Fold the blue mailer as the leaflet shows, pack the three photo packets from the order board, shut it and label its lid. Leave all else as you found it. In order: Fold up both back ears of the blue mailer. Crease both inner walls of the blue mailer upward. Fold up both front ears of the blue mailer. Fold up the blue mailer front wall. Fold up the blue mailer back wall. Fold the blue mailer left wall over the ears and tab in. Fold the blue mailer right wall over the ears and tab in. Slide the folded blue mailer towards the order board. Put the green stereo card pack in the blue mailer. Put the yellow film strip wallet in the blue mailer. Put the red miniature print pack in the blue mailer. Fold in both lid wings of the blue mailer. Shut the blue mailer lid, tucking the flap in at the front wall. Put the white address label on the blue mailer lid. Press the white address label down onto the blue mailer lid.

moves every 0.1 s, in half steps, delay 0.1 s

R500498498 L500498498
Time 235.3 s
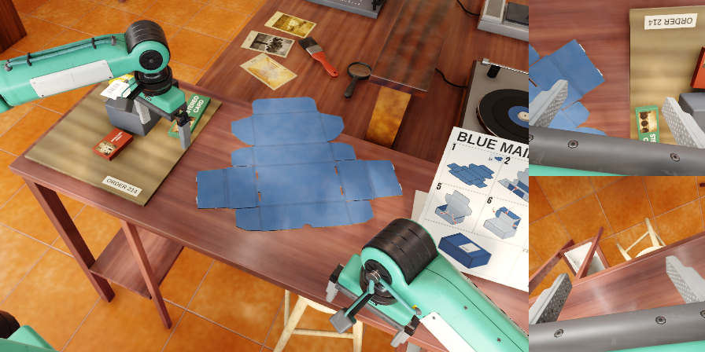C552 R543680315500600499420500560110e600637242 L450674414500600500420500560110e364632381

R499498498
R495500497501502502500
R486500497502508507500
R478500499503512513500e501500496
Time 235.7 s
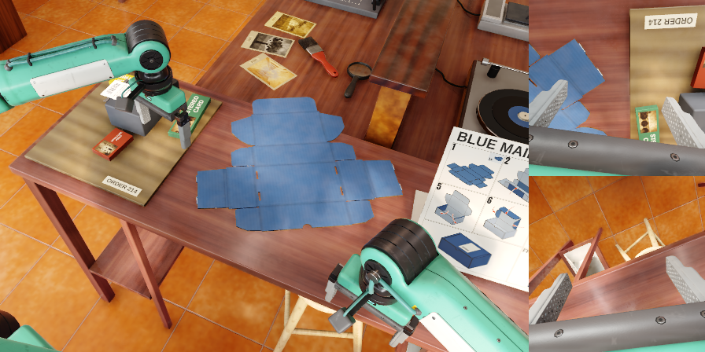C552 R542680315497600500421498562110e600638242 L450674414500600500420500560110e364632381

R469500499504516517500e502494490
R463498499503522521500e502498492
R452496501502528527500e505500489
R444492501500532533500e502498490
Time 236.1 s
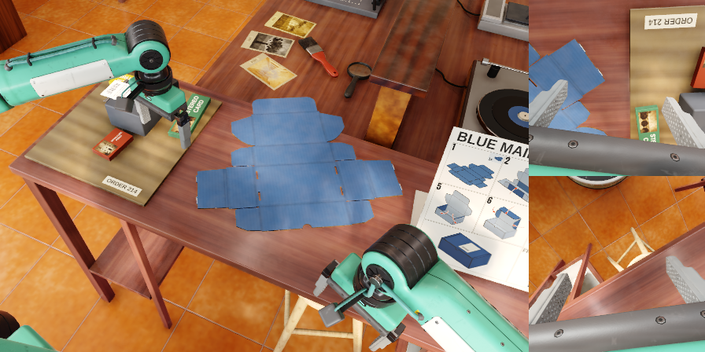C552 R533680315481598504434484574110e601637240 L450674414500600500420500560110e364632381

R440486502499538539500e504498484
R434478502495544544500e504498483
R431470504493548548500e505498481
R431462506487552552500e505498479
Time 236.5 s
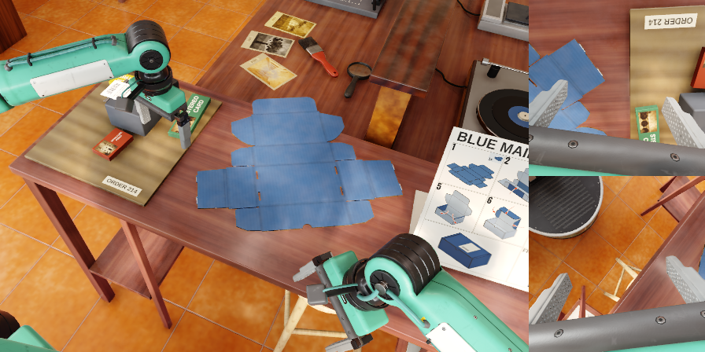C552 R519675316454588512469472591110e601636237 L450674414500600500420500560110e364632381

R432452508481556559500e506498475
R437442513476562564500e504498476
R446432520471564569500e504498474
R457426525464564573500e504500474
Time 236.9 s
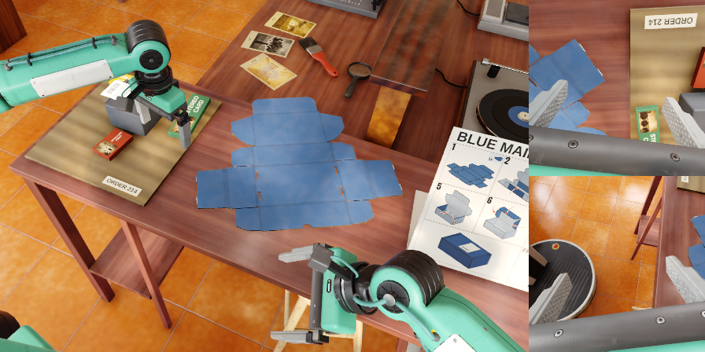C552 R505663320426562526524488596110e602634231 L450674414500600500420500560110e364632381

R470420530458566578500e505500472
R487418536453566581500e505500472
R507420541450564587500e502500474
R528428546449562591500e502504476
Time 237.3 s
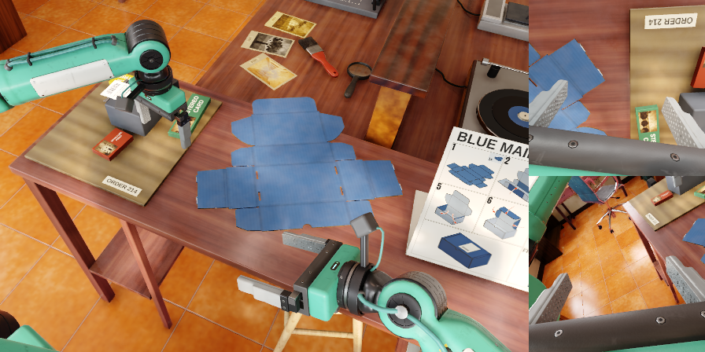C552 R502646329418526551557547567110e602633225 L450674414500600500420500560110e364632381

R548434547449562592500e502504474
R565446545448560594500
R581462540450558597500 L499498496
R596478536452558597500e503504472
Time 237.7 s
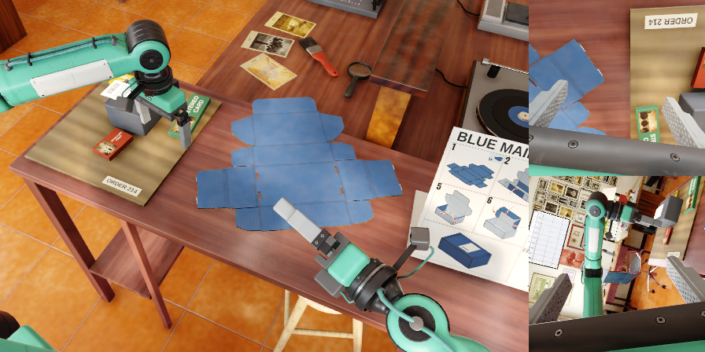C552 R516635339441500581522596516110e603633219 L450674414500600500420500560110e364632381

R607494526456558596500e501500471
R610510514463558594500e500498475
R613526503467560593500e499500479
R611538492472560588500e501500480
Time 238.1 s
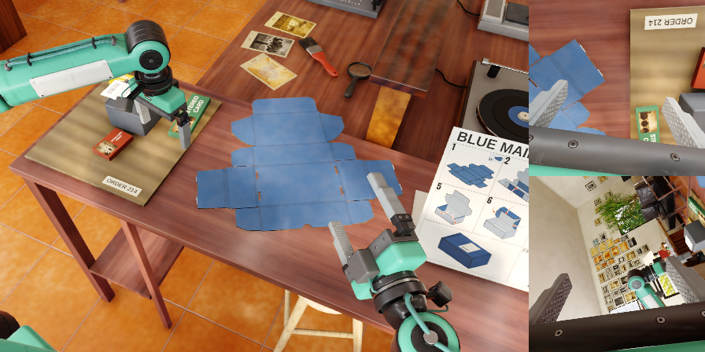C552 R540637343484500599451587492110e603633212 L450674414500600500420500560110e364632381

R608548479476558583500e499500479
R601552467480558575500e499498479
R591556456484558566500e498498483
R581558448487556561500e498500483
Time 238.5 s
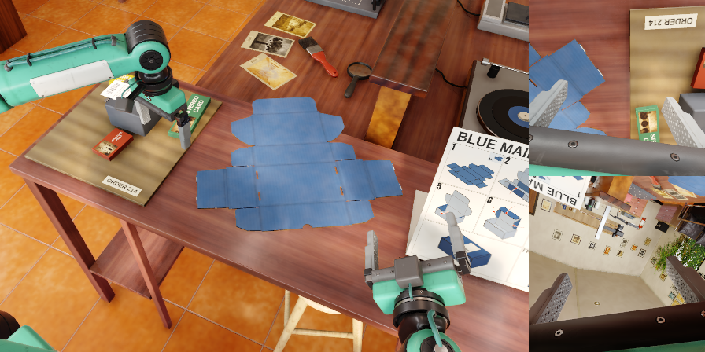C552 R563649336524518595412545514110e602633207 L450674414500600500420500560110e364632381

R567556444491554553500e502500484
R559550442493550546500e499500487
R549546442492546539500e498498489
R538540443494542532500e500500492
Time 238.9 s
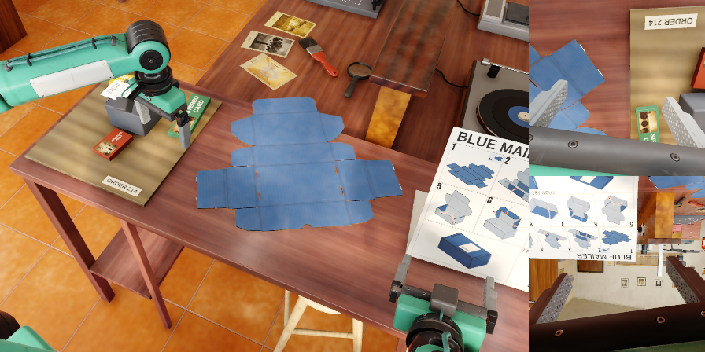C552 R576661324548537580412513546110e602633203 L450674414500600500420500560110e364632381

R531534448496538526500e499500496
R523528456495530519500e499498496
R517520465497522514500e499498498
R511514472498518510500
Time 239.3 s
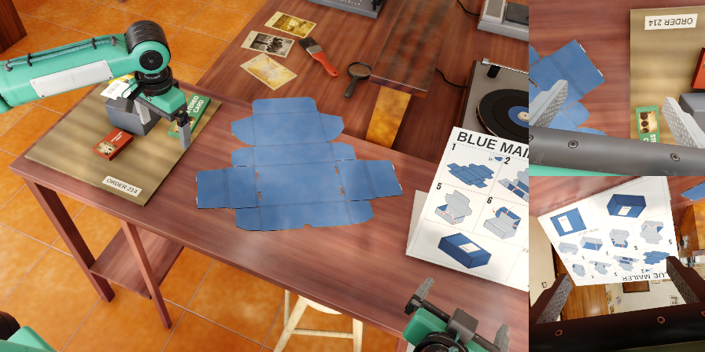C552 R582668314559547566425502566110e602633201 L450674414500600500420500560110e364632381

R506508483499510506500
R502502492500504502500
hold
hold
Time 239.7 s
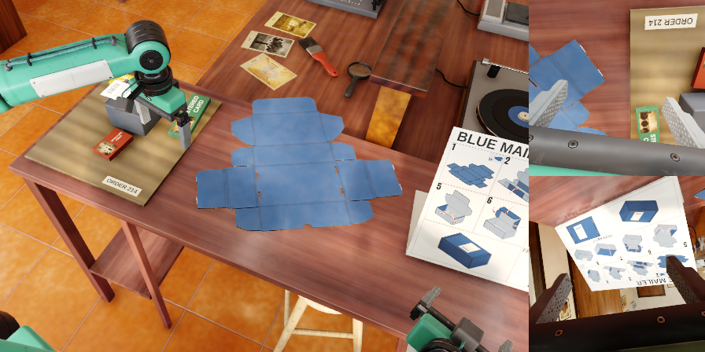C552 R583669312561549562428500570110e602633201 L450674414500600500420500560110e364632381

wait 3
R499496498
hold
hold
R498502500491500510460 L539510499500490500500
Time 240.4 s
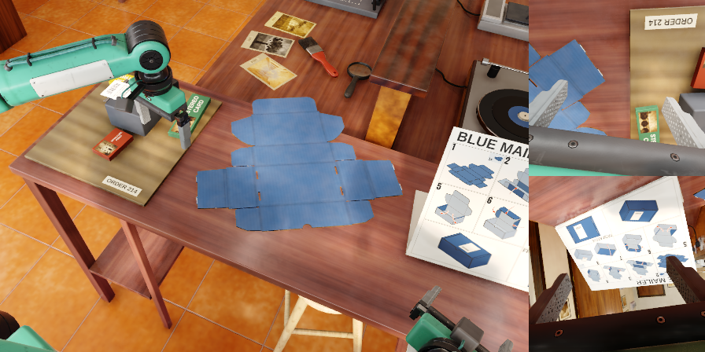C552 R583669312561549562428500570110e602633201 L450674414500600500420500560110e364632381

R499506504483502519460 L579522499500480500500
R501508506481502520460 L595528498500476500500
R499508506480500522460 L595528500502476500500
R497506503482500522460 L591526497502476500500e587494521
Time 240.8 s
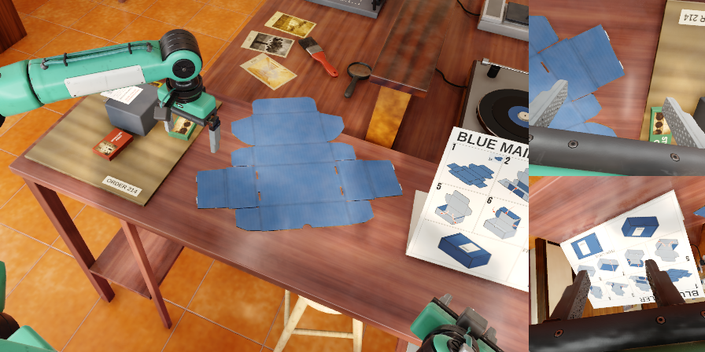C552 R583671313552566554429499570044e602630204 L469680414499600500411500546110e380631387

R497504503483500520460 L591524497500476498500e588496517
R497506503481502520476 L591526497500476498500e589500514
R497506505480502522500 L591528499500476498500e592504510
R496506507480500522500 L591526499502476499500
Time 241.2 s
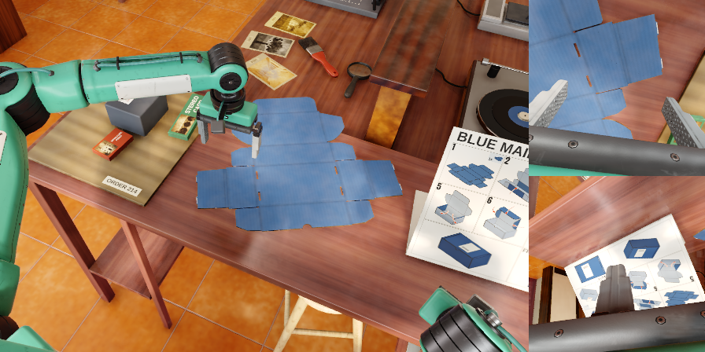C552 R582673315541581542430498571000e601628208 L490687413500600499404500529110e400630389

R497506505481500520500e498486524 L591526499502476500500
R497506503481500520500 L589528499500476498500
R497504503483502520500 L586536500500476498500
R497506505483502520500 L578546502502476499500
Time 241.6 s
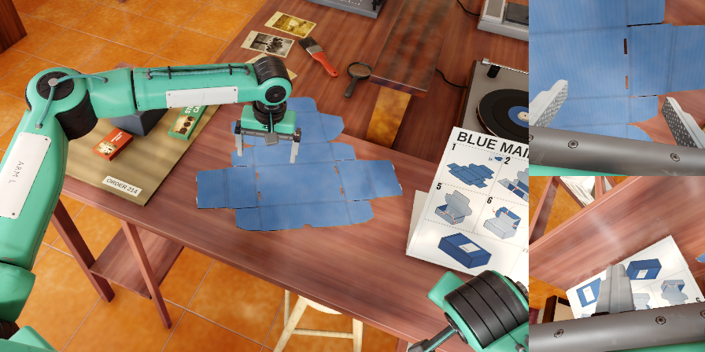C552 R582674316527592530431497572000e601626213 L510694414500600500400500510110e420634389

R497508505481500520500 L571558503502476499500e583528487
R497508505480500522500 L563568505500476500500
R497504505483500520500 L552566505500480498500
R497502503489500512500 L530542503502488499500
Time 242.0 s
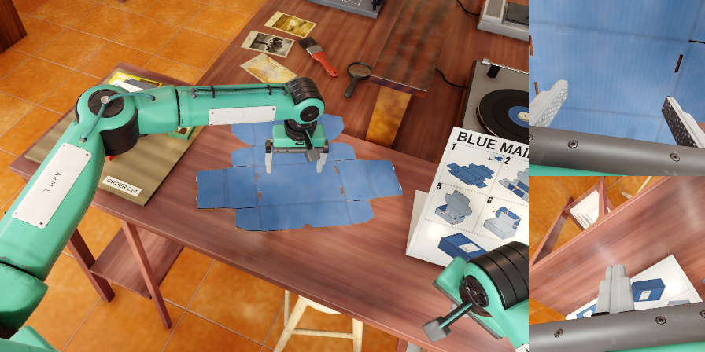C552 R582676317511598516431496573000e601626219 L525708414500600500400500492110e437641386

hold
L497496497
hold
hold
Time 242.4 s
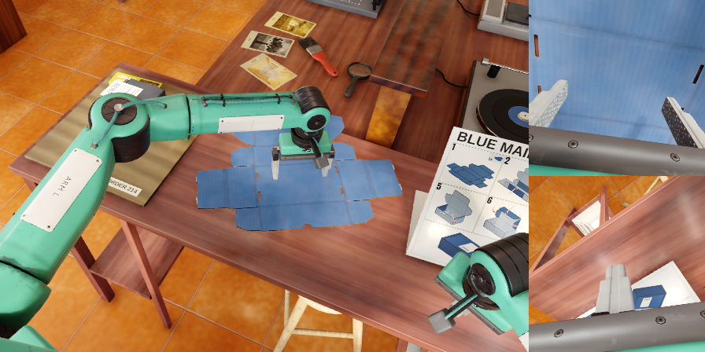C552 R581676318510598514431496573000e601626220 L526710414500600501400500490110e438642385

L498500500
R500500500 L496500499
R498500500
hold
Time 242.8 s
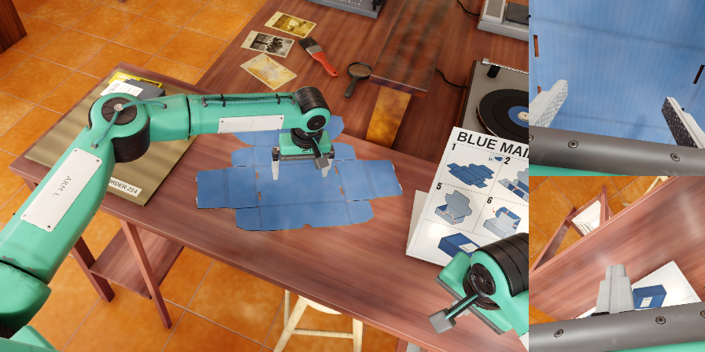C552 R582677318510598514431496573000e601626220 L526710415500600501400500490110e438642385

hold
R498498500
hold
L496510499
L496532499
L497542497
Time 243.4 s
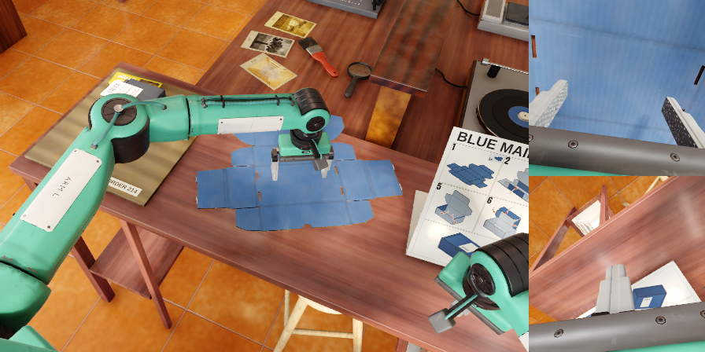C552 R582677318510598514431496573000e601626220 L526713415500600500400500490110e438644386

L498534500
L497520495
L494508490
L490508483498502500500e498496501
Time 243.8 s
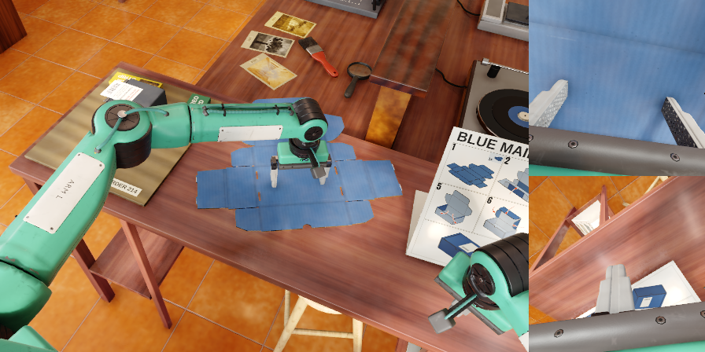C552 R582676318510598514431496573000e601626220 L526717414500600501400500490110e438646386

L485508476498506500500e489494503
L481508469500510500500e478504507
L475508459500514500500e475502508
L472508454498522500500
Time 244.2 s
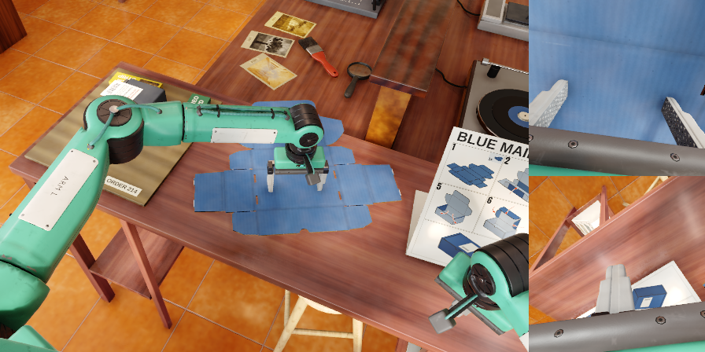C552 R582677318510598514431496573000e601626220 L523717408500600501400500498110e433644387

L471508452498530500500
L473510452498536500500
L472510454498538500500
L475510457498536500500
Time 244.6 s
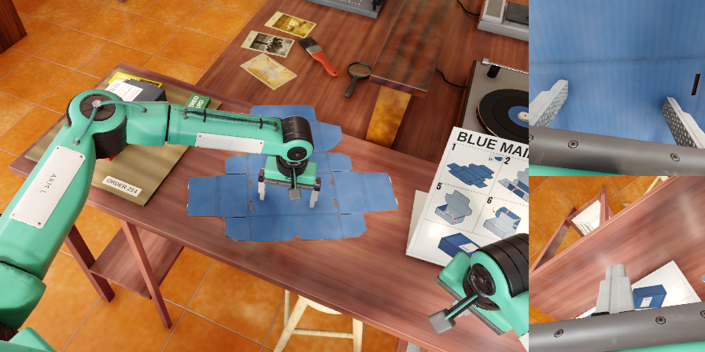C552 R582677318510598514431496573000e601626220 L517717399500600501403500523110e426643389

L480510464498532500500
L482510471498526501500
L484510480498520500500e491500502
L489492485500514500500
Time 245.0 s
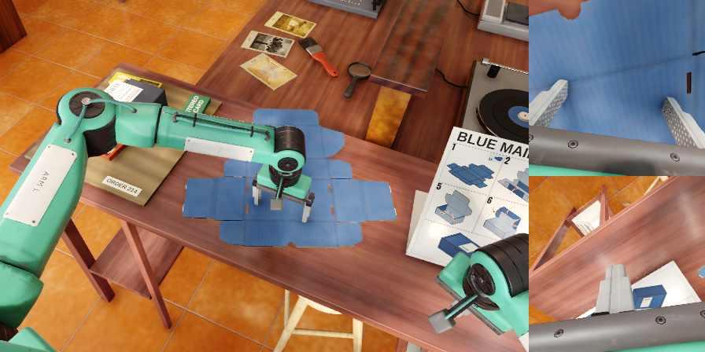C552 R582677318510598514431496573000e601626220 L514717393500600501409500542110e423642389

L492460490
L502430492498500500460
L512422484498500500460
L519430472500500500460
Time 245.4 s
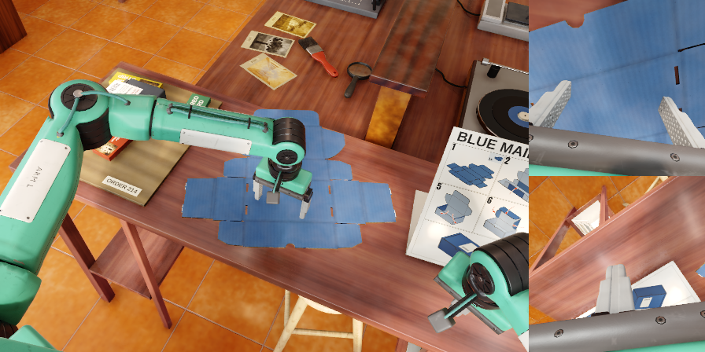C552 R582677318510598514431496573000e601626220 L515706390500600500410500545081e422637389

L525434467500500500460e525466490
L521450472500500500460
L510478486500500500460
hold
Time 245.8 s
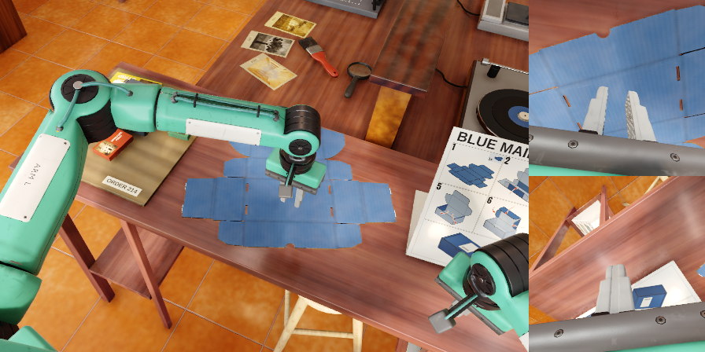C552 R582677318510598514431496573000e601626220 L519696385500600500411500545001e426632387

L496500501
hold
hold
hold
L499498498
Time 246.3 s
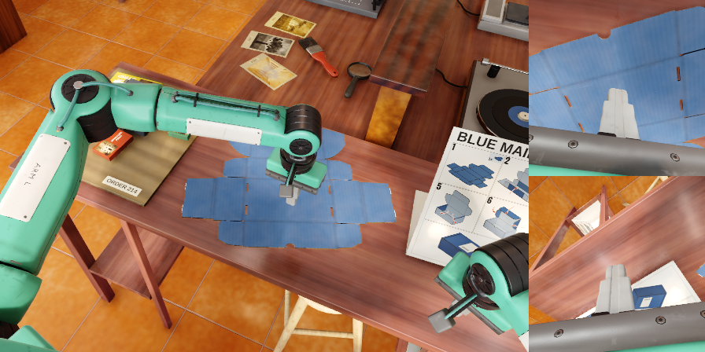C552 R582677318510598514431496573000e601626220 L519696385500600500411500545000e426632387

hold
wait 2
B501503500
B502511499
L496498501 B504522497
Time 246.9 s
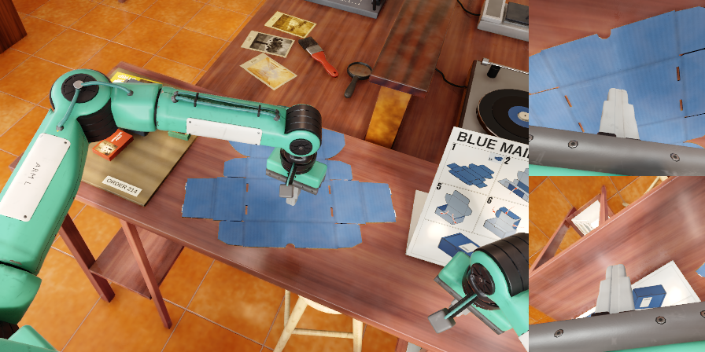C552 R581677319510598515432496573000e600626221 L518696386500600500411500545000e425632389

B507533496
B509543495
B511551494
B512557493
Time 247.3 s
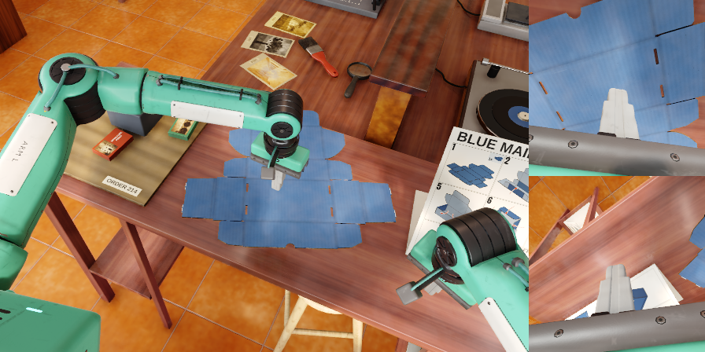C552 R570677331510598514433496574000e587626233 L508696399500600500411500546000e414632403

B513561493
B513562493
B513562492
B512559493
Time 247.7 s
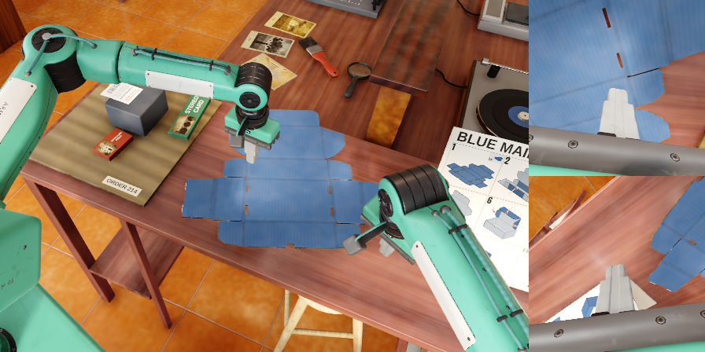C552 R553677349511598514434496575000e569626250 L493696419500600500412500548000e400632425

B511554494
B510547495
B508539495
B506528496
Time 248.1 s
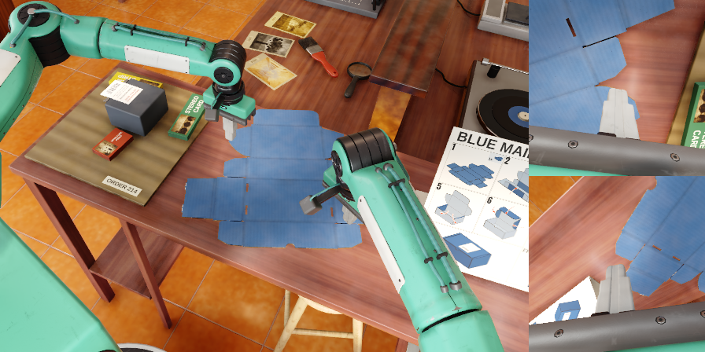C552 R541676364511598513436497577000e555626265 L482696435500600500413500550000e389632442

B503516498
hold
hold
hold
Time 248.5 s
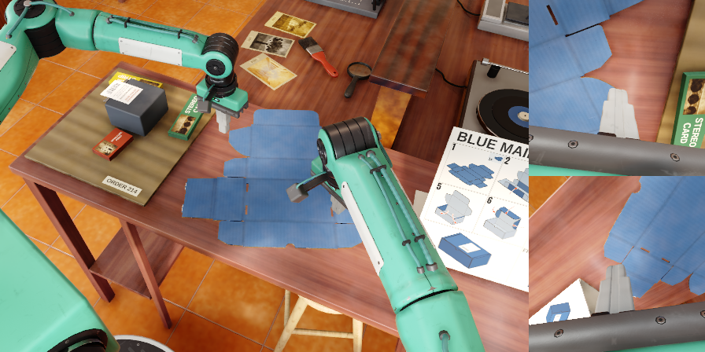C552 R539676366511598514436496577000e552626267 L480696437500600500413500550000e387631445

hold
hold
hold
hold
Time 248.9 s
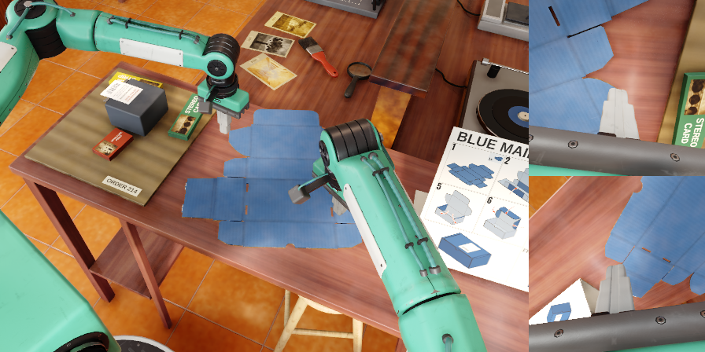C552 R539677367511598514436496577000e552626267 L480696437500600500413500550000e387632445

hold
R514510534498486500500 L489494479500486500500
R530522571494472501500 L479494458500472502500
R533528586492468500500 L478504456501466502500
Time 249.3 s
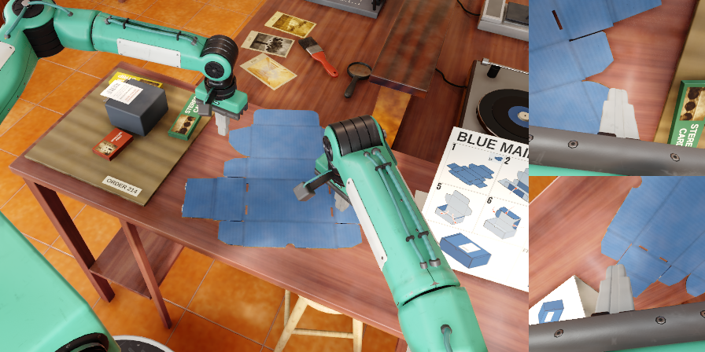C552 R542679374509599512428498570000e552627275 L478695433499600500409499541000e386631445

R533528586492468498500e491508588 L481518460501466502500
R533528584494468499500e486510591 L487532470500466502500
R533526584494468499500e483520595 L490542481500468502500
R535528585494468499500e478524598 L493550488500468502500
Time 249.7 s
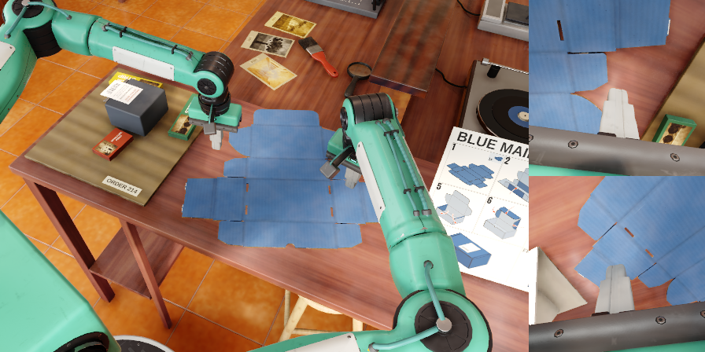C552 R550686393506599508414501550000e550630294 L475702426497600501401497516000e386632446

R535528583494468499500e472524600 L496548493500470502500
R535530583494468499500e463526600 L497528495500482500500
R532534580494468499500e456532605 L497508497500494500500
R530546573494466499500e450540605
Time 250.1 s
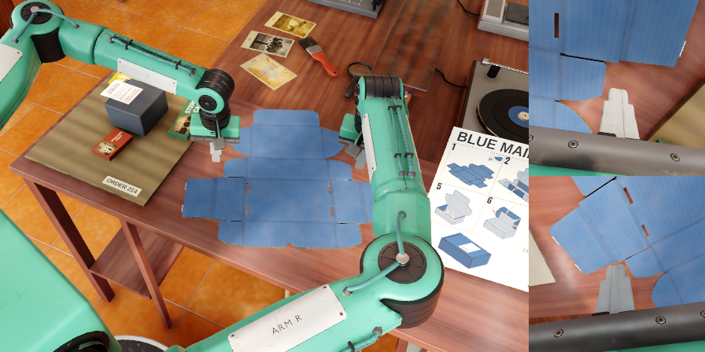C552 R558693411504600504404502528000e543635316 L475709425496600500400496501000e387635446

R526558564494468499500
R524572555494468499500
R518572544494470499500
R509546523497482497500
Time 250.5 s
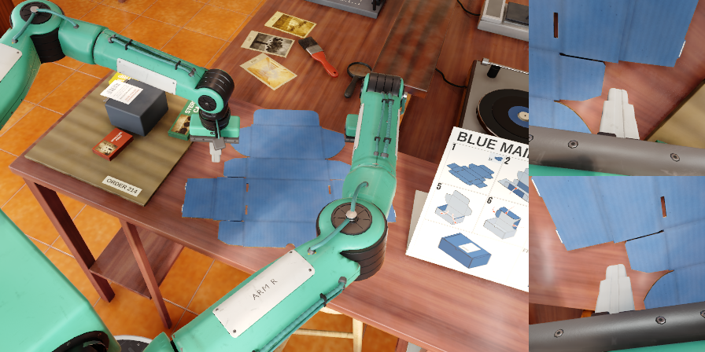C552 R564708424502600500400502504000e530646336 L475709426496600500400496501000e387635446

hold
R501498496502498499500
R499498496
L500498500
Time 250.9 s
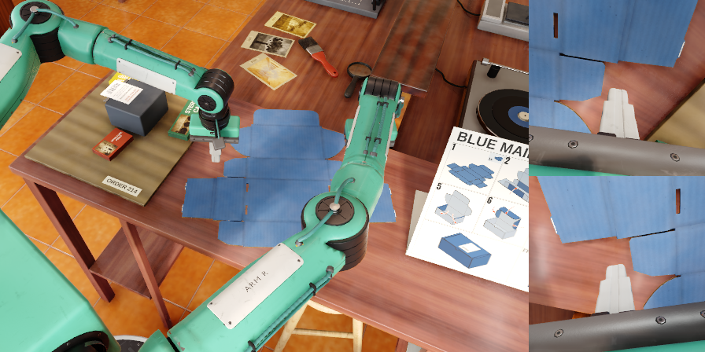C552 R564710425503600500400503501000e529648337 L475709425496600500400496501000e387635446

hold
hold
hold
R497496495
R496494493
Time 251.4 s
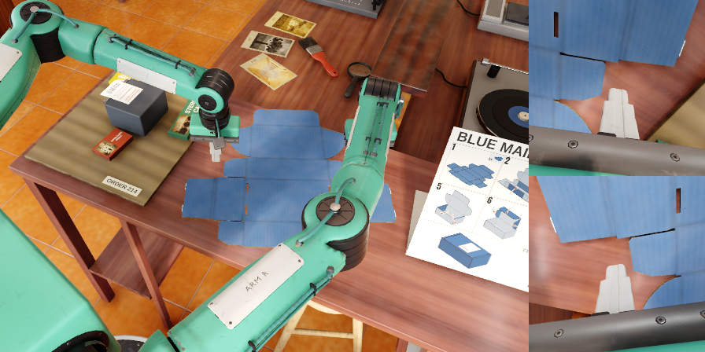C552 R564710425503600500400503501000e529648337 L475709426496600500400496501000e387635446

hold
hold
hold
R496528499 L499526498
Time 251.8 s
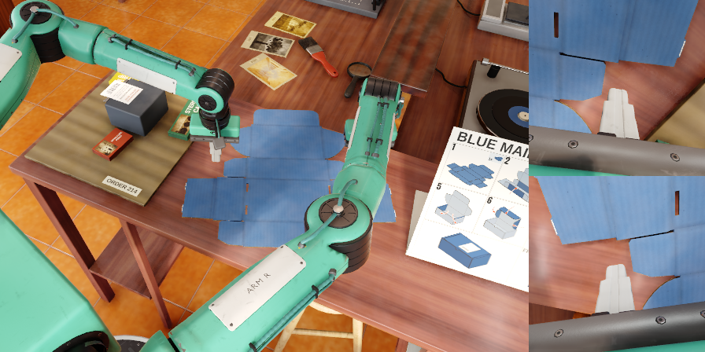C552 R564710424503600500400503501000e530647336 L475709426496600500400496501000e387635446

R496556499 L497552497e510524500
R498552500 L499550498
R500530498 L499530498
R497512495 L497512497
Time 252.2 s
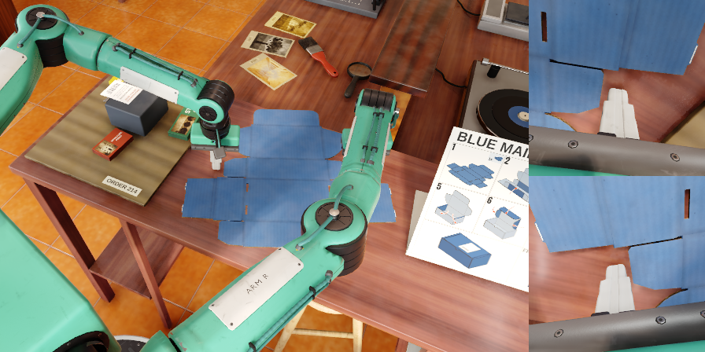C552 R564719425503600500400503501000e529653337 L475718425496600500400496501000e389639446

hold
hold
R488502497 L507504498
R479500495498502500500 L515500497
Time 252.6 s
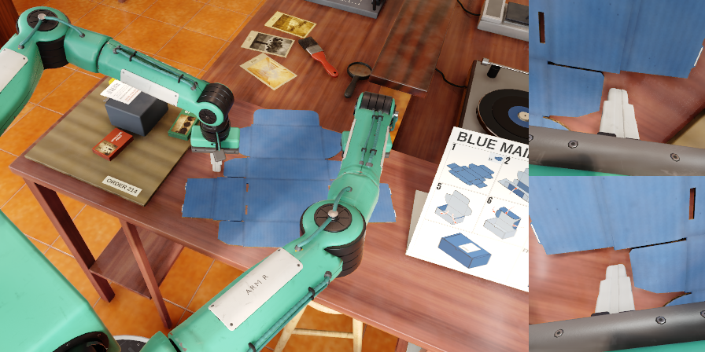C552 R564720425504600501400504501000e529653337 L475718425497600500400497501000e389639446

R484500488500504500500 L518500500500504500500
R495500478500508502500e514494485 L512500503500508500500
R500500465500514502500e523488473 L511500507500514498500
R501500453500518500500 L514500512500518498500
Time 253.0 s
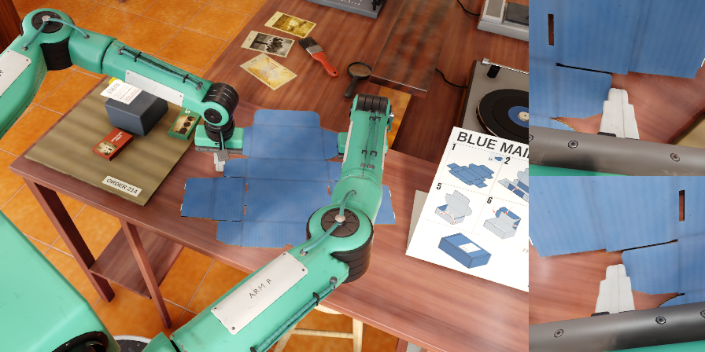C552 R562720422504600500400504506000e534651332 L477718426496600500400496505000e391639445

R500500440500524502500 L517500514500524498500
R499500430500528502500 L521500513500528498500
R497500427500530502500 L524500512500530498500
R495502427500528502500 L526500511500530498500
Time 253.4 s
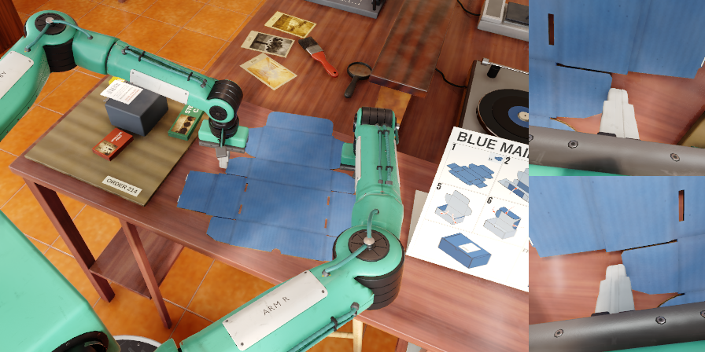C552 R562720409505600499403505524000e544648316 L480718429496600500403496524000e394641445

R493502437500524502500 L525500508500526498500
R490502446500520502500 L523500506500522498500
R491502459500516502500 L518500502501516496500
R493502471500512502500e507494481 L515500499501512496500
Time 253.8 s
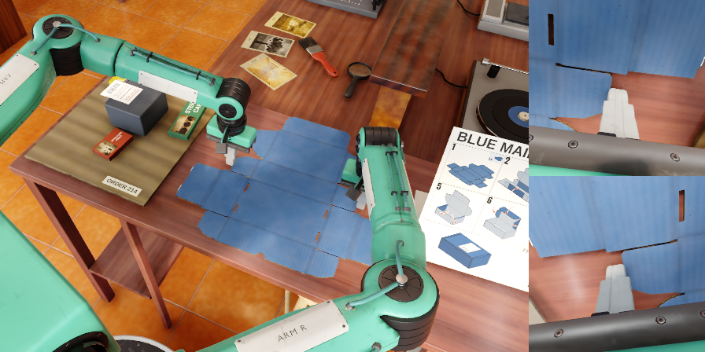C552 R561720396504600499409504541000e549647304 L484718431496600501409495541000e397642444

R494502484 Le509498496
hold
L505500497
hold
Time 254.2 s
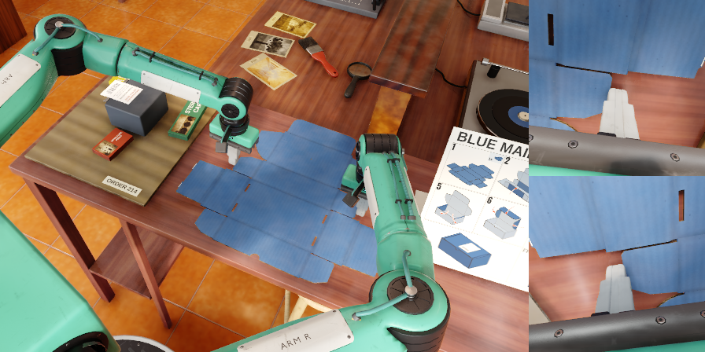C552 R561720394504600499411504545000e549645303 L485718431496600502410496544000e397641443

hold
L502500499
R494500499
R494494499 L502494499
R494484501 L503484497
R489466503 L507466496
R482452506 L513452491
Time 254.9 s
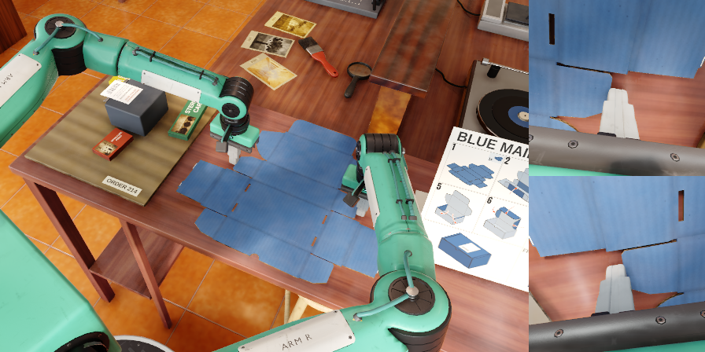C552 R561718394504600498411504545000e549644302 L485716431496600502410496544000e397640443

R473450510 L520450486
R472462512 L522462487
R500496502 L498496500
R528530488500500502500 L470530511
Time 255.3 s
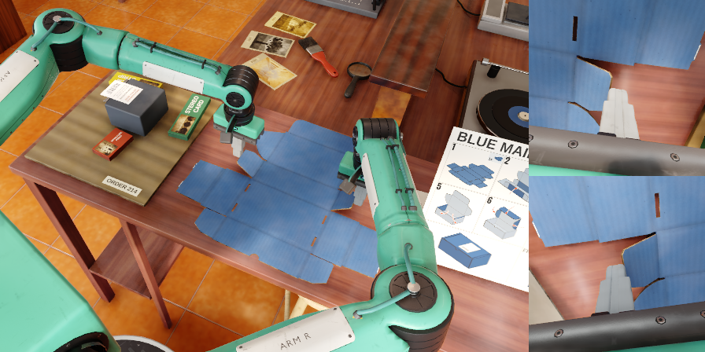C552 R557709395504600499411504544000e549641303 L489708430497600502410496544000e399637442

R526548488 L470548511e481518510
R507542496501500502500 L486542505499500498500e495522505
R494516499507500514500 L501516496493500486500e479520509
R487484503514498526500 L510484492486500472500
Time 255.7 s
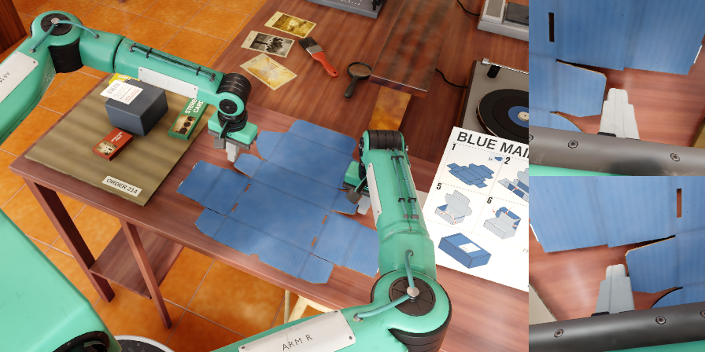C552 R561719394501600499410501544000e550647302 L485717432499600501410498544000e394641445

R473462510517498533500e504510484 L521462489484498465500
R459454517517498533500e502506492 L535456482486498466500
R444468526513498524500e498506508 L552468473490500475500
R433492531507500514500 L565488469493500486500
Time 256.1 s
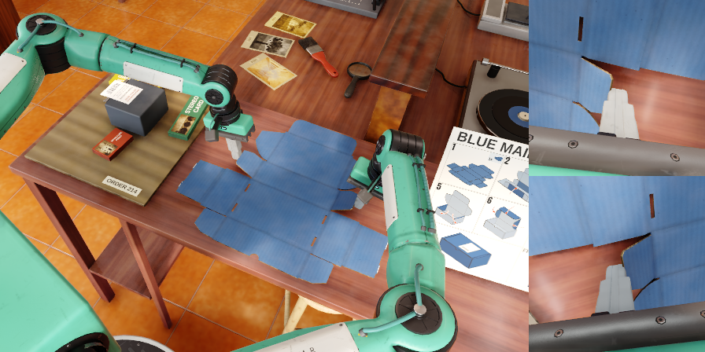C552 R555711396478597511413476542000e551648299 L490709429523597490413525542000e388643447

R435504531502500507500 L565502469
R440508527 L559508471499500498500
R448522520 L545524476
R461534515 L531536483
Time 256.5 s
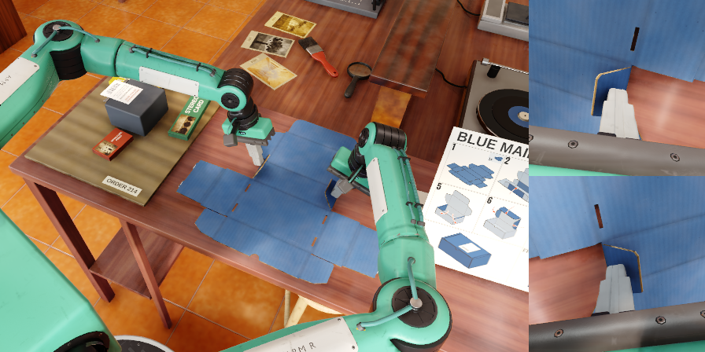C552 R542713403474596512414471542000e549650303 L504711422526596487414529542000e399647443

R477530509 L517532490
R491520504 L507520496e516510494
L500506498
R496500501 L500500498
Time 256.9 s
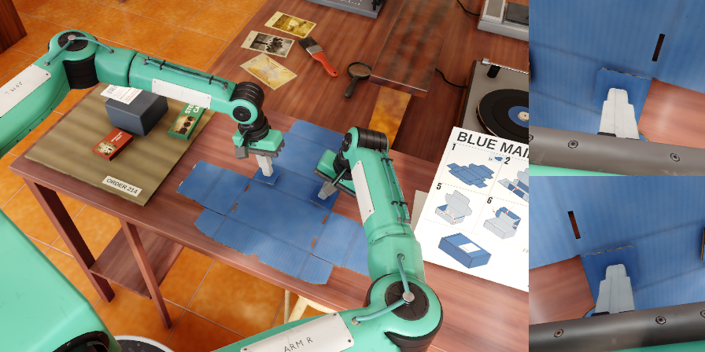C552 R538718405474596513414471542000e549652305 L507716421526596487414529542000e402648442

R491470504 L507470496
R482438500e499468504 L510438486500500500500e507492496
R466440469499500496500 L496440456503500503500e514464491
R454466435496500491500 L475468424504500509500e515456489
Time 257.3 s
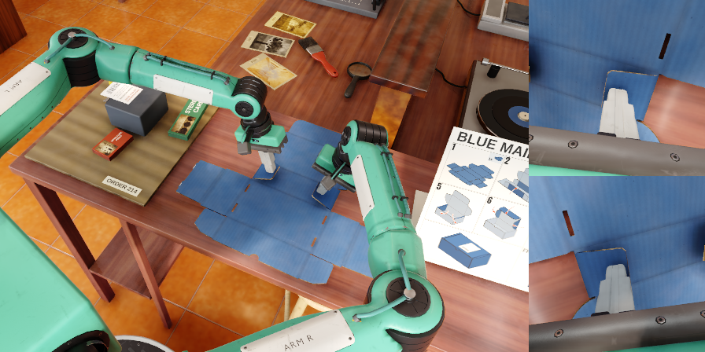C552 R536710404475596512414472542000e550646302 L509709418526596488414529541000e404644441

R473494415494500490500 L453492423505500512500e501470496
R501510412494500490500 L432510442505500512500e480484507
R533512422494500490500 L417512478503500511500e459488517
R557508434495500488500 L407508502503500511500
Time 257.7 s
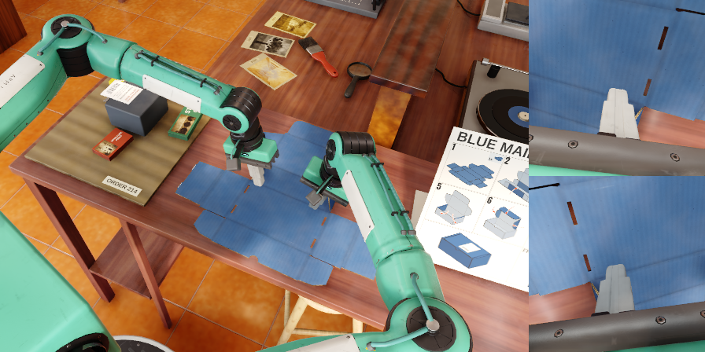C552 R533709386482598509412480542000e553643288 L497708404518598492412520543000e400638442

R570504441493500488500 L405504520505500512500
R577500445493500488500 L405502526505500512500
R578500449495500488500 L407502529503500511500e438490516
R579502447495500488500 L406502531505500514500
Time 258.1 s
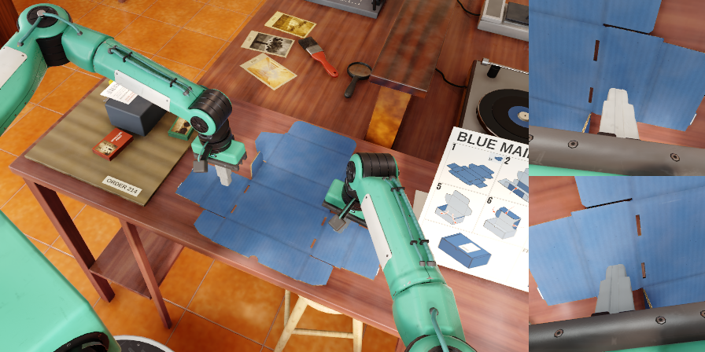C552 R549710374491599504410490543000e555643277 L477709409510599496410511543000e385635447

R577500447495500488500e502496467 L406500531505500514500
R576504449495500488500e501496471 L409504529505500512500
R563524460495500488500e501504488 L422526524505500512500
R549544469495502488500 L442546519503500511500
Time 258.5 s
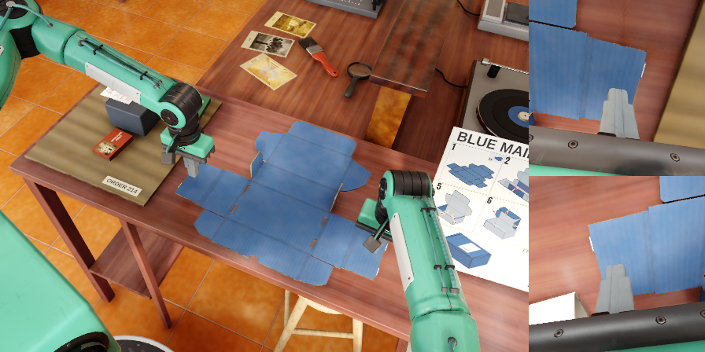C552 R566712362499600501410499543000e555643270 L457710415501600500410501543000e371634449

R527544484496500493500 L469544511502500507500
R507530496 L489530503
R498512500 L496514499
R496504499
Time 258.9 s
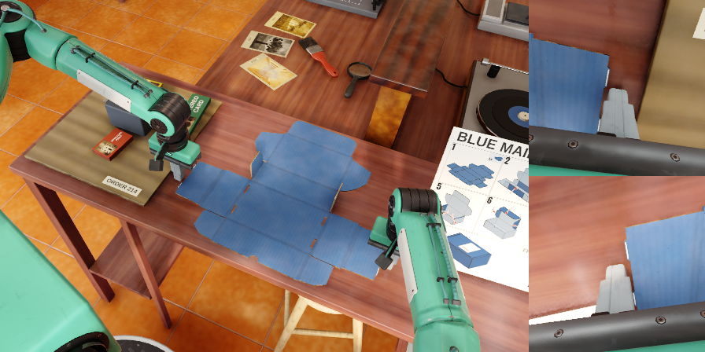C552 R571720360503600498410503543000e555645270 L452718418497600502410497543000e370637450

hold
hold
R487502501 L505504495
R479500503 L512502493
R481492504 L514494491
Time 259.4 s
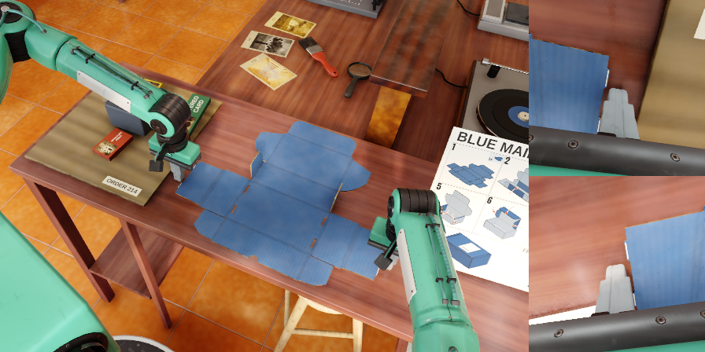C552 R570719360504600498410504543000e555645270 L452718417497600502410496543000e371638449

R489480503 L510482494
R486456507 L512456493e512476495
R472436512 L519436488e518466492
R456434518501500502500 L536434480e533470490
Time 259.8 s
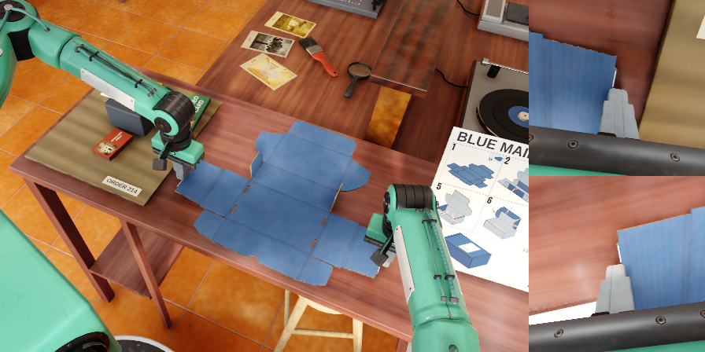C552 R568713360504600498410505543000e555642270 L454712416496600502410495543000e373633448

R450444521 L544444478e540476489
R470456513 L526454486
R491462496 L500460490
R470476464 L486478455
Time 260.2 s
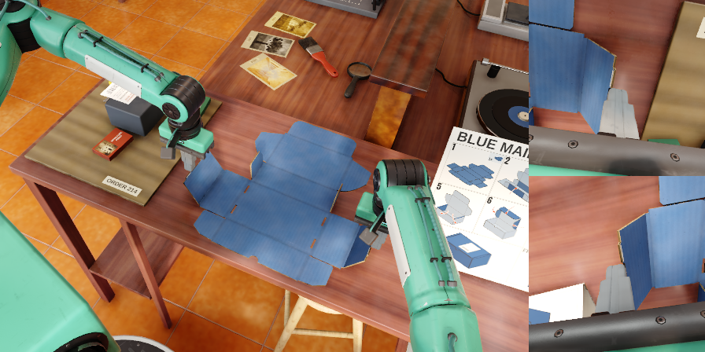C552 R562702363503600498410504543000e555638271 L460701413497600502410496543000e377628447

R437496435e499500444 L488498415
R425522435e499506446 L497520401
R428542450e499512463 L507542413
R442570476500502502500e501524494 L516572444
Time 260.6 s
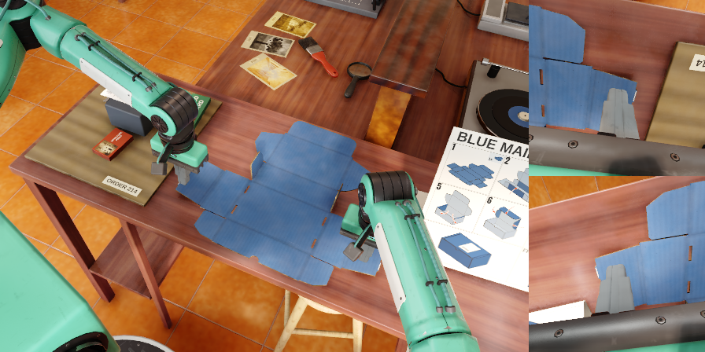C552 R549704351504600499410504543000e554639259 L459703396497600502410497543000e386628445

R461586499e504532517 L519584474500502500500
R478568505e503522521 L511568490
R489536502e502512509 L503538497
R494512499 L497514497
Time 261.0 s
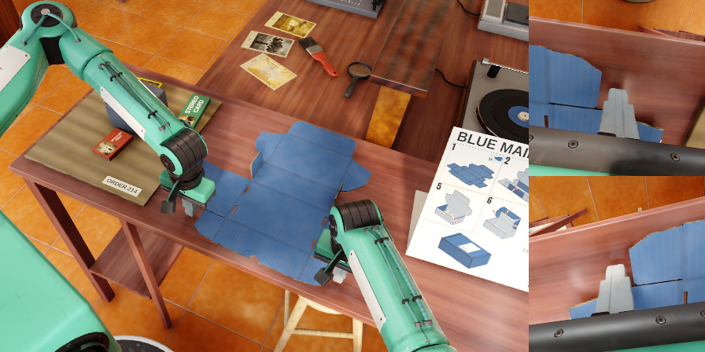C552 R543719350503600498410503544000e555644261 L462718390497600502410496544000e394635444

hold
hold
R489502502 L508504494498500501500
R483500504 L517502488
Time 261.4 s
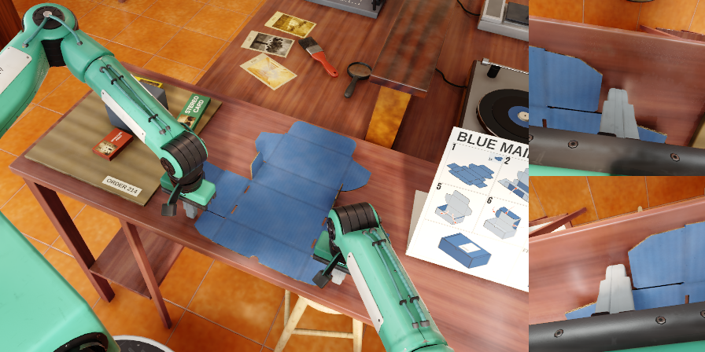C552 R543719350503600499410503544000e555644261 L462718390497600502410496544000e394636444

R485494504 L515496489
R491484502 L507486496
R489466503500500500500 L507468496
R482450506 L512452493e506474493
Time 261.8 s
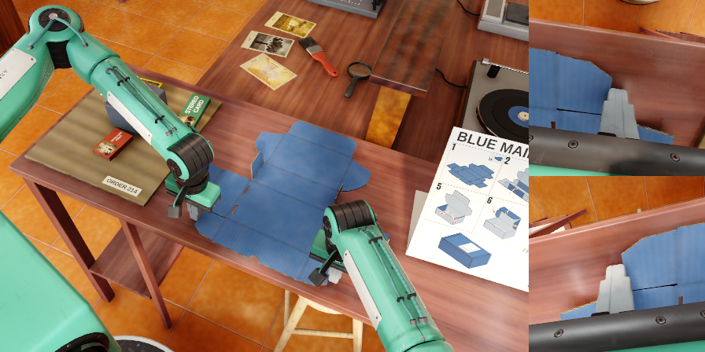C552 R541718351503600498410504544000e555643262 L465717389496600502410495544000e397635443

R472450512 L521450489e513470489
R472462512501498502500 L521460489499502496500
R499498496505484505500 L494496499500516492500
R525532481508470508500 L465532508499528487500
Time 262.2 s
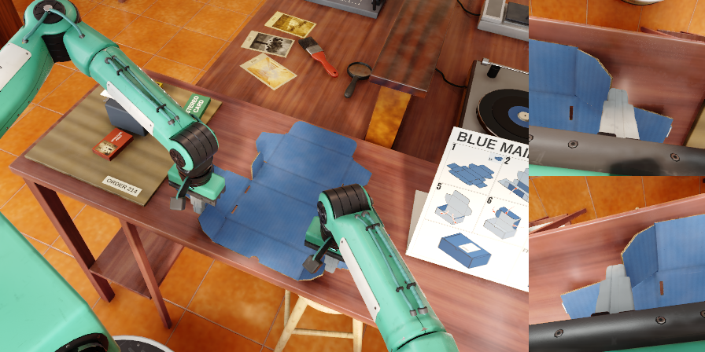C552 R537709353503600499409503542000e555641262 L468708387498600502411497546000e397630442

R523546481510466511500 L468546507497534485500
R508540492510464509500 L485542503497536485500
R496516499510464509500e499510487 L498516500499536487500
R488486505510466509500e498494489 L507486496499536487500
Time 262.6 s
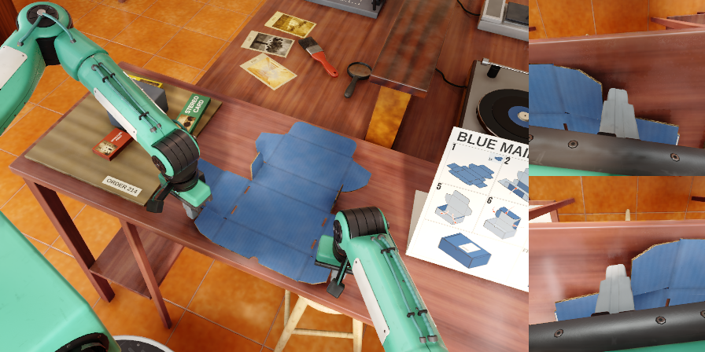C552 R541718350495600506402494517000e554646255 L463717388508600500426506567000e389637446

R476462513510466509500 L521464489499536485500
R463454518510464509500 L534456486499534485500e505486497
R444466528510464509500 L553466478499536485500e524492494
R434492533508464510500 L564490472499536485500e540508489
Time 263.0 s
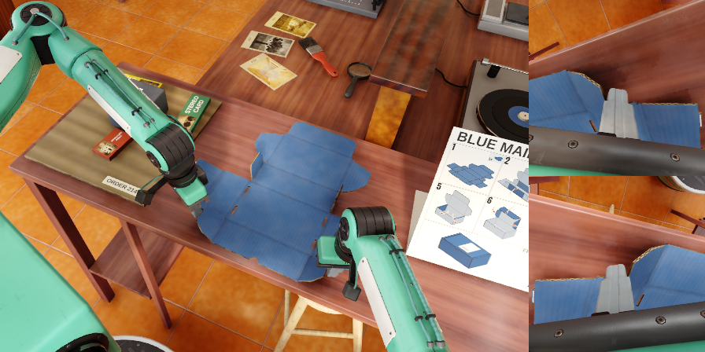C552 R536710353486598511401487489000e554643256 L469709386518598496448513585000e390635445

R438504536508464510500 L564502472497534487500
R441508533510466509500 L560508475497532487500
R449522523507480506500 L546524478500520492500
R463534516 L531536483501506496500
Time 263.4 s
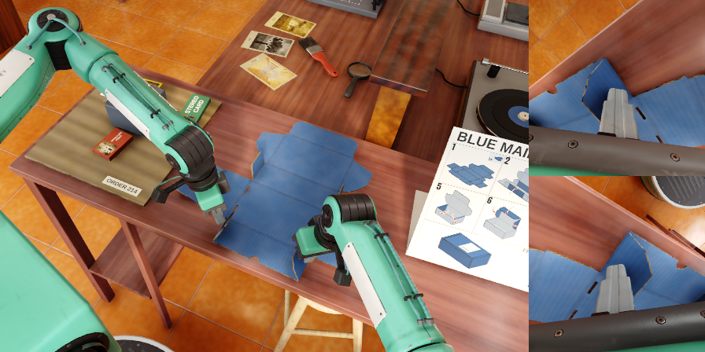C552 R523712360476596513408482464000e555646263 L483711380524596489472518594000e399639442

R478532507500500500500 L517530490
R489518503 L505518497
R496508501 L500508500
R494500501 L500502500
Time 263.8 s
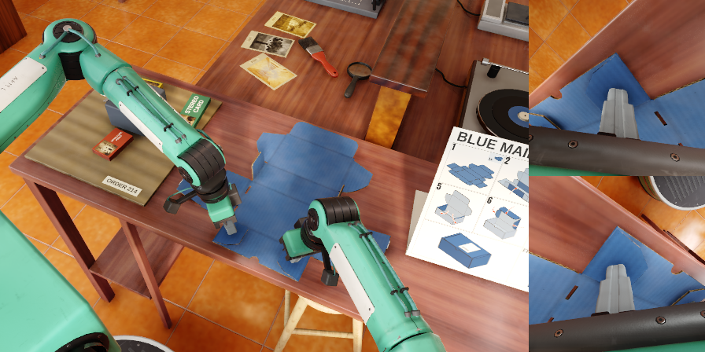C552 R519717362476596513409482463000e555648266 L486716378525596489473518595000e402642441

R489470503 L505470497e503482497
R483438510500498500500 L510440492500502500500e508464492
R489442530504486499500 L503448478503514503500
R495464552507474498500 L495476468505526505500
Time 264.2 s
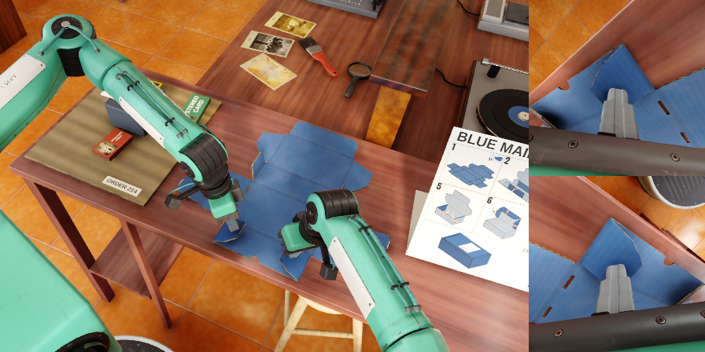C552 R518709364476596513409483461000e555645268 L488709377524596489475517595000e404637440

R502484566507470496500 L494492466506532508500
R502492566507470496500 L494494466508532510500
R501498564507470496500e492498566 L494494464508532510500
R501502562509470496500 L494496464506532508500
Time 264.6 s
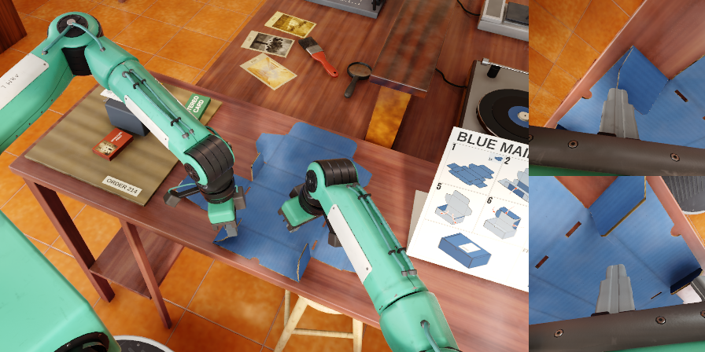C552 R518706378475596512420487441000e554644283 L487707370515598490498511599000e411635435

R500506566509468496500 L496506466506532508500
R500508566507468496500 L503516472508532508500e539506476
R499512564508470494500 L507526481508532508500e539508475
R494518558510470494500 L508530485506532510500e534514477
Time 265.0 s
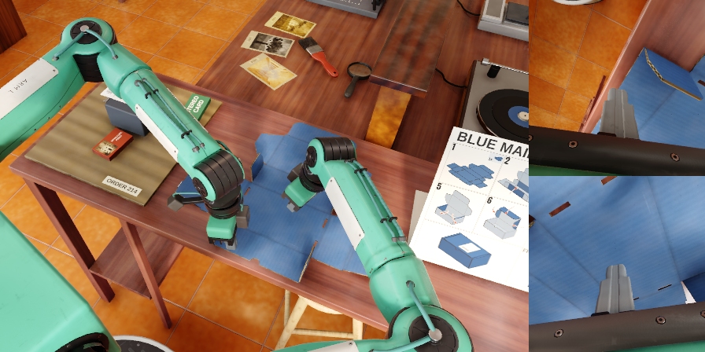C552 R519708392475596512437493423000e552646296 L488709363507600492522506597000e420636430

R485534544509470496500 L509530488506532510500
R478544530507472496500 L509530488508530508500
R485542513505482497500 L504528491505518503500
R493530502 L499524498
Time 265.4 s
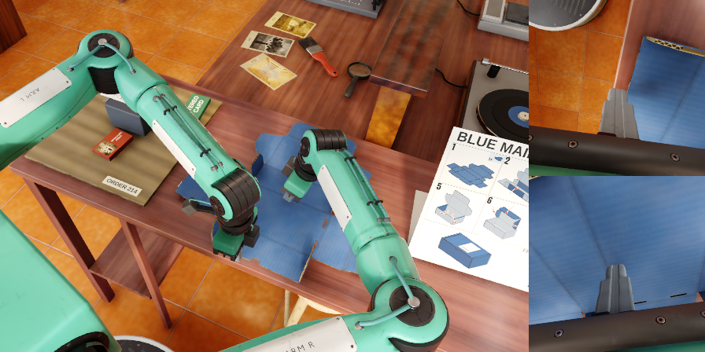C552 R516717401475596512455499411000e549652304 L490716360498600497543503590000e426639425

R496516499 L498514501
hold
hold
L507504506
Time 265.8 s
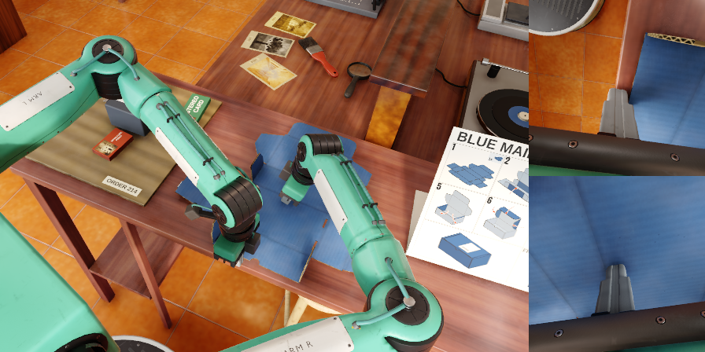C552 R516718401475596512456500410000e549653304 L490718360499600497544503590000e427640425

L517500508
L517494508500498500500
L507486504
L504468507
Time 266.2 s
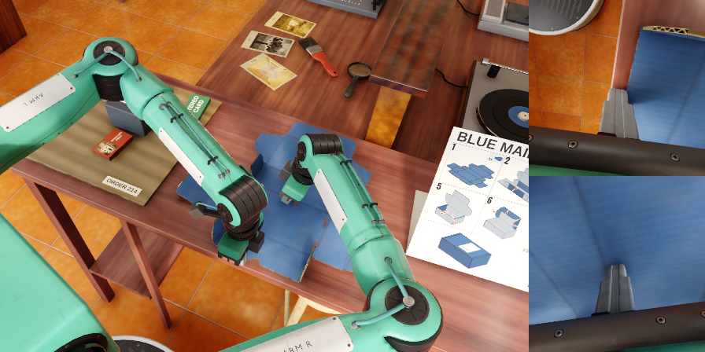C552 R516718401475596512456500410000e549653304 L492718361498600497544504590000e427640424

L505454514
L509450523e488470505
L513452530
L518458537
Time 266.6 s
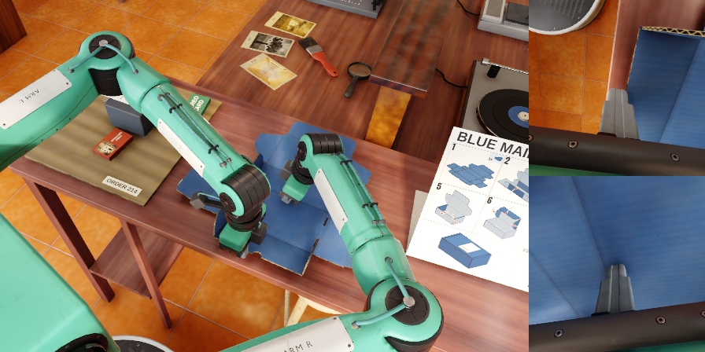C552 R517718402476596513456501410000e549652304 L493709363497600496544505590000e426635425

L518466537505498495512
L505468514515498489500
L494474490529498484536
L490498481535500484500
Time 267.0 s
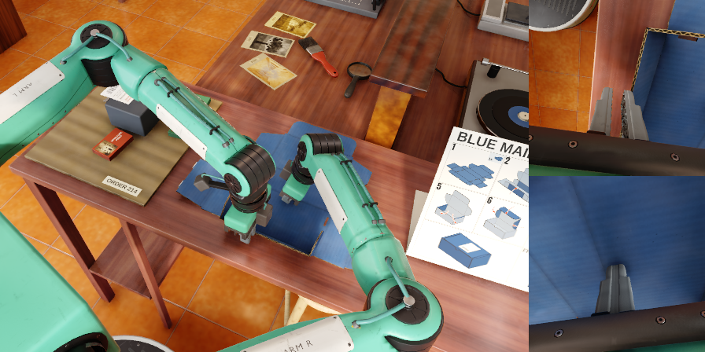C552 R517718402476596513456501410000e549652304 L495702367502600504543496590022e425628423

L495526488535500484500e527468463
L500554502533500483500e534488461
L502566511532500485500e535504465
L505546520532500485500e534500463
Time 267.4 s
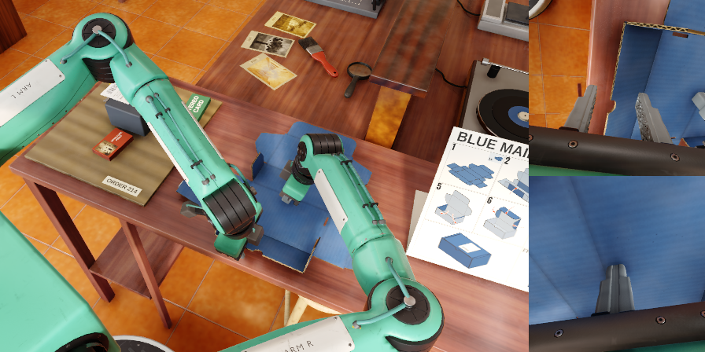C552 R517718401476596513456501410000e549652304 L494710365514595529541468585046e433625415

L508512525530500485500
L507482522514504485500
L507466520495508488500
L510466527479506495500
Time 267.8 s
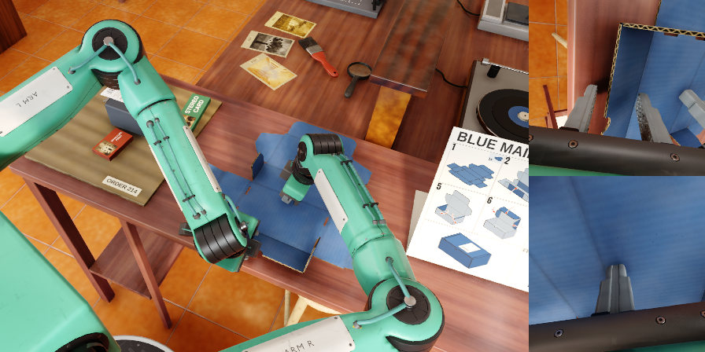C552 R517718401475596513456501410000e549652304 L497712370525587542538451579046e432621414

L511478530468504503500
L511492531465504508500
L510502527463504508460
L508504518468502505460
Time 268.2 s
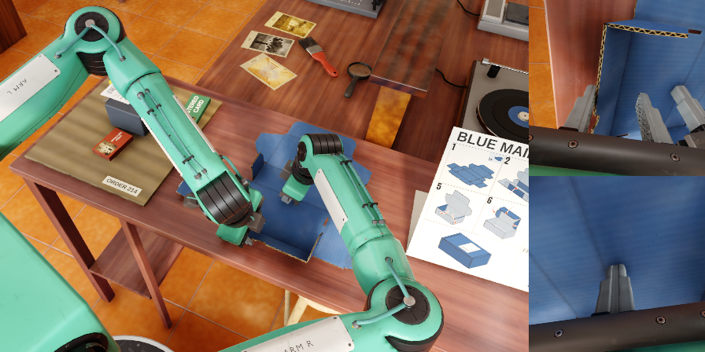C552 R517718401476596513456501410000e549652304 L499708375523595520542471586046e421627426

L503502511473500502464
L501502506475500502500
R497506495498500500500 L498504501477502503500e478528521
R508474494495500495500 L498504500484502500500
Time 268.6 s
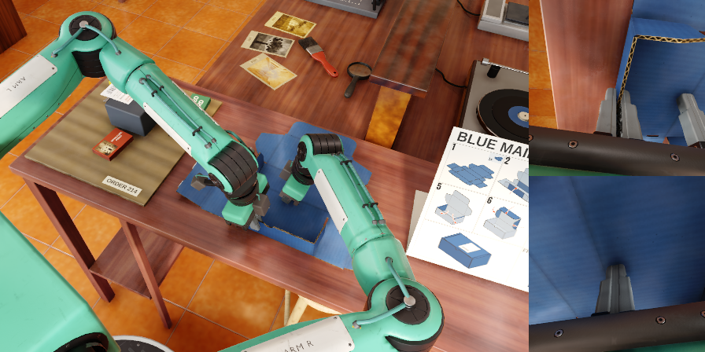C552 R517718401476596513456501410000e549652304 L500708377521598501543490590003e416633432

R525438492492500492540e496458507
R543422494490500489540 L497510497e497510503
R558430491491500487540 L497514497e499508504
R572448493491500487538 L497518497
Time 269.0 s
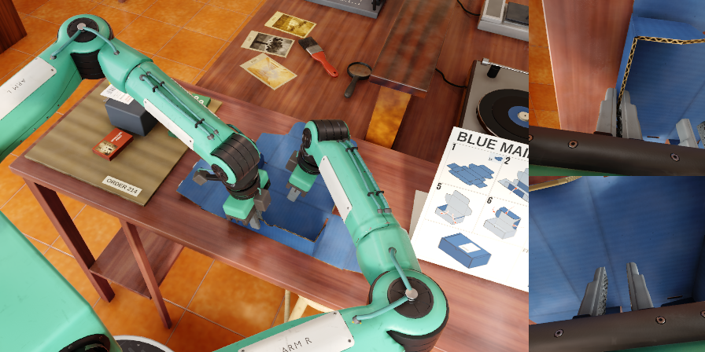C552 R524706400482598507457499410045e549641304 L500708378521598497543493590003e415633432

R582468493491500487500 L497522497
R585476496493500488500
R580490495493500488500
R552530496491500487500
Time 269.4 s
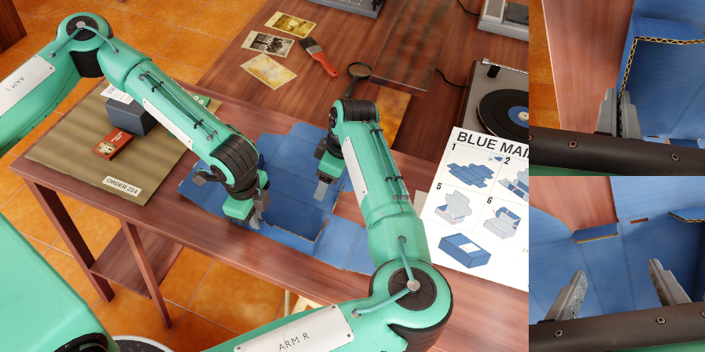C552 R542699398491600501456497410072e548639305 L500708378521598498543493590003e415633432

R523564499491500487500
R504550501
R500516500499500496500
hold
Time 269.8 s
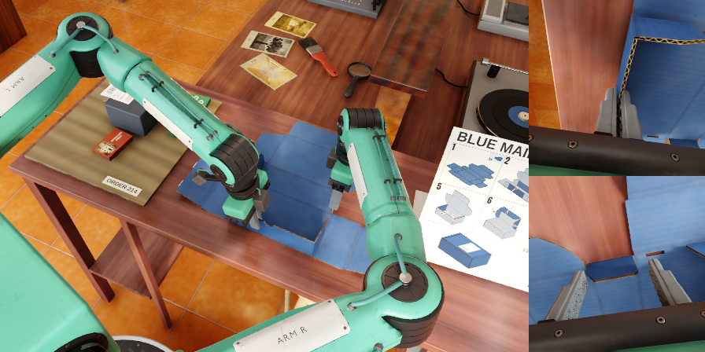C552 R547709398497600496456495410072e548643307 L500708378521598497543493590003e415633432

hold
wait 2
R500500502
R499500504
R499500504
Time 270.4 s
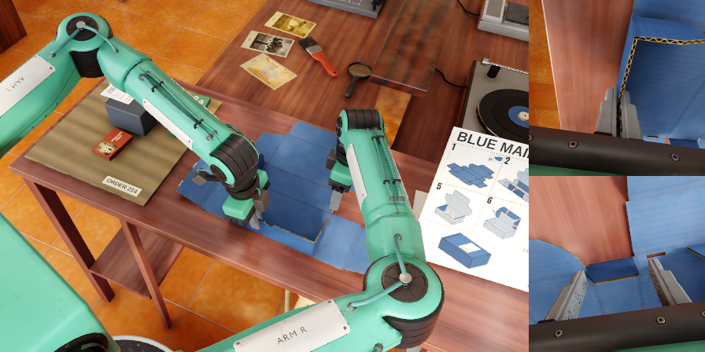C552 R547709398498600496456496410072e547643308 L500708378522598497543493590003e415633432

hold
hold
R493500494493498502500
R489498487488498505500 L497520497
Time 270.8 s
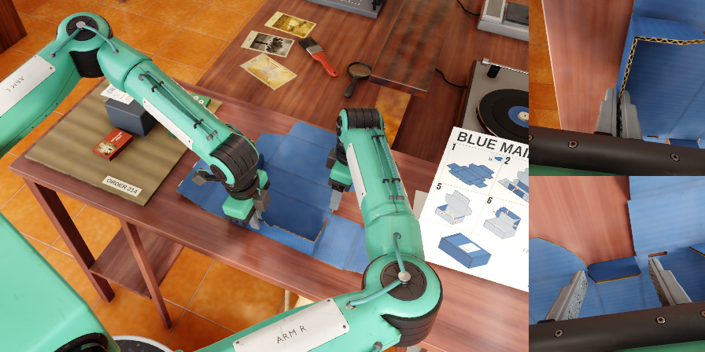C552 R547709398498600495456495410072e547643309 L500708378522598497543493590003e415633432

R488488483493500504500 L497518497
R487480476
R482474465e509480473
R478472456498500501500
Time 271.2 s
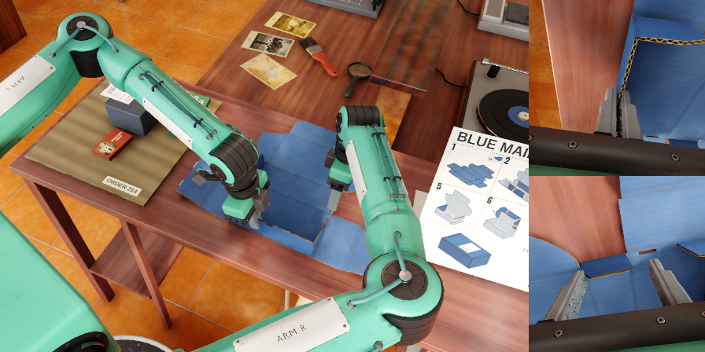C552 R545705395496600492457491410073e548640305 L500708378522598497544494590003e415633433

R474482446
R472496444
R472508444
R475520449
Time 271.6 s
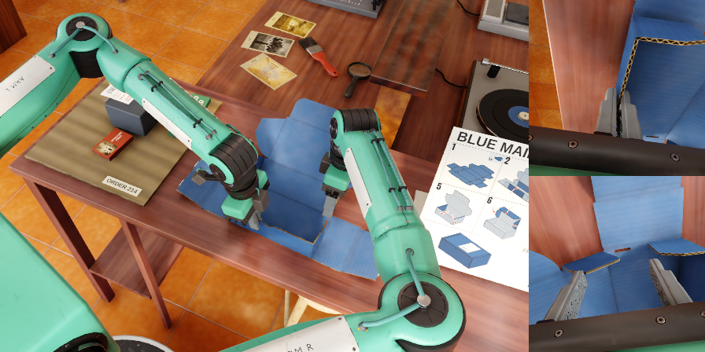C552 R540700385497600493457493410073e551637295 L500708377522598496544493589003e415633433

R480528456
R485532468
R490534481500500500500
R496536491507500498500e505508481
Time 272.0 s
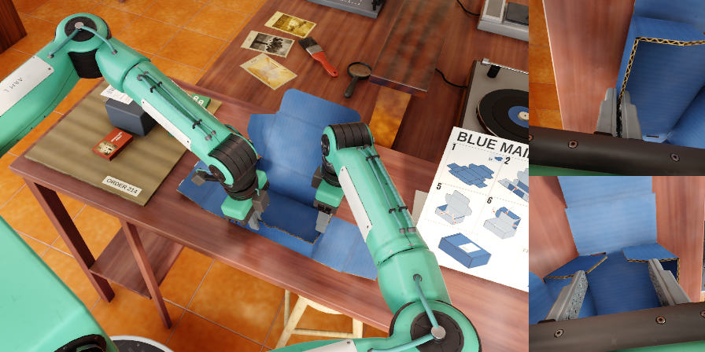C552 R536701377498600495457494410071e553638288 L500708377522598497544493589003e415634433

R498534493504500501500
hold
hold
hold
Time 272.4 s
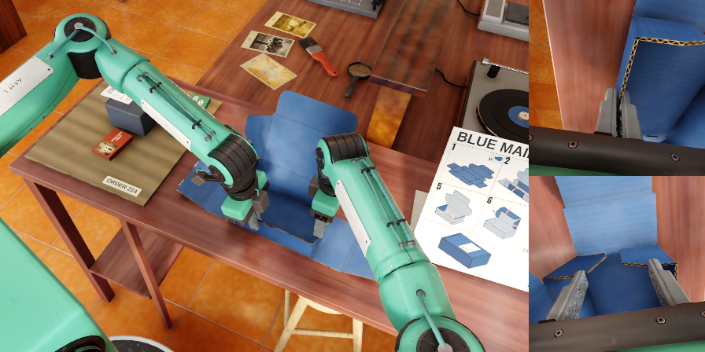C552 R536702377500600501457501410071e553638285 L500708377522598497544493589003e415634433

R497522495484504508489
R492518492474506512480
R490522489472504514500
R492520490479502511500
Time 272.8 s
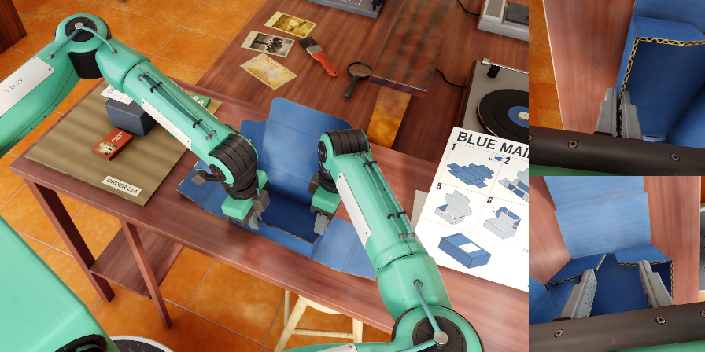C552 R535703375495599489455488412050e552638290 L500708377522598496544494589003e415634433

R496524493493500504500
R500526498504500499500
R502524500504500499500
hold
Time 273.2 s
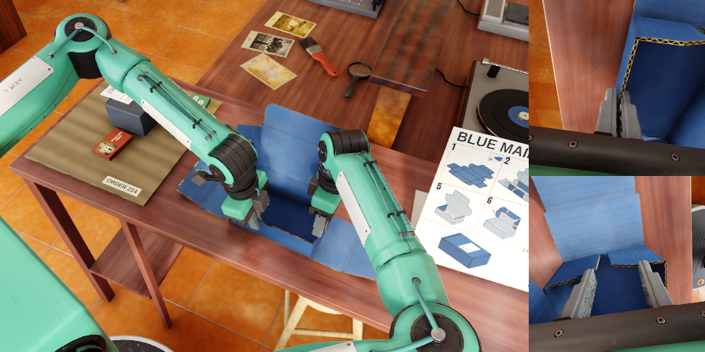C552 R534703374495599489455488412050e553639289 L500708377522598497544493589003e415634433

R500524500
hold
L500516500498496501513
R498524500 L500510500
R495524497 L500486500
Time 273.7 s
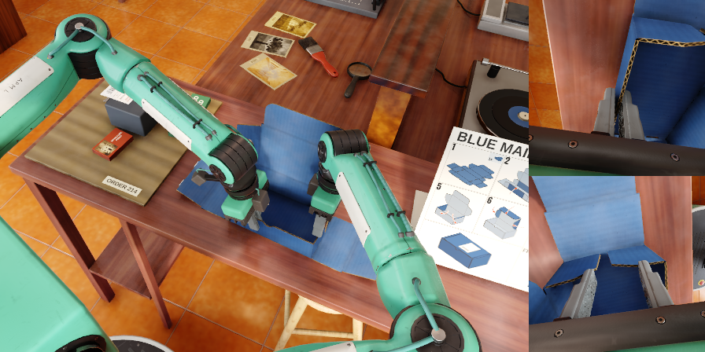C552 R534703375495599489455488412049e553639289 L500710377521598496544494590016e415635433

R495524497 L491448502
L482422508498494500500
L466428523496482501500e457458516
L448448537493470502484e440464525
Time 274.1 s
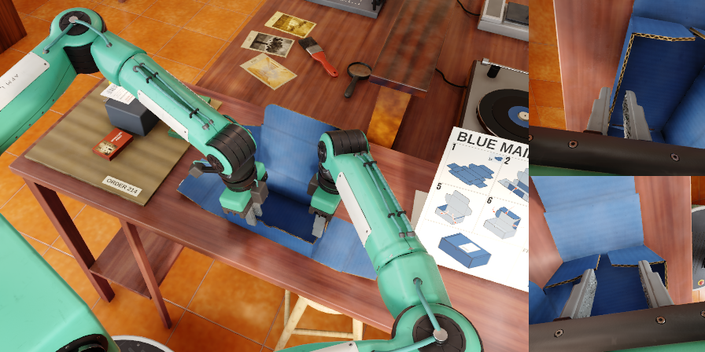C552 R534703374495599489455488412050e553638289 L497697379522598496540495592016e409627435

L435476548491464502500e426484533
L425498554492464500500e417502537
L425508556492464500500e413504535
L425508556493464502500
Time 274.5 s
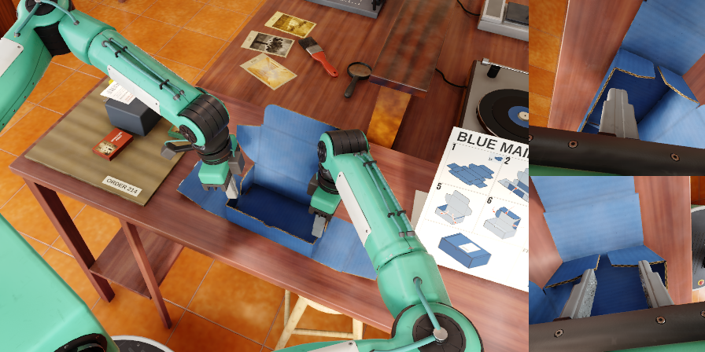C552 R534703374495599489455488412050e553638289 L483693389522597496514501599000e391625443

L425508556493464502500
L425508556491464502500
L425508556491464502500e406510516
L425510556491464502500e405506510
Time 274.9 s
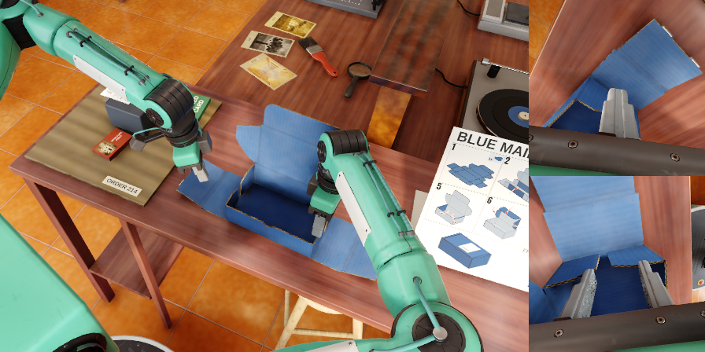C552 R534703374495599489455488412050e553638289 L466695402522597496486507599000e370627448

L427510554493464502500
L434518552493464502500
L457544541491464502500
L484572525491464502500
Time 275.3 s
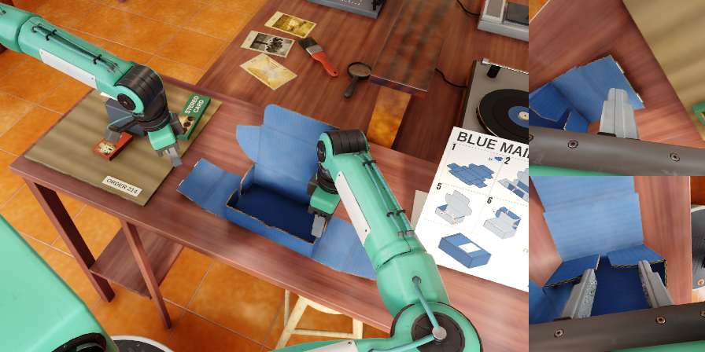C552 R534703374495599489455488412050e553638289 L451699414523597497459513590000e353632449

L505588512493464502500e519536507
L518584502494466501500
L523552497488472491500
L527516498482478479500
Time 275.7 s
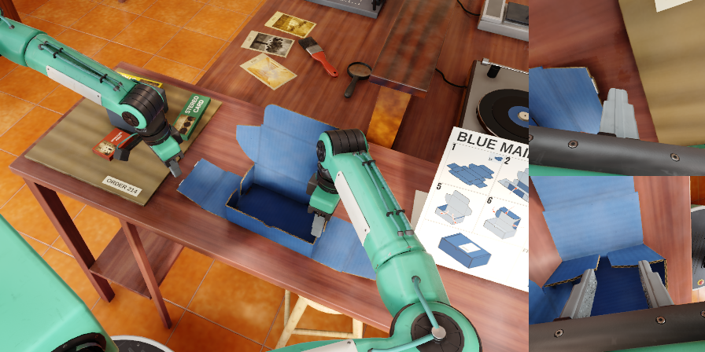C552 R534703375495599489455487412049e553638289 L452716416523597496437518575000e355640450

L528488505481480475500
L533472510481480477500
L557460510480478479500
L579452505485478484500e536490503
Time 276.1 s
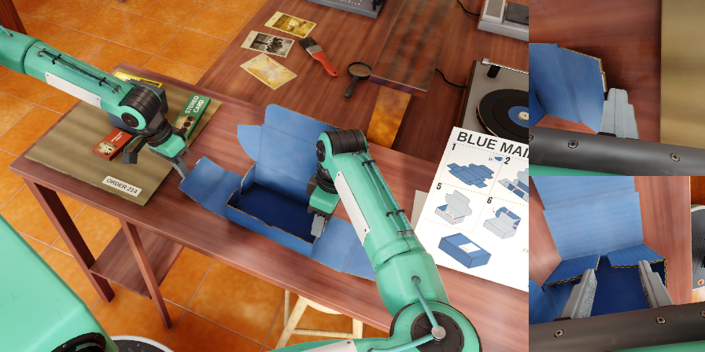C552 R534703375495599489455488412050e553638289 L459713418541590487431540560000e351644450

L580444493503480495500
L564436481524484504515
L558442475535486507500
L560454473537488507536
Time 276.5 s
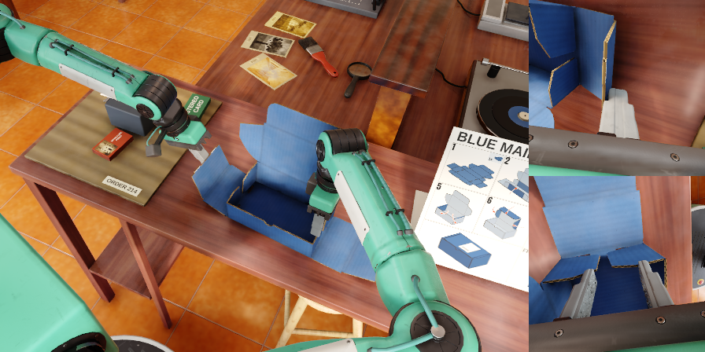C552 R534703375495599489455487412050e553638289 L474700416544590500424538552015e368633449

L555472476535488509500
L548486479535486509534e607452466
L537498484535486509500e600458463
L526506488535488509508
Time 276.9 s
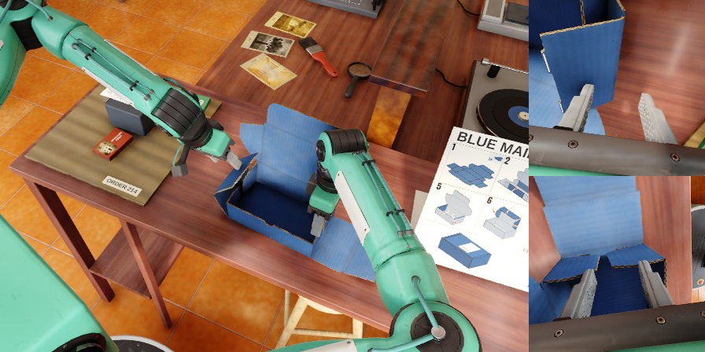C552 R534703375495599489455487412050e553638289 L485695411538588528417519552070e391623442

L523512489535488509500
L524516487533488508500
L526522488523492508500
L527528490511496505491
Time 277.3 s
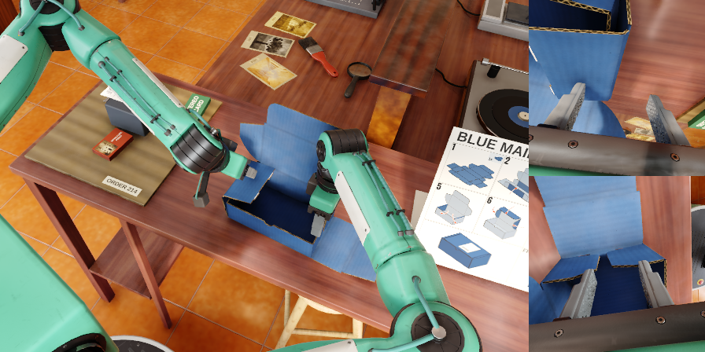C552 R534703375495599489455487412050e553638290 L491697408530580553412502547072e409620433

L525536492
L520540493500500500481e530522489
L512536495
L500534500500500502483
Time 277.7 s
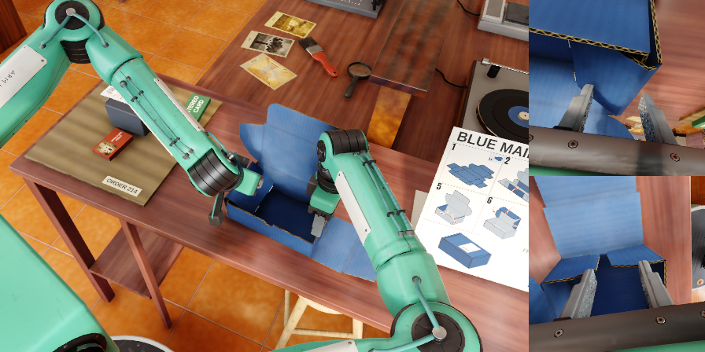C552 R534703375494599489455487412049e553638289 L496704406529578555411500546044e416624430

L491528504
L486520507498500500482
L488516505
L493516502
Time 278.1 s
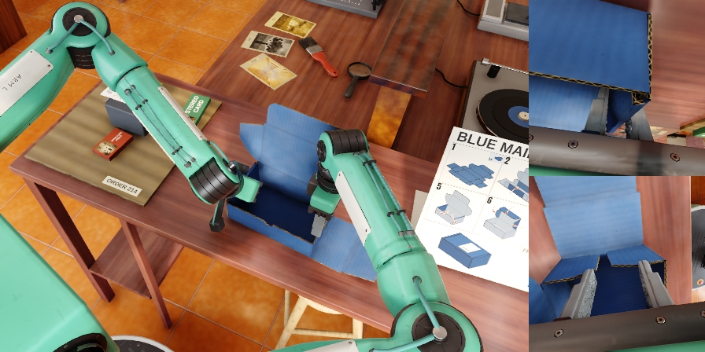C552 R534703375495599489455487412050e553638289 L494709407529578555411501546010e414627431

L496524501
L495530503
L495534503
L497534503501498504496e511514497
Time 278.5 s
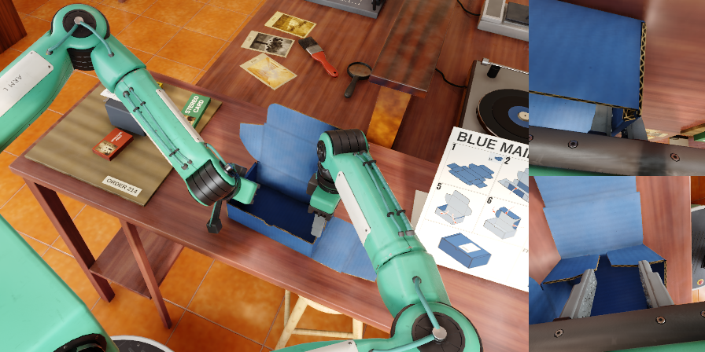C552 R534703375495599489455488412050e553638289 L494712406530578555411502546010e415629432

L497530503
L497530505502498500508
hold
L497526505
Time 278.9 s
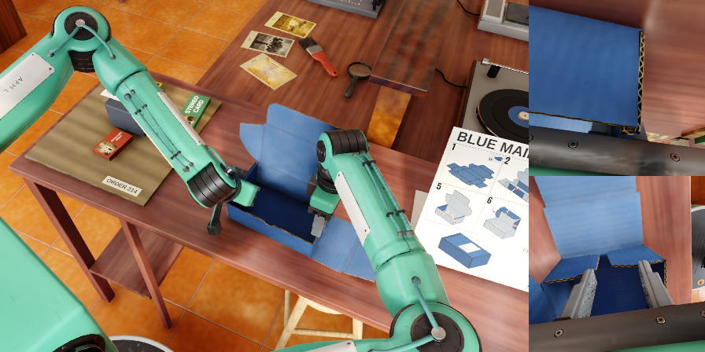C552 R534703374495599489455488412050e553638290 L494714406529579553412501547010e415630432

L496510507
L498498508
L499494506
hold
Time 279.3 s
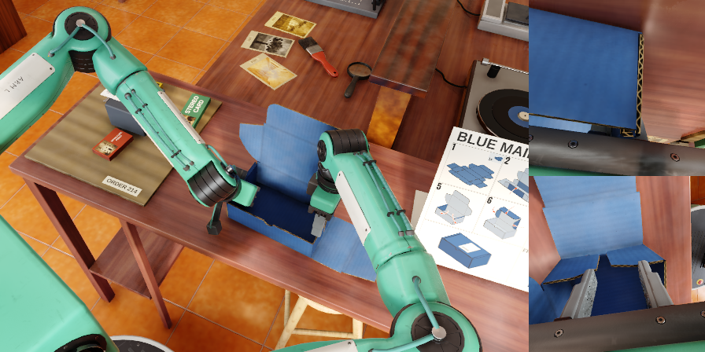C552 R534703375494599488455487412049e552638290 L494714406529580553412501547010e415629432

hold
hold
R504498493 L497498505504496501490
R511472490502502500500
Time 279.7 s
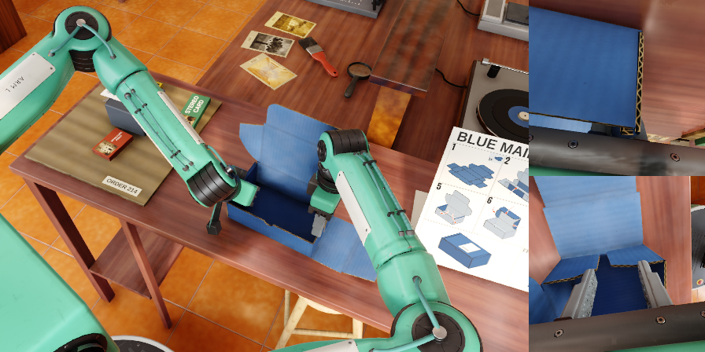C552 R534703374494599488455487412051e553638289 L494714406529579554412500547010e415629432

R522452487504516501500
R529450480503528503460
R540470471503534503460e505492462 L498500500
R549490467503536503460e505496454 L500504500
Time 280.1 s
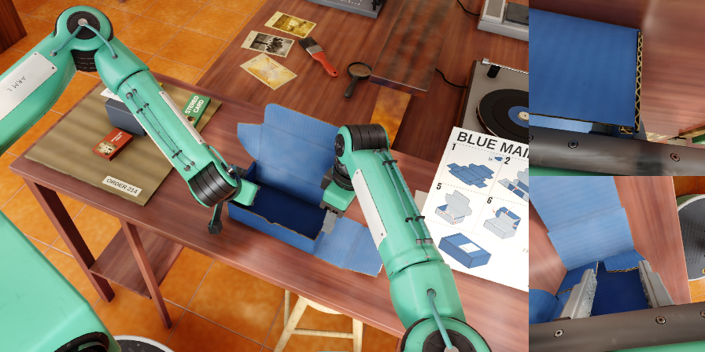C552 R541694370491599492440488421028e554636281 L494713407528579555411500546009e415629431

R554502466503536503472
R555506468503536503500 L498504500500500498500
R555508468503534503500 L498504500
R554508466503534503500
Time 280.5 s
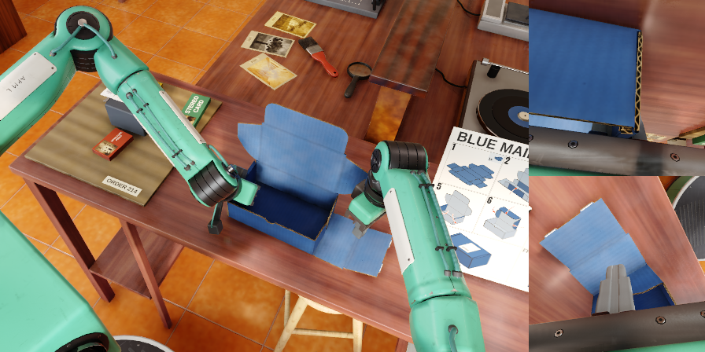C552 R554696363487599497421488440000e554638271 L494714407528579554411500546009e415629432

R551506467503534503500
R553506468503534503500e500506467
R553508468503536503500
R551510469503536503500
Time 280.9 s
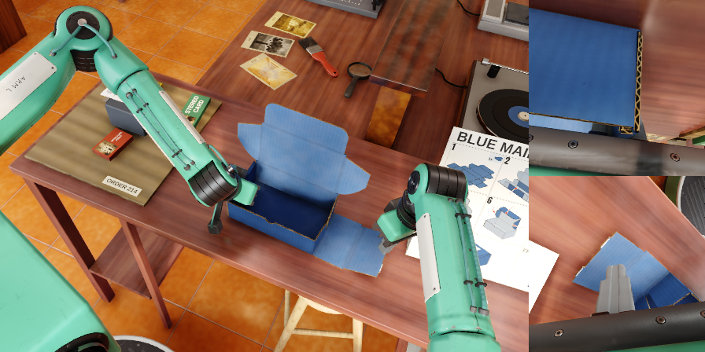C552 R566697355484599504408487463000e554639262 L494714407528579554411500546009e415629432

R541526477503534503500
R528544488503534503500
R511556498503534503500
R496560507503534503500e502520500
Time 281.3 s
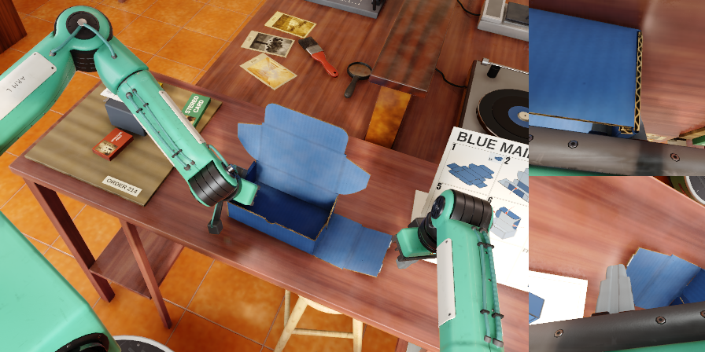C552 R573706352484598511402485488000e554644257 L494714407528579554411500546009e415629432

R489562512503534503500e501518502
R488558514503534505500e501520504
R486538515505530514500e502522509
R485510521508522525500e501514513
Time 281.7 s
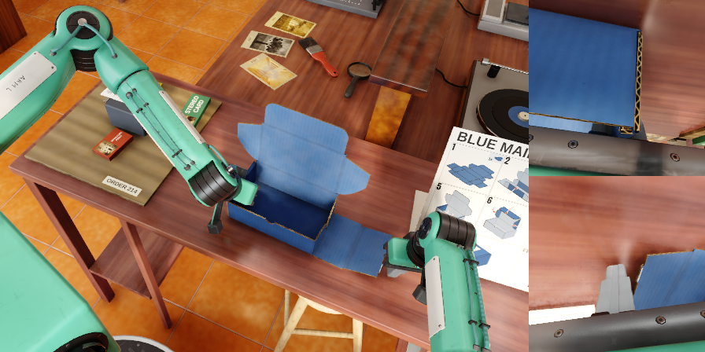C552 R571718355481597517403479512000e554648257 L494714407528580554411500546009e415629432

R486486525509518529500e503514515
R486470532509520531500e504512519
R474458549506522528500e502502533
R457450566504524519500e503494540
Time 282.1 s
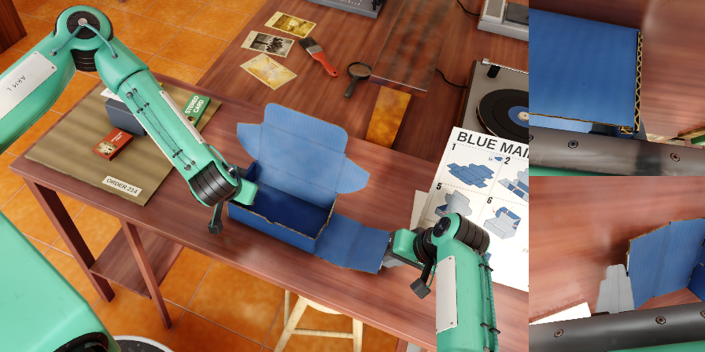C552 R568713362464589527413457526000e555649261 L493714407527580554410500544009e415629432

R448444560506520499500e500478516
R449436541512516478515
R447438532516512469500
R447452530514512466540
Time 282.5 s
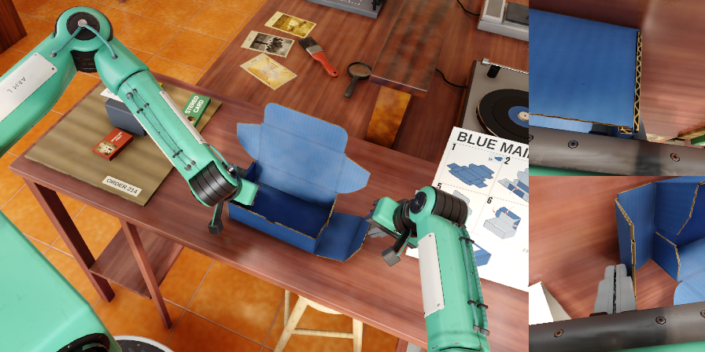C552 R557700373479590538413465534015e554643260 L493714407527579554411500545009e415629432

R449472531512514468528 L500504500
R454486528514514468534
R466498523514514466500
R476506515512514468509
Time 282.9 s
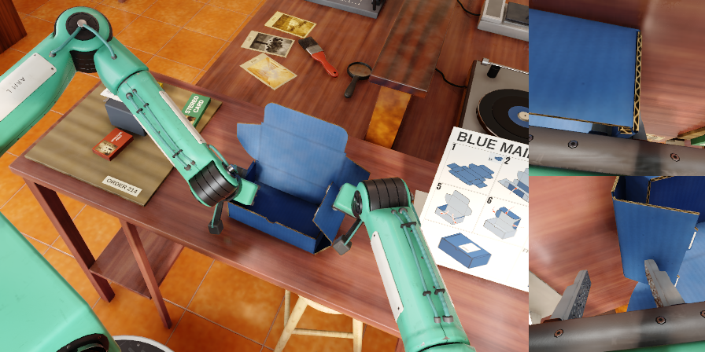C552 R548697379506587548410484541070e554639260 L493714407527580554411500545009e415630432

R476512513512514468500
R474514512512512468500
R474520514509508480500
R475526517504504491491
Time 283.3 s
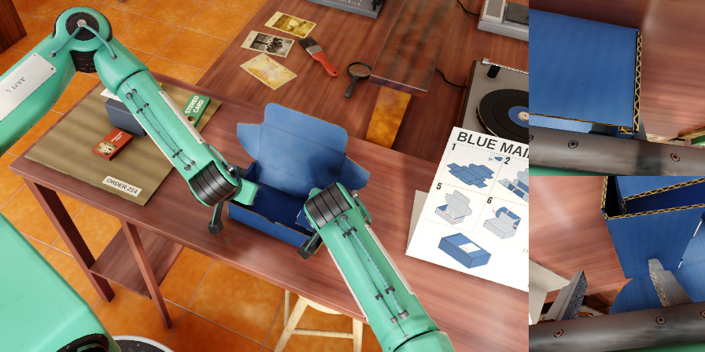C552 R542700382528579554412498547072e554640264 L493714407527580554411500545009e415630432

R478534515e501506537
R481538512499500498479
R488536505
R500540498498502500483
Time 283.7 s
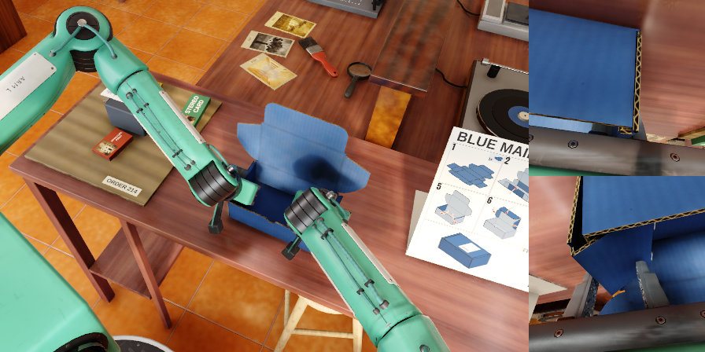C552 R538706384529578555412499548044e555641270 L494714407528580554411500545009e415629432

R512534495
R514522491498500500490
R512514493498500500481
R512514493
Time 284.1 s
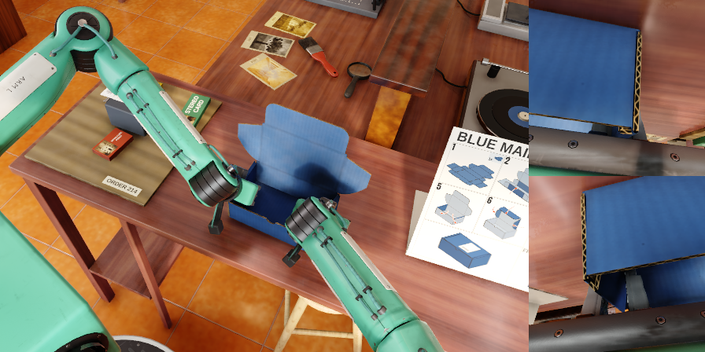C552 R539711383528579555412498547013e555644268 L494714407528579554411500546009e415629432

R507518496
R505528497
R505534497 L496500501
R505534497 L496498501504500499515
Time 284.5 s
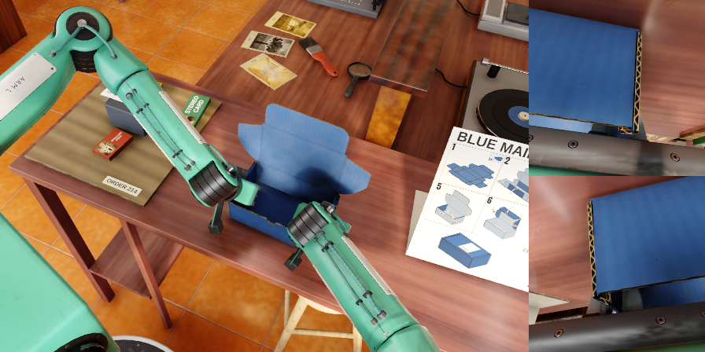C552 R540714383528578556412499547010e555646268 L494714407528580554411500545009e415629432

R505532497
R505534497 L496494499
L490464481e500472492
R506526499 L483430461e495450488
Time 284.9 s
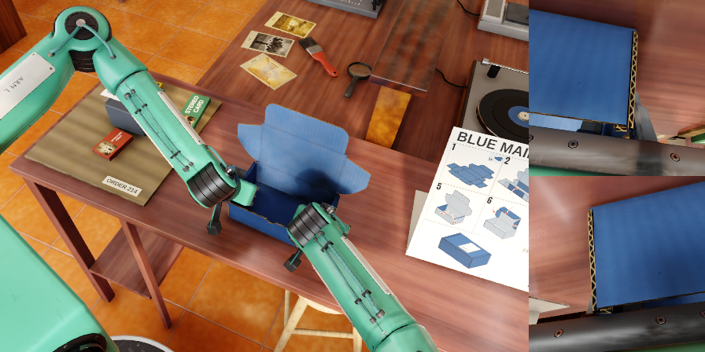C552 R540715383528580554412499547010e555646269 L492710405528579555411500545024e415627431

R506512499 L477414449500500500500e491446487
R506498499 L476422453e491452487
R506494501 L484450471
hold
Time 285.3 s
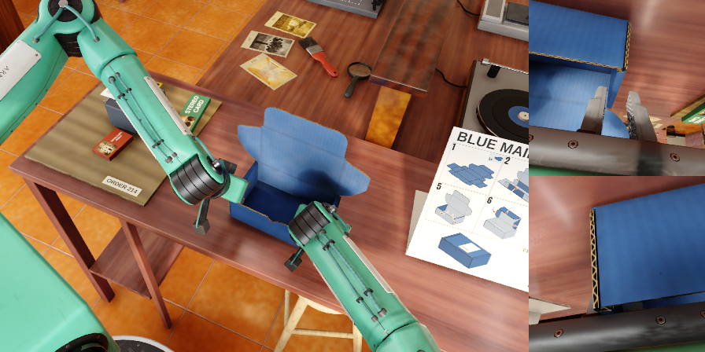C552 R540715383528580553412499548010e555646269 L488695396528579555411500546024e413617428

hold
hold
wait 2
L498498501
hold
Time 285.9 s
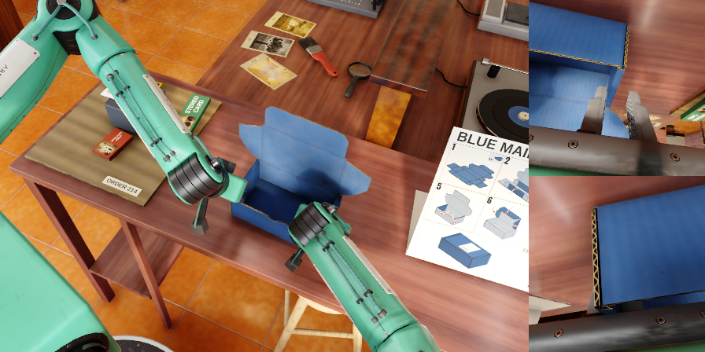C552 R540715383529579554412499548010e555646269 L488695396528579555411500546024e413616428

hold
hold
R500500500500500498497 L475486533489498503500
R498496501500502498500 L453474567480494507500
R486482515500506498500e498490524 L443478583477494509500e396504555
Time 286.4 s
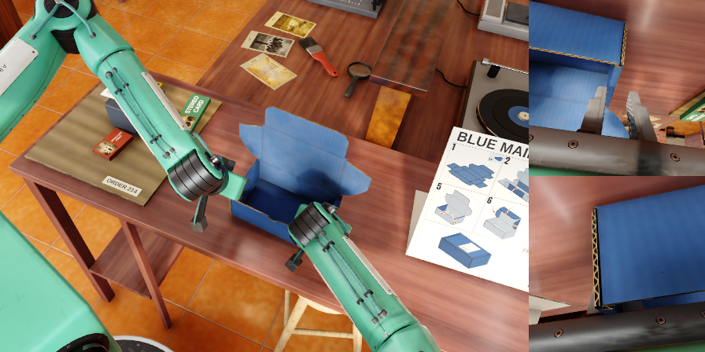C552 R541715383529579554412500548009e555646269 L485693401526582551410500544024e403616434

R472468530502510499500e497482545 L443492583477494509540e400510546
R461474542502512500500 L445498581477494509540e404518540
R453488550500512500500 L445498583477494509540e408522533
R450498554500512500500 L445498583477492509535e415524527
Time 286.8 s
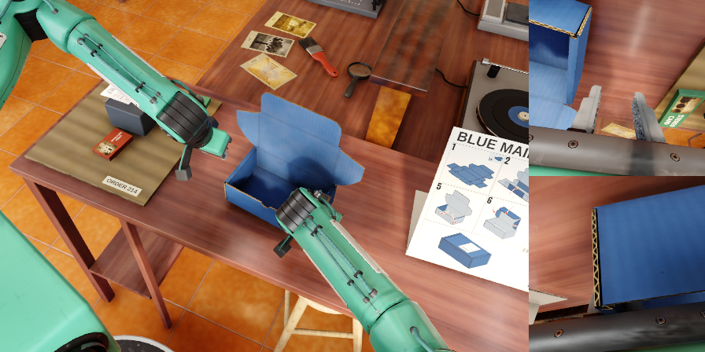C552 R534710390533579552416500554009e554643283 L473691420517591537408501540058e381619443

R448498553500510500500 L443500583477492509500e421526522
R448496553500510500500 L443500581477494509500e428524515
R448496553500512500500 L443500581477494509500e436524511
R450498552500510500500 L446510579479494509500e446528510
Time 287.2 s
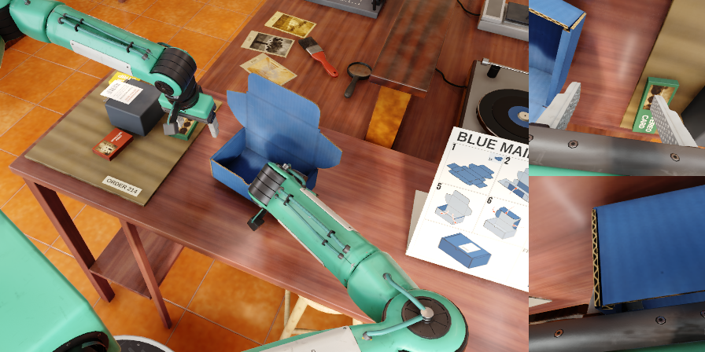C552 R523710403538579548421500562009e550643302 L461691438509597520406502535082e364624447

R451502550502508500500 L449522576479494509500e461532509
R459516543 L458546564477494509500e477540509
R470528532 L468562546479494509500e492542508
R484520515500500500500 L484544523488496505500e503526505
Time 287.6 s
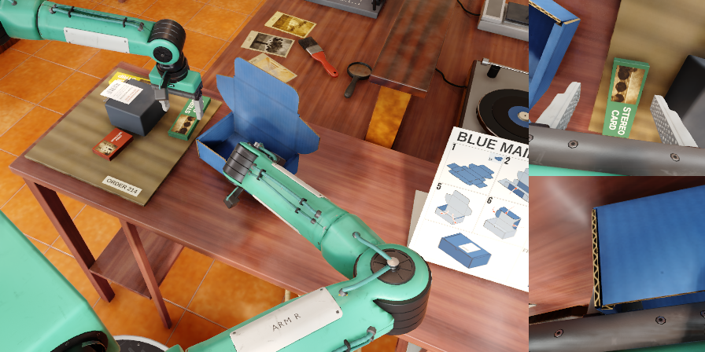C552 R514713413540579546424500566009e544646315 L451699454502600503405501531082e358633449

R495506503500500500515 L495512505
hold
hold
hold
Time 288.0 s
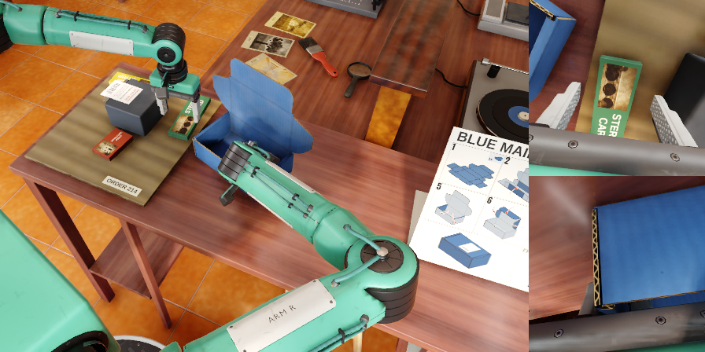C552 R512715415540579546425500566024e543646317 L450702456500600500405500530082e357633449

R497494495
R484464480
R470428462
R464414454
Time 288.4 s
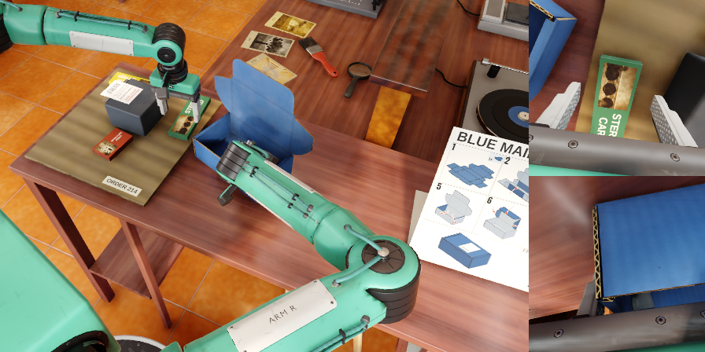C552 R510709412540579546424500566024e544643315 L450703457500600500404500530082e358633449

R465418459e501452486
R479450474
R494484490
hold
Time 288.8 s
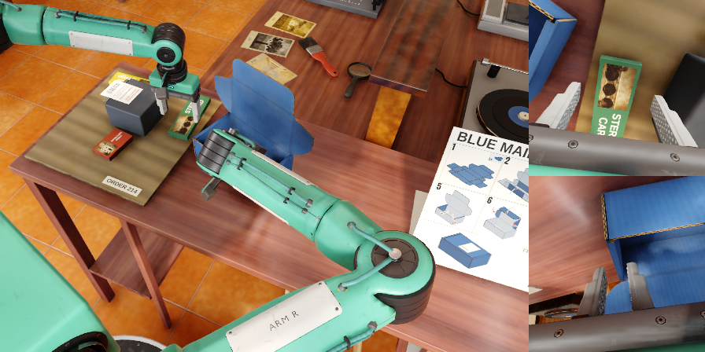C552 R504696405540579546424500565024e544636313 L450702456500600500404500530082e358633449

hold
hold
hold
R499496496 L501498496
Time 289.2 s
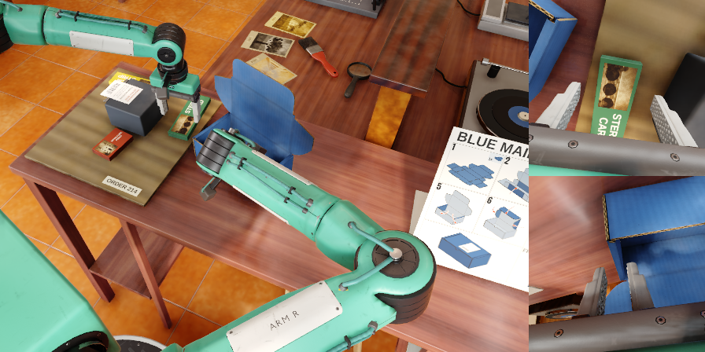C552 R504696405540579546424500566024e544636312 L450703456500600500404500530082e358633449

L501496494
hold
hold
L500498498
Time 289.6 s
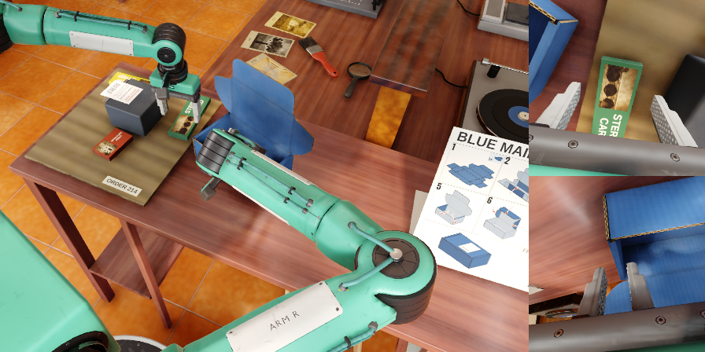C552 R504696405540579546424500566024e544636312 L450702456500600500404500530082e358633449

hold
R503490497498492500506 L504506515
R507476496494478501500 L510520544
R510466494490468500500 L515536557
R510462494488464499500 L514548551
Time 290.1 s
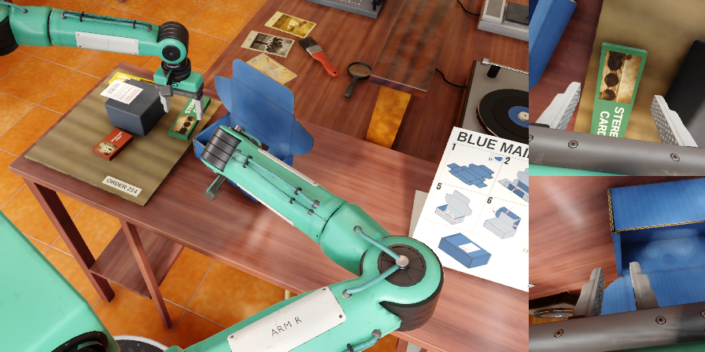C552 R506692405534581548416503554030e546633307 L452707464500600500404500530082e361636450

R510462494488462499500 L508546533
R508462494488464499500 L503532513
R508462492488464499500e504480476 L498516501502500500471
R508462494488464499500 L499504498
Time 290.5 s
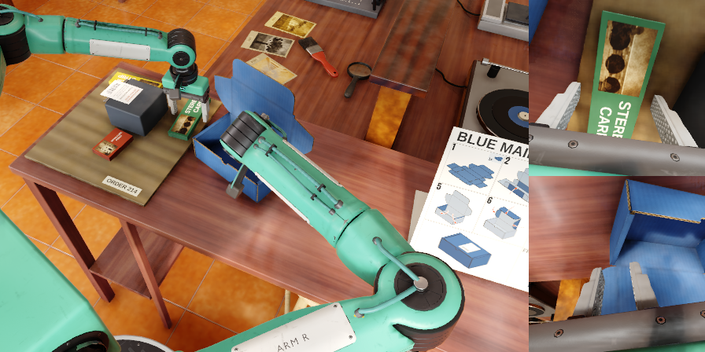C552 R508684404520586547404508527030e548629300 L454715469500600500404500530072e364641450

R510464494486464499500
R511464497486464499500 L500496498
R513464499488464499500 L500492498
R515466499488464497500 L499484498
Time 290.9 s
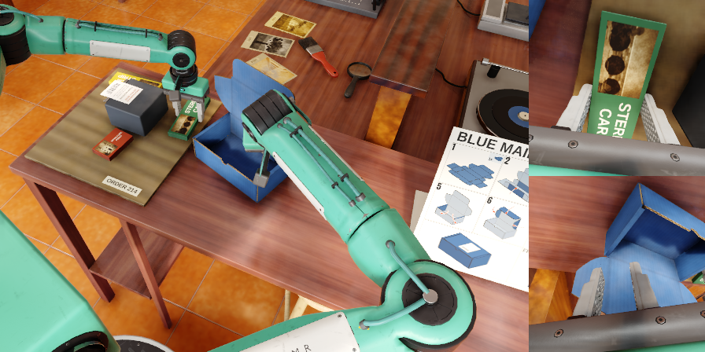C552 R510676404508590542400509499030e548627297 L454715469500600500404500530056e364640450

R517470504488464497500 L499470496500510500500e502488499
R520474511488464499500 L500458490500524500500e507478498
R523482516488464499500 L501452488500534500500
R524488518488464499500 L503450486500536500500
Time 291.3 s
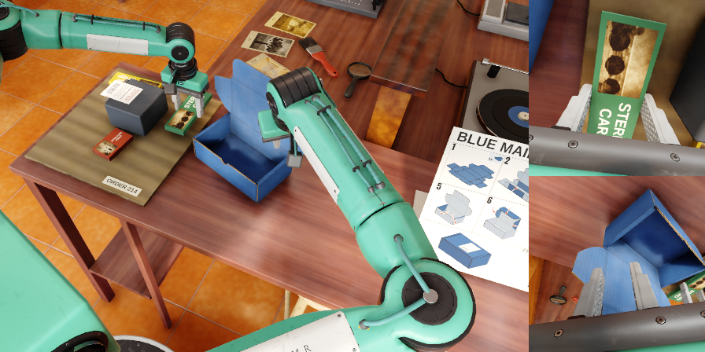C552 R515671406498594535405509471030e548627299 L454707467500600500410500544056e363636450

R526494521486464497500 L504452484500536500500
R525496525488464497500e484500541 L502454482500538500500
R523498524488466499500 L503456480500536500500
R523500524488466497500 L505460472500536500500
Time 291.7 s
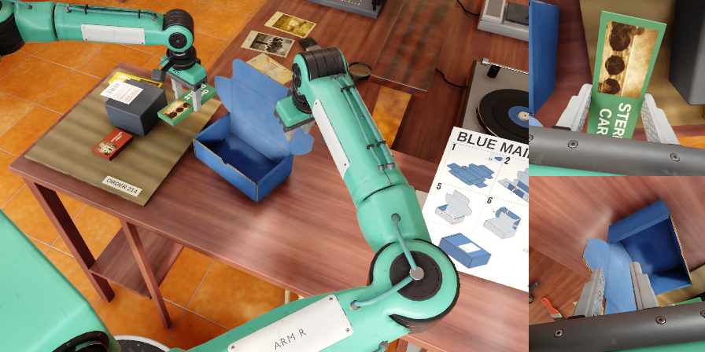C552 R521670412490597523416505446030e545627307 L455697464500600500426500568056e362633449

R525502525488464497500 L507466463500538500500
R525500523488464499500 L510474459500536500500e515486497
R519500517490472498500 L511482455500536502500
L509488453500536500500
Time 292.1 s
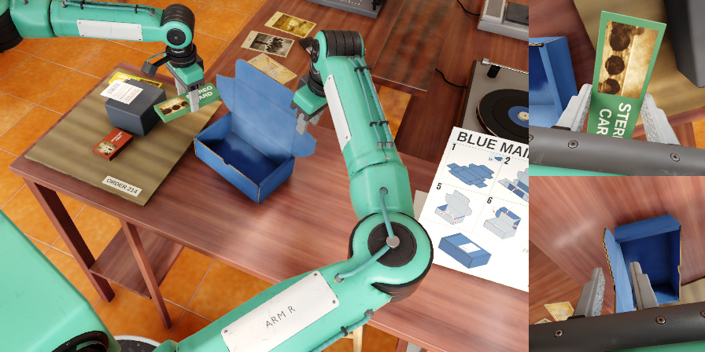C552 R526671417487598512433500426030e540629318 L457692456500600500448500586056e364630449

R500498498 L510492451500536500500
R501496496502500500500 L512494451500536500500
L516496452500536500500
L517498455500538500500
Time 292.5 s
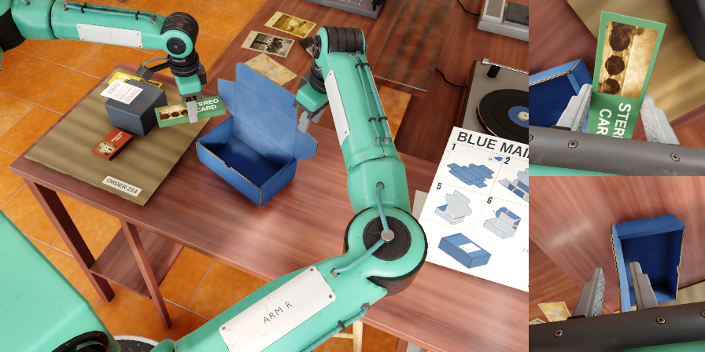C552 R526670417487598512434500425030e540629318 L459691445500600500474500597056e366630449

L521498456500538500500e532498497
L524498459500536500500e534494496
L530496462500536500500
L535498467500536500500
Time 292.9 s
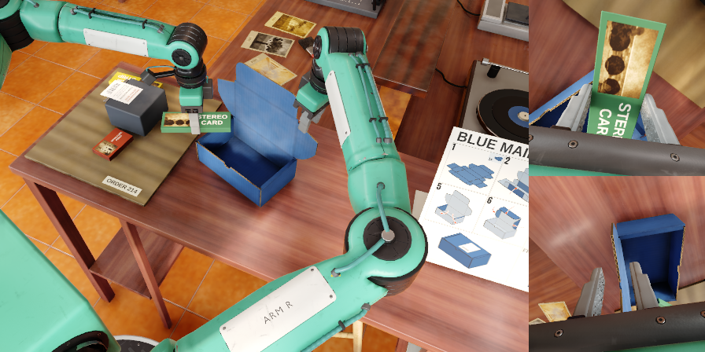C552 R526671417487598512434500425030e540629318 L465691437500600500503500600056e372629448

R499498498 L538498472500536500500
L541498475500536500500
L542498479500536500500
L542498481500536500500
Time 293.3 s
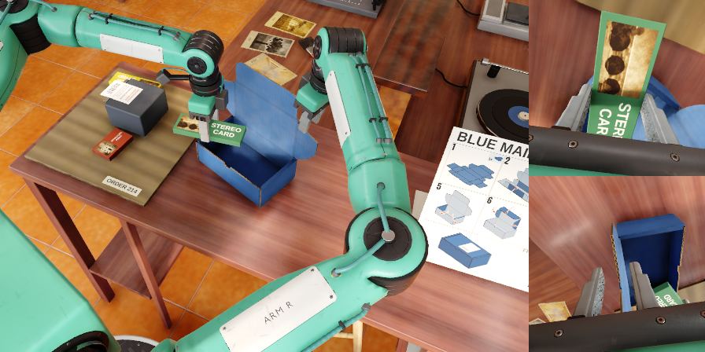C552 R526671417487598512434500425030e540629318 L474691431500600500531500595056e382631446

L544498482500536498500e548504489
L544500482500536498500e548502487
L542502481500536500500
L542508481500538500500
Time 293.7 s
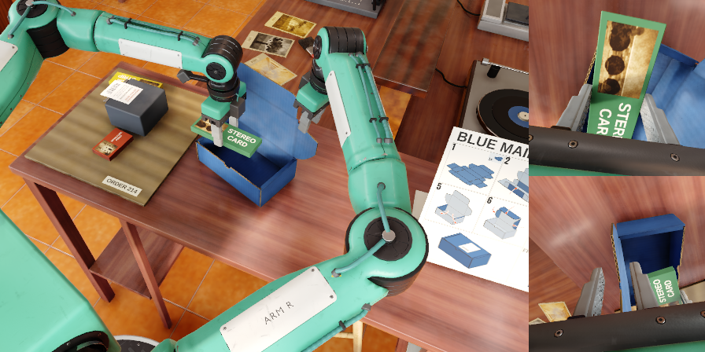C552 R526671417487598512434500425030e540629318 L484691428500600500556500583056e392631444

L532506487500528500500
L514502493500512498500
L500498498
hold
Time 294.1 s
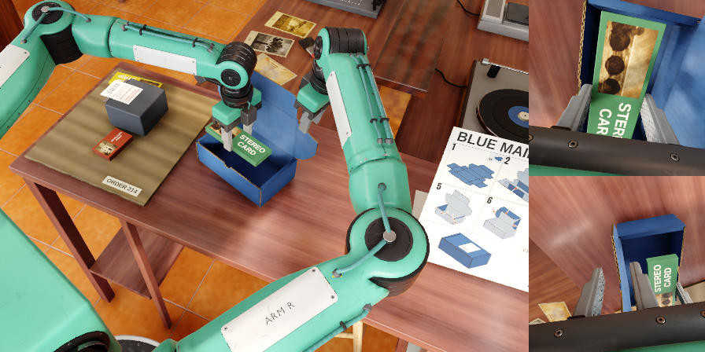C552 R526671417487598512434500425030e540629318 L488693426500600500567500575056e396633442

hold
hold
hold
L498498500
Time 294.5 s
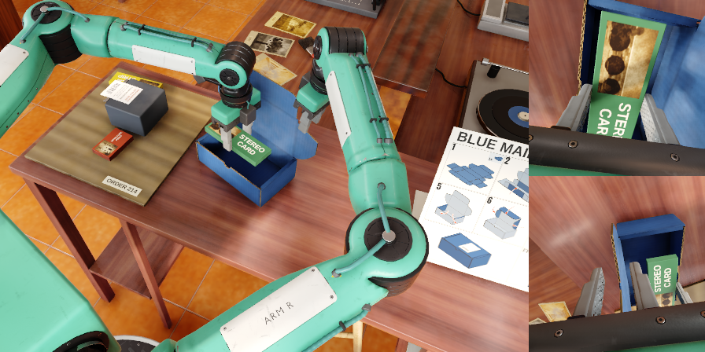C552 R526671417487598512434500425030e540629318 L488693426500600500566500575056e396633443

hold
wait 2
L507498487500502500500
L515502479
L513526487
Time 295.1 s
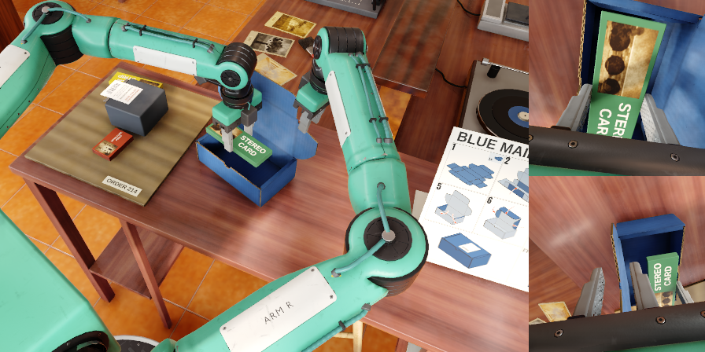C552 R526671417487598512434500425030e540629318 L490693424500600500567500574056e398633442

L506552499e517526498
L501562504e510530500
L501564504500502500500e515536499
L503564503e513538499
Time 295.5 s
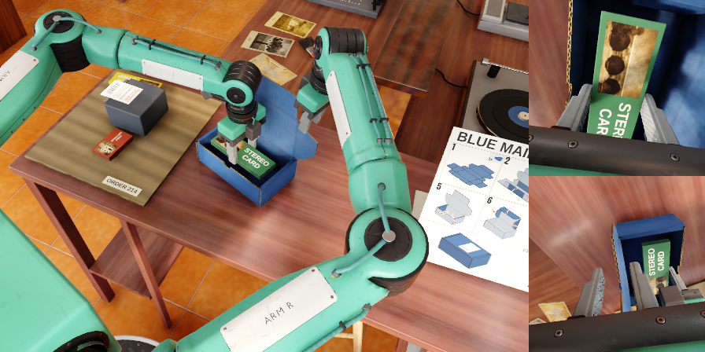C552 R526671417487598512434500425030e540629318 L491706425500600500567500574056e400639442

L503560503e515534497
L500540502
L498524500500500500516
hold
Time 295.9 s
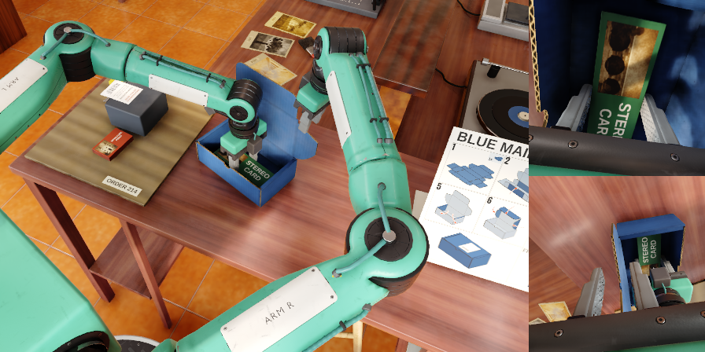C552 R526671417487598512434500425030e540629318 L492716425500600500568500574066e401644442

hold
L498498500
L496492501500498500500
L486456509500496500500
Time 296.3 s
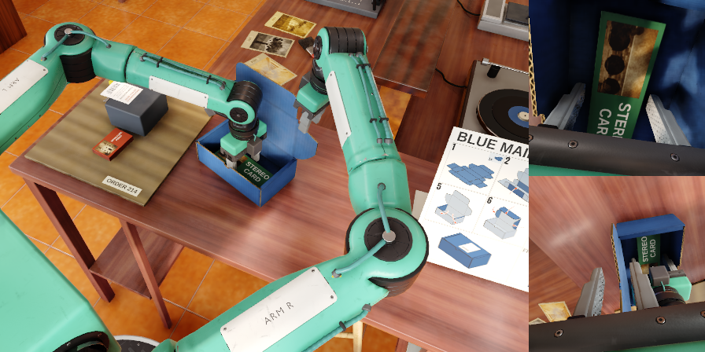C552 R526671417487598512434500425030e540629318 L492716425500600500567501574072e401644442

L475418519500494500500
L464402528500492500500e463454509
L457410535500490500500e456456510
L444428546500490500500e443468513
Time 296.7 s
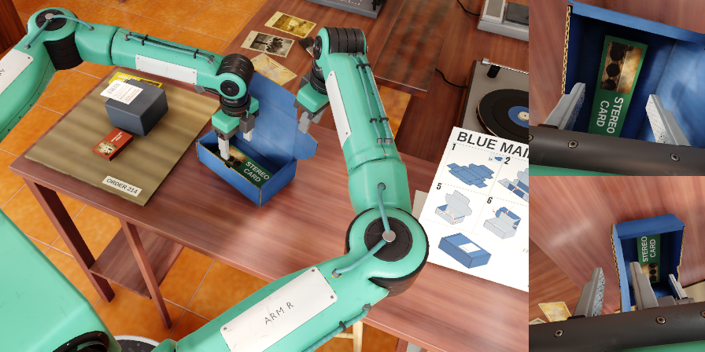C552 R526670417487598512434500425030e540629318 L485697432500600500563500578072e392635444

L431452555500492500500e437482515
L423476564500492500500e426496517
L420490565500492500504e426502515
L418498565500492502500e429506512
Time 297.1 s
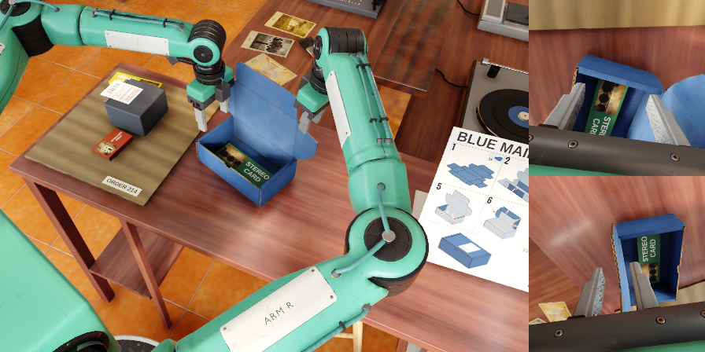C552 R526671417487598512434500425030e540629318 L469691445500600500557500582073e375632448

L418498566501490502500e426510509
L420498567502490500500e431512506
L420498567500492500500e434508502
L420498567500492500500e438508499
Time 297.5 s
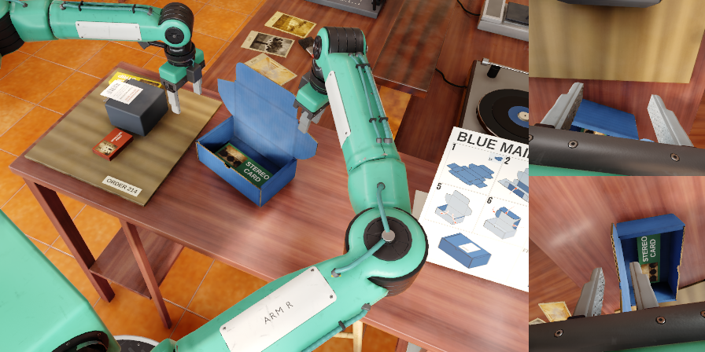C552 R526671417487598512434500425030e540629318 L451691461500600500552500586076e358634449

L418498566500492500500e439510497
L418498566500492500500e443512496
L420498565502490500500e448506494
L420498565501490502500
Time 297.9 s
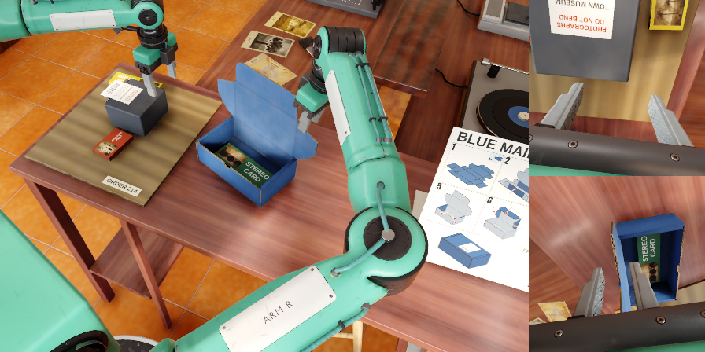C552 R526671417487598512434500425030e540629318 L433691476501600500546500589076e344636448

L420496565500492502500
L420498567500492500500
L420502565502492500500e465506491
L421510563502492500500e473506493
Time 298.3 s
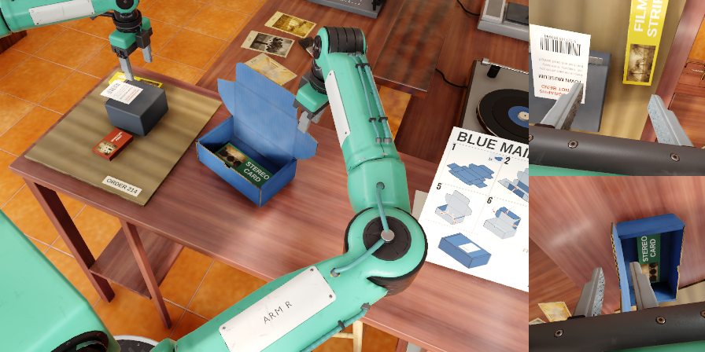C552 R526671417487598512434500425030e540629318 L415692492500600500540500592076e334638446

L426520560502490500500e477514494
L433544554500490500500e486522499
L446558544500492500500e494522501
L467542525
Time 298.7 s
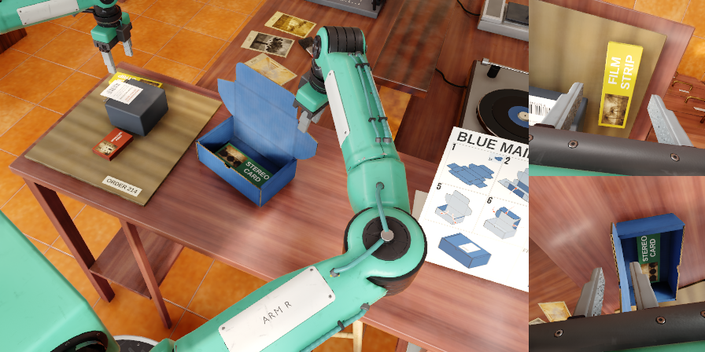C552 R526670417487598512434500425030e540629318 L401701505500600499534501594076e329642445

hold
L501496496
hold
hold
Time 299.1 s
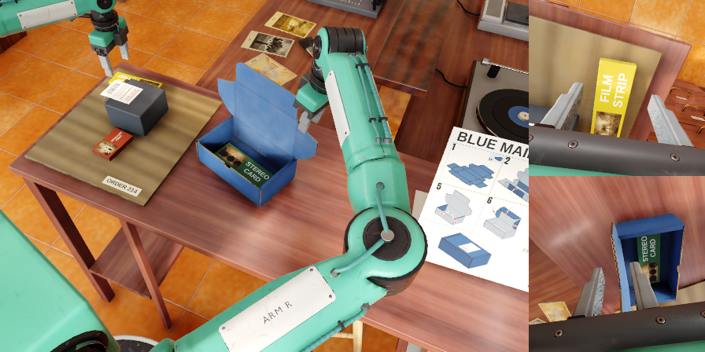C552 R526671417487598512434500425030e540629318 L400702506500600500533500594076e328642445

hold
hold
L503496497
hold
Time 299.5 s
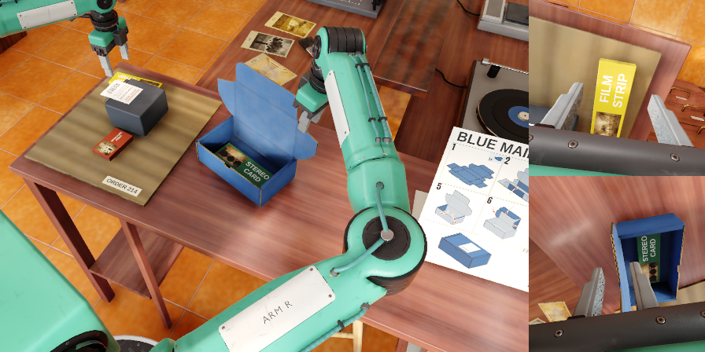C552 R526671417487598512434500425030e540629318 L400702506500600500533500594076e328642445

hold
hold
L526512486
L551530475
L553542476
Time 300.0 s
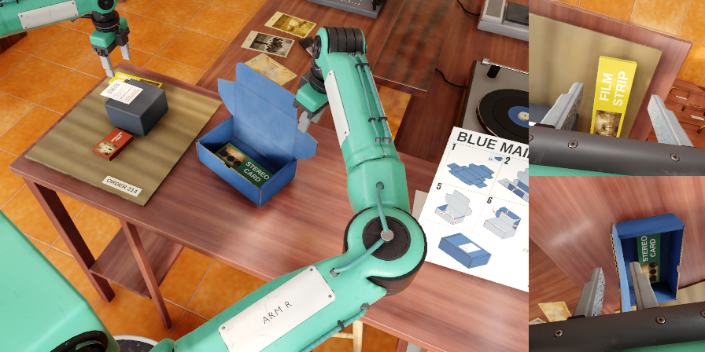C552 R526670417487598512434500425030e540629318 L404705504500600500533500594076e332643446

L537548482502498500500
L519538488
L506524493500500500500
hold
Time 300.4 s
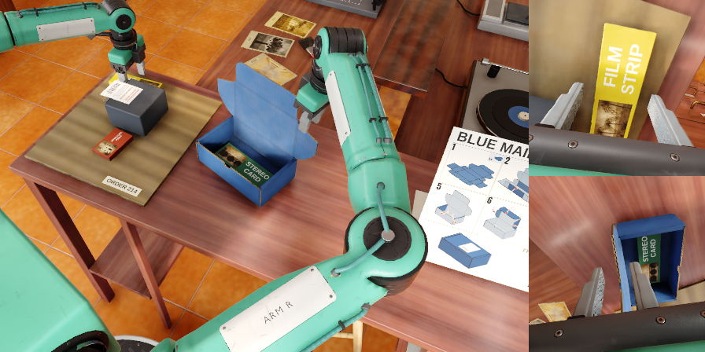C552 R526671417487598512434500425030e540629318 L411714501500600500533500595076e335646448

L500500498
L500496498500500500471
hold
hold
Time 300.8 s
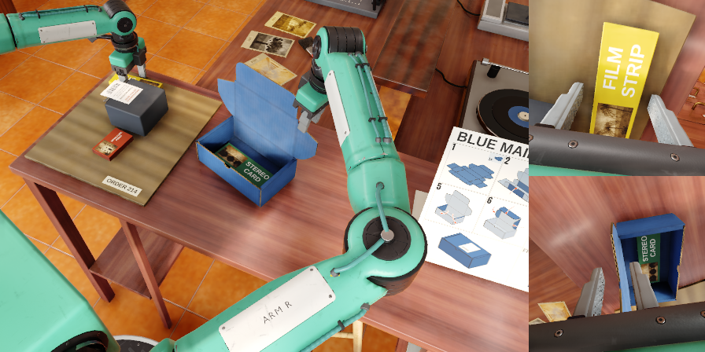C552 R526671417487598512434500425030e540629318 L411715501500600500533500595066e335646448

hold
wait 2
L500494498
L500486498
L501474494
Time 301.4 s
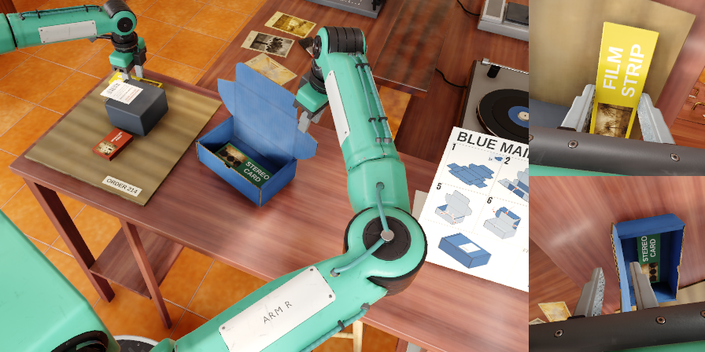C552 R526671417487598512434500425030e540629318 L411714501500600500533500595049e335646448

L509442488500504500500e506474499
L517412481500508500500
L522398477500508500500
L523400475500508500500
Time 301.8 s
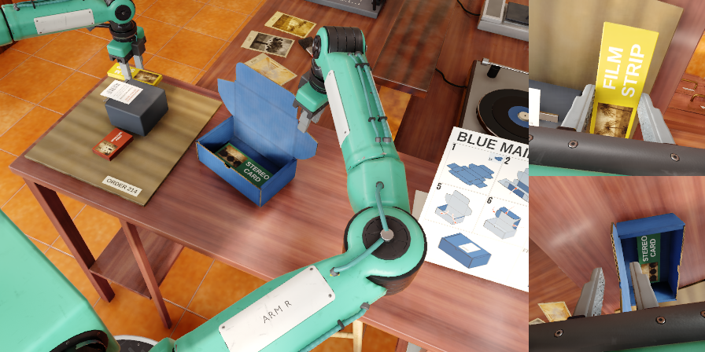C552 R526671417487598512434500425030e540629318 L413700499500600500536500593049e335640447

L533408467500510500500
L546422456500510500500e532468504
L560444440500508500500e534468502
L568468432500508500500
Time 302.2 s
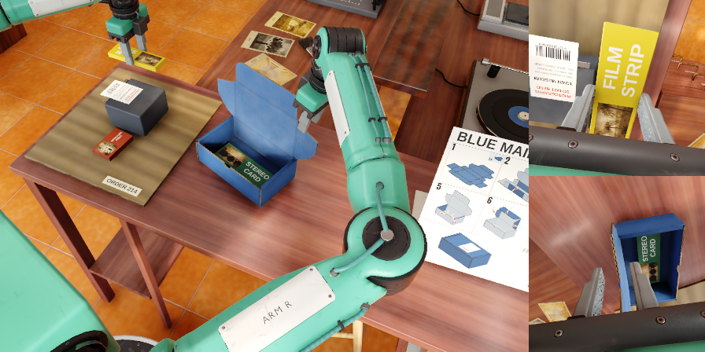C552 R526670417487598512434500425030e540629318 L421682491500600500543500590049e340633447

L573486427500508500500
L576496426500508500500
L576498426500508500500e556488505
L575498428500508500500
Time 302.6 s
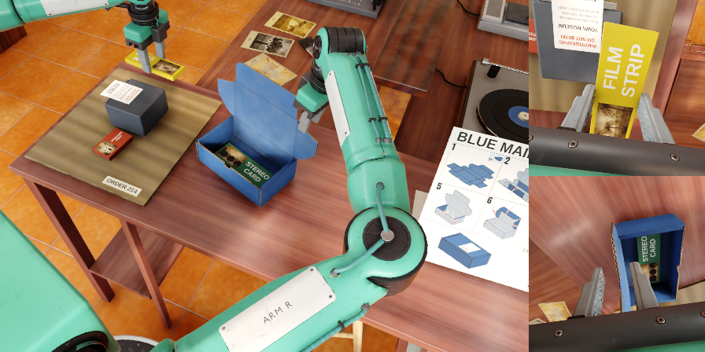C552 R526671417487598512434500425030e540629318 L438680475500600500548500588049e350631448

L576496426500510500500
L574498425500510500500
L574498425498508500500e568490498
L573498427498508500500
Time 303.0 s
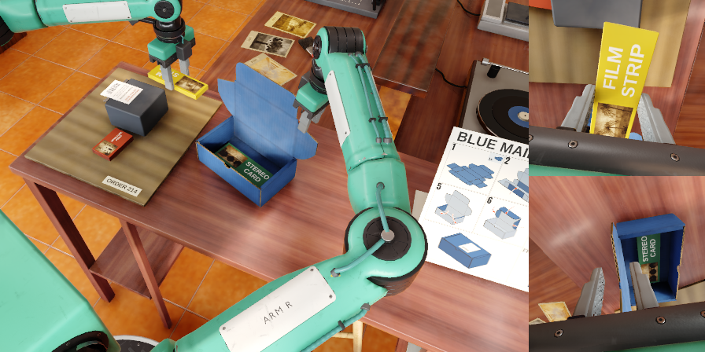C552 R526671417487598512434500425030e540629318 L454680459499600500554500584049e363629448

L573498427500508498500
L574500425500508498500
L573500427500510500500e579494486
L575502428500510500500e583492481
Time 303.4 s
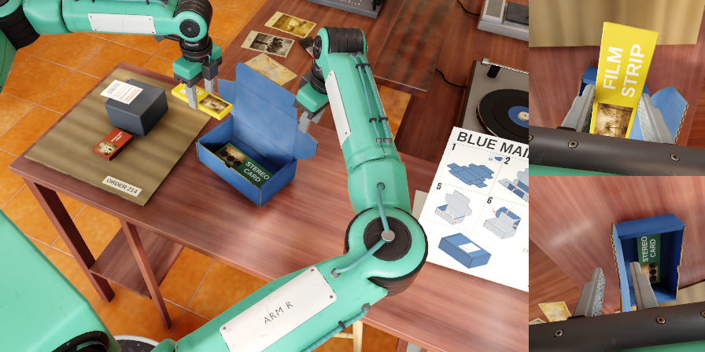C552 R526671417487598512434500425030e540629318 L470680443500600500559500580049e379627446

L573512429500508500500e581504481
L568528432500508500500e579514480
L557550442500508498500e566524483
L544566455500508498500e552534488
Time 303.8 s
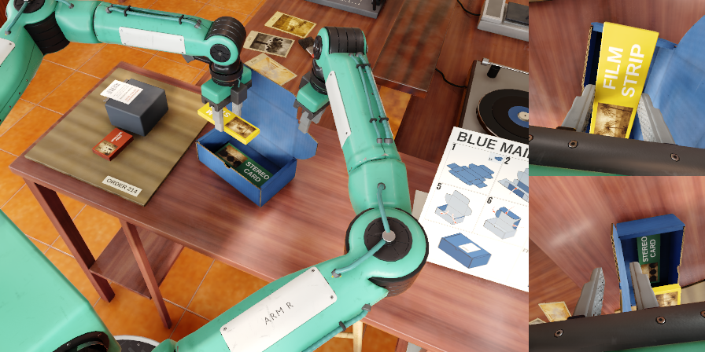C552 R526671417487598512434500425030e540629318 L486685428499600500565500576049e396629442

L523544475
hold
hold
hold
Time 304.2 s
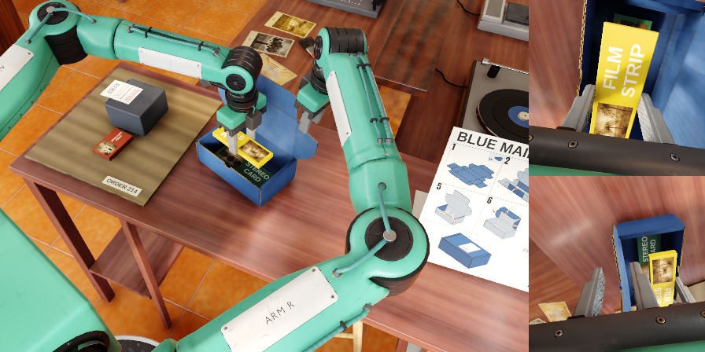C552 R526671417487598512434500425030e540629318 L491693423500600500567500574049e399632441

hold
hold
hold
L496498501
hold
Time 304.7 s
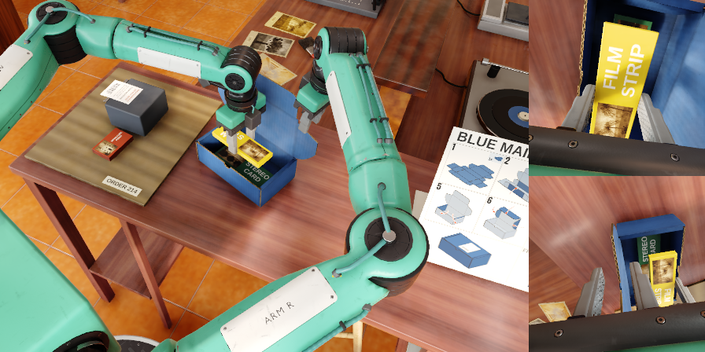C552 R526671417487598512434500425030e540629318 L490693424500600500567500574049e399632441

hold
hold
L502534500500502500500
L505568503
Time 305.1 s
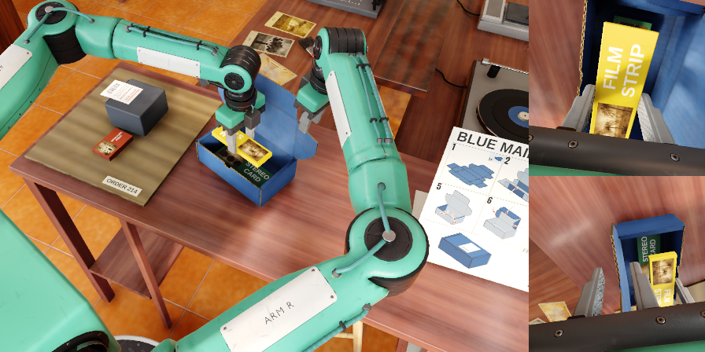C552 R526670417487598512434500425030e540629318 L491696424500600500567500574049e399633441

L504582507
L504574507e513536499
L501552502
L500524500500500500517
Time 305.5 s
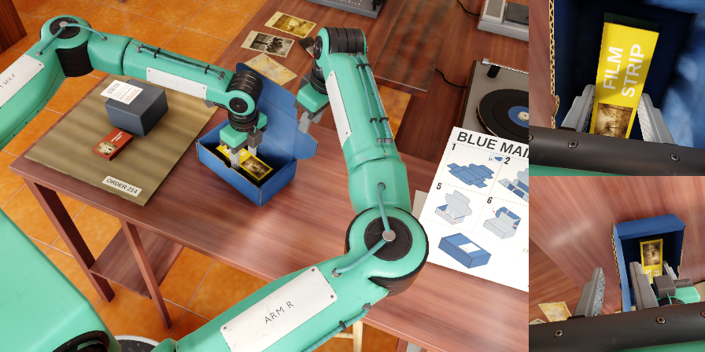C552 R526671417487598512434500425030e540629318 L492712425500600500567500574049e401641442

L499508498
hold
hold
L496492499500498500500
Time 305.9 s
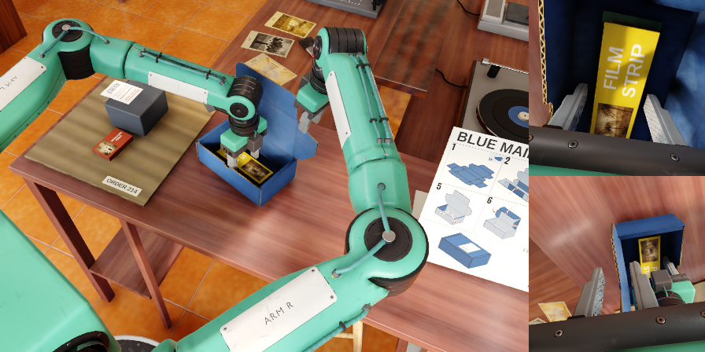C552 R526671417487598512434500425030e540629318 L492713425499600500567500574066e402642441

L487466501500484500500
L479436503500468498500
L470424503500462498500
L465428502500462500500e470460505
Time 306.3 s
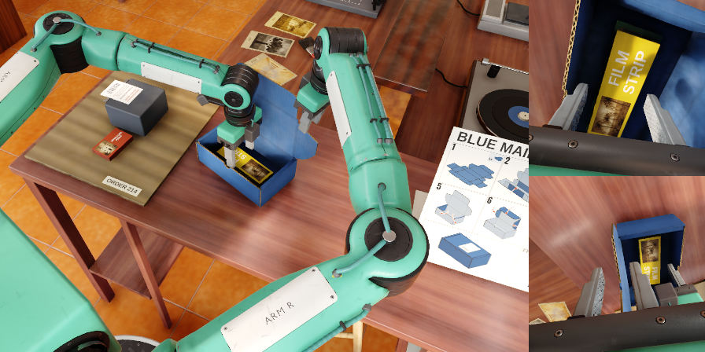C552 R526671417487598512434500425030e540629318 L488702426500600500552500586066e396637443

L453440505500462500500
L438454508500462502500
L428470509500462502500
L423484510500462500518
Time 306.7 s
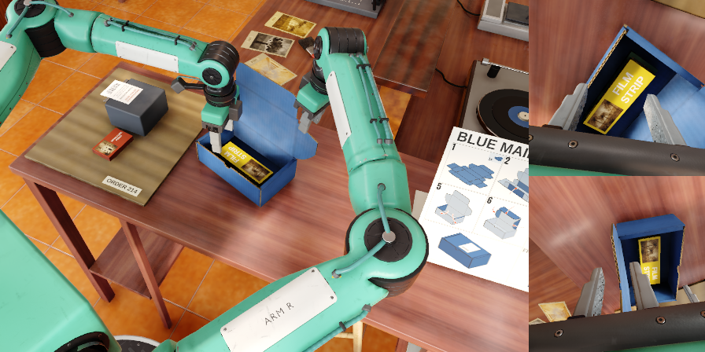C552 R526671417487598512434500425030e540629318 L475692428500600500524500597066e384630446

L421492510500462500500e429490512
L421496510500462500500
L421498510500462500500
L421498510498462501500
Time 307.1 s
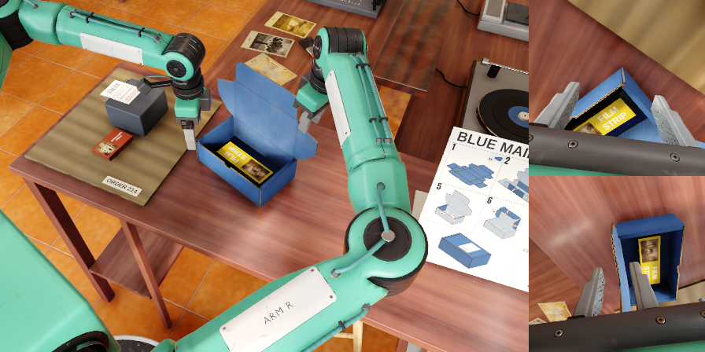C552 R526671417487598512434500425030e540629318 L458691431500600501495499600084e367629448

L421498510498462501500
L421500510500462500500e429500497
L421498510500462500500
L422496508500462500500
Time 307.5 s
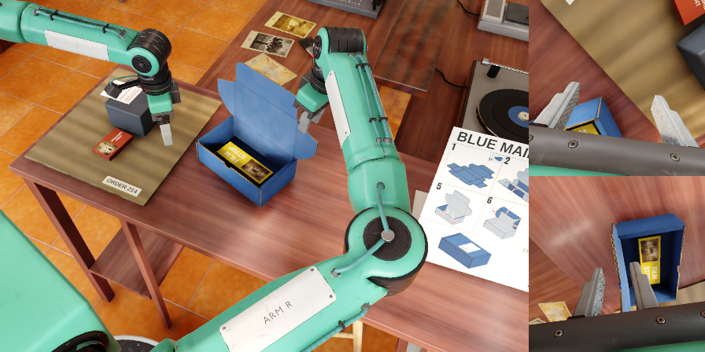C552 R526670417487598512434500425030e540629318 L441691433501600500466500594084e349629448

L422498508500462502500
L421500510500464502500
L421502510500464502500
L424506508500462500500
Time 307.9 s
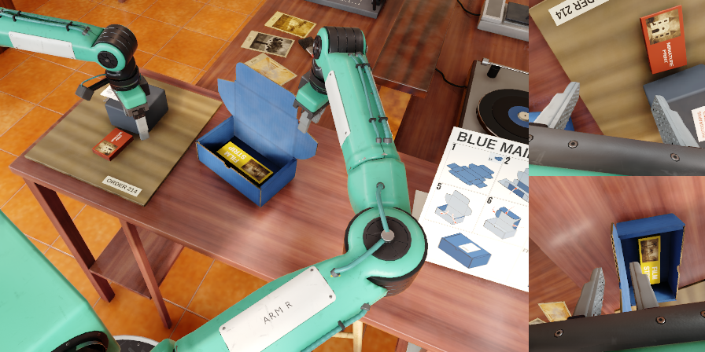C552 R526671417487598512434500425030e540629318 L423691436500600500440500580084e331632445

L426514509500462500500e428518476
L430526508500462502500e436518476
L443544507500462502500
L456554504502466500500
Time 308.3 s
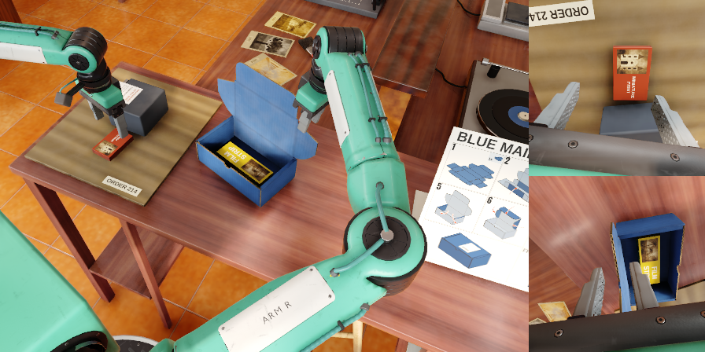C552 R526670417487598512434500425030e540629318 L408698438500600500419500559084e315638439

L477534501502480500500
L492508498
L501498496500498500500
L501498496
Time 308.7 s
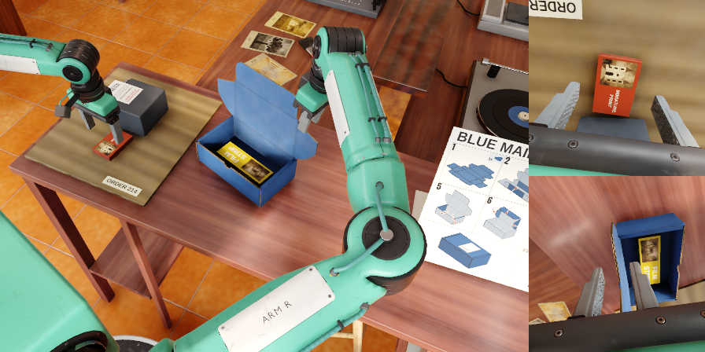C552 R526671417487598512434500425030e540629318 L405702439500600500414500551084e312640438

hold
hold
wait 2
L503496497
hold
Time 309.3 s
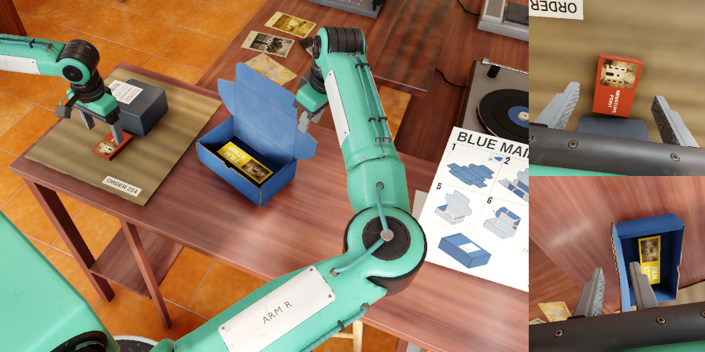C552 R526671417487598512434500425030e540629318 L405702439500600500414500551084e312640438

hold
hold
L503518505
L505538512
L506546510
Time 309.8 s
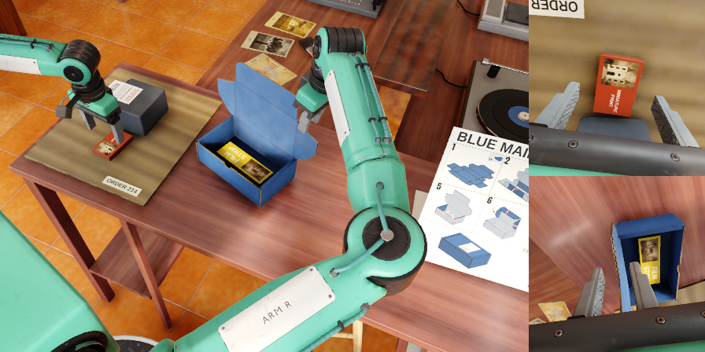C552 R526670417487598512434500425030e540629318 L406705440500600500414500551084e313641439

L505542505
L502532500
L499520498
L499510498
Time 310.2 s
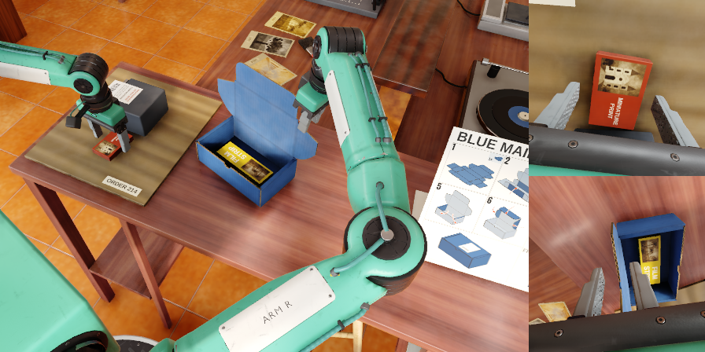C552 R526671417487598512434500425030e540629318 L407714441500600500414500551084e315643440

hold
hold
L501498496500500500470
hold
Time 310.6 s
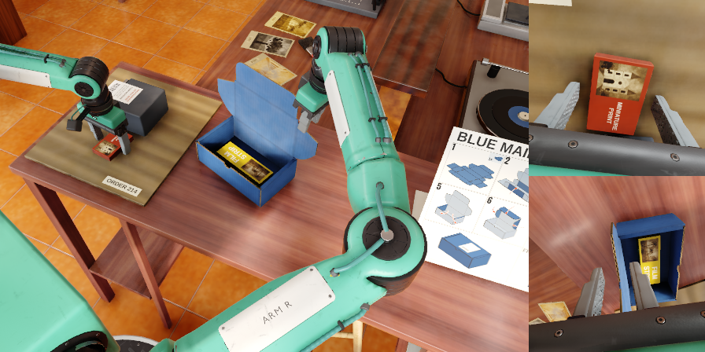C552 R526671417487598512434500425030e540629318 L407715441500600500414500551084e315643440

hold
hold
hold
L500496498
L500494498
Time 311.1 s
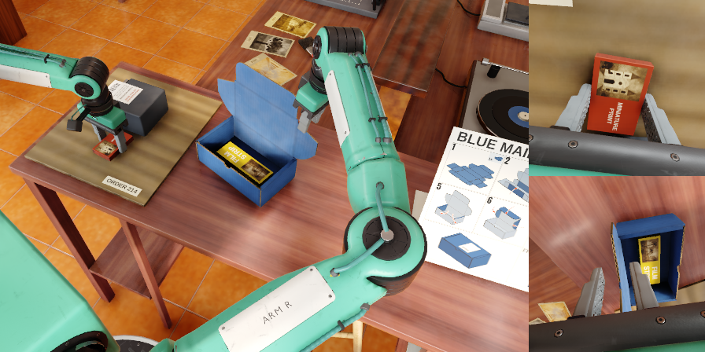C552 R526671417487598512434500425030e540629318 L407715441500600500414500551057e315643440

L500486498
L501476496500502500500e504488501
L508458494500514500500e512478503
L514440491500528500500e519478505
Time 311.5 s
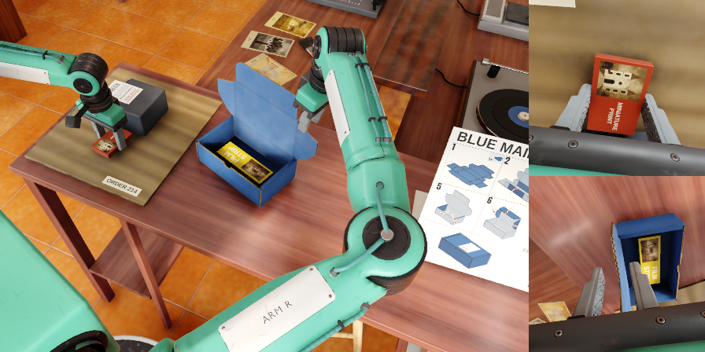C552 R526671417487598512434500425030e540629318 L407710441500600500416500555057e315641440

L521432491500534500500
L525434490500536500500
L534440486502536500500
L544452480502536500500
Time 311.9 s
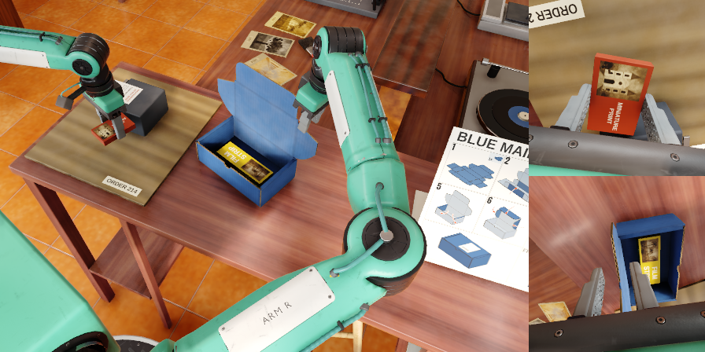C552 R526670417487598512434500425030e540629318 L413696439500600500434500575057e320636441

L555464476500536500500
L560476475500534500500
L562488474500534500500e571478519
L564494474500536500500e572480517
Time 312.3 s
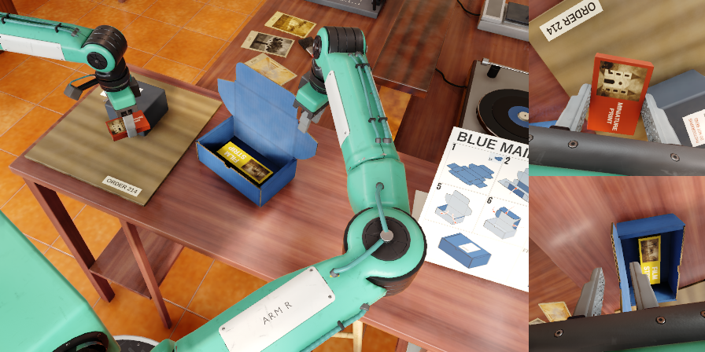C552 R526671417487598512434500425030e540629318 L426691434500600500457500590057e333631445

L564498472500536500500e572486516
L566498475500534500500
L565498479500534500500
L564498481500534500500
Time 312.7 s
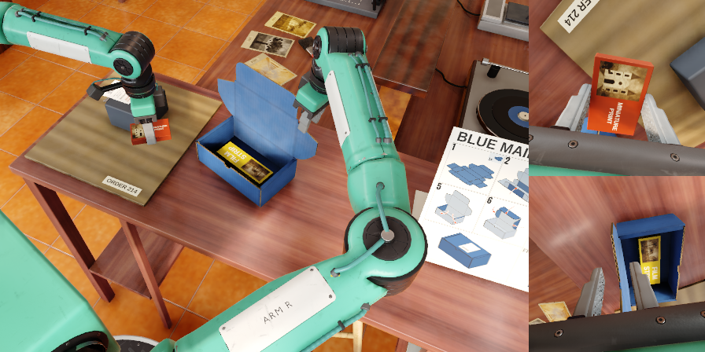C552 R526671417487598512434500425030e540629318 L440691429499600500483500598057e350629448

L566498483500536498500
L567498487500536498500e572496501
L566498489500534500500
L568498490500534500500
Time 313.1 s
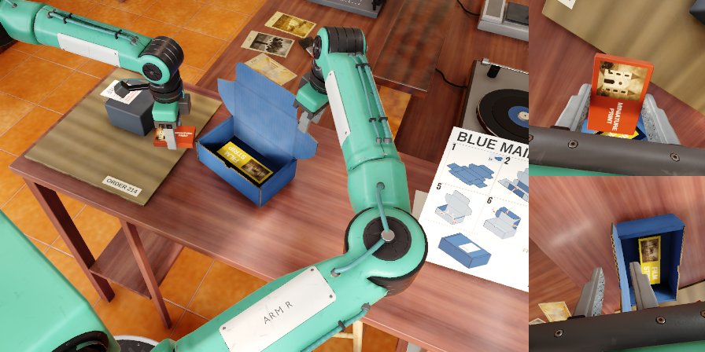C552 R526671417487598512434500425030e540629318 L455691426499600500510500599057e365628448

L568498492500536498500
L567498494500536498500
L565498495500534498500
L565500495500534500500e569502486
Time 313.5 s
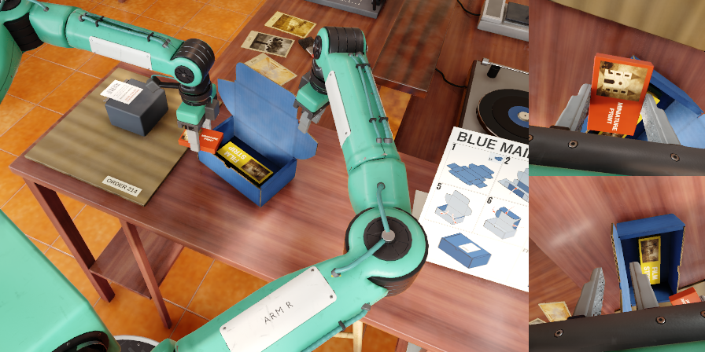C552 R526671417487598512434500425030e540629318 L470691425500600499537501593057e380629447

L567500494502536500500
L567500494502536499500
L565504493500534498500
L561508494500532498500
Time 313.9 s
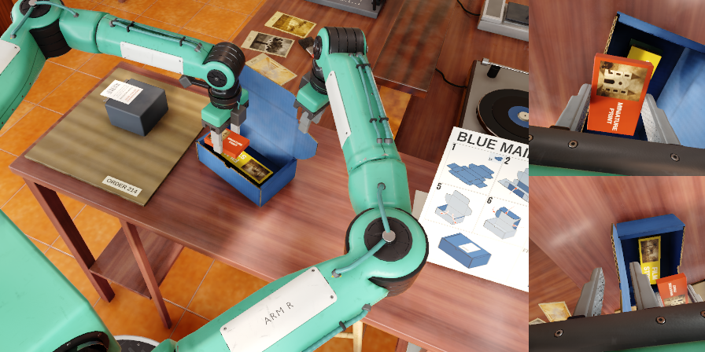C552 R526671417487598512434500425030e540629318 L486692424499600500560501580057e395631443

L536506496500520500500
L509500498
L499496498500500498500
hold
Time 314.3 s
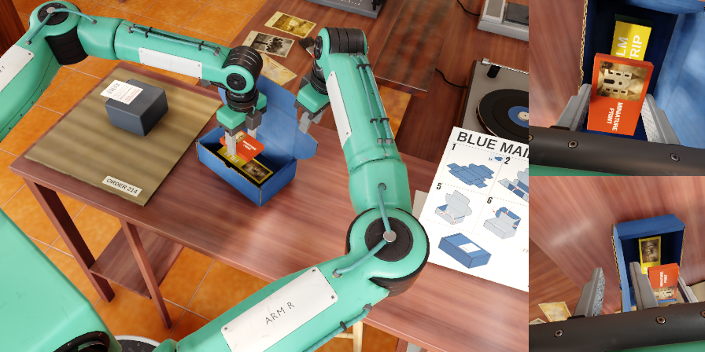C552 R526671417487598512434500425030e540629318 L491693423499600500567501574057e399632441

L498498500
hold
L496500499
L496500501
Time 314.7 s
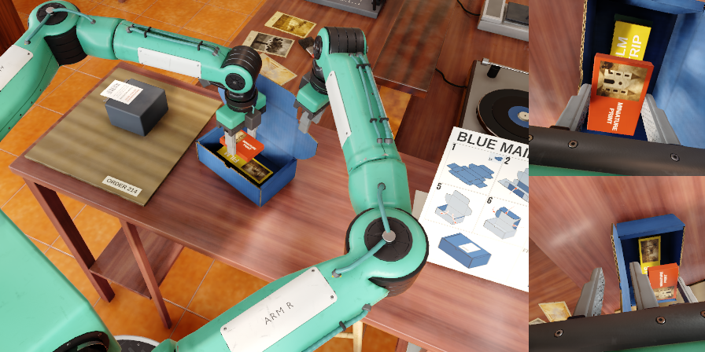C552 R526671417487598512434500425030e540629318 L491693423500600500567500574057e399632441

hold
hold
hold
R507498487500502500500 L502526500
R515498479 L503554505e510526500
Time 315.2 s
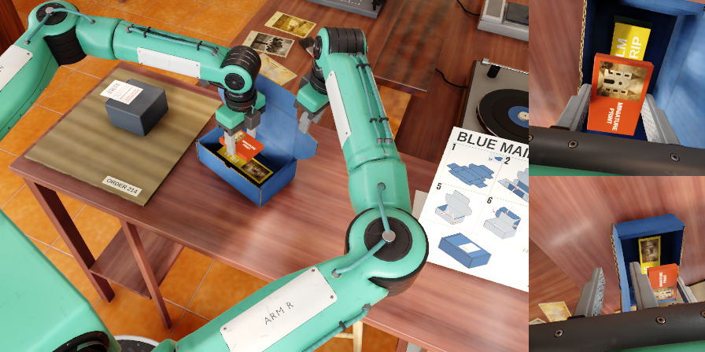C552 R526671417487598512434500425030e541629317 L490694424500600500567500574057e399634441

R514498485500502500500 L504564507
L505558505
R496498499 L501544502
L498522501500500498517
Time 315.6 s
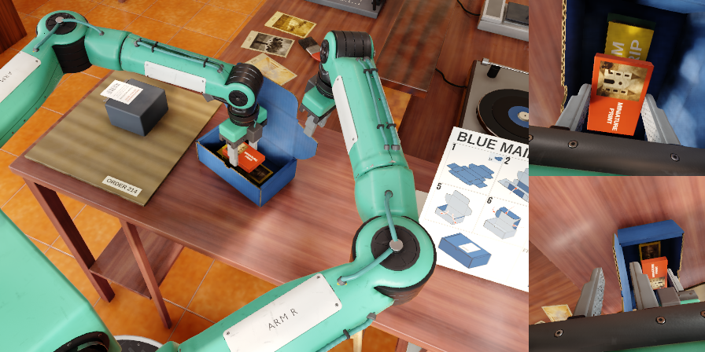C552 R529671414487598512433500426030e542629315 L492708425499600500567501574057e401640442

L498508500
hold
hold
L499490498
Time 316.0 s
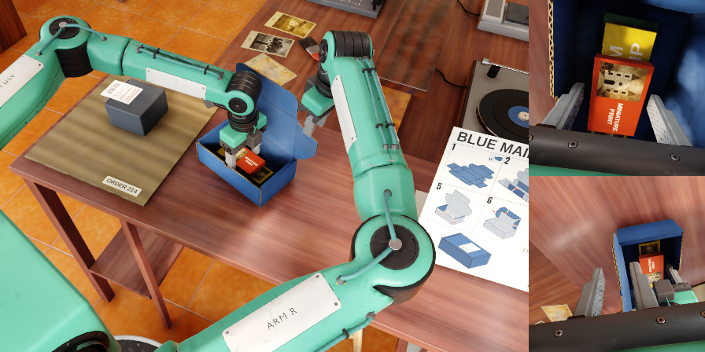C552 R528670414487598512433500426030e542629315 L492710425500600500567500574074e401641442

L493456494
L487420495e492460498
L476408505498500500500e475452502
L467412519495500495460
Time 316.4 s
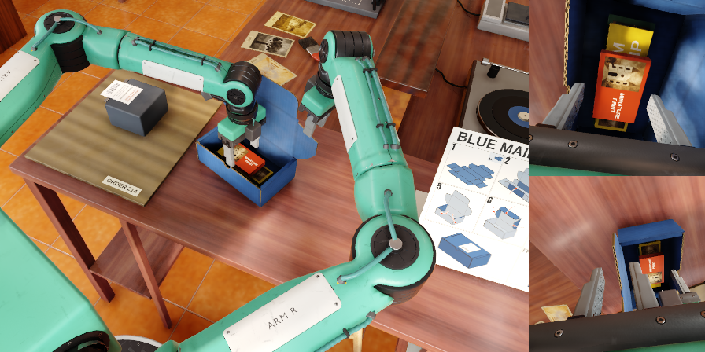C552 R529671415487598512433500426030e542629315 L490698425500600500567500574074e397633442

L456422537489500487460
L447434549482500481466
L444440554480500479500
L445442557480500479500e413512518
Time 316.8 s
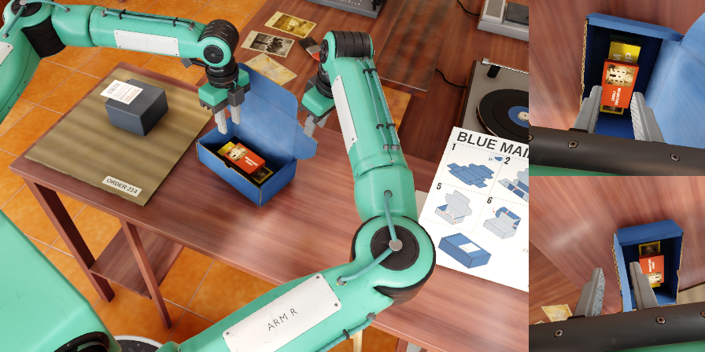C552 R528671415487598512433500426030e542629315 L480682434511599490567500574030e378632447

L451452564480500479500e423514512
L457462574480500479500e436522509
L466476582480500479500e453530507
L477490587480500479500e472536506
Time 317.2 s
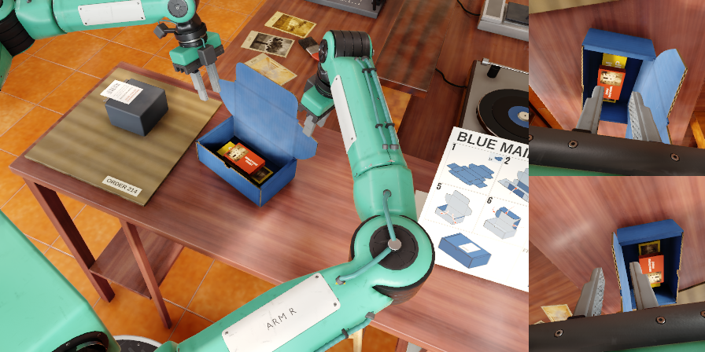C552 R528670415487598512433500426030e542629315 L470672449527593475567500574030e363636450

L501514582480500479500e501542504
L521532567482500479500e524544504
L520526536491500487500
L508508508
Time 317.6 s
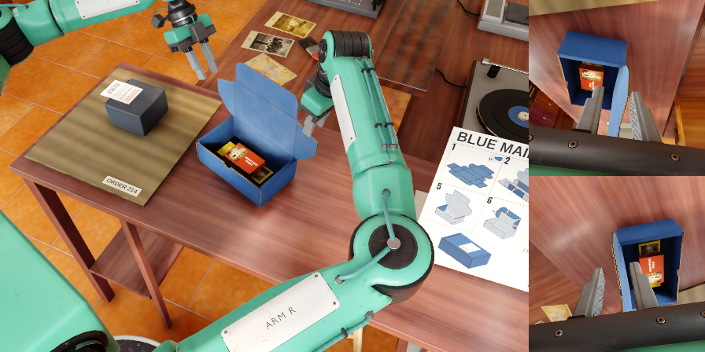C552 R528671415487598512433500426030e542629315 L471676466541583462568501574030e364644451

hold
hold
hold
hold
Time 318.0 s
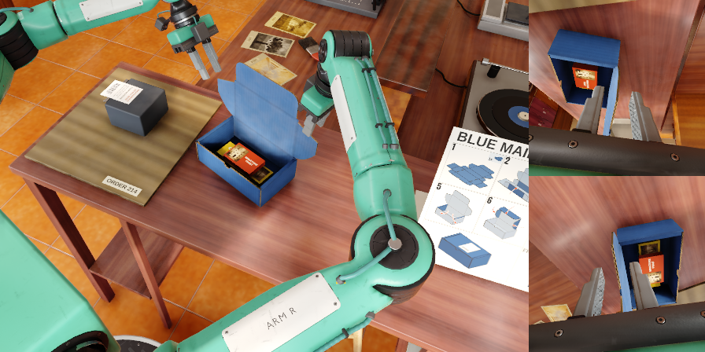C552 R528670415487598512433500426030e542629315 L472677466541583462568500574030e364644451

R500500498
R500500498 L501496496
hold
L501498496
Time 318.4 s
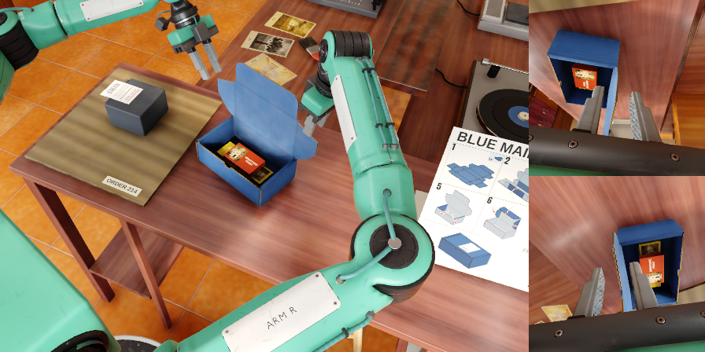C552 R528671415487598512433500426030e542629315 L472676466541583462568500574030e364644451

hold
hold
R498520501498500500500 L509516490498498501500
R495544503498500501500 L519536480
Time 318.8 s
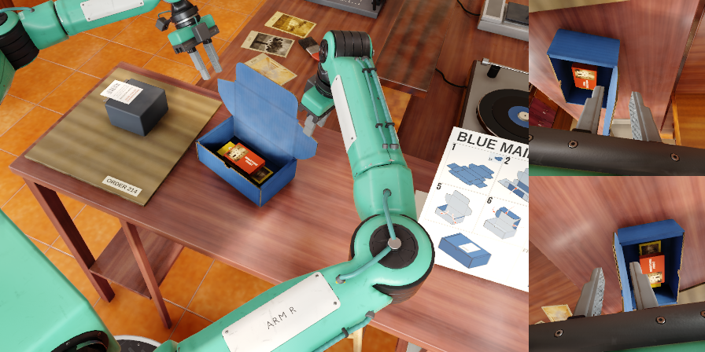C552 R528672415487598511433500426030e542630316 L473678466541583462567501574030e365645451

R495554505498500501500 L524544479498500501500
R497548505498500501500e496524516 L523538481498500501500
R496528501e496510509 L512522484
L502504492
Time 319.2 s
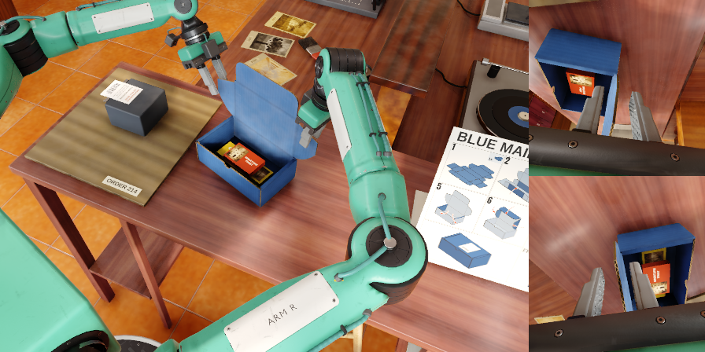C552 R528683417485598509433497426030e542634318 L477687462540583461567503574030e368649451

hold
R499496498500500500470 L499496498500500500470
hold
hold
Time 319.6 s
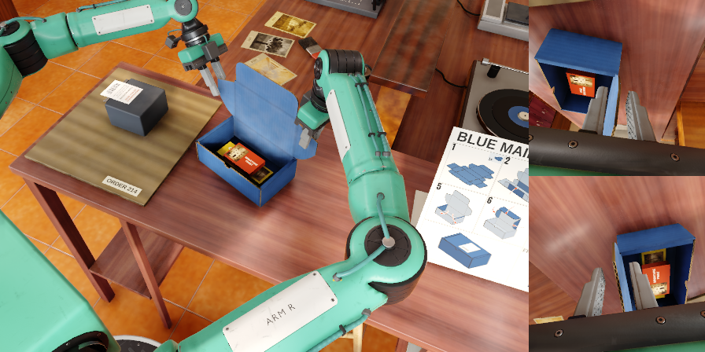C552 R527682416486599509433497426007e541634318 L477686462540583461567503574003e368649451

hold
R499498498500502500500 L499498496502498500500
R495498495502516499500 L496498491502484500500
R492498490502530499500 L493498486502470500500e465490502
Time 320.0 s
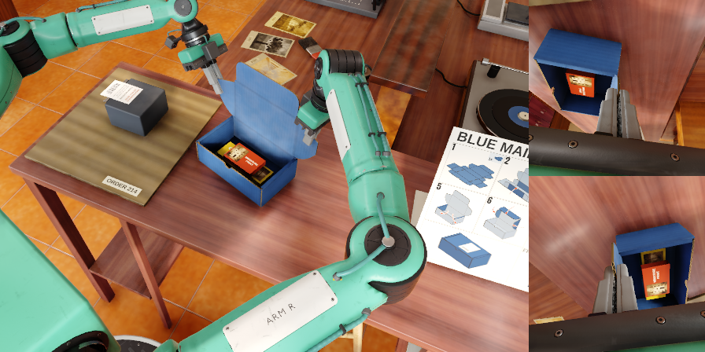C552 R527682416486599510429497430002e542634317 L477686462542583463563502578002e365649451

R490498489502536499500e505496489 L490498483502464500500e459488500
R490498491502538499500 L490498481502462500500e461486499
R490500491502538499500 L492500482502462500500
R489498493502538499500 L496498483502462500500
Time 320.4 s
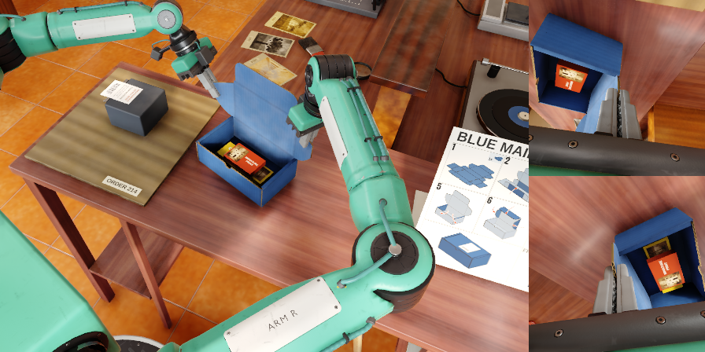C552 R525682414491599515412499452002e543632313 L475686458552583478538500592002e355646451

R487498493502538499500 L496498483502462500500
R487498493502538499500 L496498481502464500500
R487498493502538499500 L496498481502464500500
R487500495502538499500e496486501 L496500481500462500500
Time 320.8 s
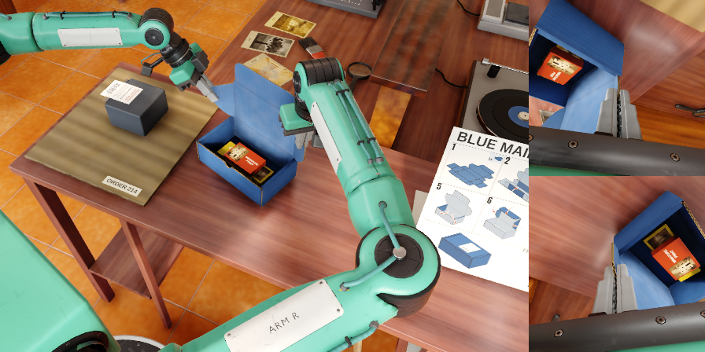C552 R522682413497598517402501480002e544630312 L474686455557582495510499599002e350643450

R488500497502538499500 L498500481500462498500
R488498497504538499500 L500498482502464499500e506482499
R488498497504538501500 L503498480500464500500e516480500
R488500497502538500500 L503500480500462500500e520486501
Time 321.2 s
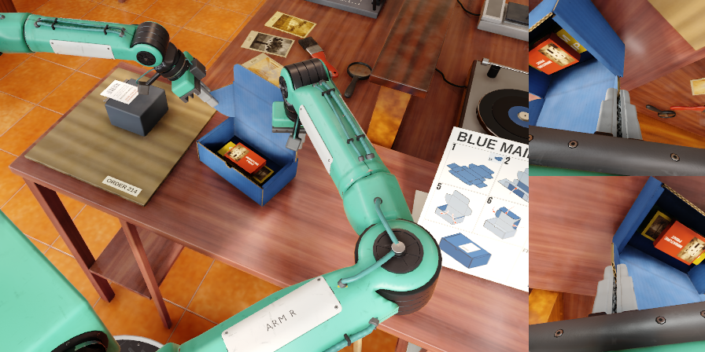C552 R520683413504598519400502509002e543627312 L474686451557581513481498598002e349639450

R488500499502538499500 L505500481500462498500e529490501
R488498499504536499500 L506500483500464498500e531490501
R488498499504536501500 L506500483500464498500
R487498501504538501500 L506500483500462500500
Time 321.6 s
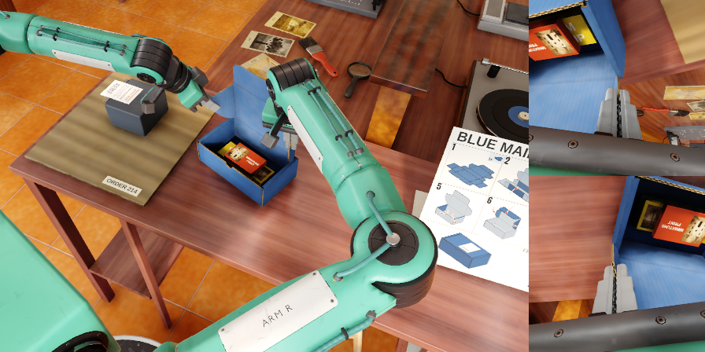C552 R517683413510598519407502537002e541625313 L475687448553580529454498589002e355637450

R487498501504538501500 L508500483500462498500
R487498501504538499500 L508500483499462498500
R489498503504538499500 L508500485499464498500
R489500503506534499500e488488514 L508502485501466496500e550492498
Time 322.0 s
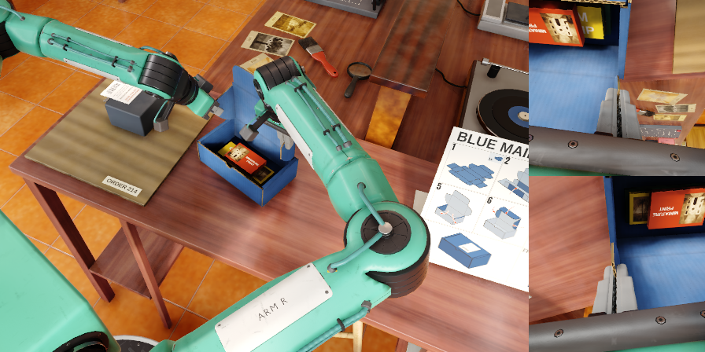C552 R515683414515597518422501563002e539623317 L477687445544579543430500571002e364636450

R489504495515522489500 L501508486511478488500
R487510485523508481500 L493514486521494482500
R484512482527500476500 L489518487526500479500
R486514482527500476500 L489518487526500478500
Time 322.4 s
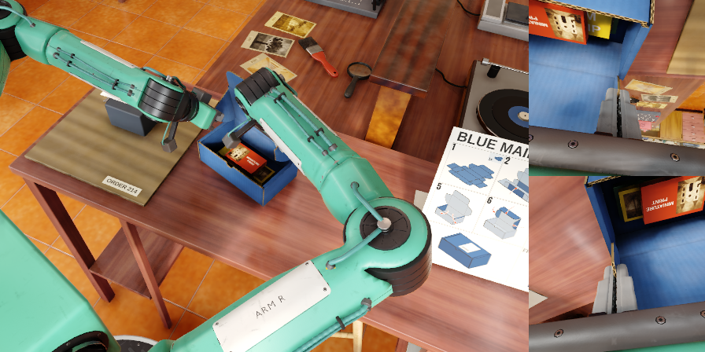C552 R512685412529591530428499570002e540620314 L476690443549566557423501564002e366639450

R485518484527500476500 L490522489526500478500
R487518485527500476500 L492522490528500478500e503538503
R489518485527500476500e499502504 L494522490528500478500e508536502
R491518487524500477518e498506510 L494520490526500479500
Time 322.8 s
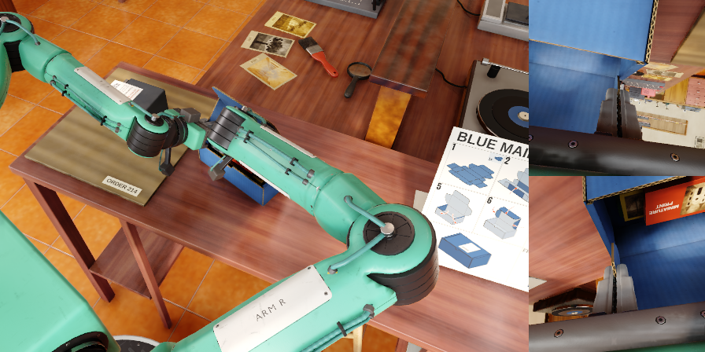C552 R509689409544576548428498569002e540620312 L474694441559542569424502564002e366647451

R494510492516500485500e498506510 L496512493515500487500
L499506496
hold
R497496495
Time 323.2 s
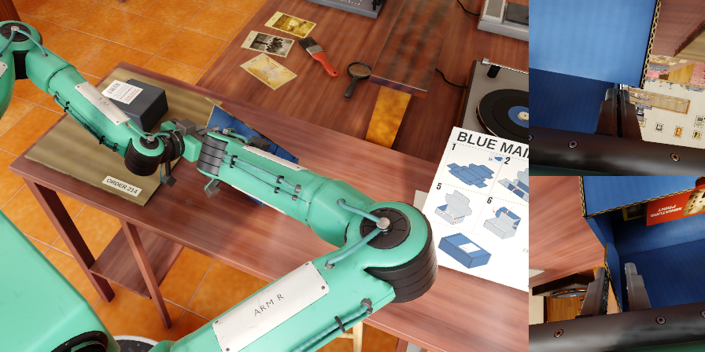C552 R509691408549569553428498569020e540620313 L474696440561534571424502564002e367650451

R493486488
R487476478
R483472475498498500500
R483472475496494501500
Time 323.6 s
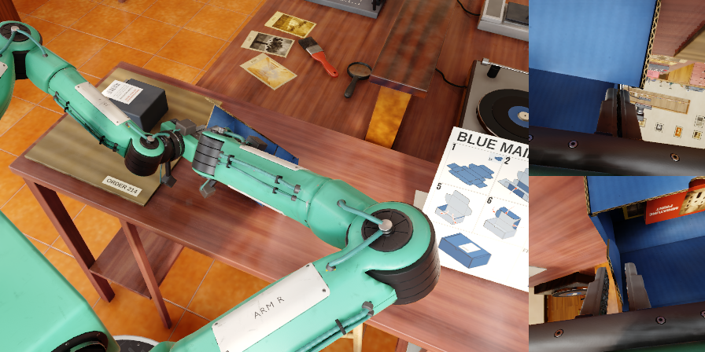C552 R506687405548569553427498569020e540618312 L474696440561534571424502564002e367650451

R485470476489484502500
R487468476485472503500
R489466477483468502500e509476453
R493466478483470502500e507476456
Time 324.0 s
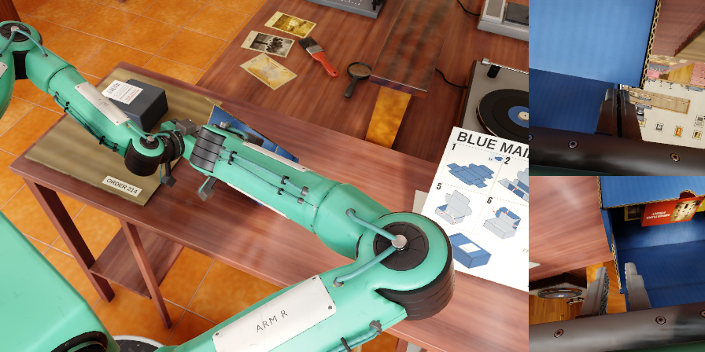C552 R503680400538576554416503554020e542613303 L474696440561534572424502564002e367650451

R495466480483470504500e508482457
R495466480483468504500
R496464483481468502500
R497462487481470502500
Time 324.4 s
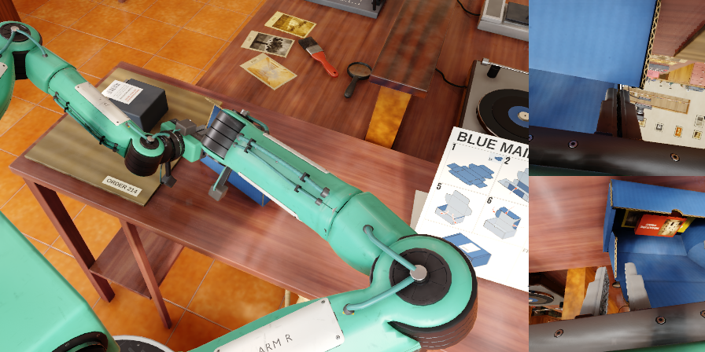C552 R502673396524583550406508532020e543609294 L474696440561534572424502564002e367650451

R495462495481470504500
R497464505483470504500
R498468516483468502500
R498472524483468502500
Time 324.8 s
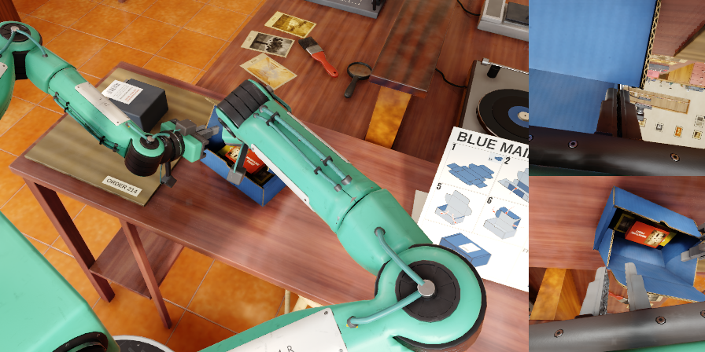C552 R502665397510590542401508508020e543609294 L474696440561534572424502564002e367650451

R497474528483470502500e489502538
R497478530483470502500e485500544
R496482532483468502500e484504550
R496484534483468502500
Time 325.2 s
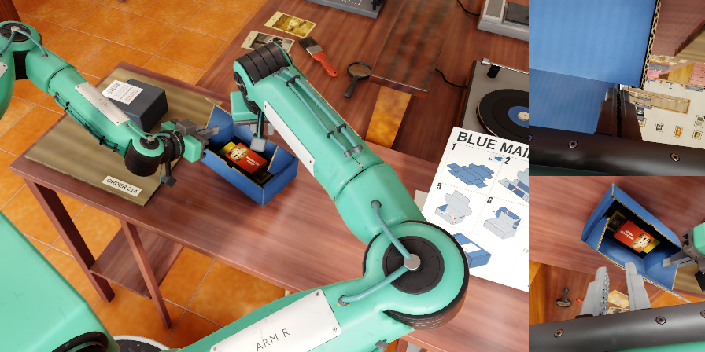C552 R501661404499595530402505483020e540609302 L474696440561534571424502564002e367650451

R492488533483470502500
R490496533483470502500
R486502534483468502500
R484510531483470502500
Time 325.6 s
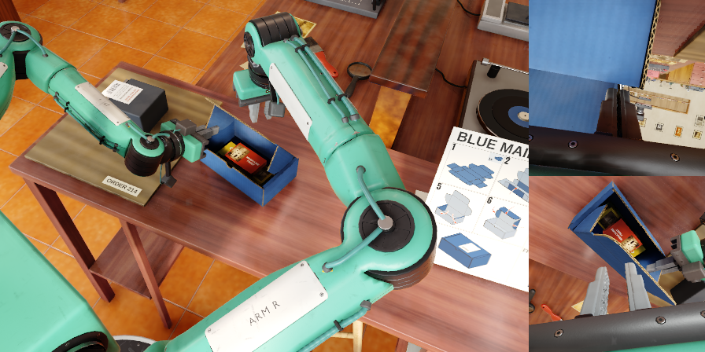C552 R499659412491598516408498460020e535612316 L474696440561534572424502564002e367650451

R483516529483470502500
R483518527483470502500
R483518527483470502500e458516564
R483520527483468502500
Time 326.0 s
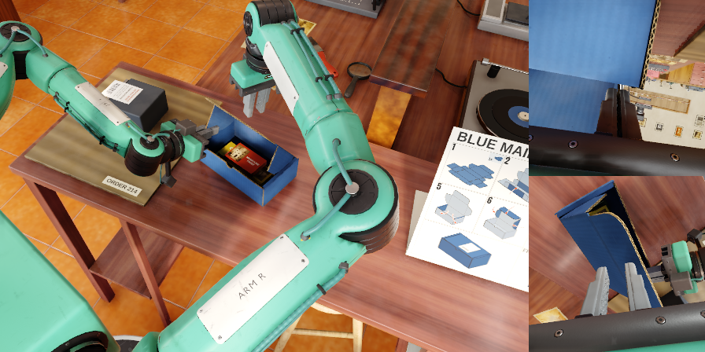C552 R496664419487599499420489440020e528616329 L474696440561534571424502565002e367650451

R483518527483468502500
R482522522484472500520
R481532502490484500500
R481542483498494500539
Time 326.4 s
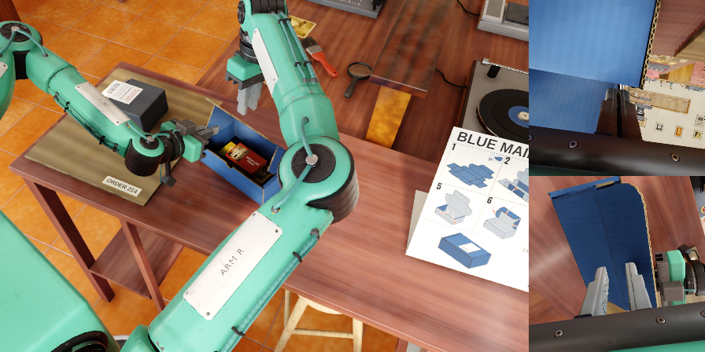C552 R491669424488598485434481428040e519620340 L474696440562534571424502565002e367650451

R488548481e516520494
R493550486500500500515e511522497
R504556501e502528509
R512556511
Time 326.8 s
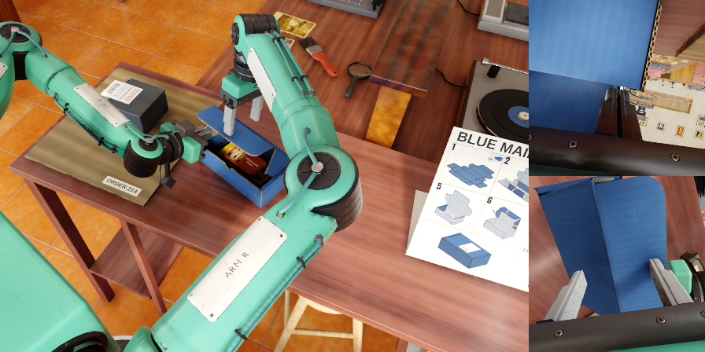C552 R490680422487598485435480427075e522625340 L474696440562534571424502565002e366651451

R519546515
R519536515502502499500 L500496498500500500500
R519524515
R516518512502502499481
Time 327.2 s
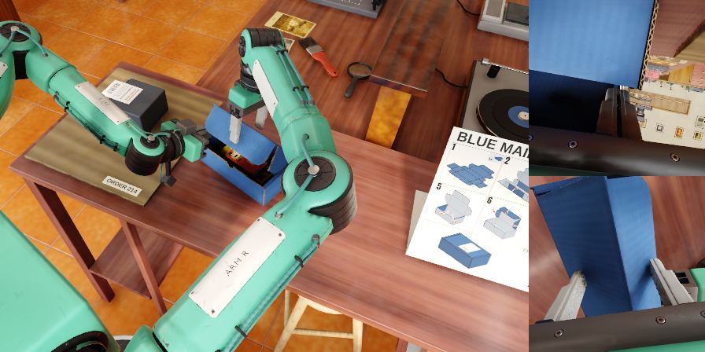C552 R493688426487598485434480427075e521630342 L474696440561534571424502565002e367650451

R505508503
R498500493
hold
R498498493
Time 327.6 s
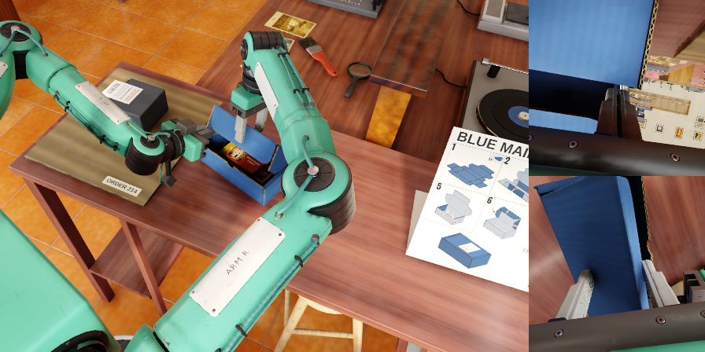C552 R494689426487598486434481427057e521630342 L474696440561535571424502565002e367650451

R499498496500500500500
hold
hold
hold
hold
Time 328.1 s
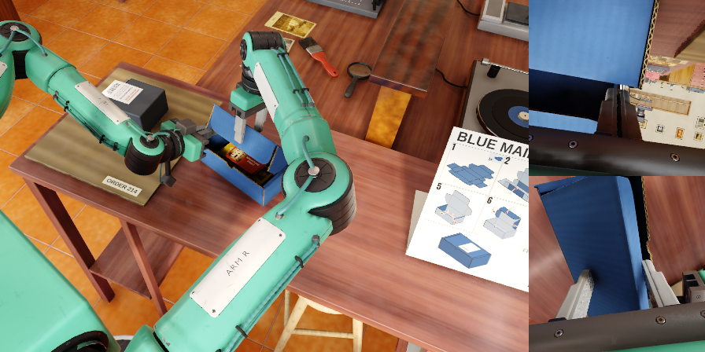C552 R494689426487598486434481427057e521630342 L474696440561535571424502565002e367650451

hold
L499496498
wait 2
L499496498500500498518
hold
R499500496
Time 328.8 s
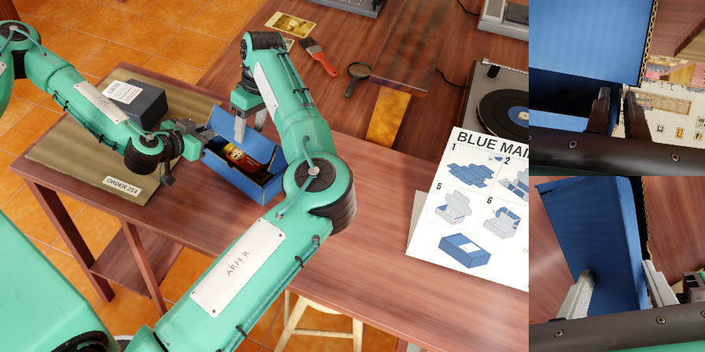C552 R494688426487598486434481427057e521630342 L474696440562534571424502565020e366650451

hold
L498498493
L481488475
R499500496502500499500 L463478456
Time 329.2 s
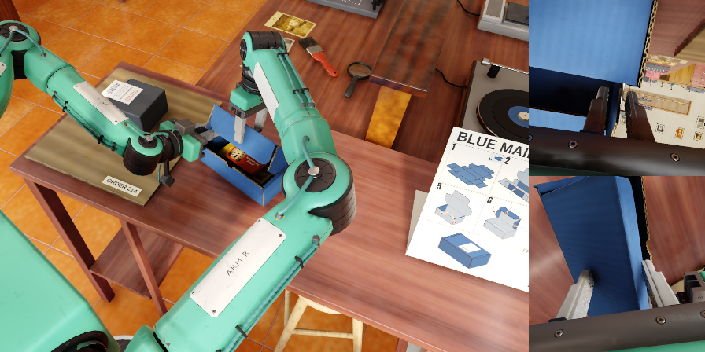C552 R494688425487598486434481427056e521630342 L472695438562534571424502565020e365650451

R496508493511500490500 L456472446e494490499
R493516488521500480500e518480478 L457470450498500500500e490484500
R491520487524500477500e519476474 L453462482486504499500e435476497
R493520488524500477500e516482477 L444454517472506497500e376470493
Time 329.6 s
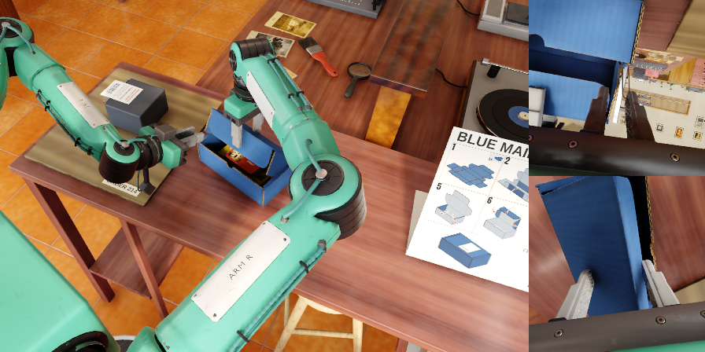C552 R492691424499600499433499426056e525626337 L462688430563537568425505566020e358647451

R492522490524500477500e513484481 L438454536464508495500e347472479
R492524492526500479500e508484485 L436462542464510495523e340480465
R494524492526500479500e505486489 L436474544464510495500
R498524493524500479500 L433484546464510497500
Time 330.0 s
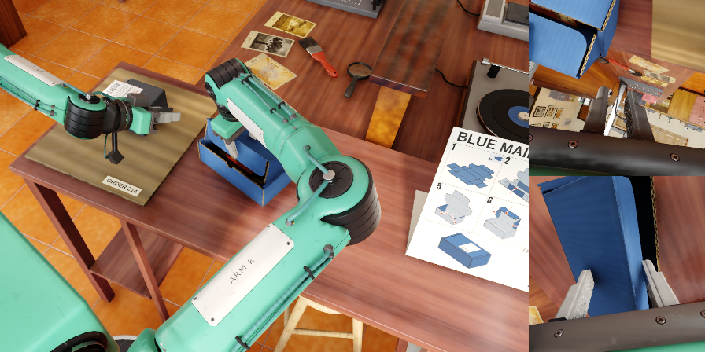C552 R491696422517597518435525428057e527622333 L448681439568552552430526567041e324642444

R498524493524500479500 L434490550464510497500
R498522493521500482500 L434494550464510495500
R499512496502500499500 L435494548464510495500
R499500496482500516500 L435494548464510495500
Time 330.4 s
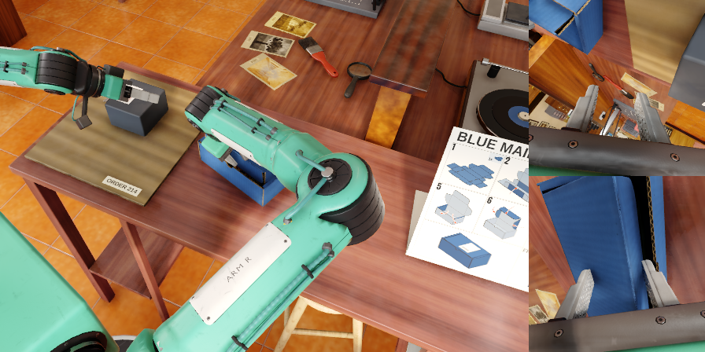C552 R490700422527592530439540432057e527620332 L433679451573561530436546562043e300646431

R498494493471500526500 L437496548466510496500
R496494491469500527506e499524512 L434496550466510496500
R494496490469500527500e497526514 L432496549464510497500
R492498490471500526508e494530517 L435496546464510497500
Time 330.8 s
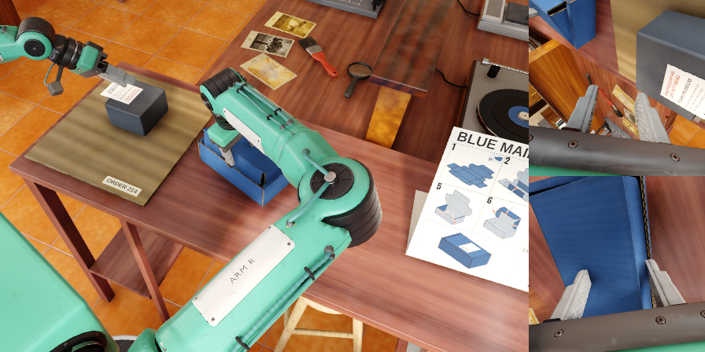C552 R489698421509599509434513426064e527624334 L418679463576564507442563552043e291649423

R489504485476500523500e496532516 L435494546464510495500
R489506485484500517513e497522512 L435494546464510495500
R491514487491500510500 L436502544466510496500
R496518493 L441516541466510496500
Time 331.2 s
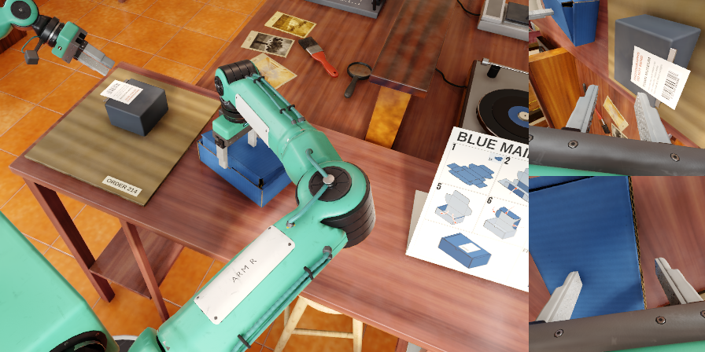C552 R487699419497600497433496426086e527628336 L404678474578561484448577537043e290649422

R499516496498500501500 L460544527464510495500
R501506494 L481562512466510498500
R513472491500500500500 L496542501480506499500
R529438482500500500460 L500514498
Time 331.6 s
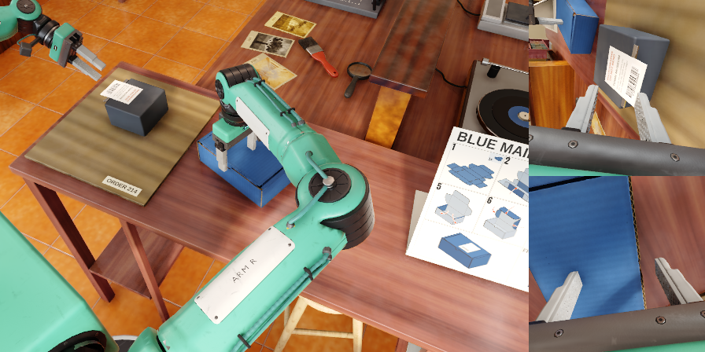C552 R488699418498600497433496426085e528628335 L398689479578553466452585521043e295650426

R555438470502500499460e524472462
R577464461502500499460e535484451
R590482458502500499460e540496446
R592488459502500499465e538500445
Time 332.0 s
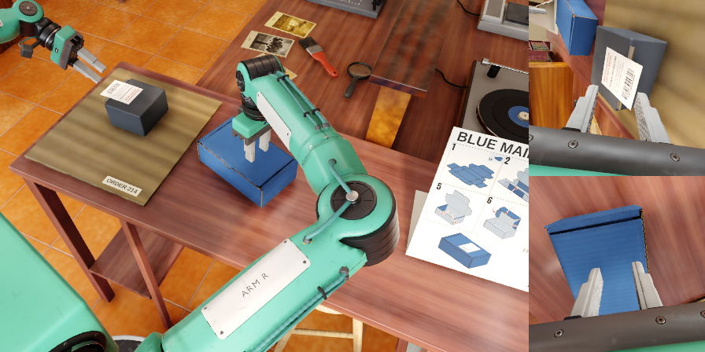C552 R504690411499600499433498426015e535624323 L398688478578553466452585521043e295650426

R592488459e534500444
R586488459503500497500
R552492473
hold
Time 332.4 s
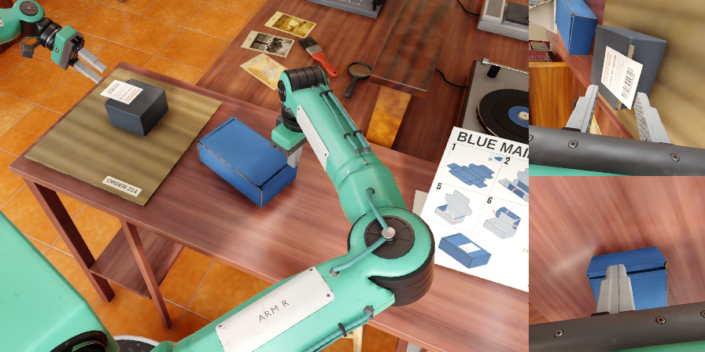C552 R521688403500600501433501426000e542624312 L398688478578553466451585521043e295650426

hold
hold
R465502508 L506512491
R430504518 L513524487
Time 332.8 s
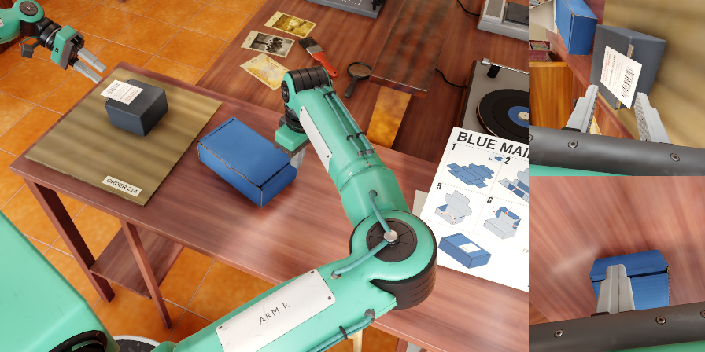C552 R518688404500600500433501426000e541624314 L399690478578553466451585521043e295650427

R414506522e469494550 L515524489500502500500
R414506524500502500500e467494550 L517516490
R418506523e467500550 L519510488
R421512520500500502500e468506548 L519508488502500500460
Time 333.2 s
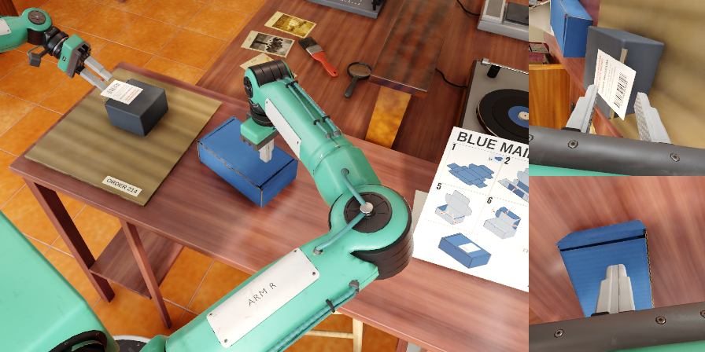C552 R499690410501600500432501426000e534623324 L402694476577553465452585521043e296650428

R441534514e474514541 L512504493502500500460
R463554508 L503500497500500500462
R483550502
R499534498
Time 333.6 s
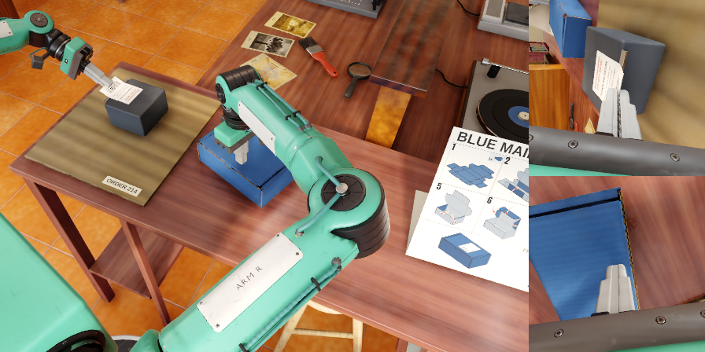C552 R489699413500600500432500426000e531627331 L403694476578553465452585522000e296650428

R502524499 L508504494
R500520498
R500512498
hold
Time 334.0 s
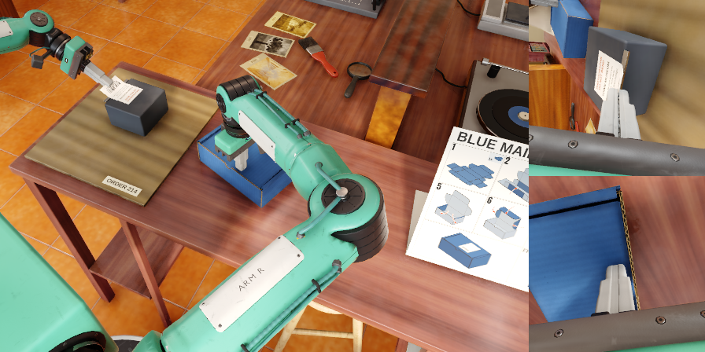C552 R490703413500600500432500426000e531629331 L403694476578553465452585522000e297650428

hold
R503480497 L508494494
R507456496 L508478494
R523446489e504472484 L508450494e501486502
R537456482 L506430493500498500500
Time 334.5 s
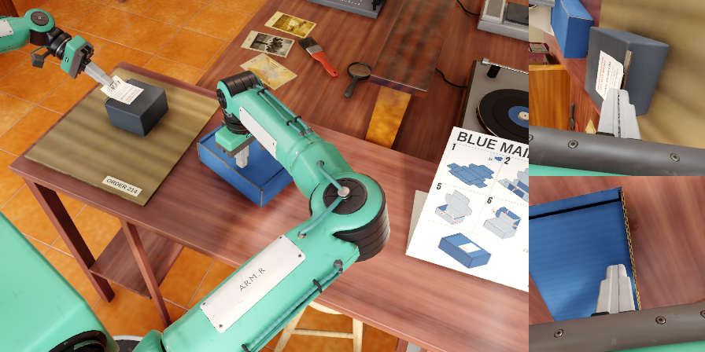C552 R491697413500600500432500426000e532625328 L404692476577553465451585522000e297649428

R548470479 L520424484500486502500
R555482478 L542434473499474504500
R557488479 L565458460499468506500
R559488477 L582482450499466506500
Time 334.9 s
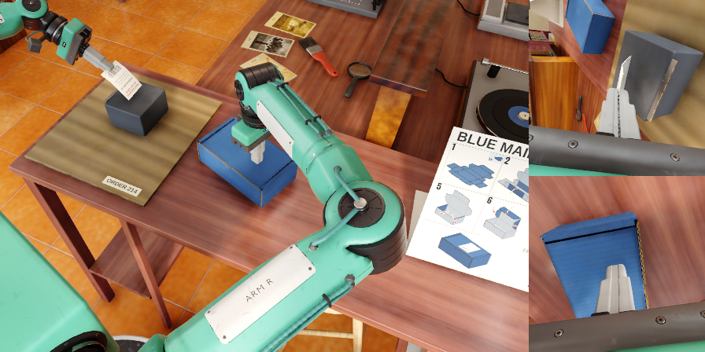C552 R502691409500600500432500426000e537624321 L410677472580555476447584515000e294648426

R559488477e517496471 L592496444499468506500
R557488479 L592498444499468506500
R557488479 L590498444499468506500
R554490480 L590498444499468506500e553464538
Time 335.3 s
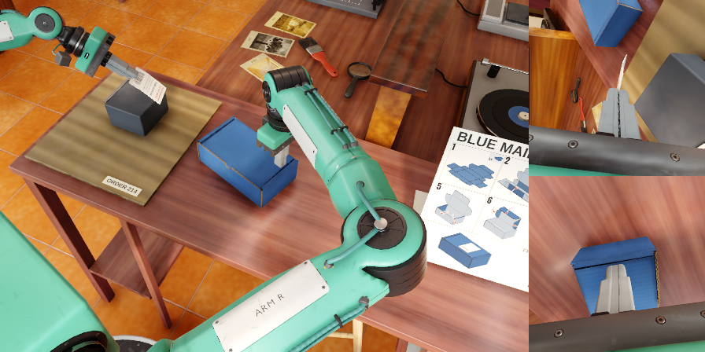C552 R515689404500600500433500426000e541624314 L430677460580559495441581500000e300645431

R534492486 L592496444499468506500e572454544
L590494444499466504500
L590496444499466504500
L589496446499468506500
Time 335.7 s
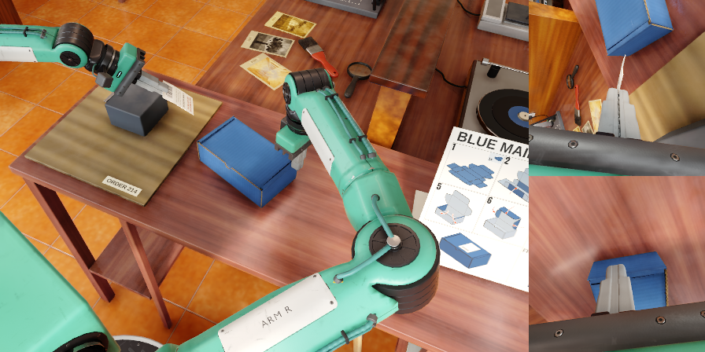C552 R521688402500600500432500426000e542624312 L450676447577563514439578484000e318635440

L591498446499466506500
L592498444499466506500e648464536
L590496444499466506500e657460522
L589498446499466506500e662480513
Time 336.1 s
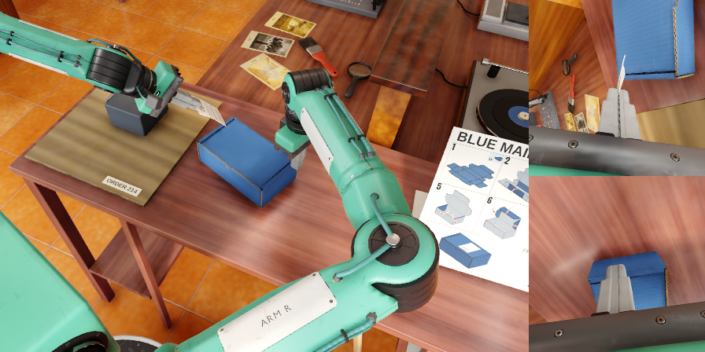C552 R521688403500600500432500426000e542624312 L470676436568566532441575469000e350626447

L589498446499468504500e664516505
L587502445499468506500e660566502
L573520454499470506500e647628497
L554538466501472504500e620654488
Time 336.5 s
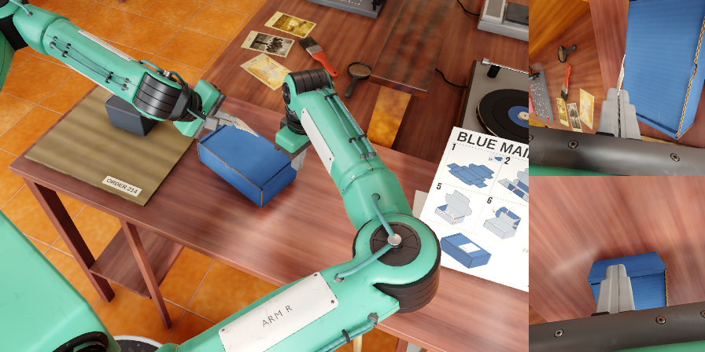C552 R521688402500600500432500426000e542624312 L490677424555570546448572454000e384639447

L529534480501480502500e578612482
Re497500505 L508514492e528548488
L498498500500498500500
hold
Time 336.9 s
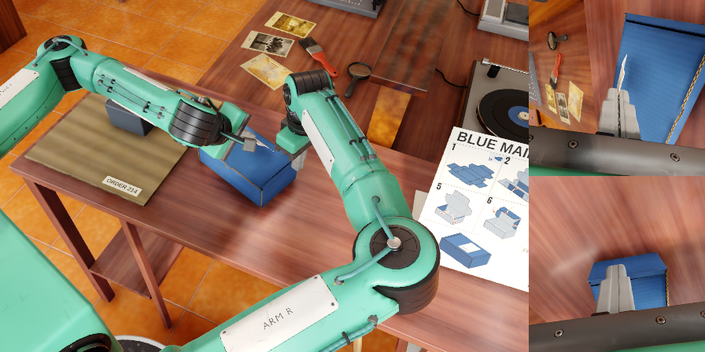C552 R521688402500600500432500426000e542623311 L496682420548571552452571448000e394653445

hold
hold
hold
R498498501 L498498501
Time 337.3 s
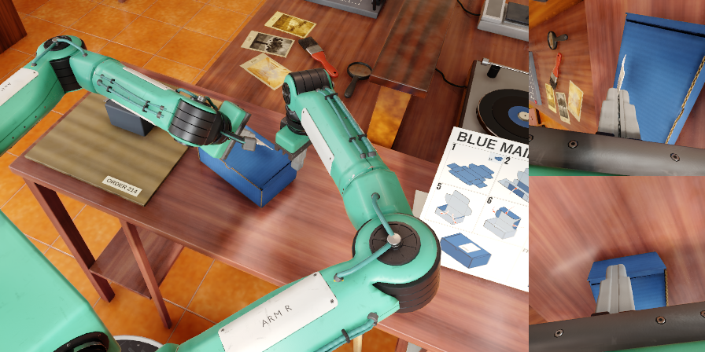C552 R521688402500600500432500426000e542624311 L496682420548571552452570448000e394654445

hold
hold
hold
R478502530 L499512498e500530498
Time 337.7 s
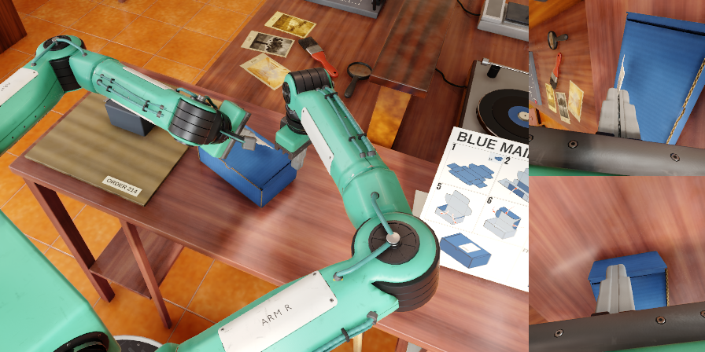C552 R521688403500600500432500426000e542624312 L496682421548571552452571448000e394654445

R457504559498500501500 L497526495e501554496
R449506574495500503500 L490534491e499564494
R450506572495500503500 L483532486e498562493
R450508568 L486528482e496558493
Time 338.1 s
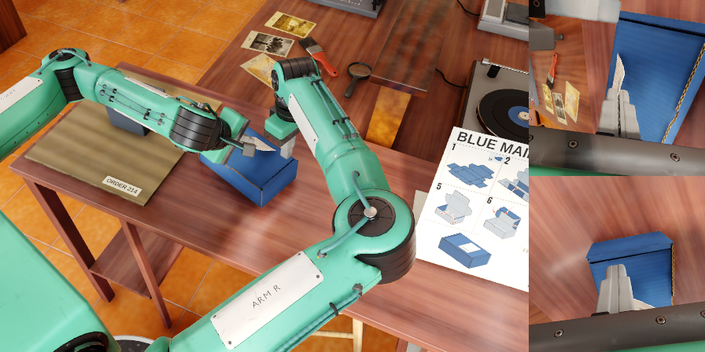C552 R513690416498600497433497426000e533626328 L495688419548571552452570448000e394666444

R452514562500500502500 L489526485e496556491
R461534544497500503500 L492524490e497550489
R472556522 L495522495e496540491
R487548509500500502500 L499512496
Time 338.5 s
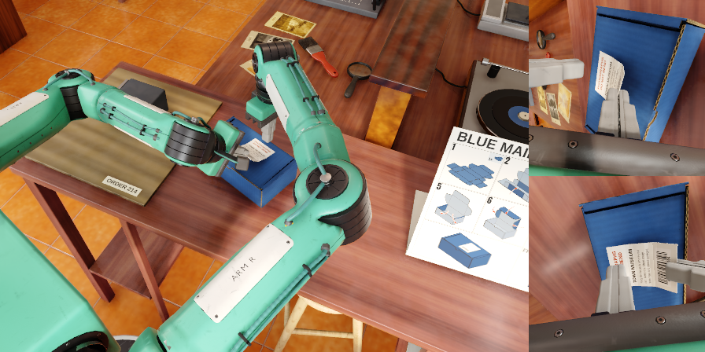C552 R503696428496600495433493426000e524631340 L492694417548571552452571448000e393677442

R498528501
R501516496 Le499512498
R499510496 L500498500
R499508496
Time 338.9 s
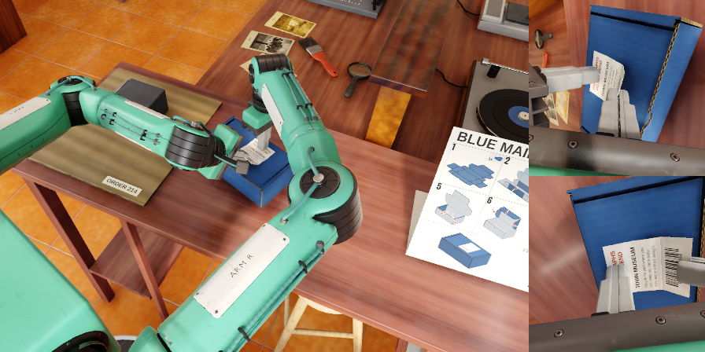C552 R502702429495600495433493426000e524634341 L492695417548571552452571448000e393679441

L500498500500500500514e500508498
L499494498
L495490495
L485488484
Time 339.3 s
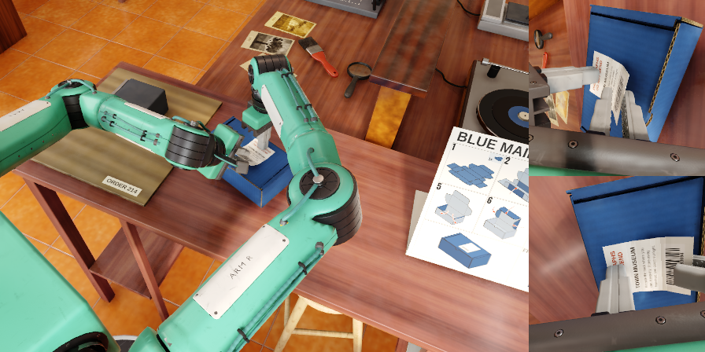C552 R502702429496600495433493426000e524634341 L492695417548571552452571448014e393679441

R499506496 L473488475
R497494495500500498500 L447478473
R493482488503500497521 L425466480500502500500e459486517
R468478463508500494500 L416460508500514508500e425470529
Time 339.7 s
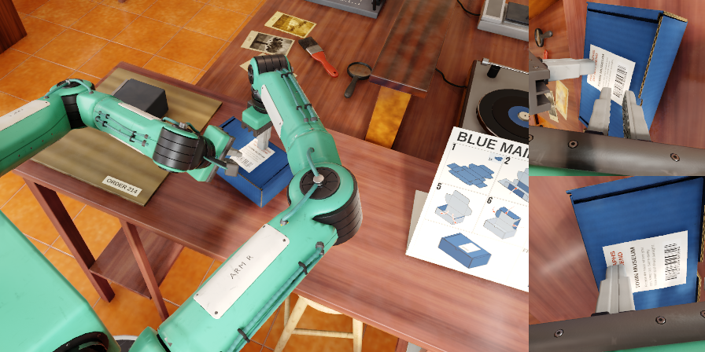C552 R502701428497600495433494426000e525633339 L483691412548571552452571448014e389678443

R446486442511500490500 L419456538500526516540e397460535
R460504453508500494500 L421456555500532518540
R484518480 L424458560497532520540
R497522497 L425460562497532520540
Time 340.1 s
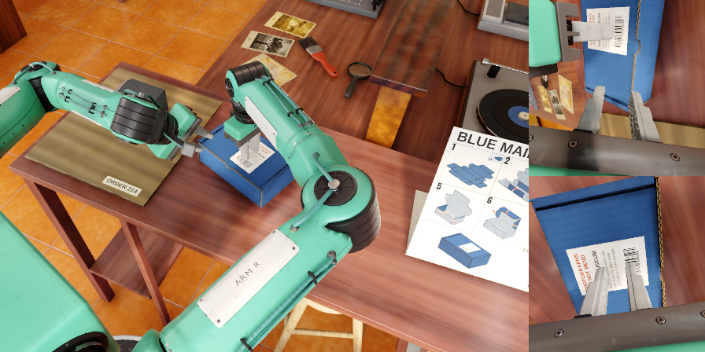C552 R494700419502600501432502426021e529629334 L465682421549576542435564459050e364670449

R500518500 L431462555500530518522
R499510498 L458474531500518510500
R499506496 L488490507499506504500
R501480496e496488501
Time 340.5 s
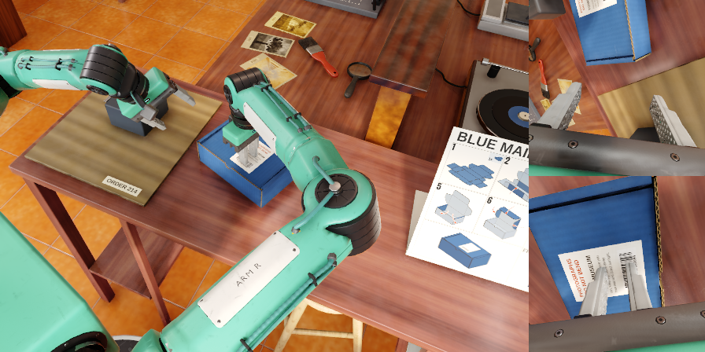C552 R494702420502600502432503426022e529630334 L454676431548582533423557471080e350666449

R502450492500500502540e498472493
R517434473500500500540
R533436450500500500540
R543440442500500500534
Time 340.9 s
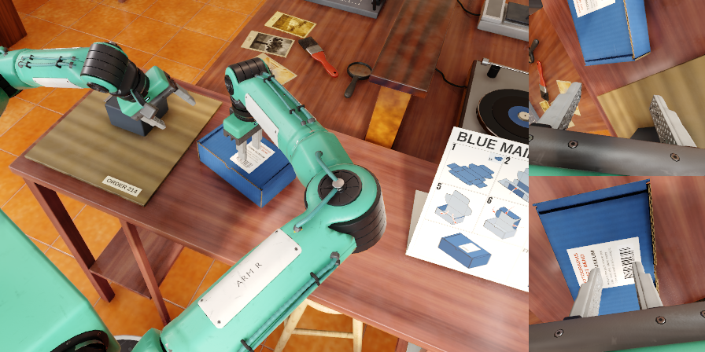C552 R496692416502600501432502426057e532623328 L454676431547582533422556471080e351665449

R545442443
R542442444e526472443
R538446447e521474446
R523466464 Le500496500
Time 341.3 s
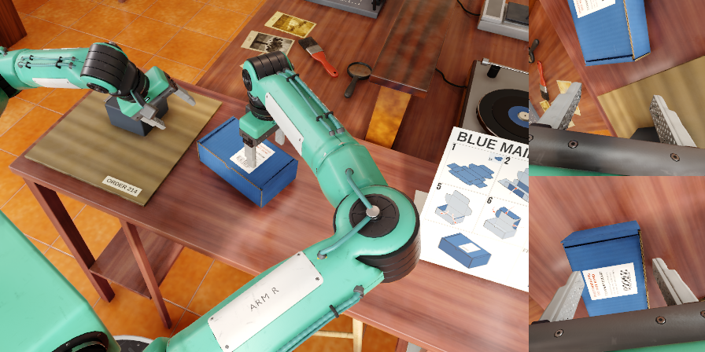C552 R506680404502600502432502426080e538617314 L454676431547582533422556471080e351666449

hold
hold
hold
hold
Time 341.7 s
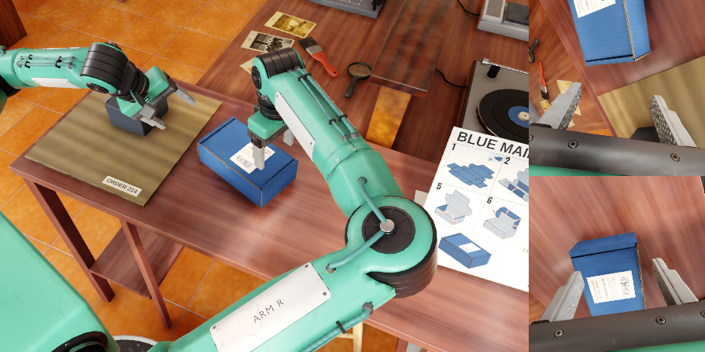C552 R508677401502600501432502426080e539616313 L454676431547582533422556471080e350665449

hold
R499498496
R499498496 L499498496
R499498496
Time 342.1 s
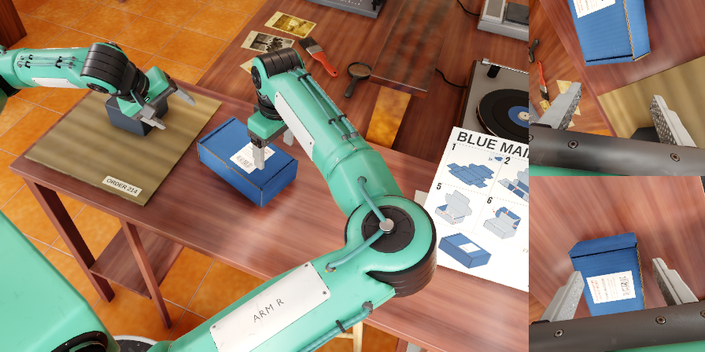C552 R508677401502600501432502426080e539616313 L454676431547582533422556471080e350665449

hold
hold
hold
hold
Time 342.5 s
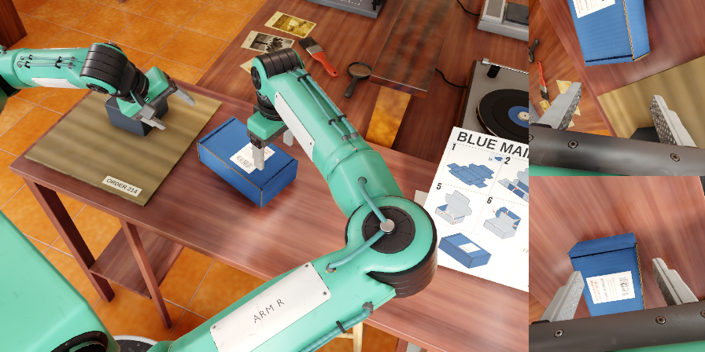C552 R508677401502600501432502426080e539616312 L454676431547582533422556471080e350665449

hold
hold
hold
hold
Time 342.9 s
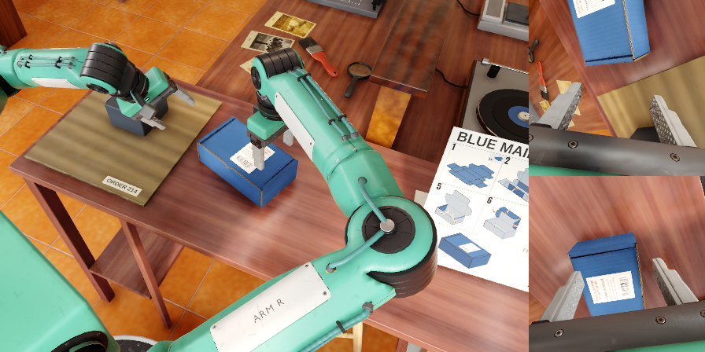C552 R508677401502600501432502426080e539616312 L454676431547582533422556471080e350665449

done
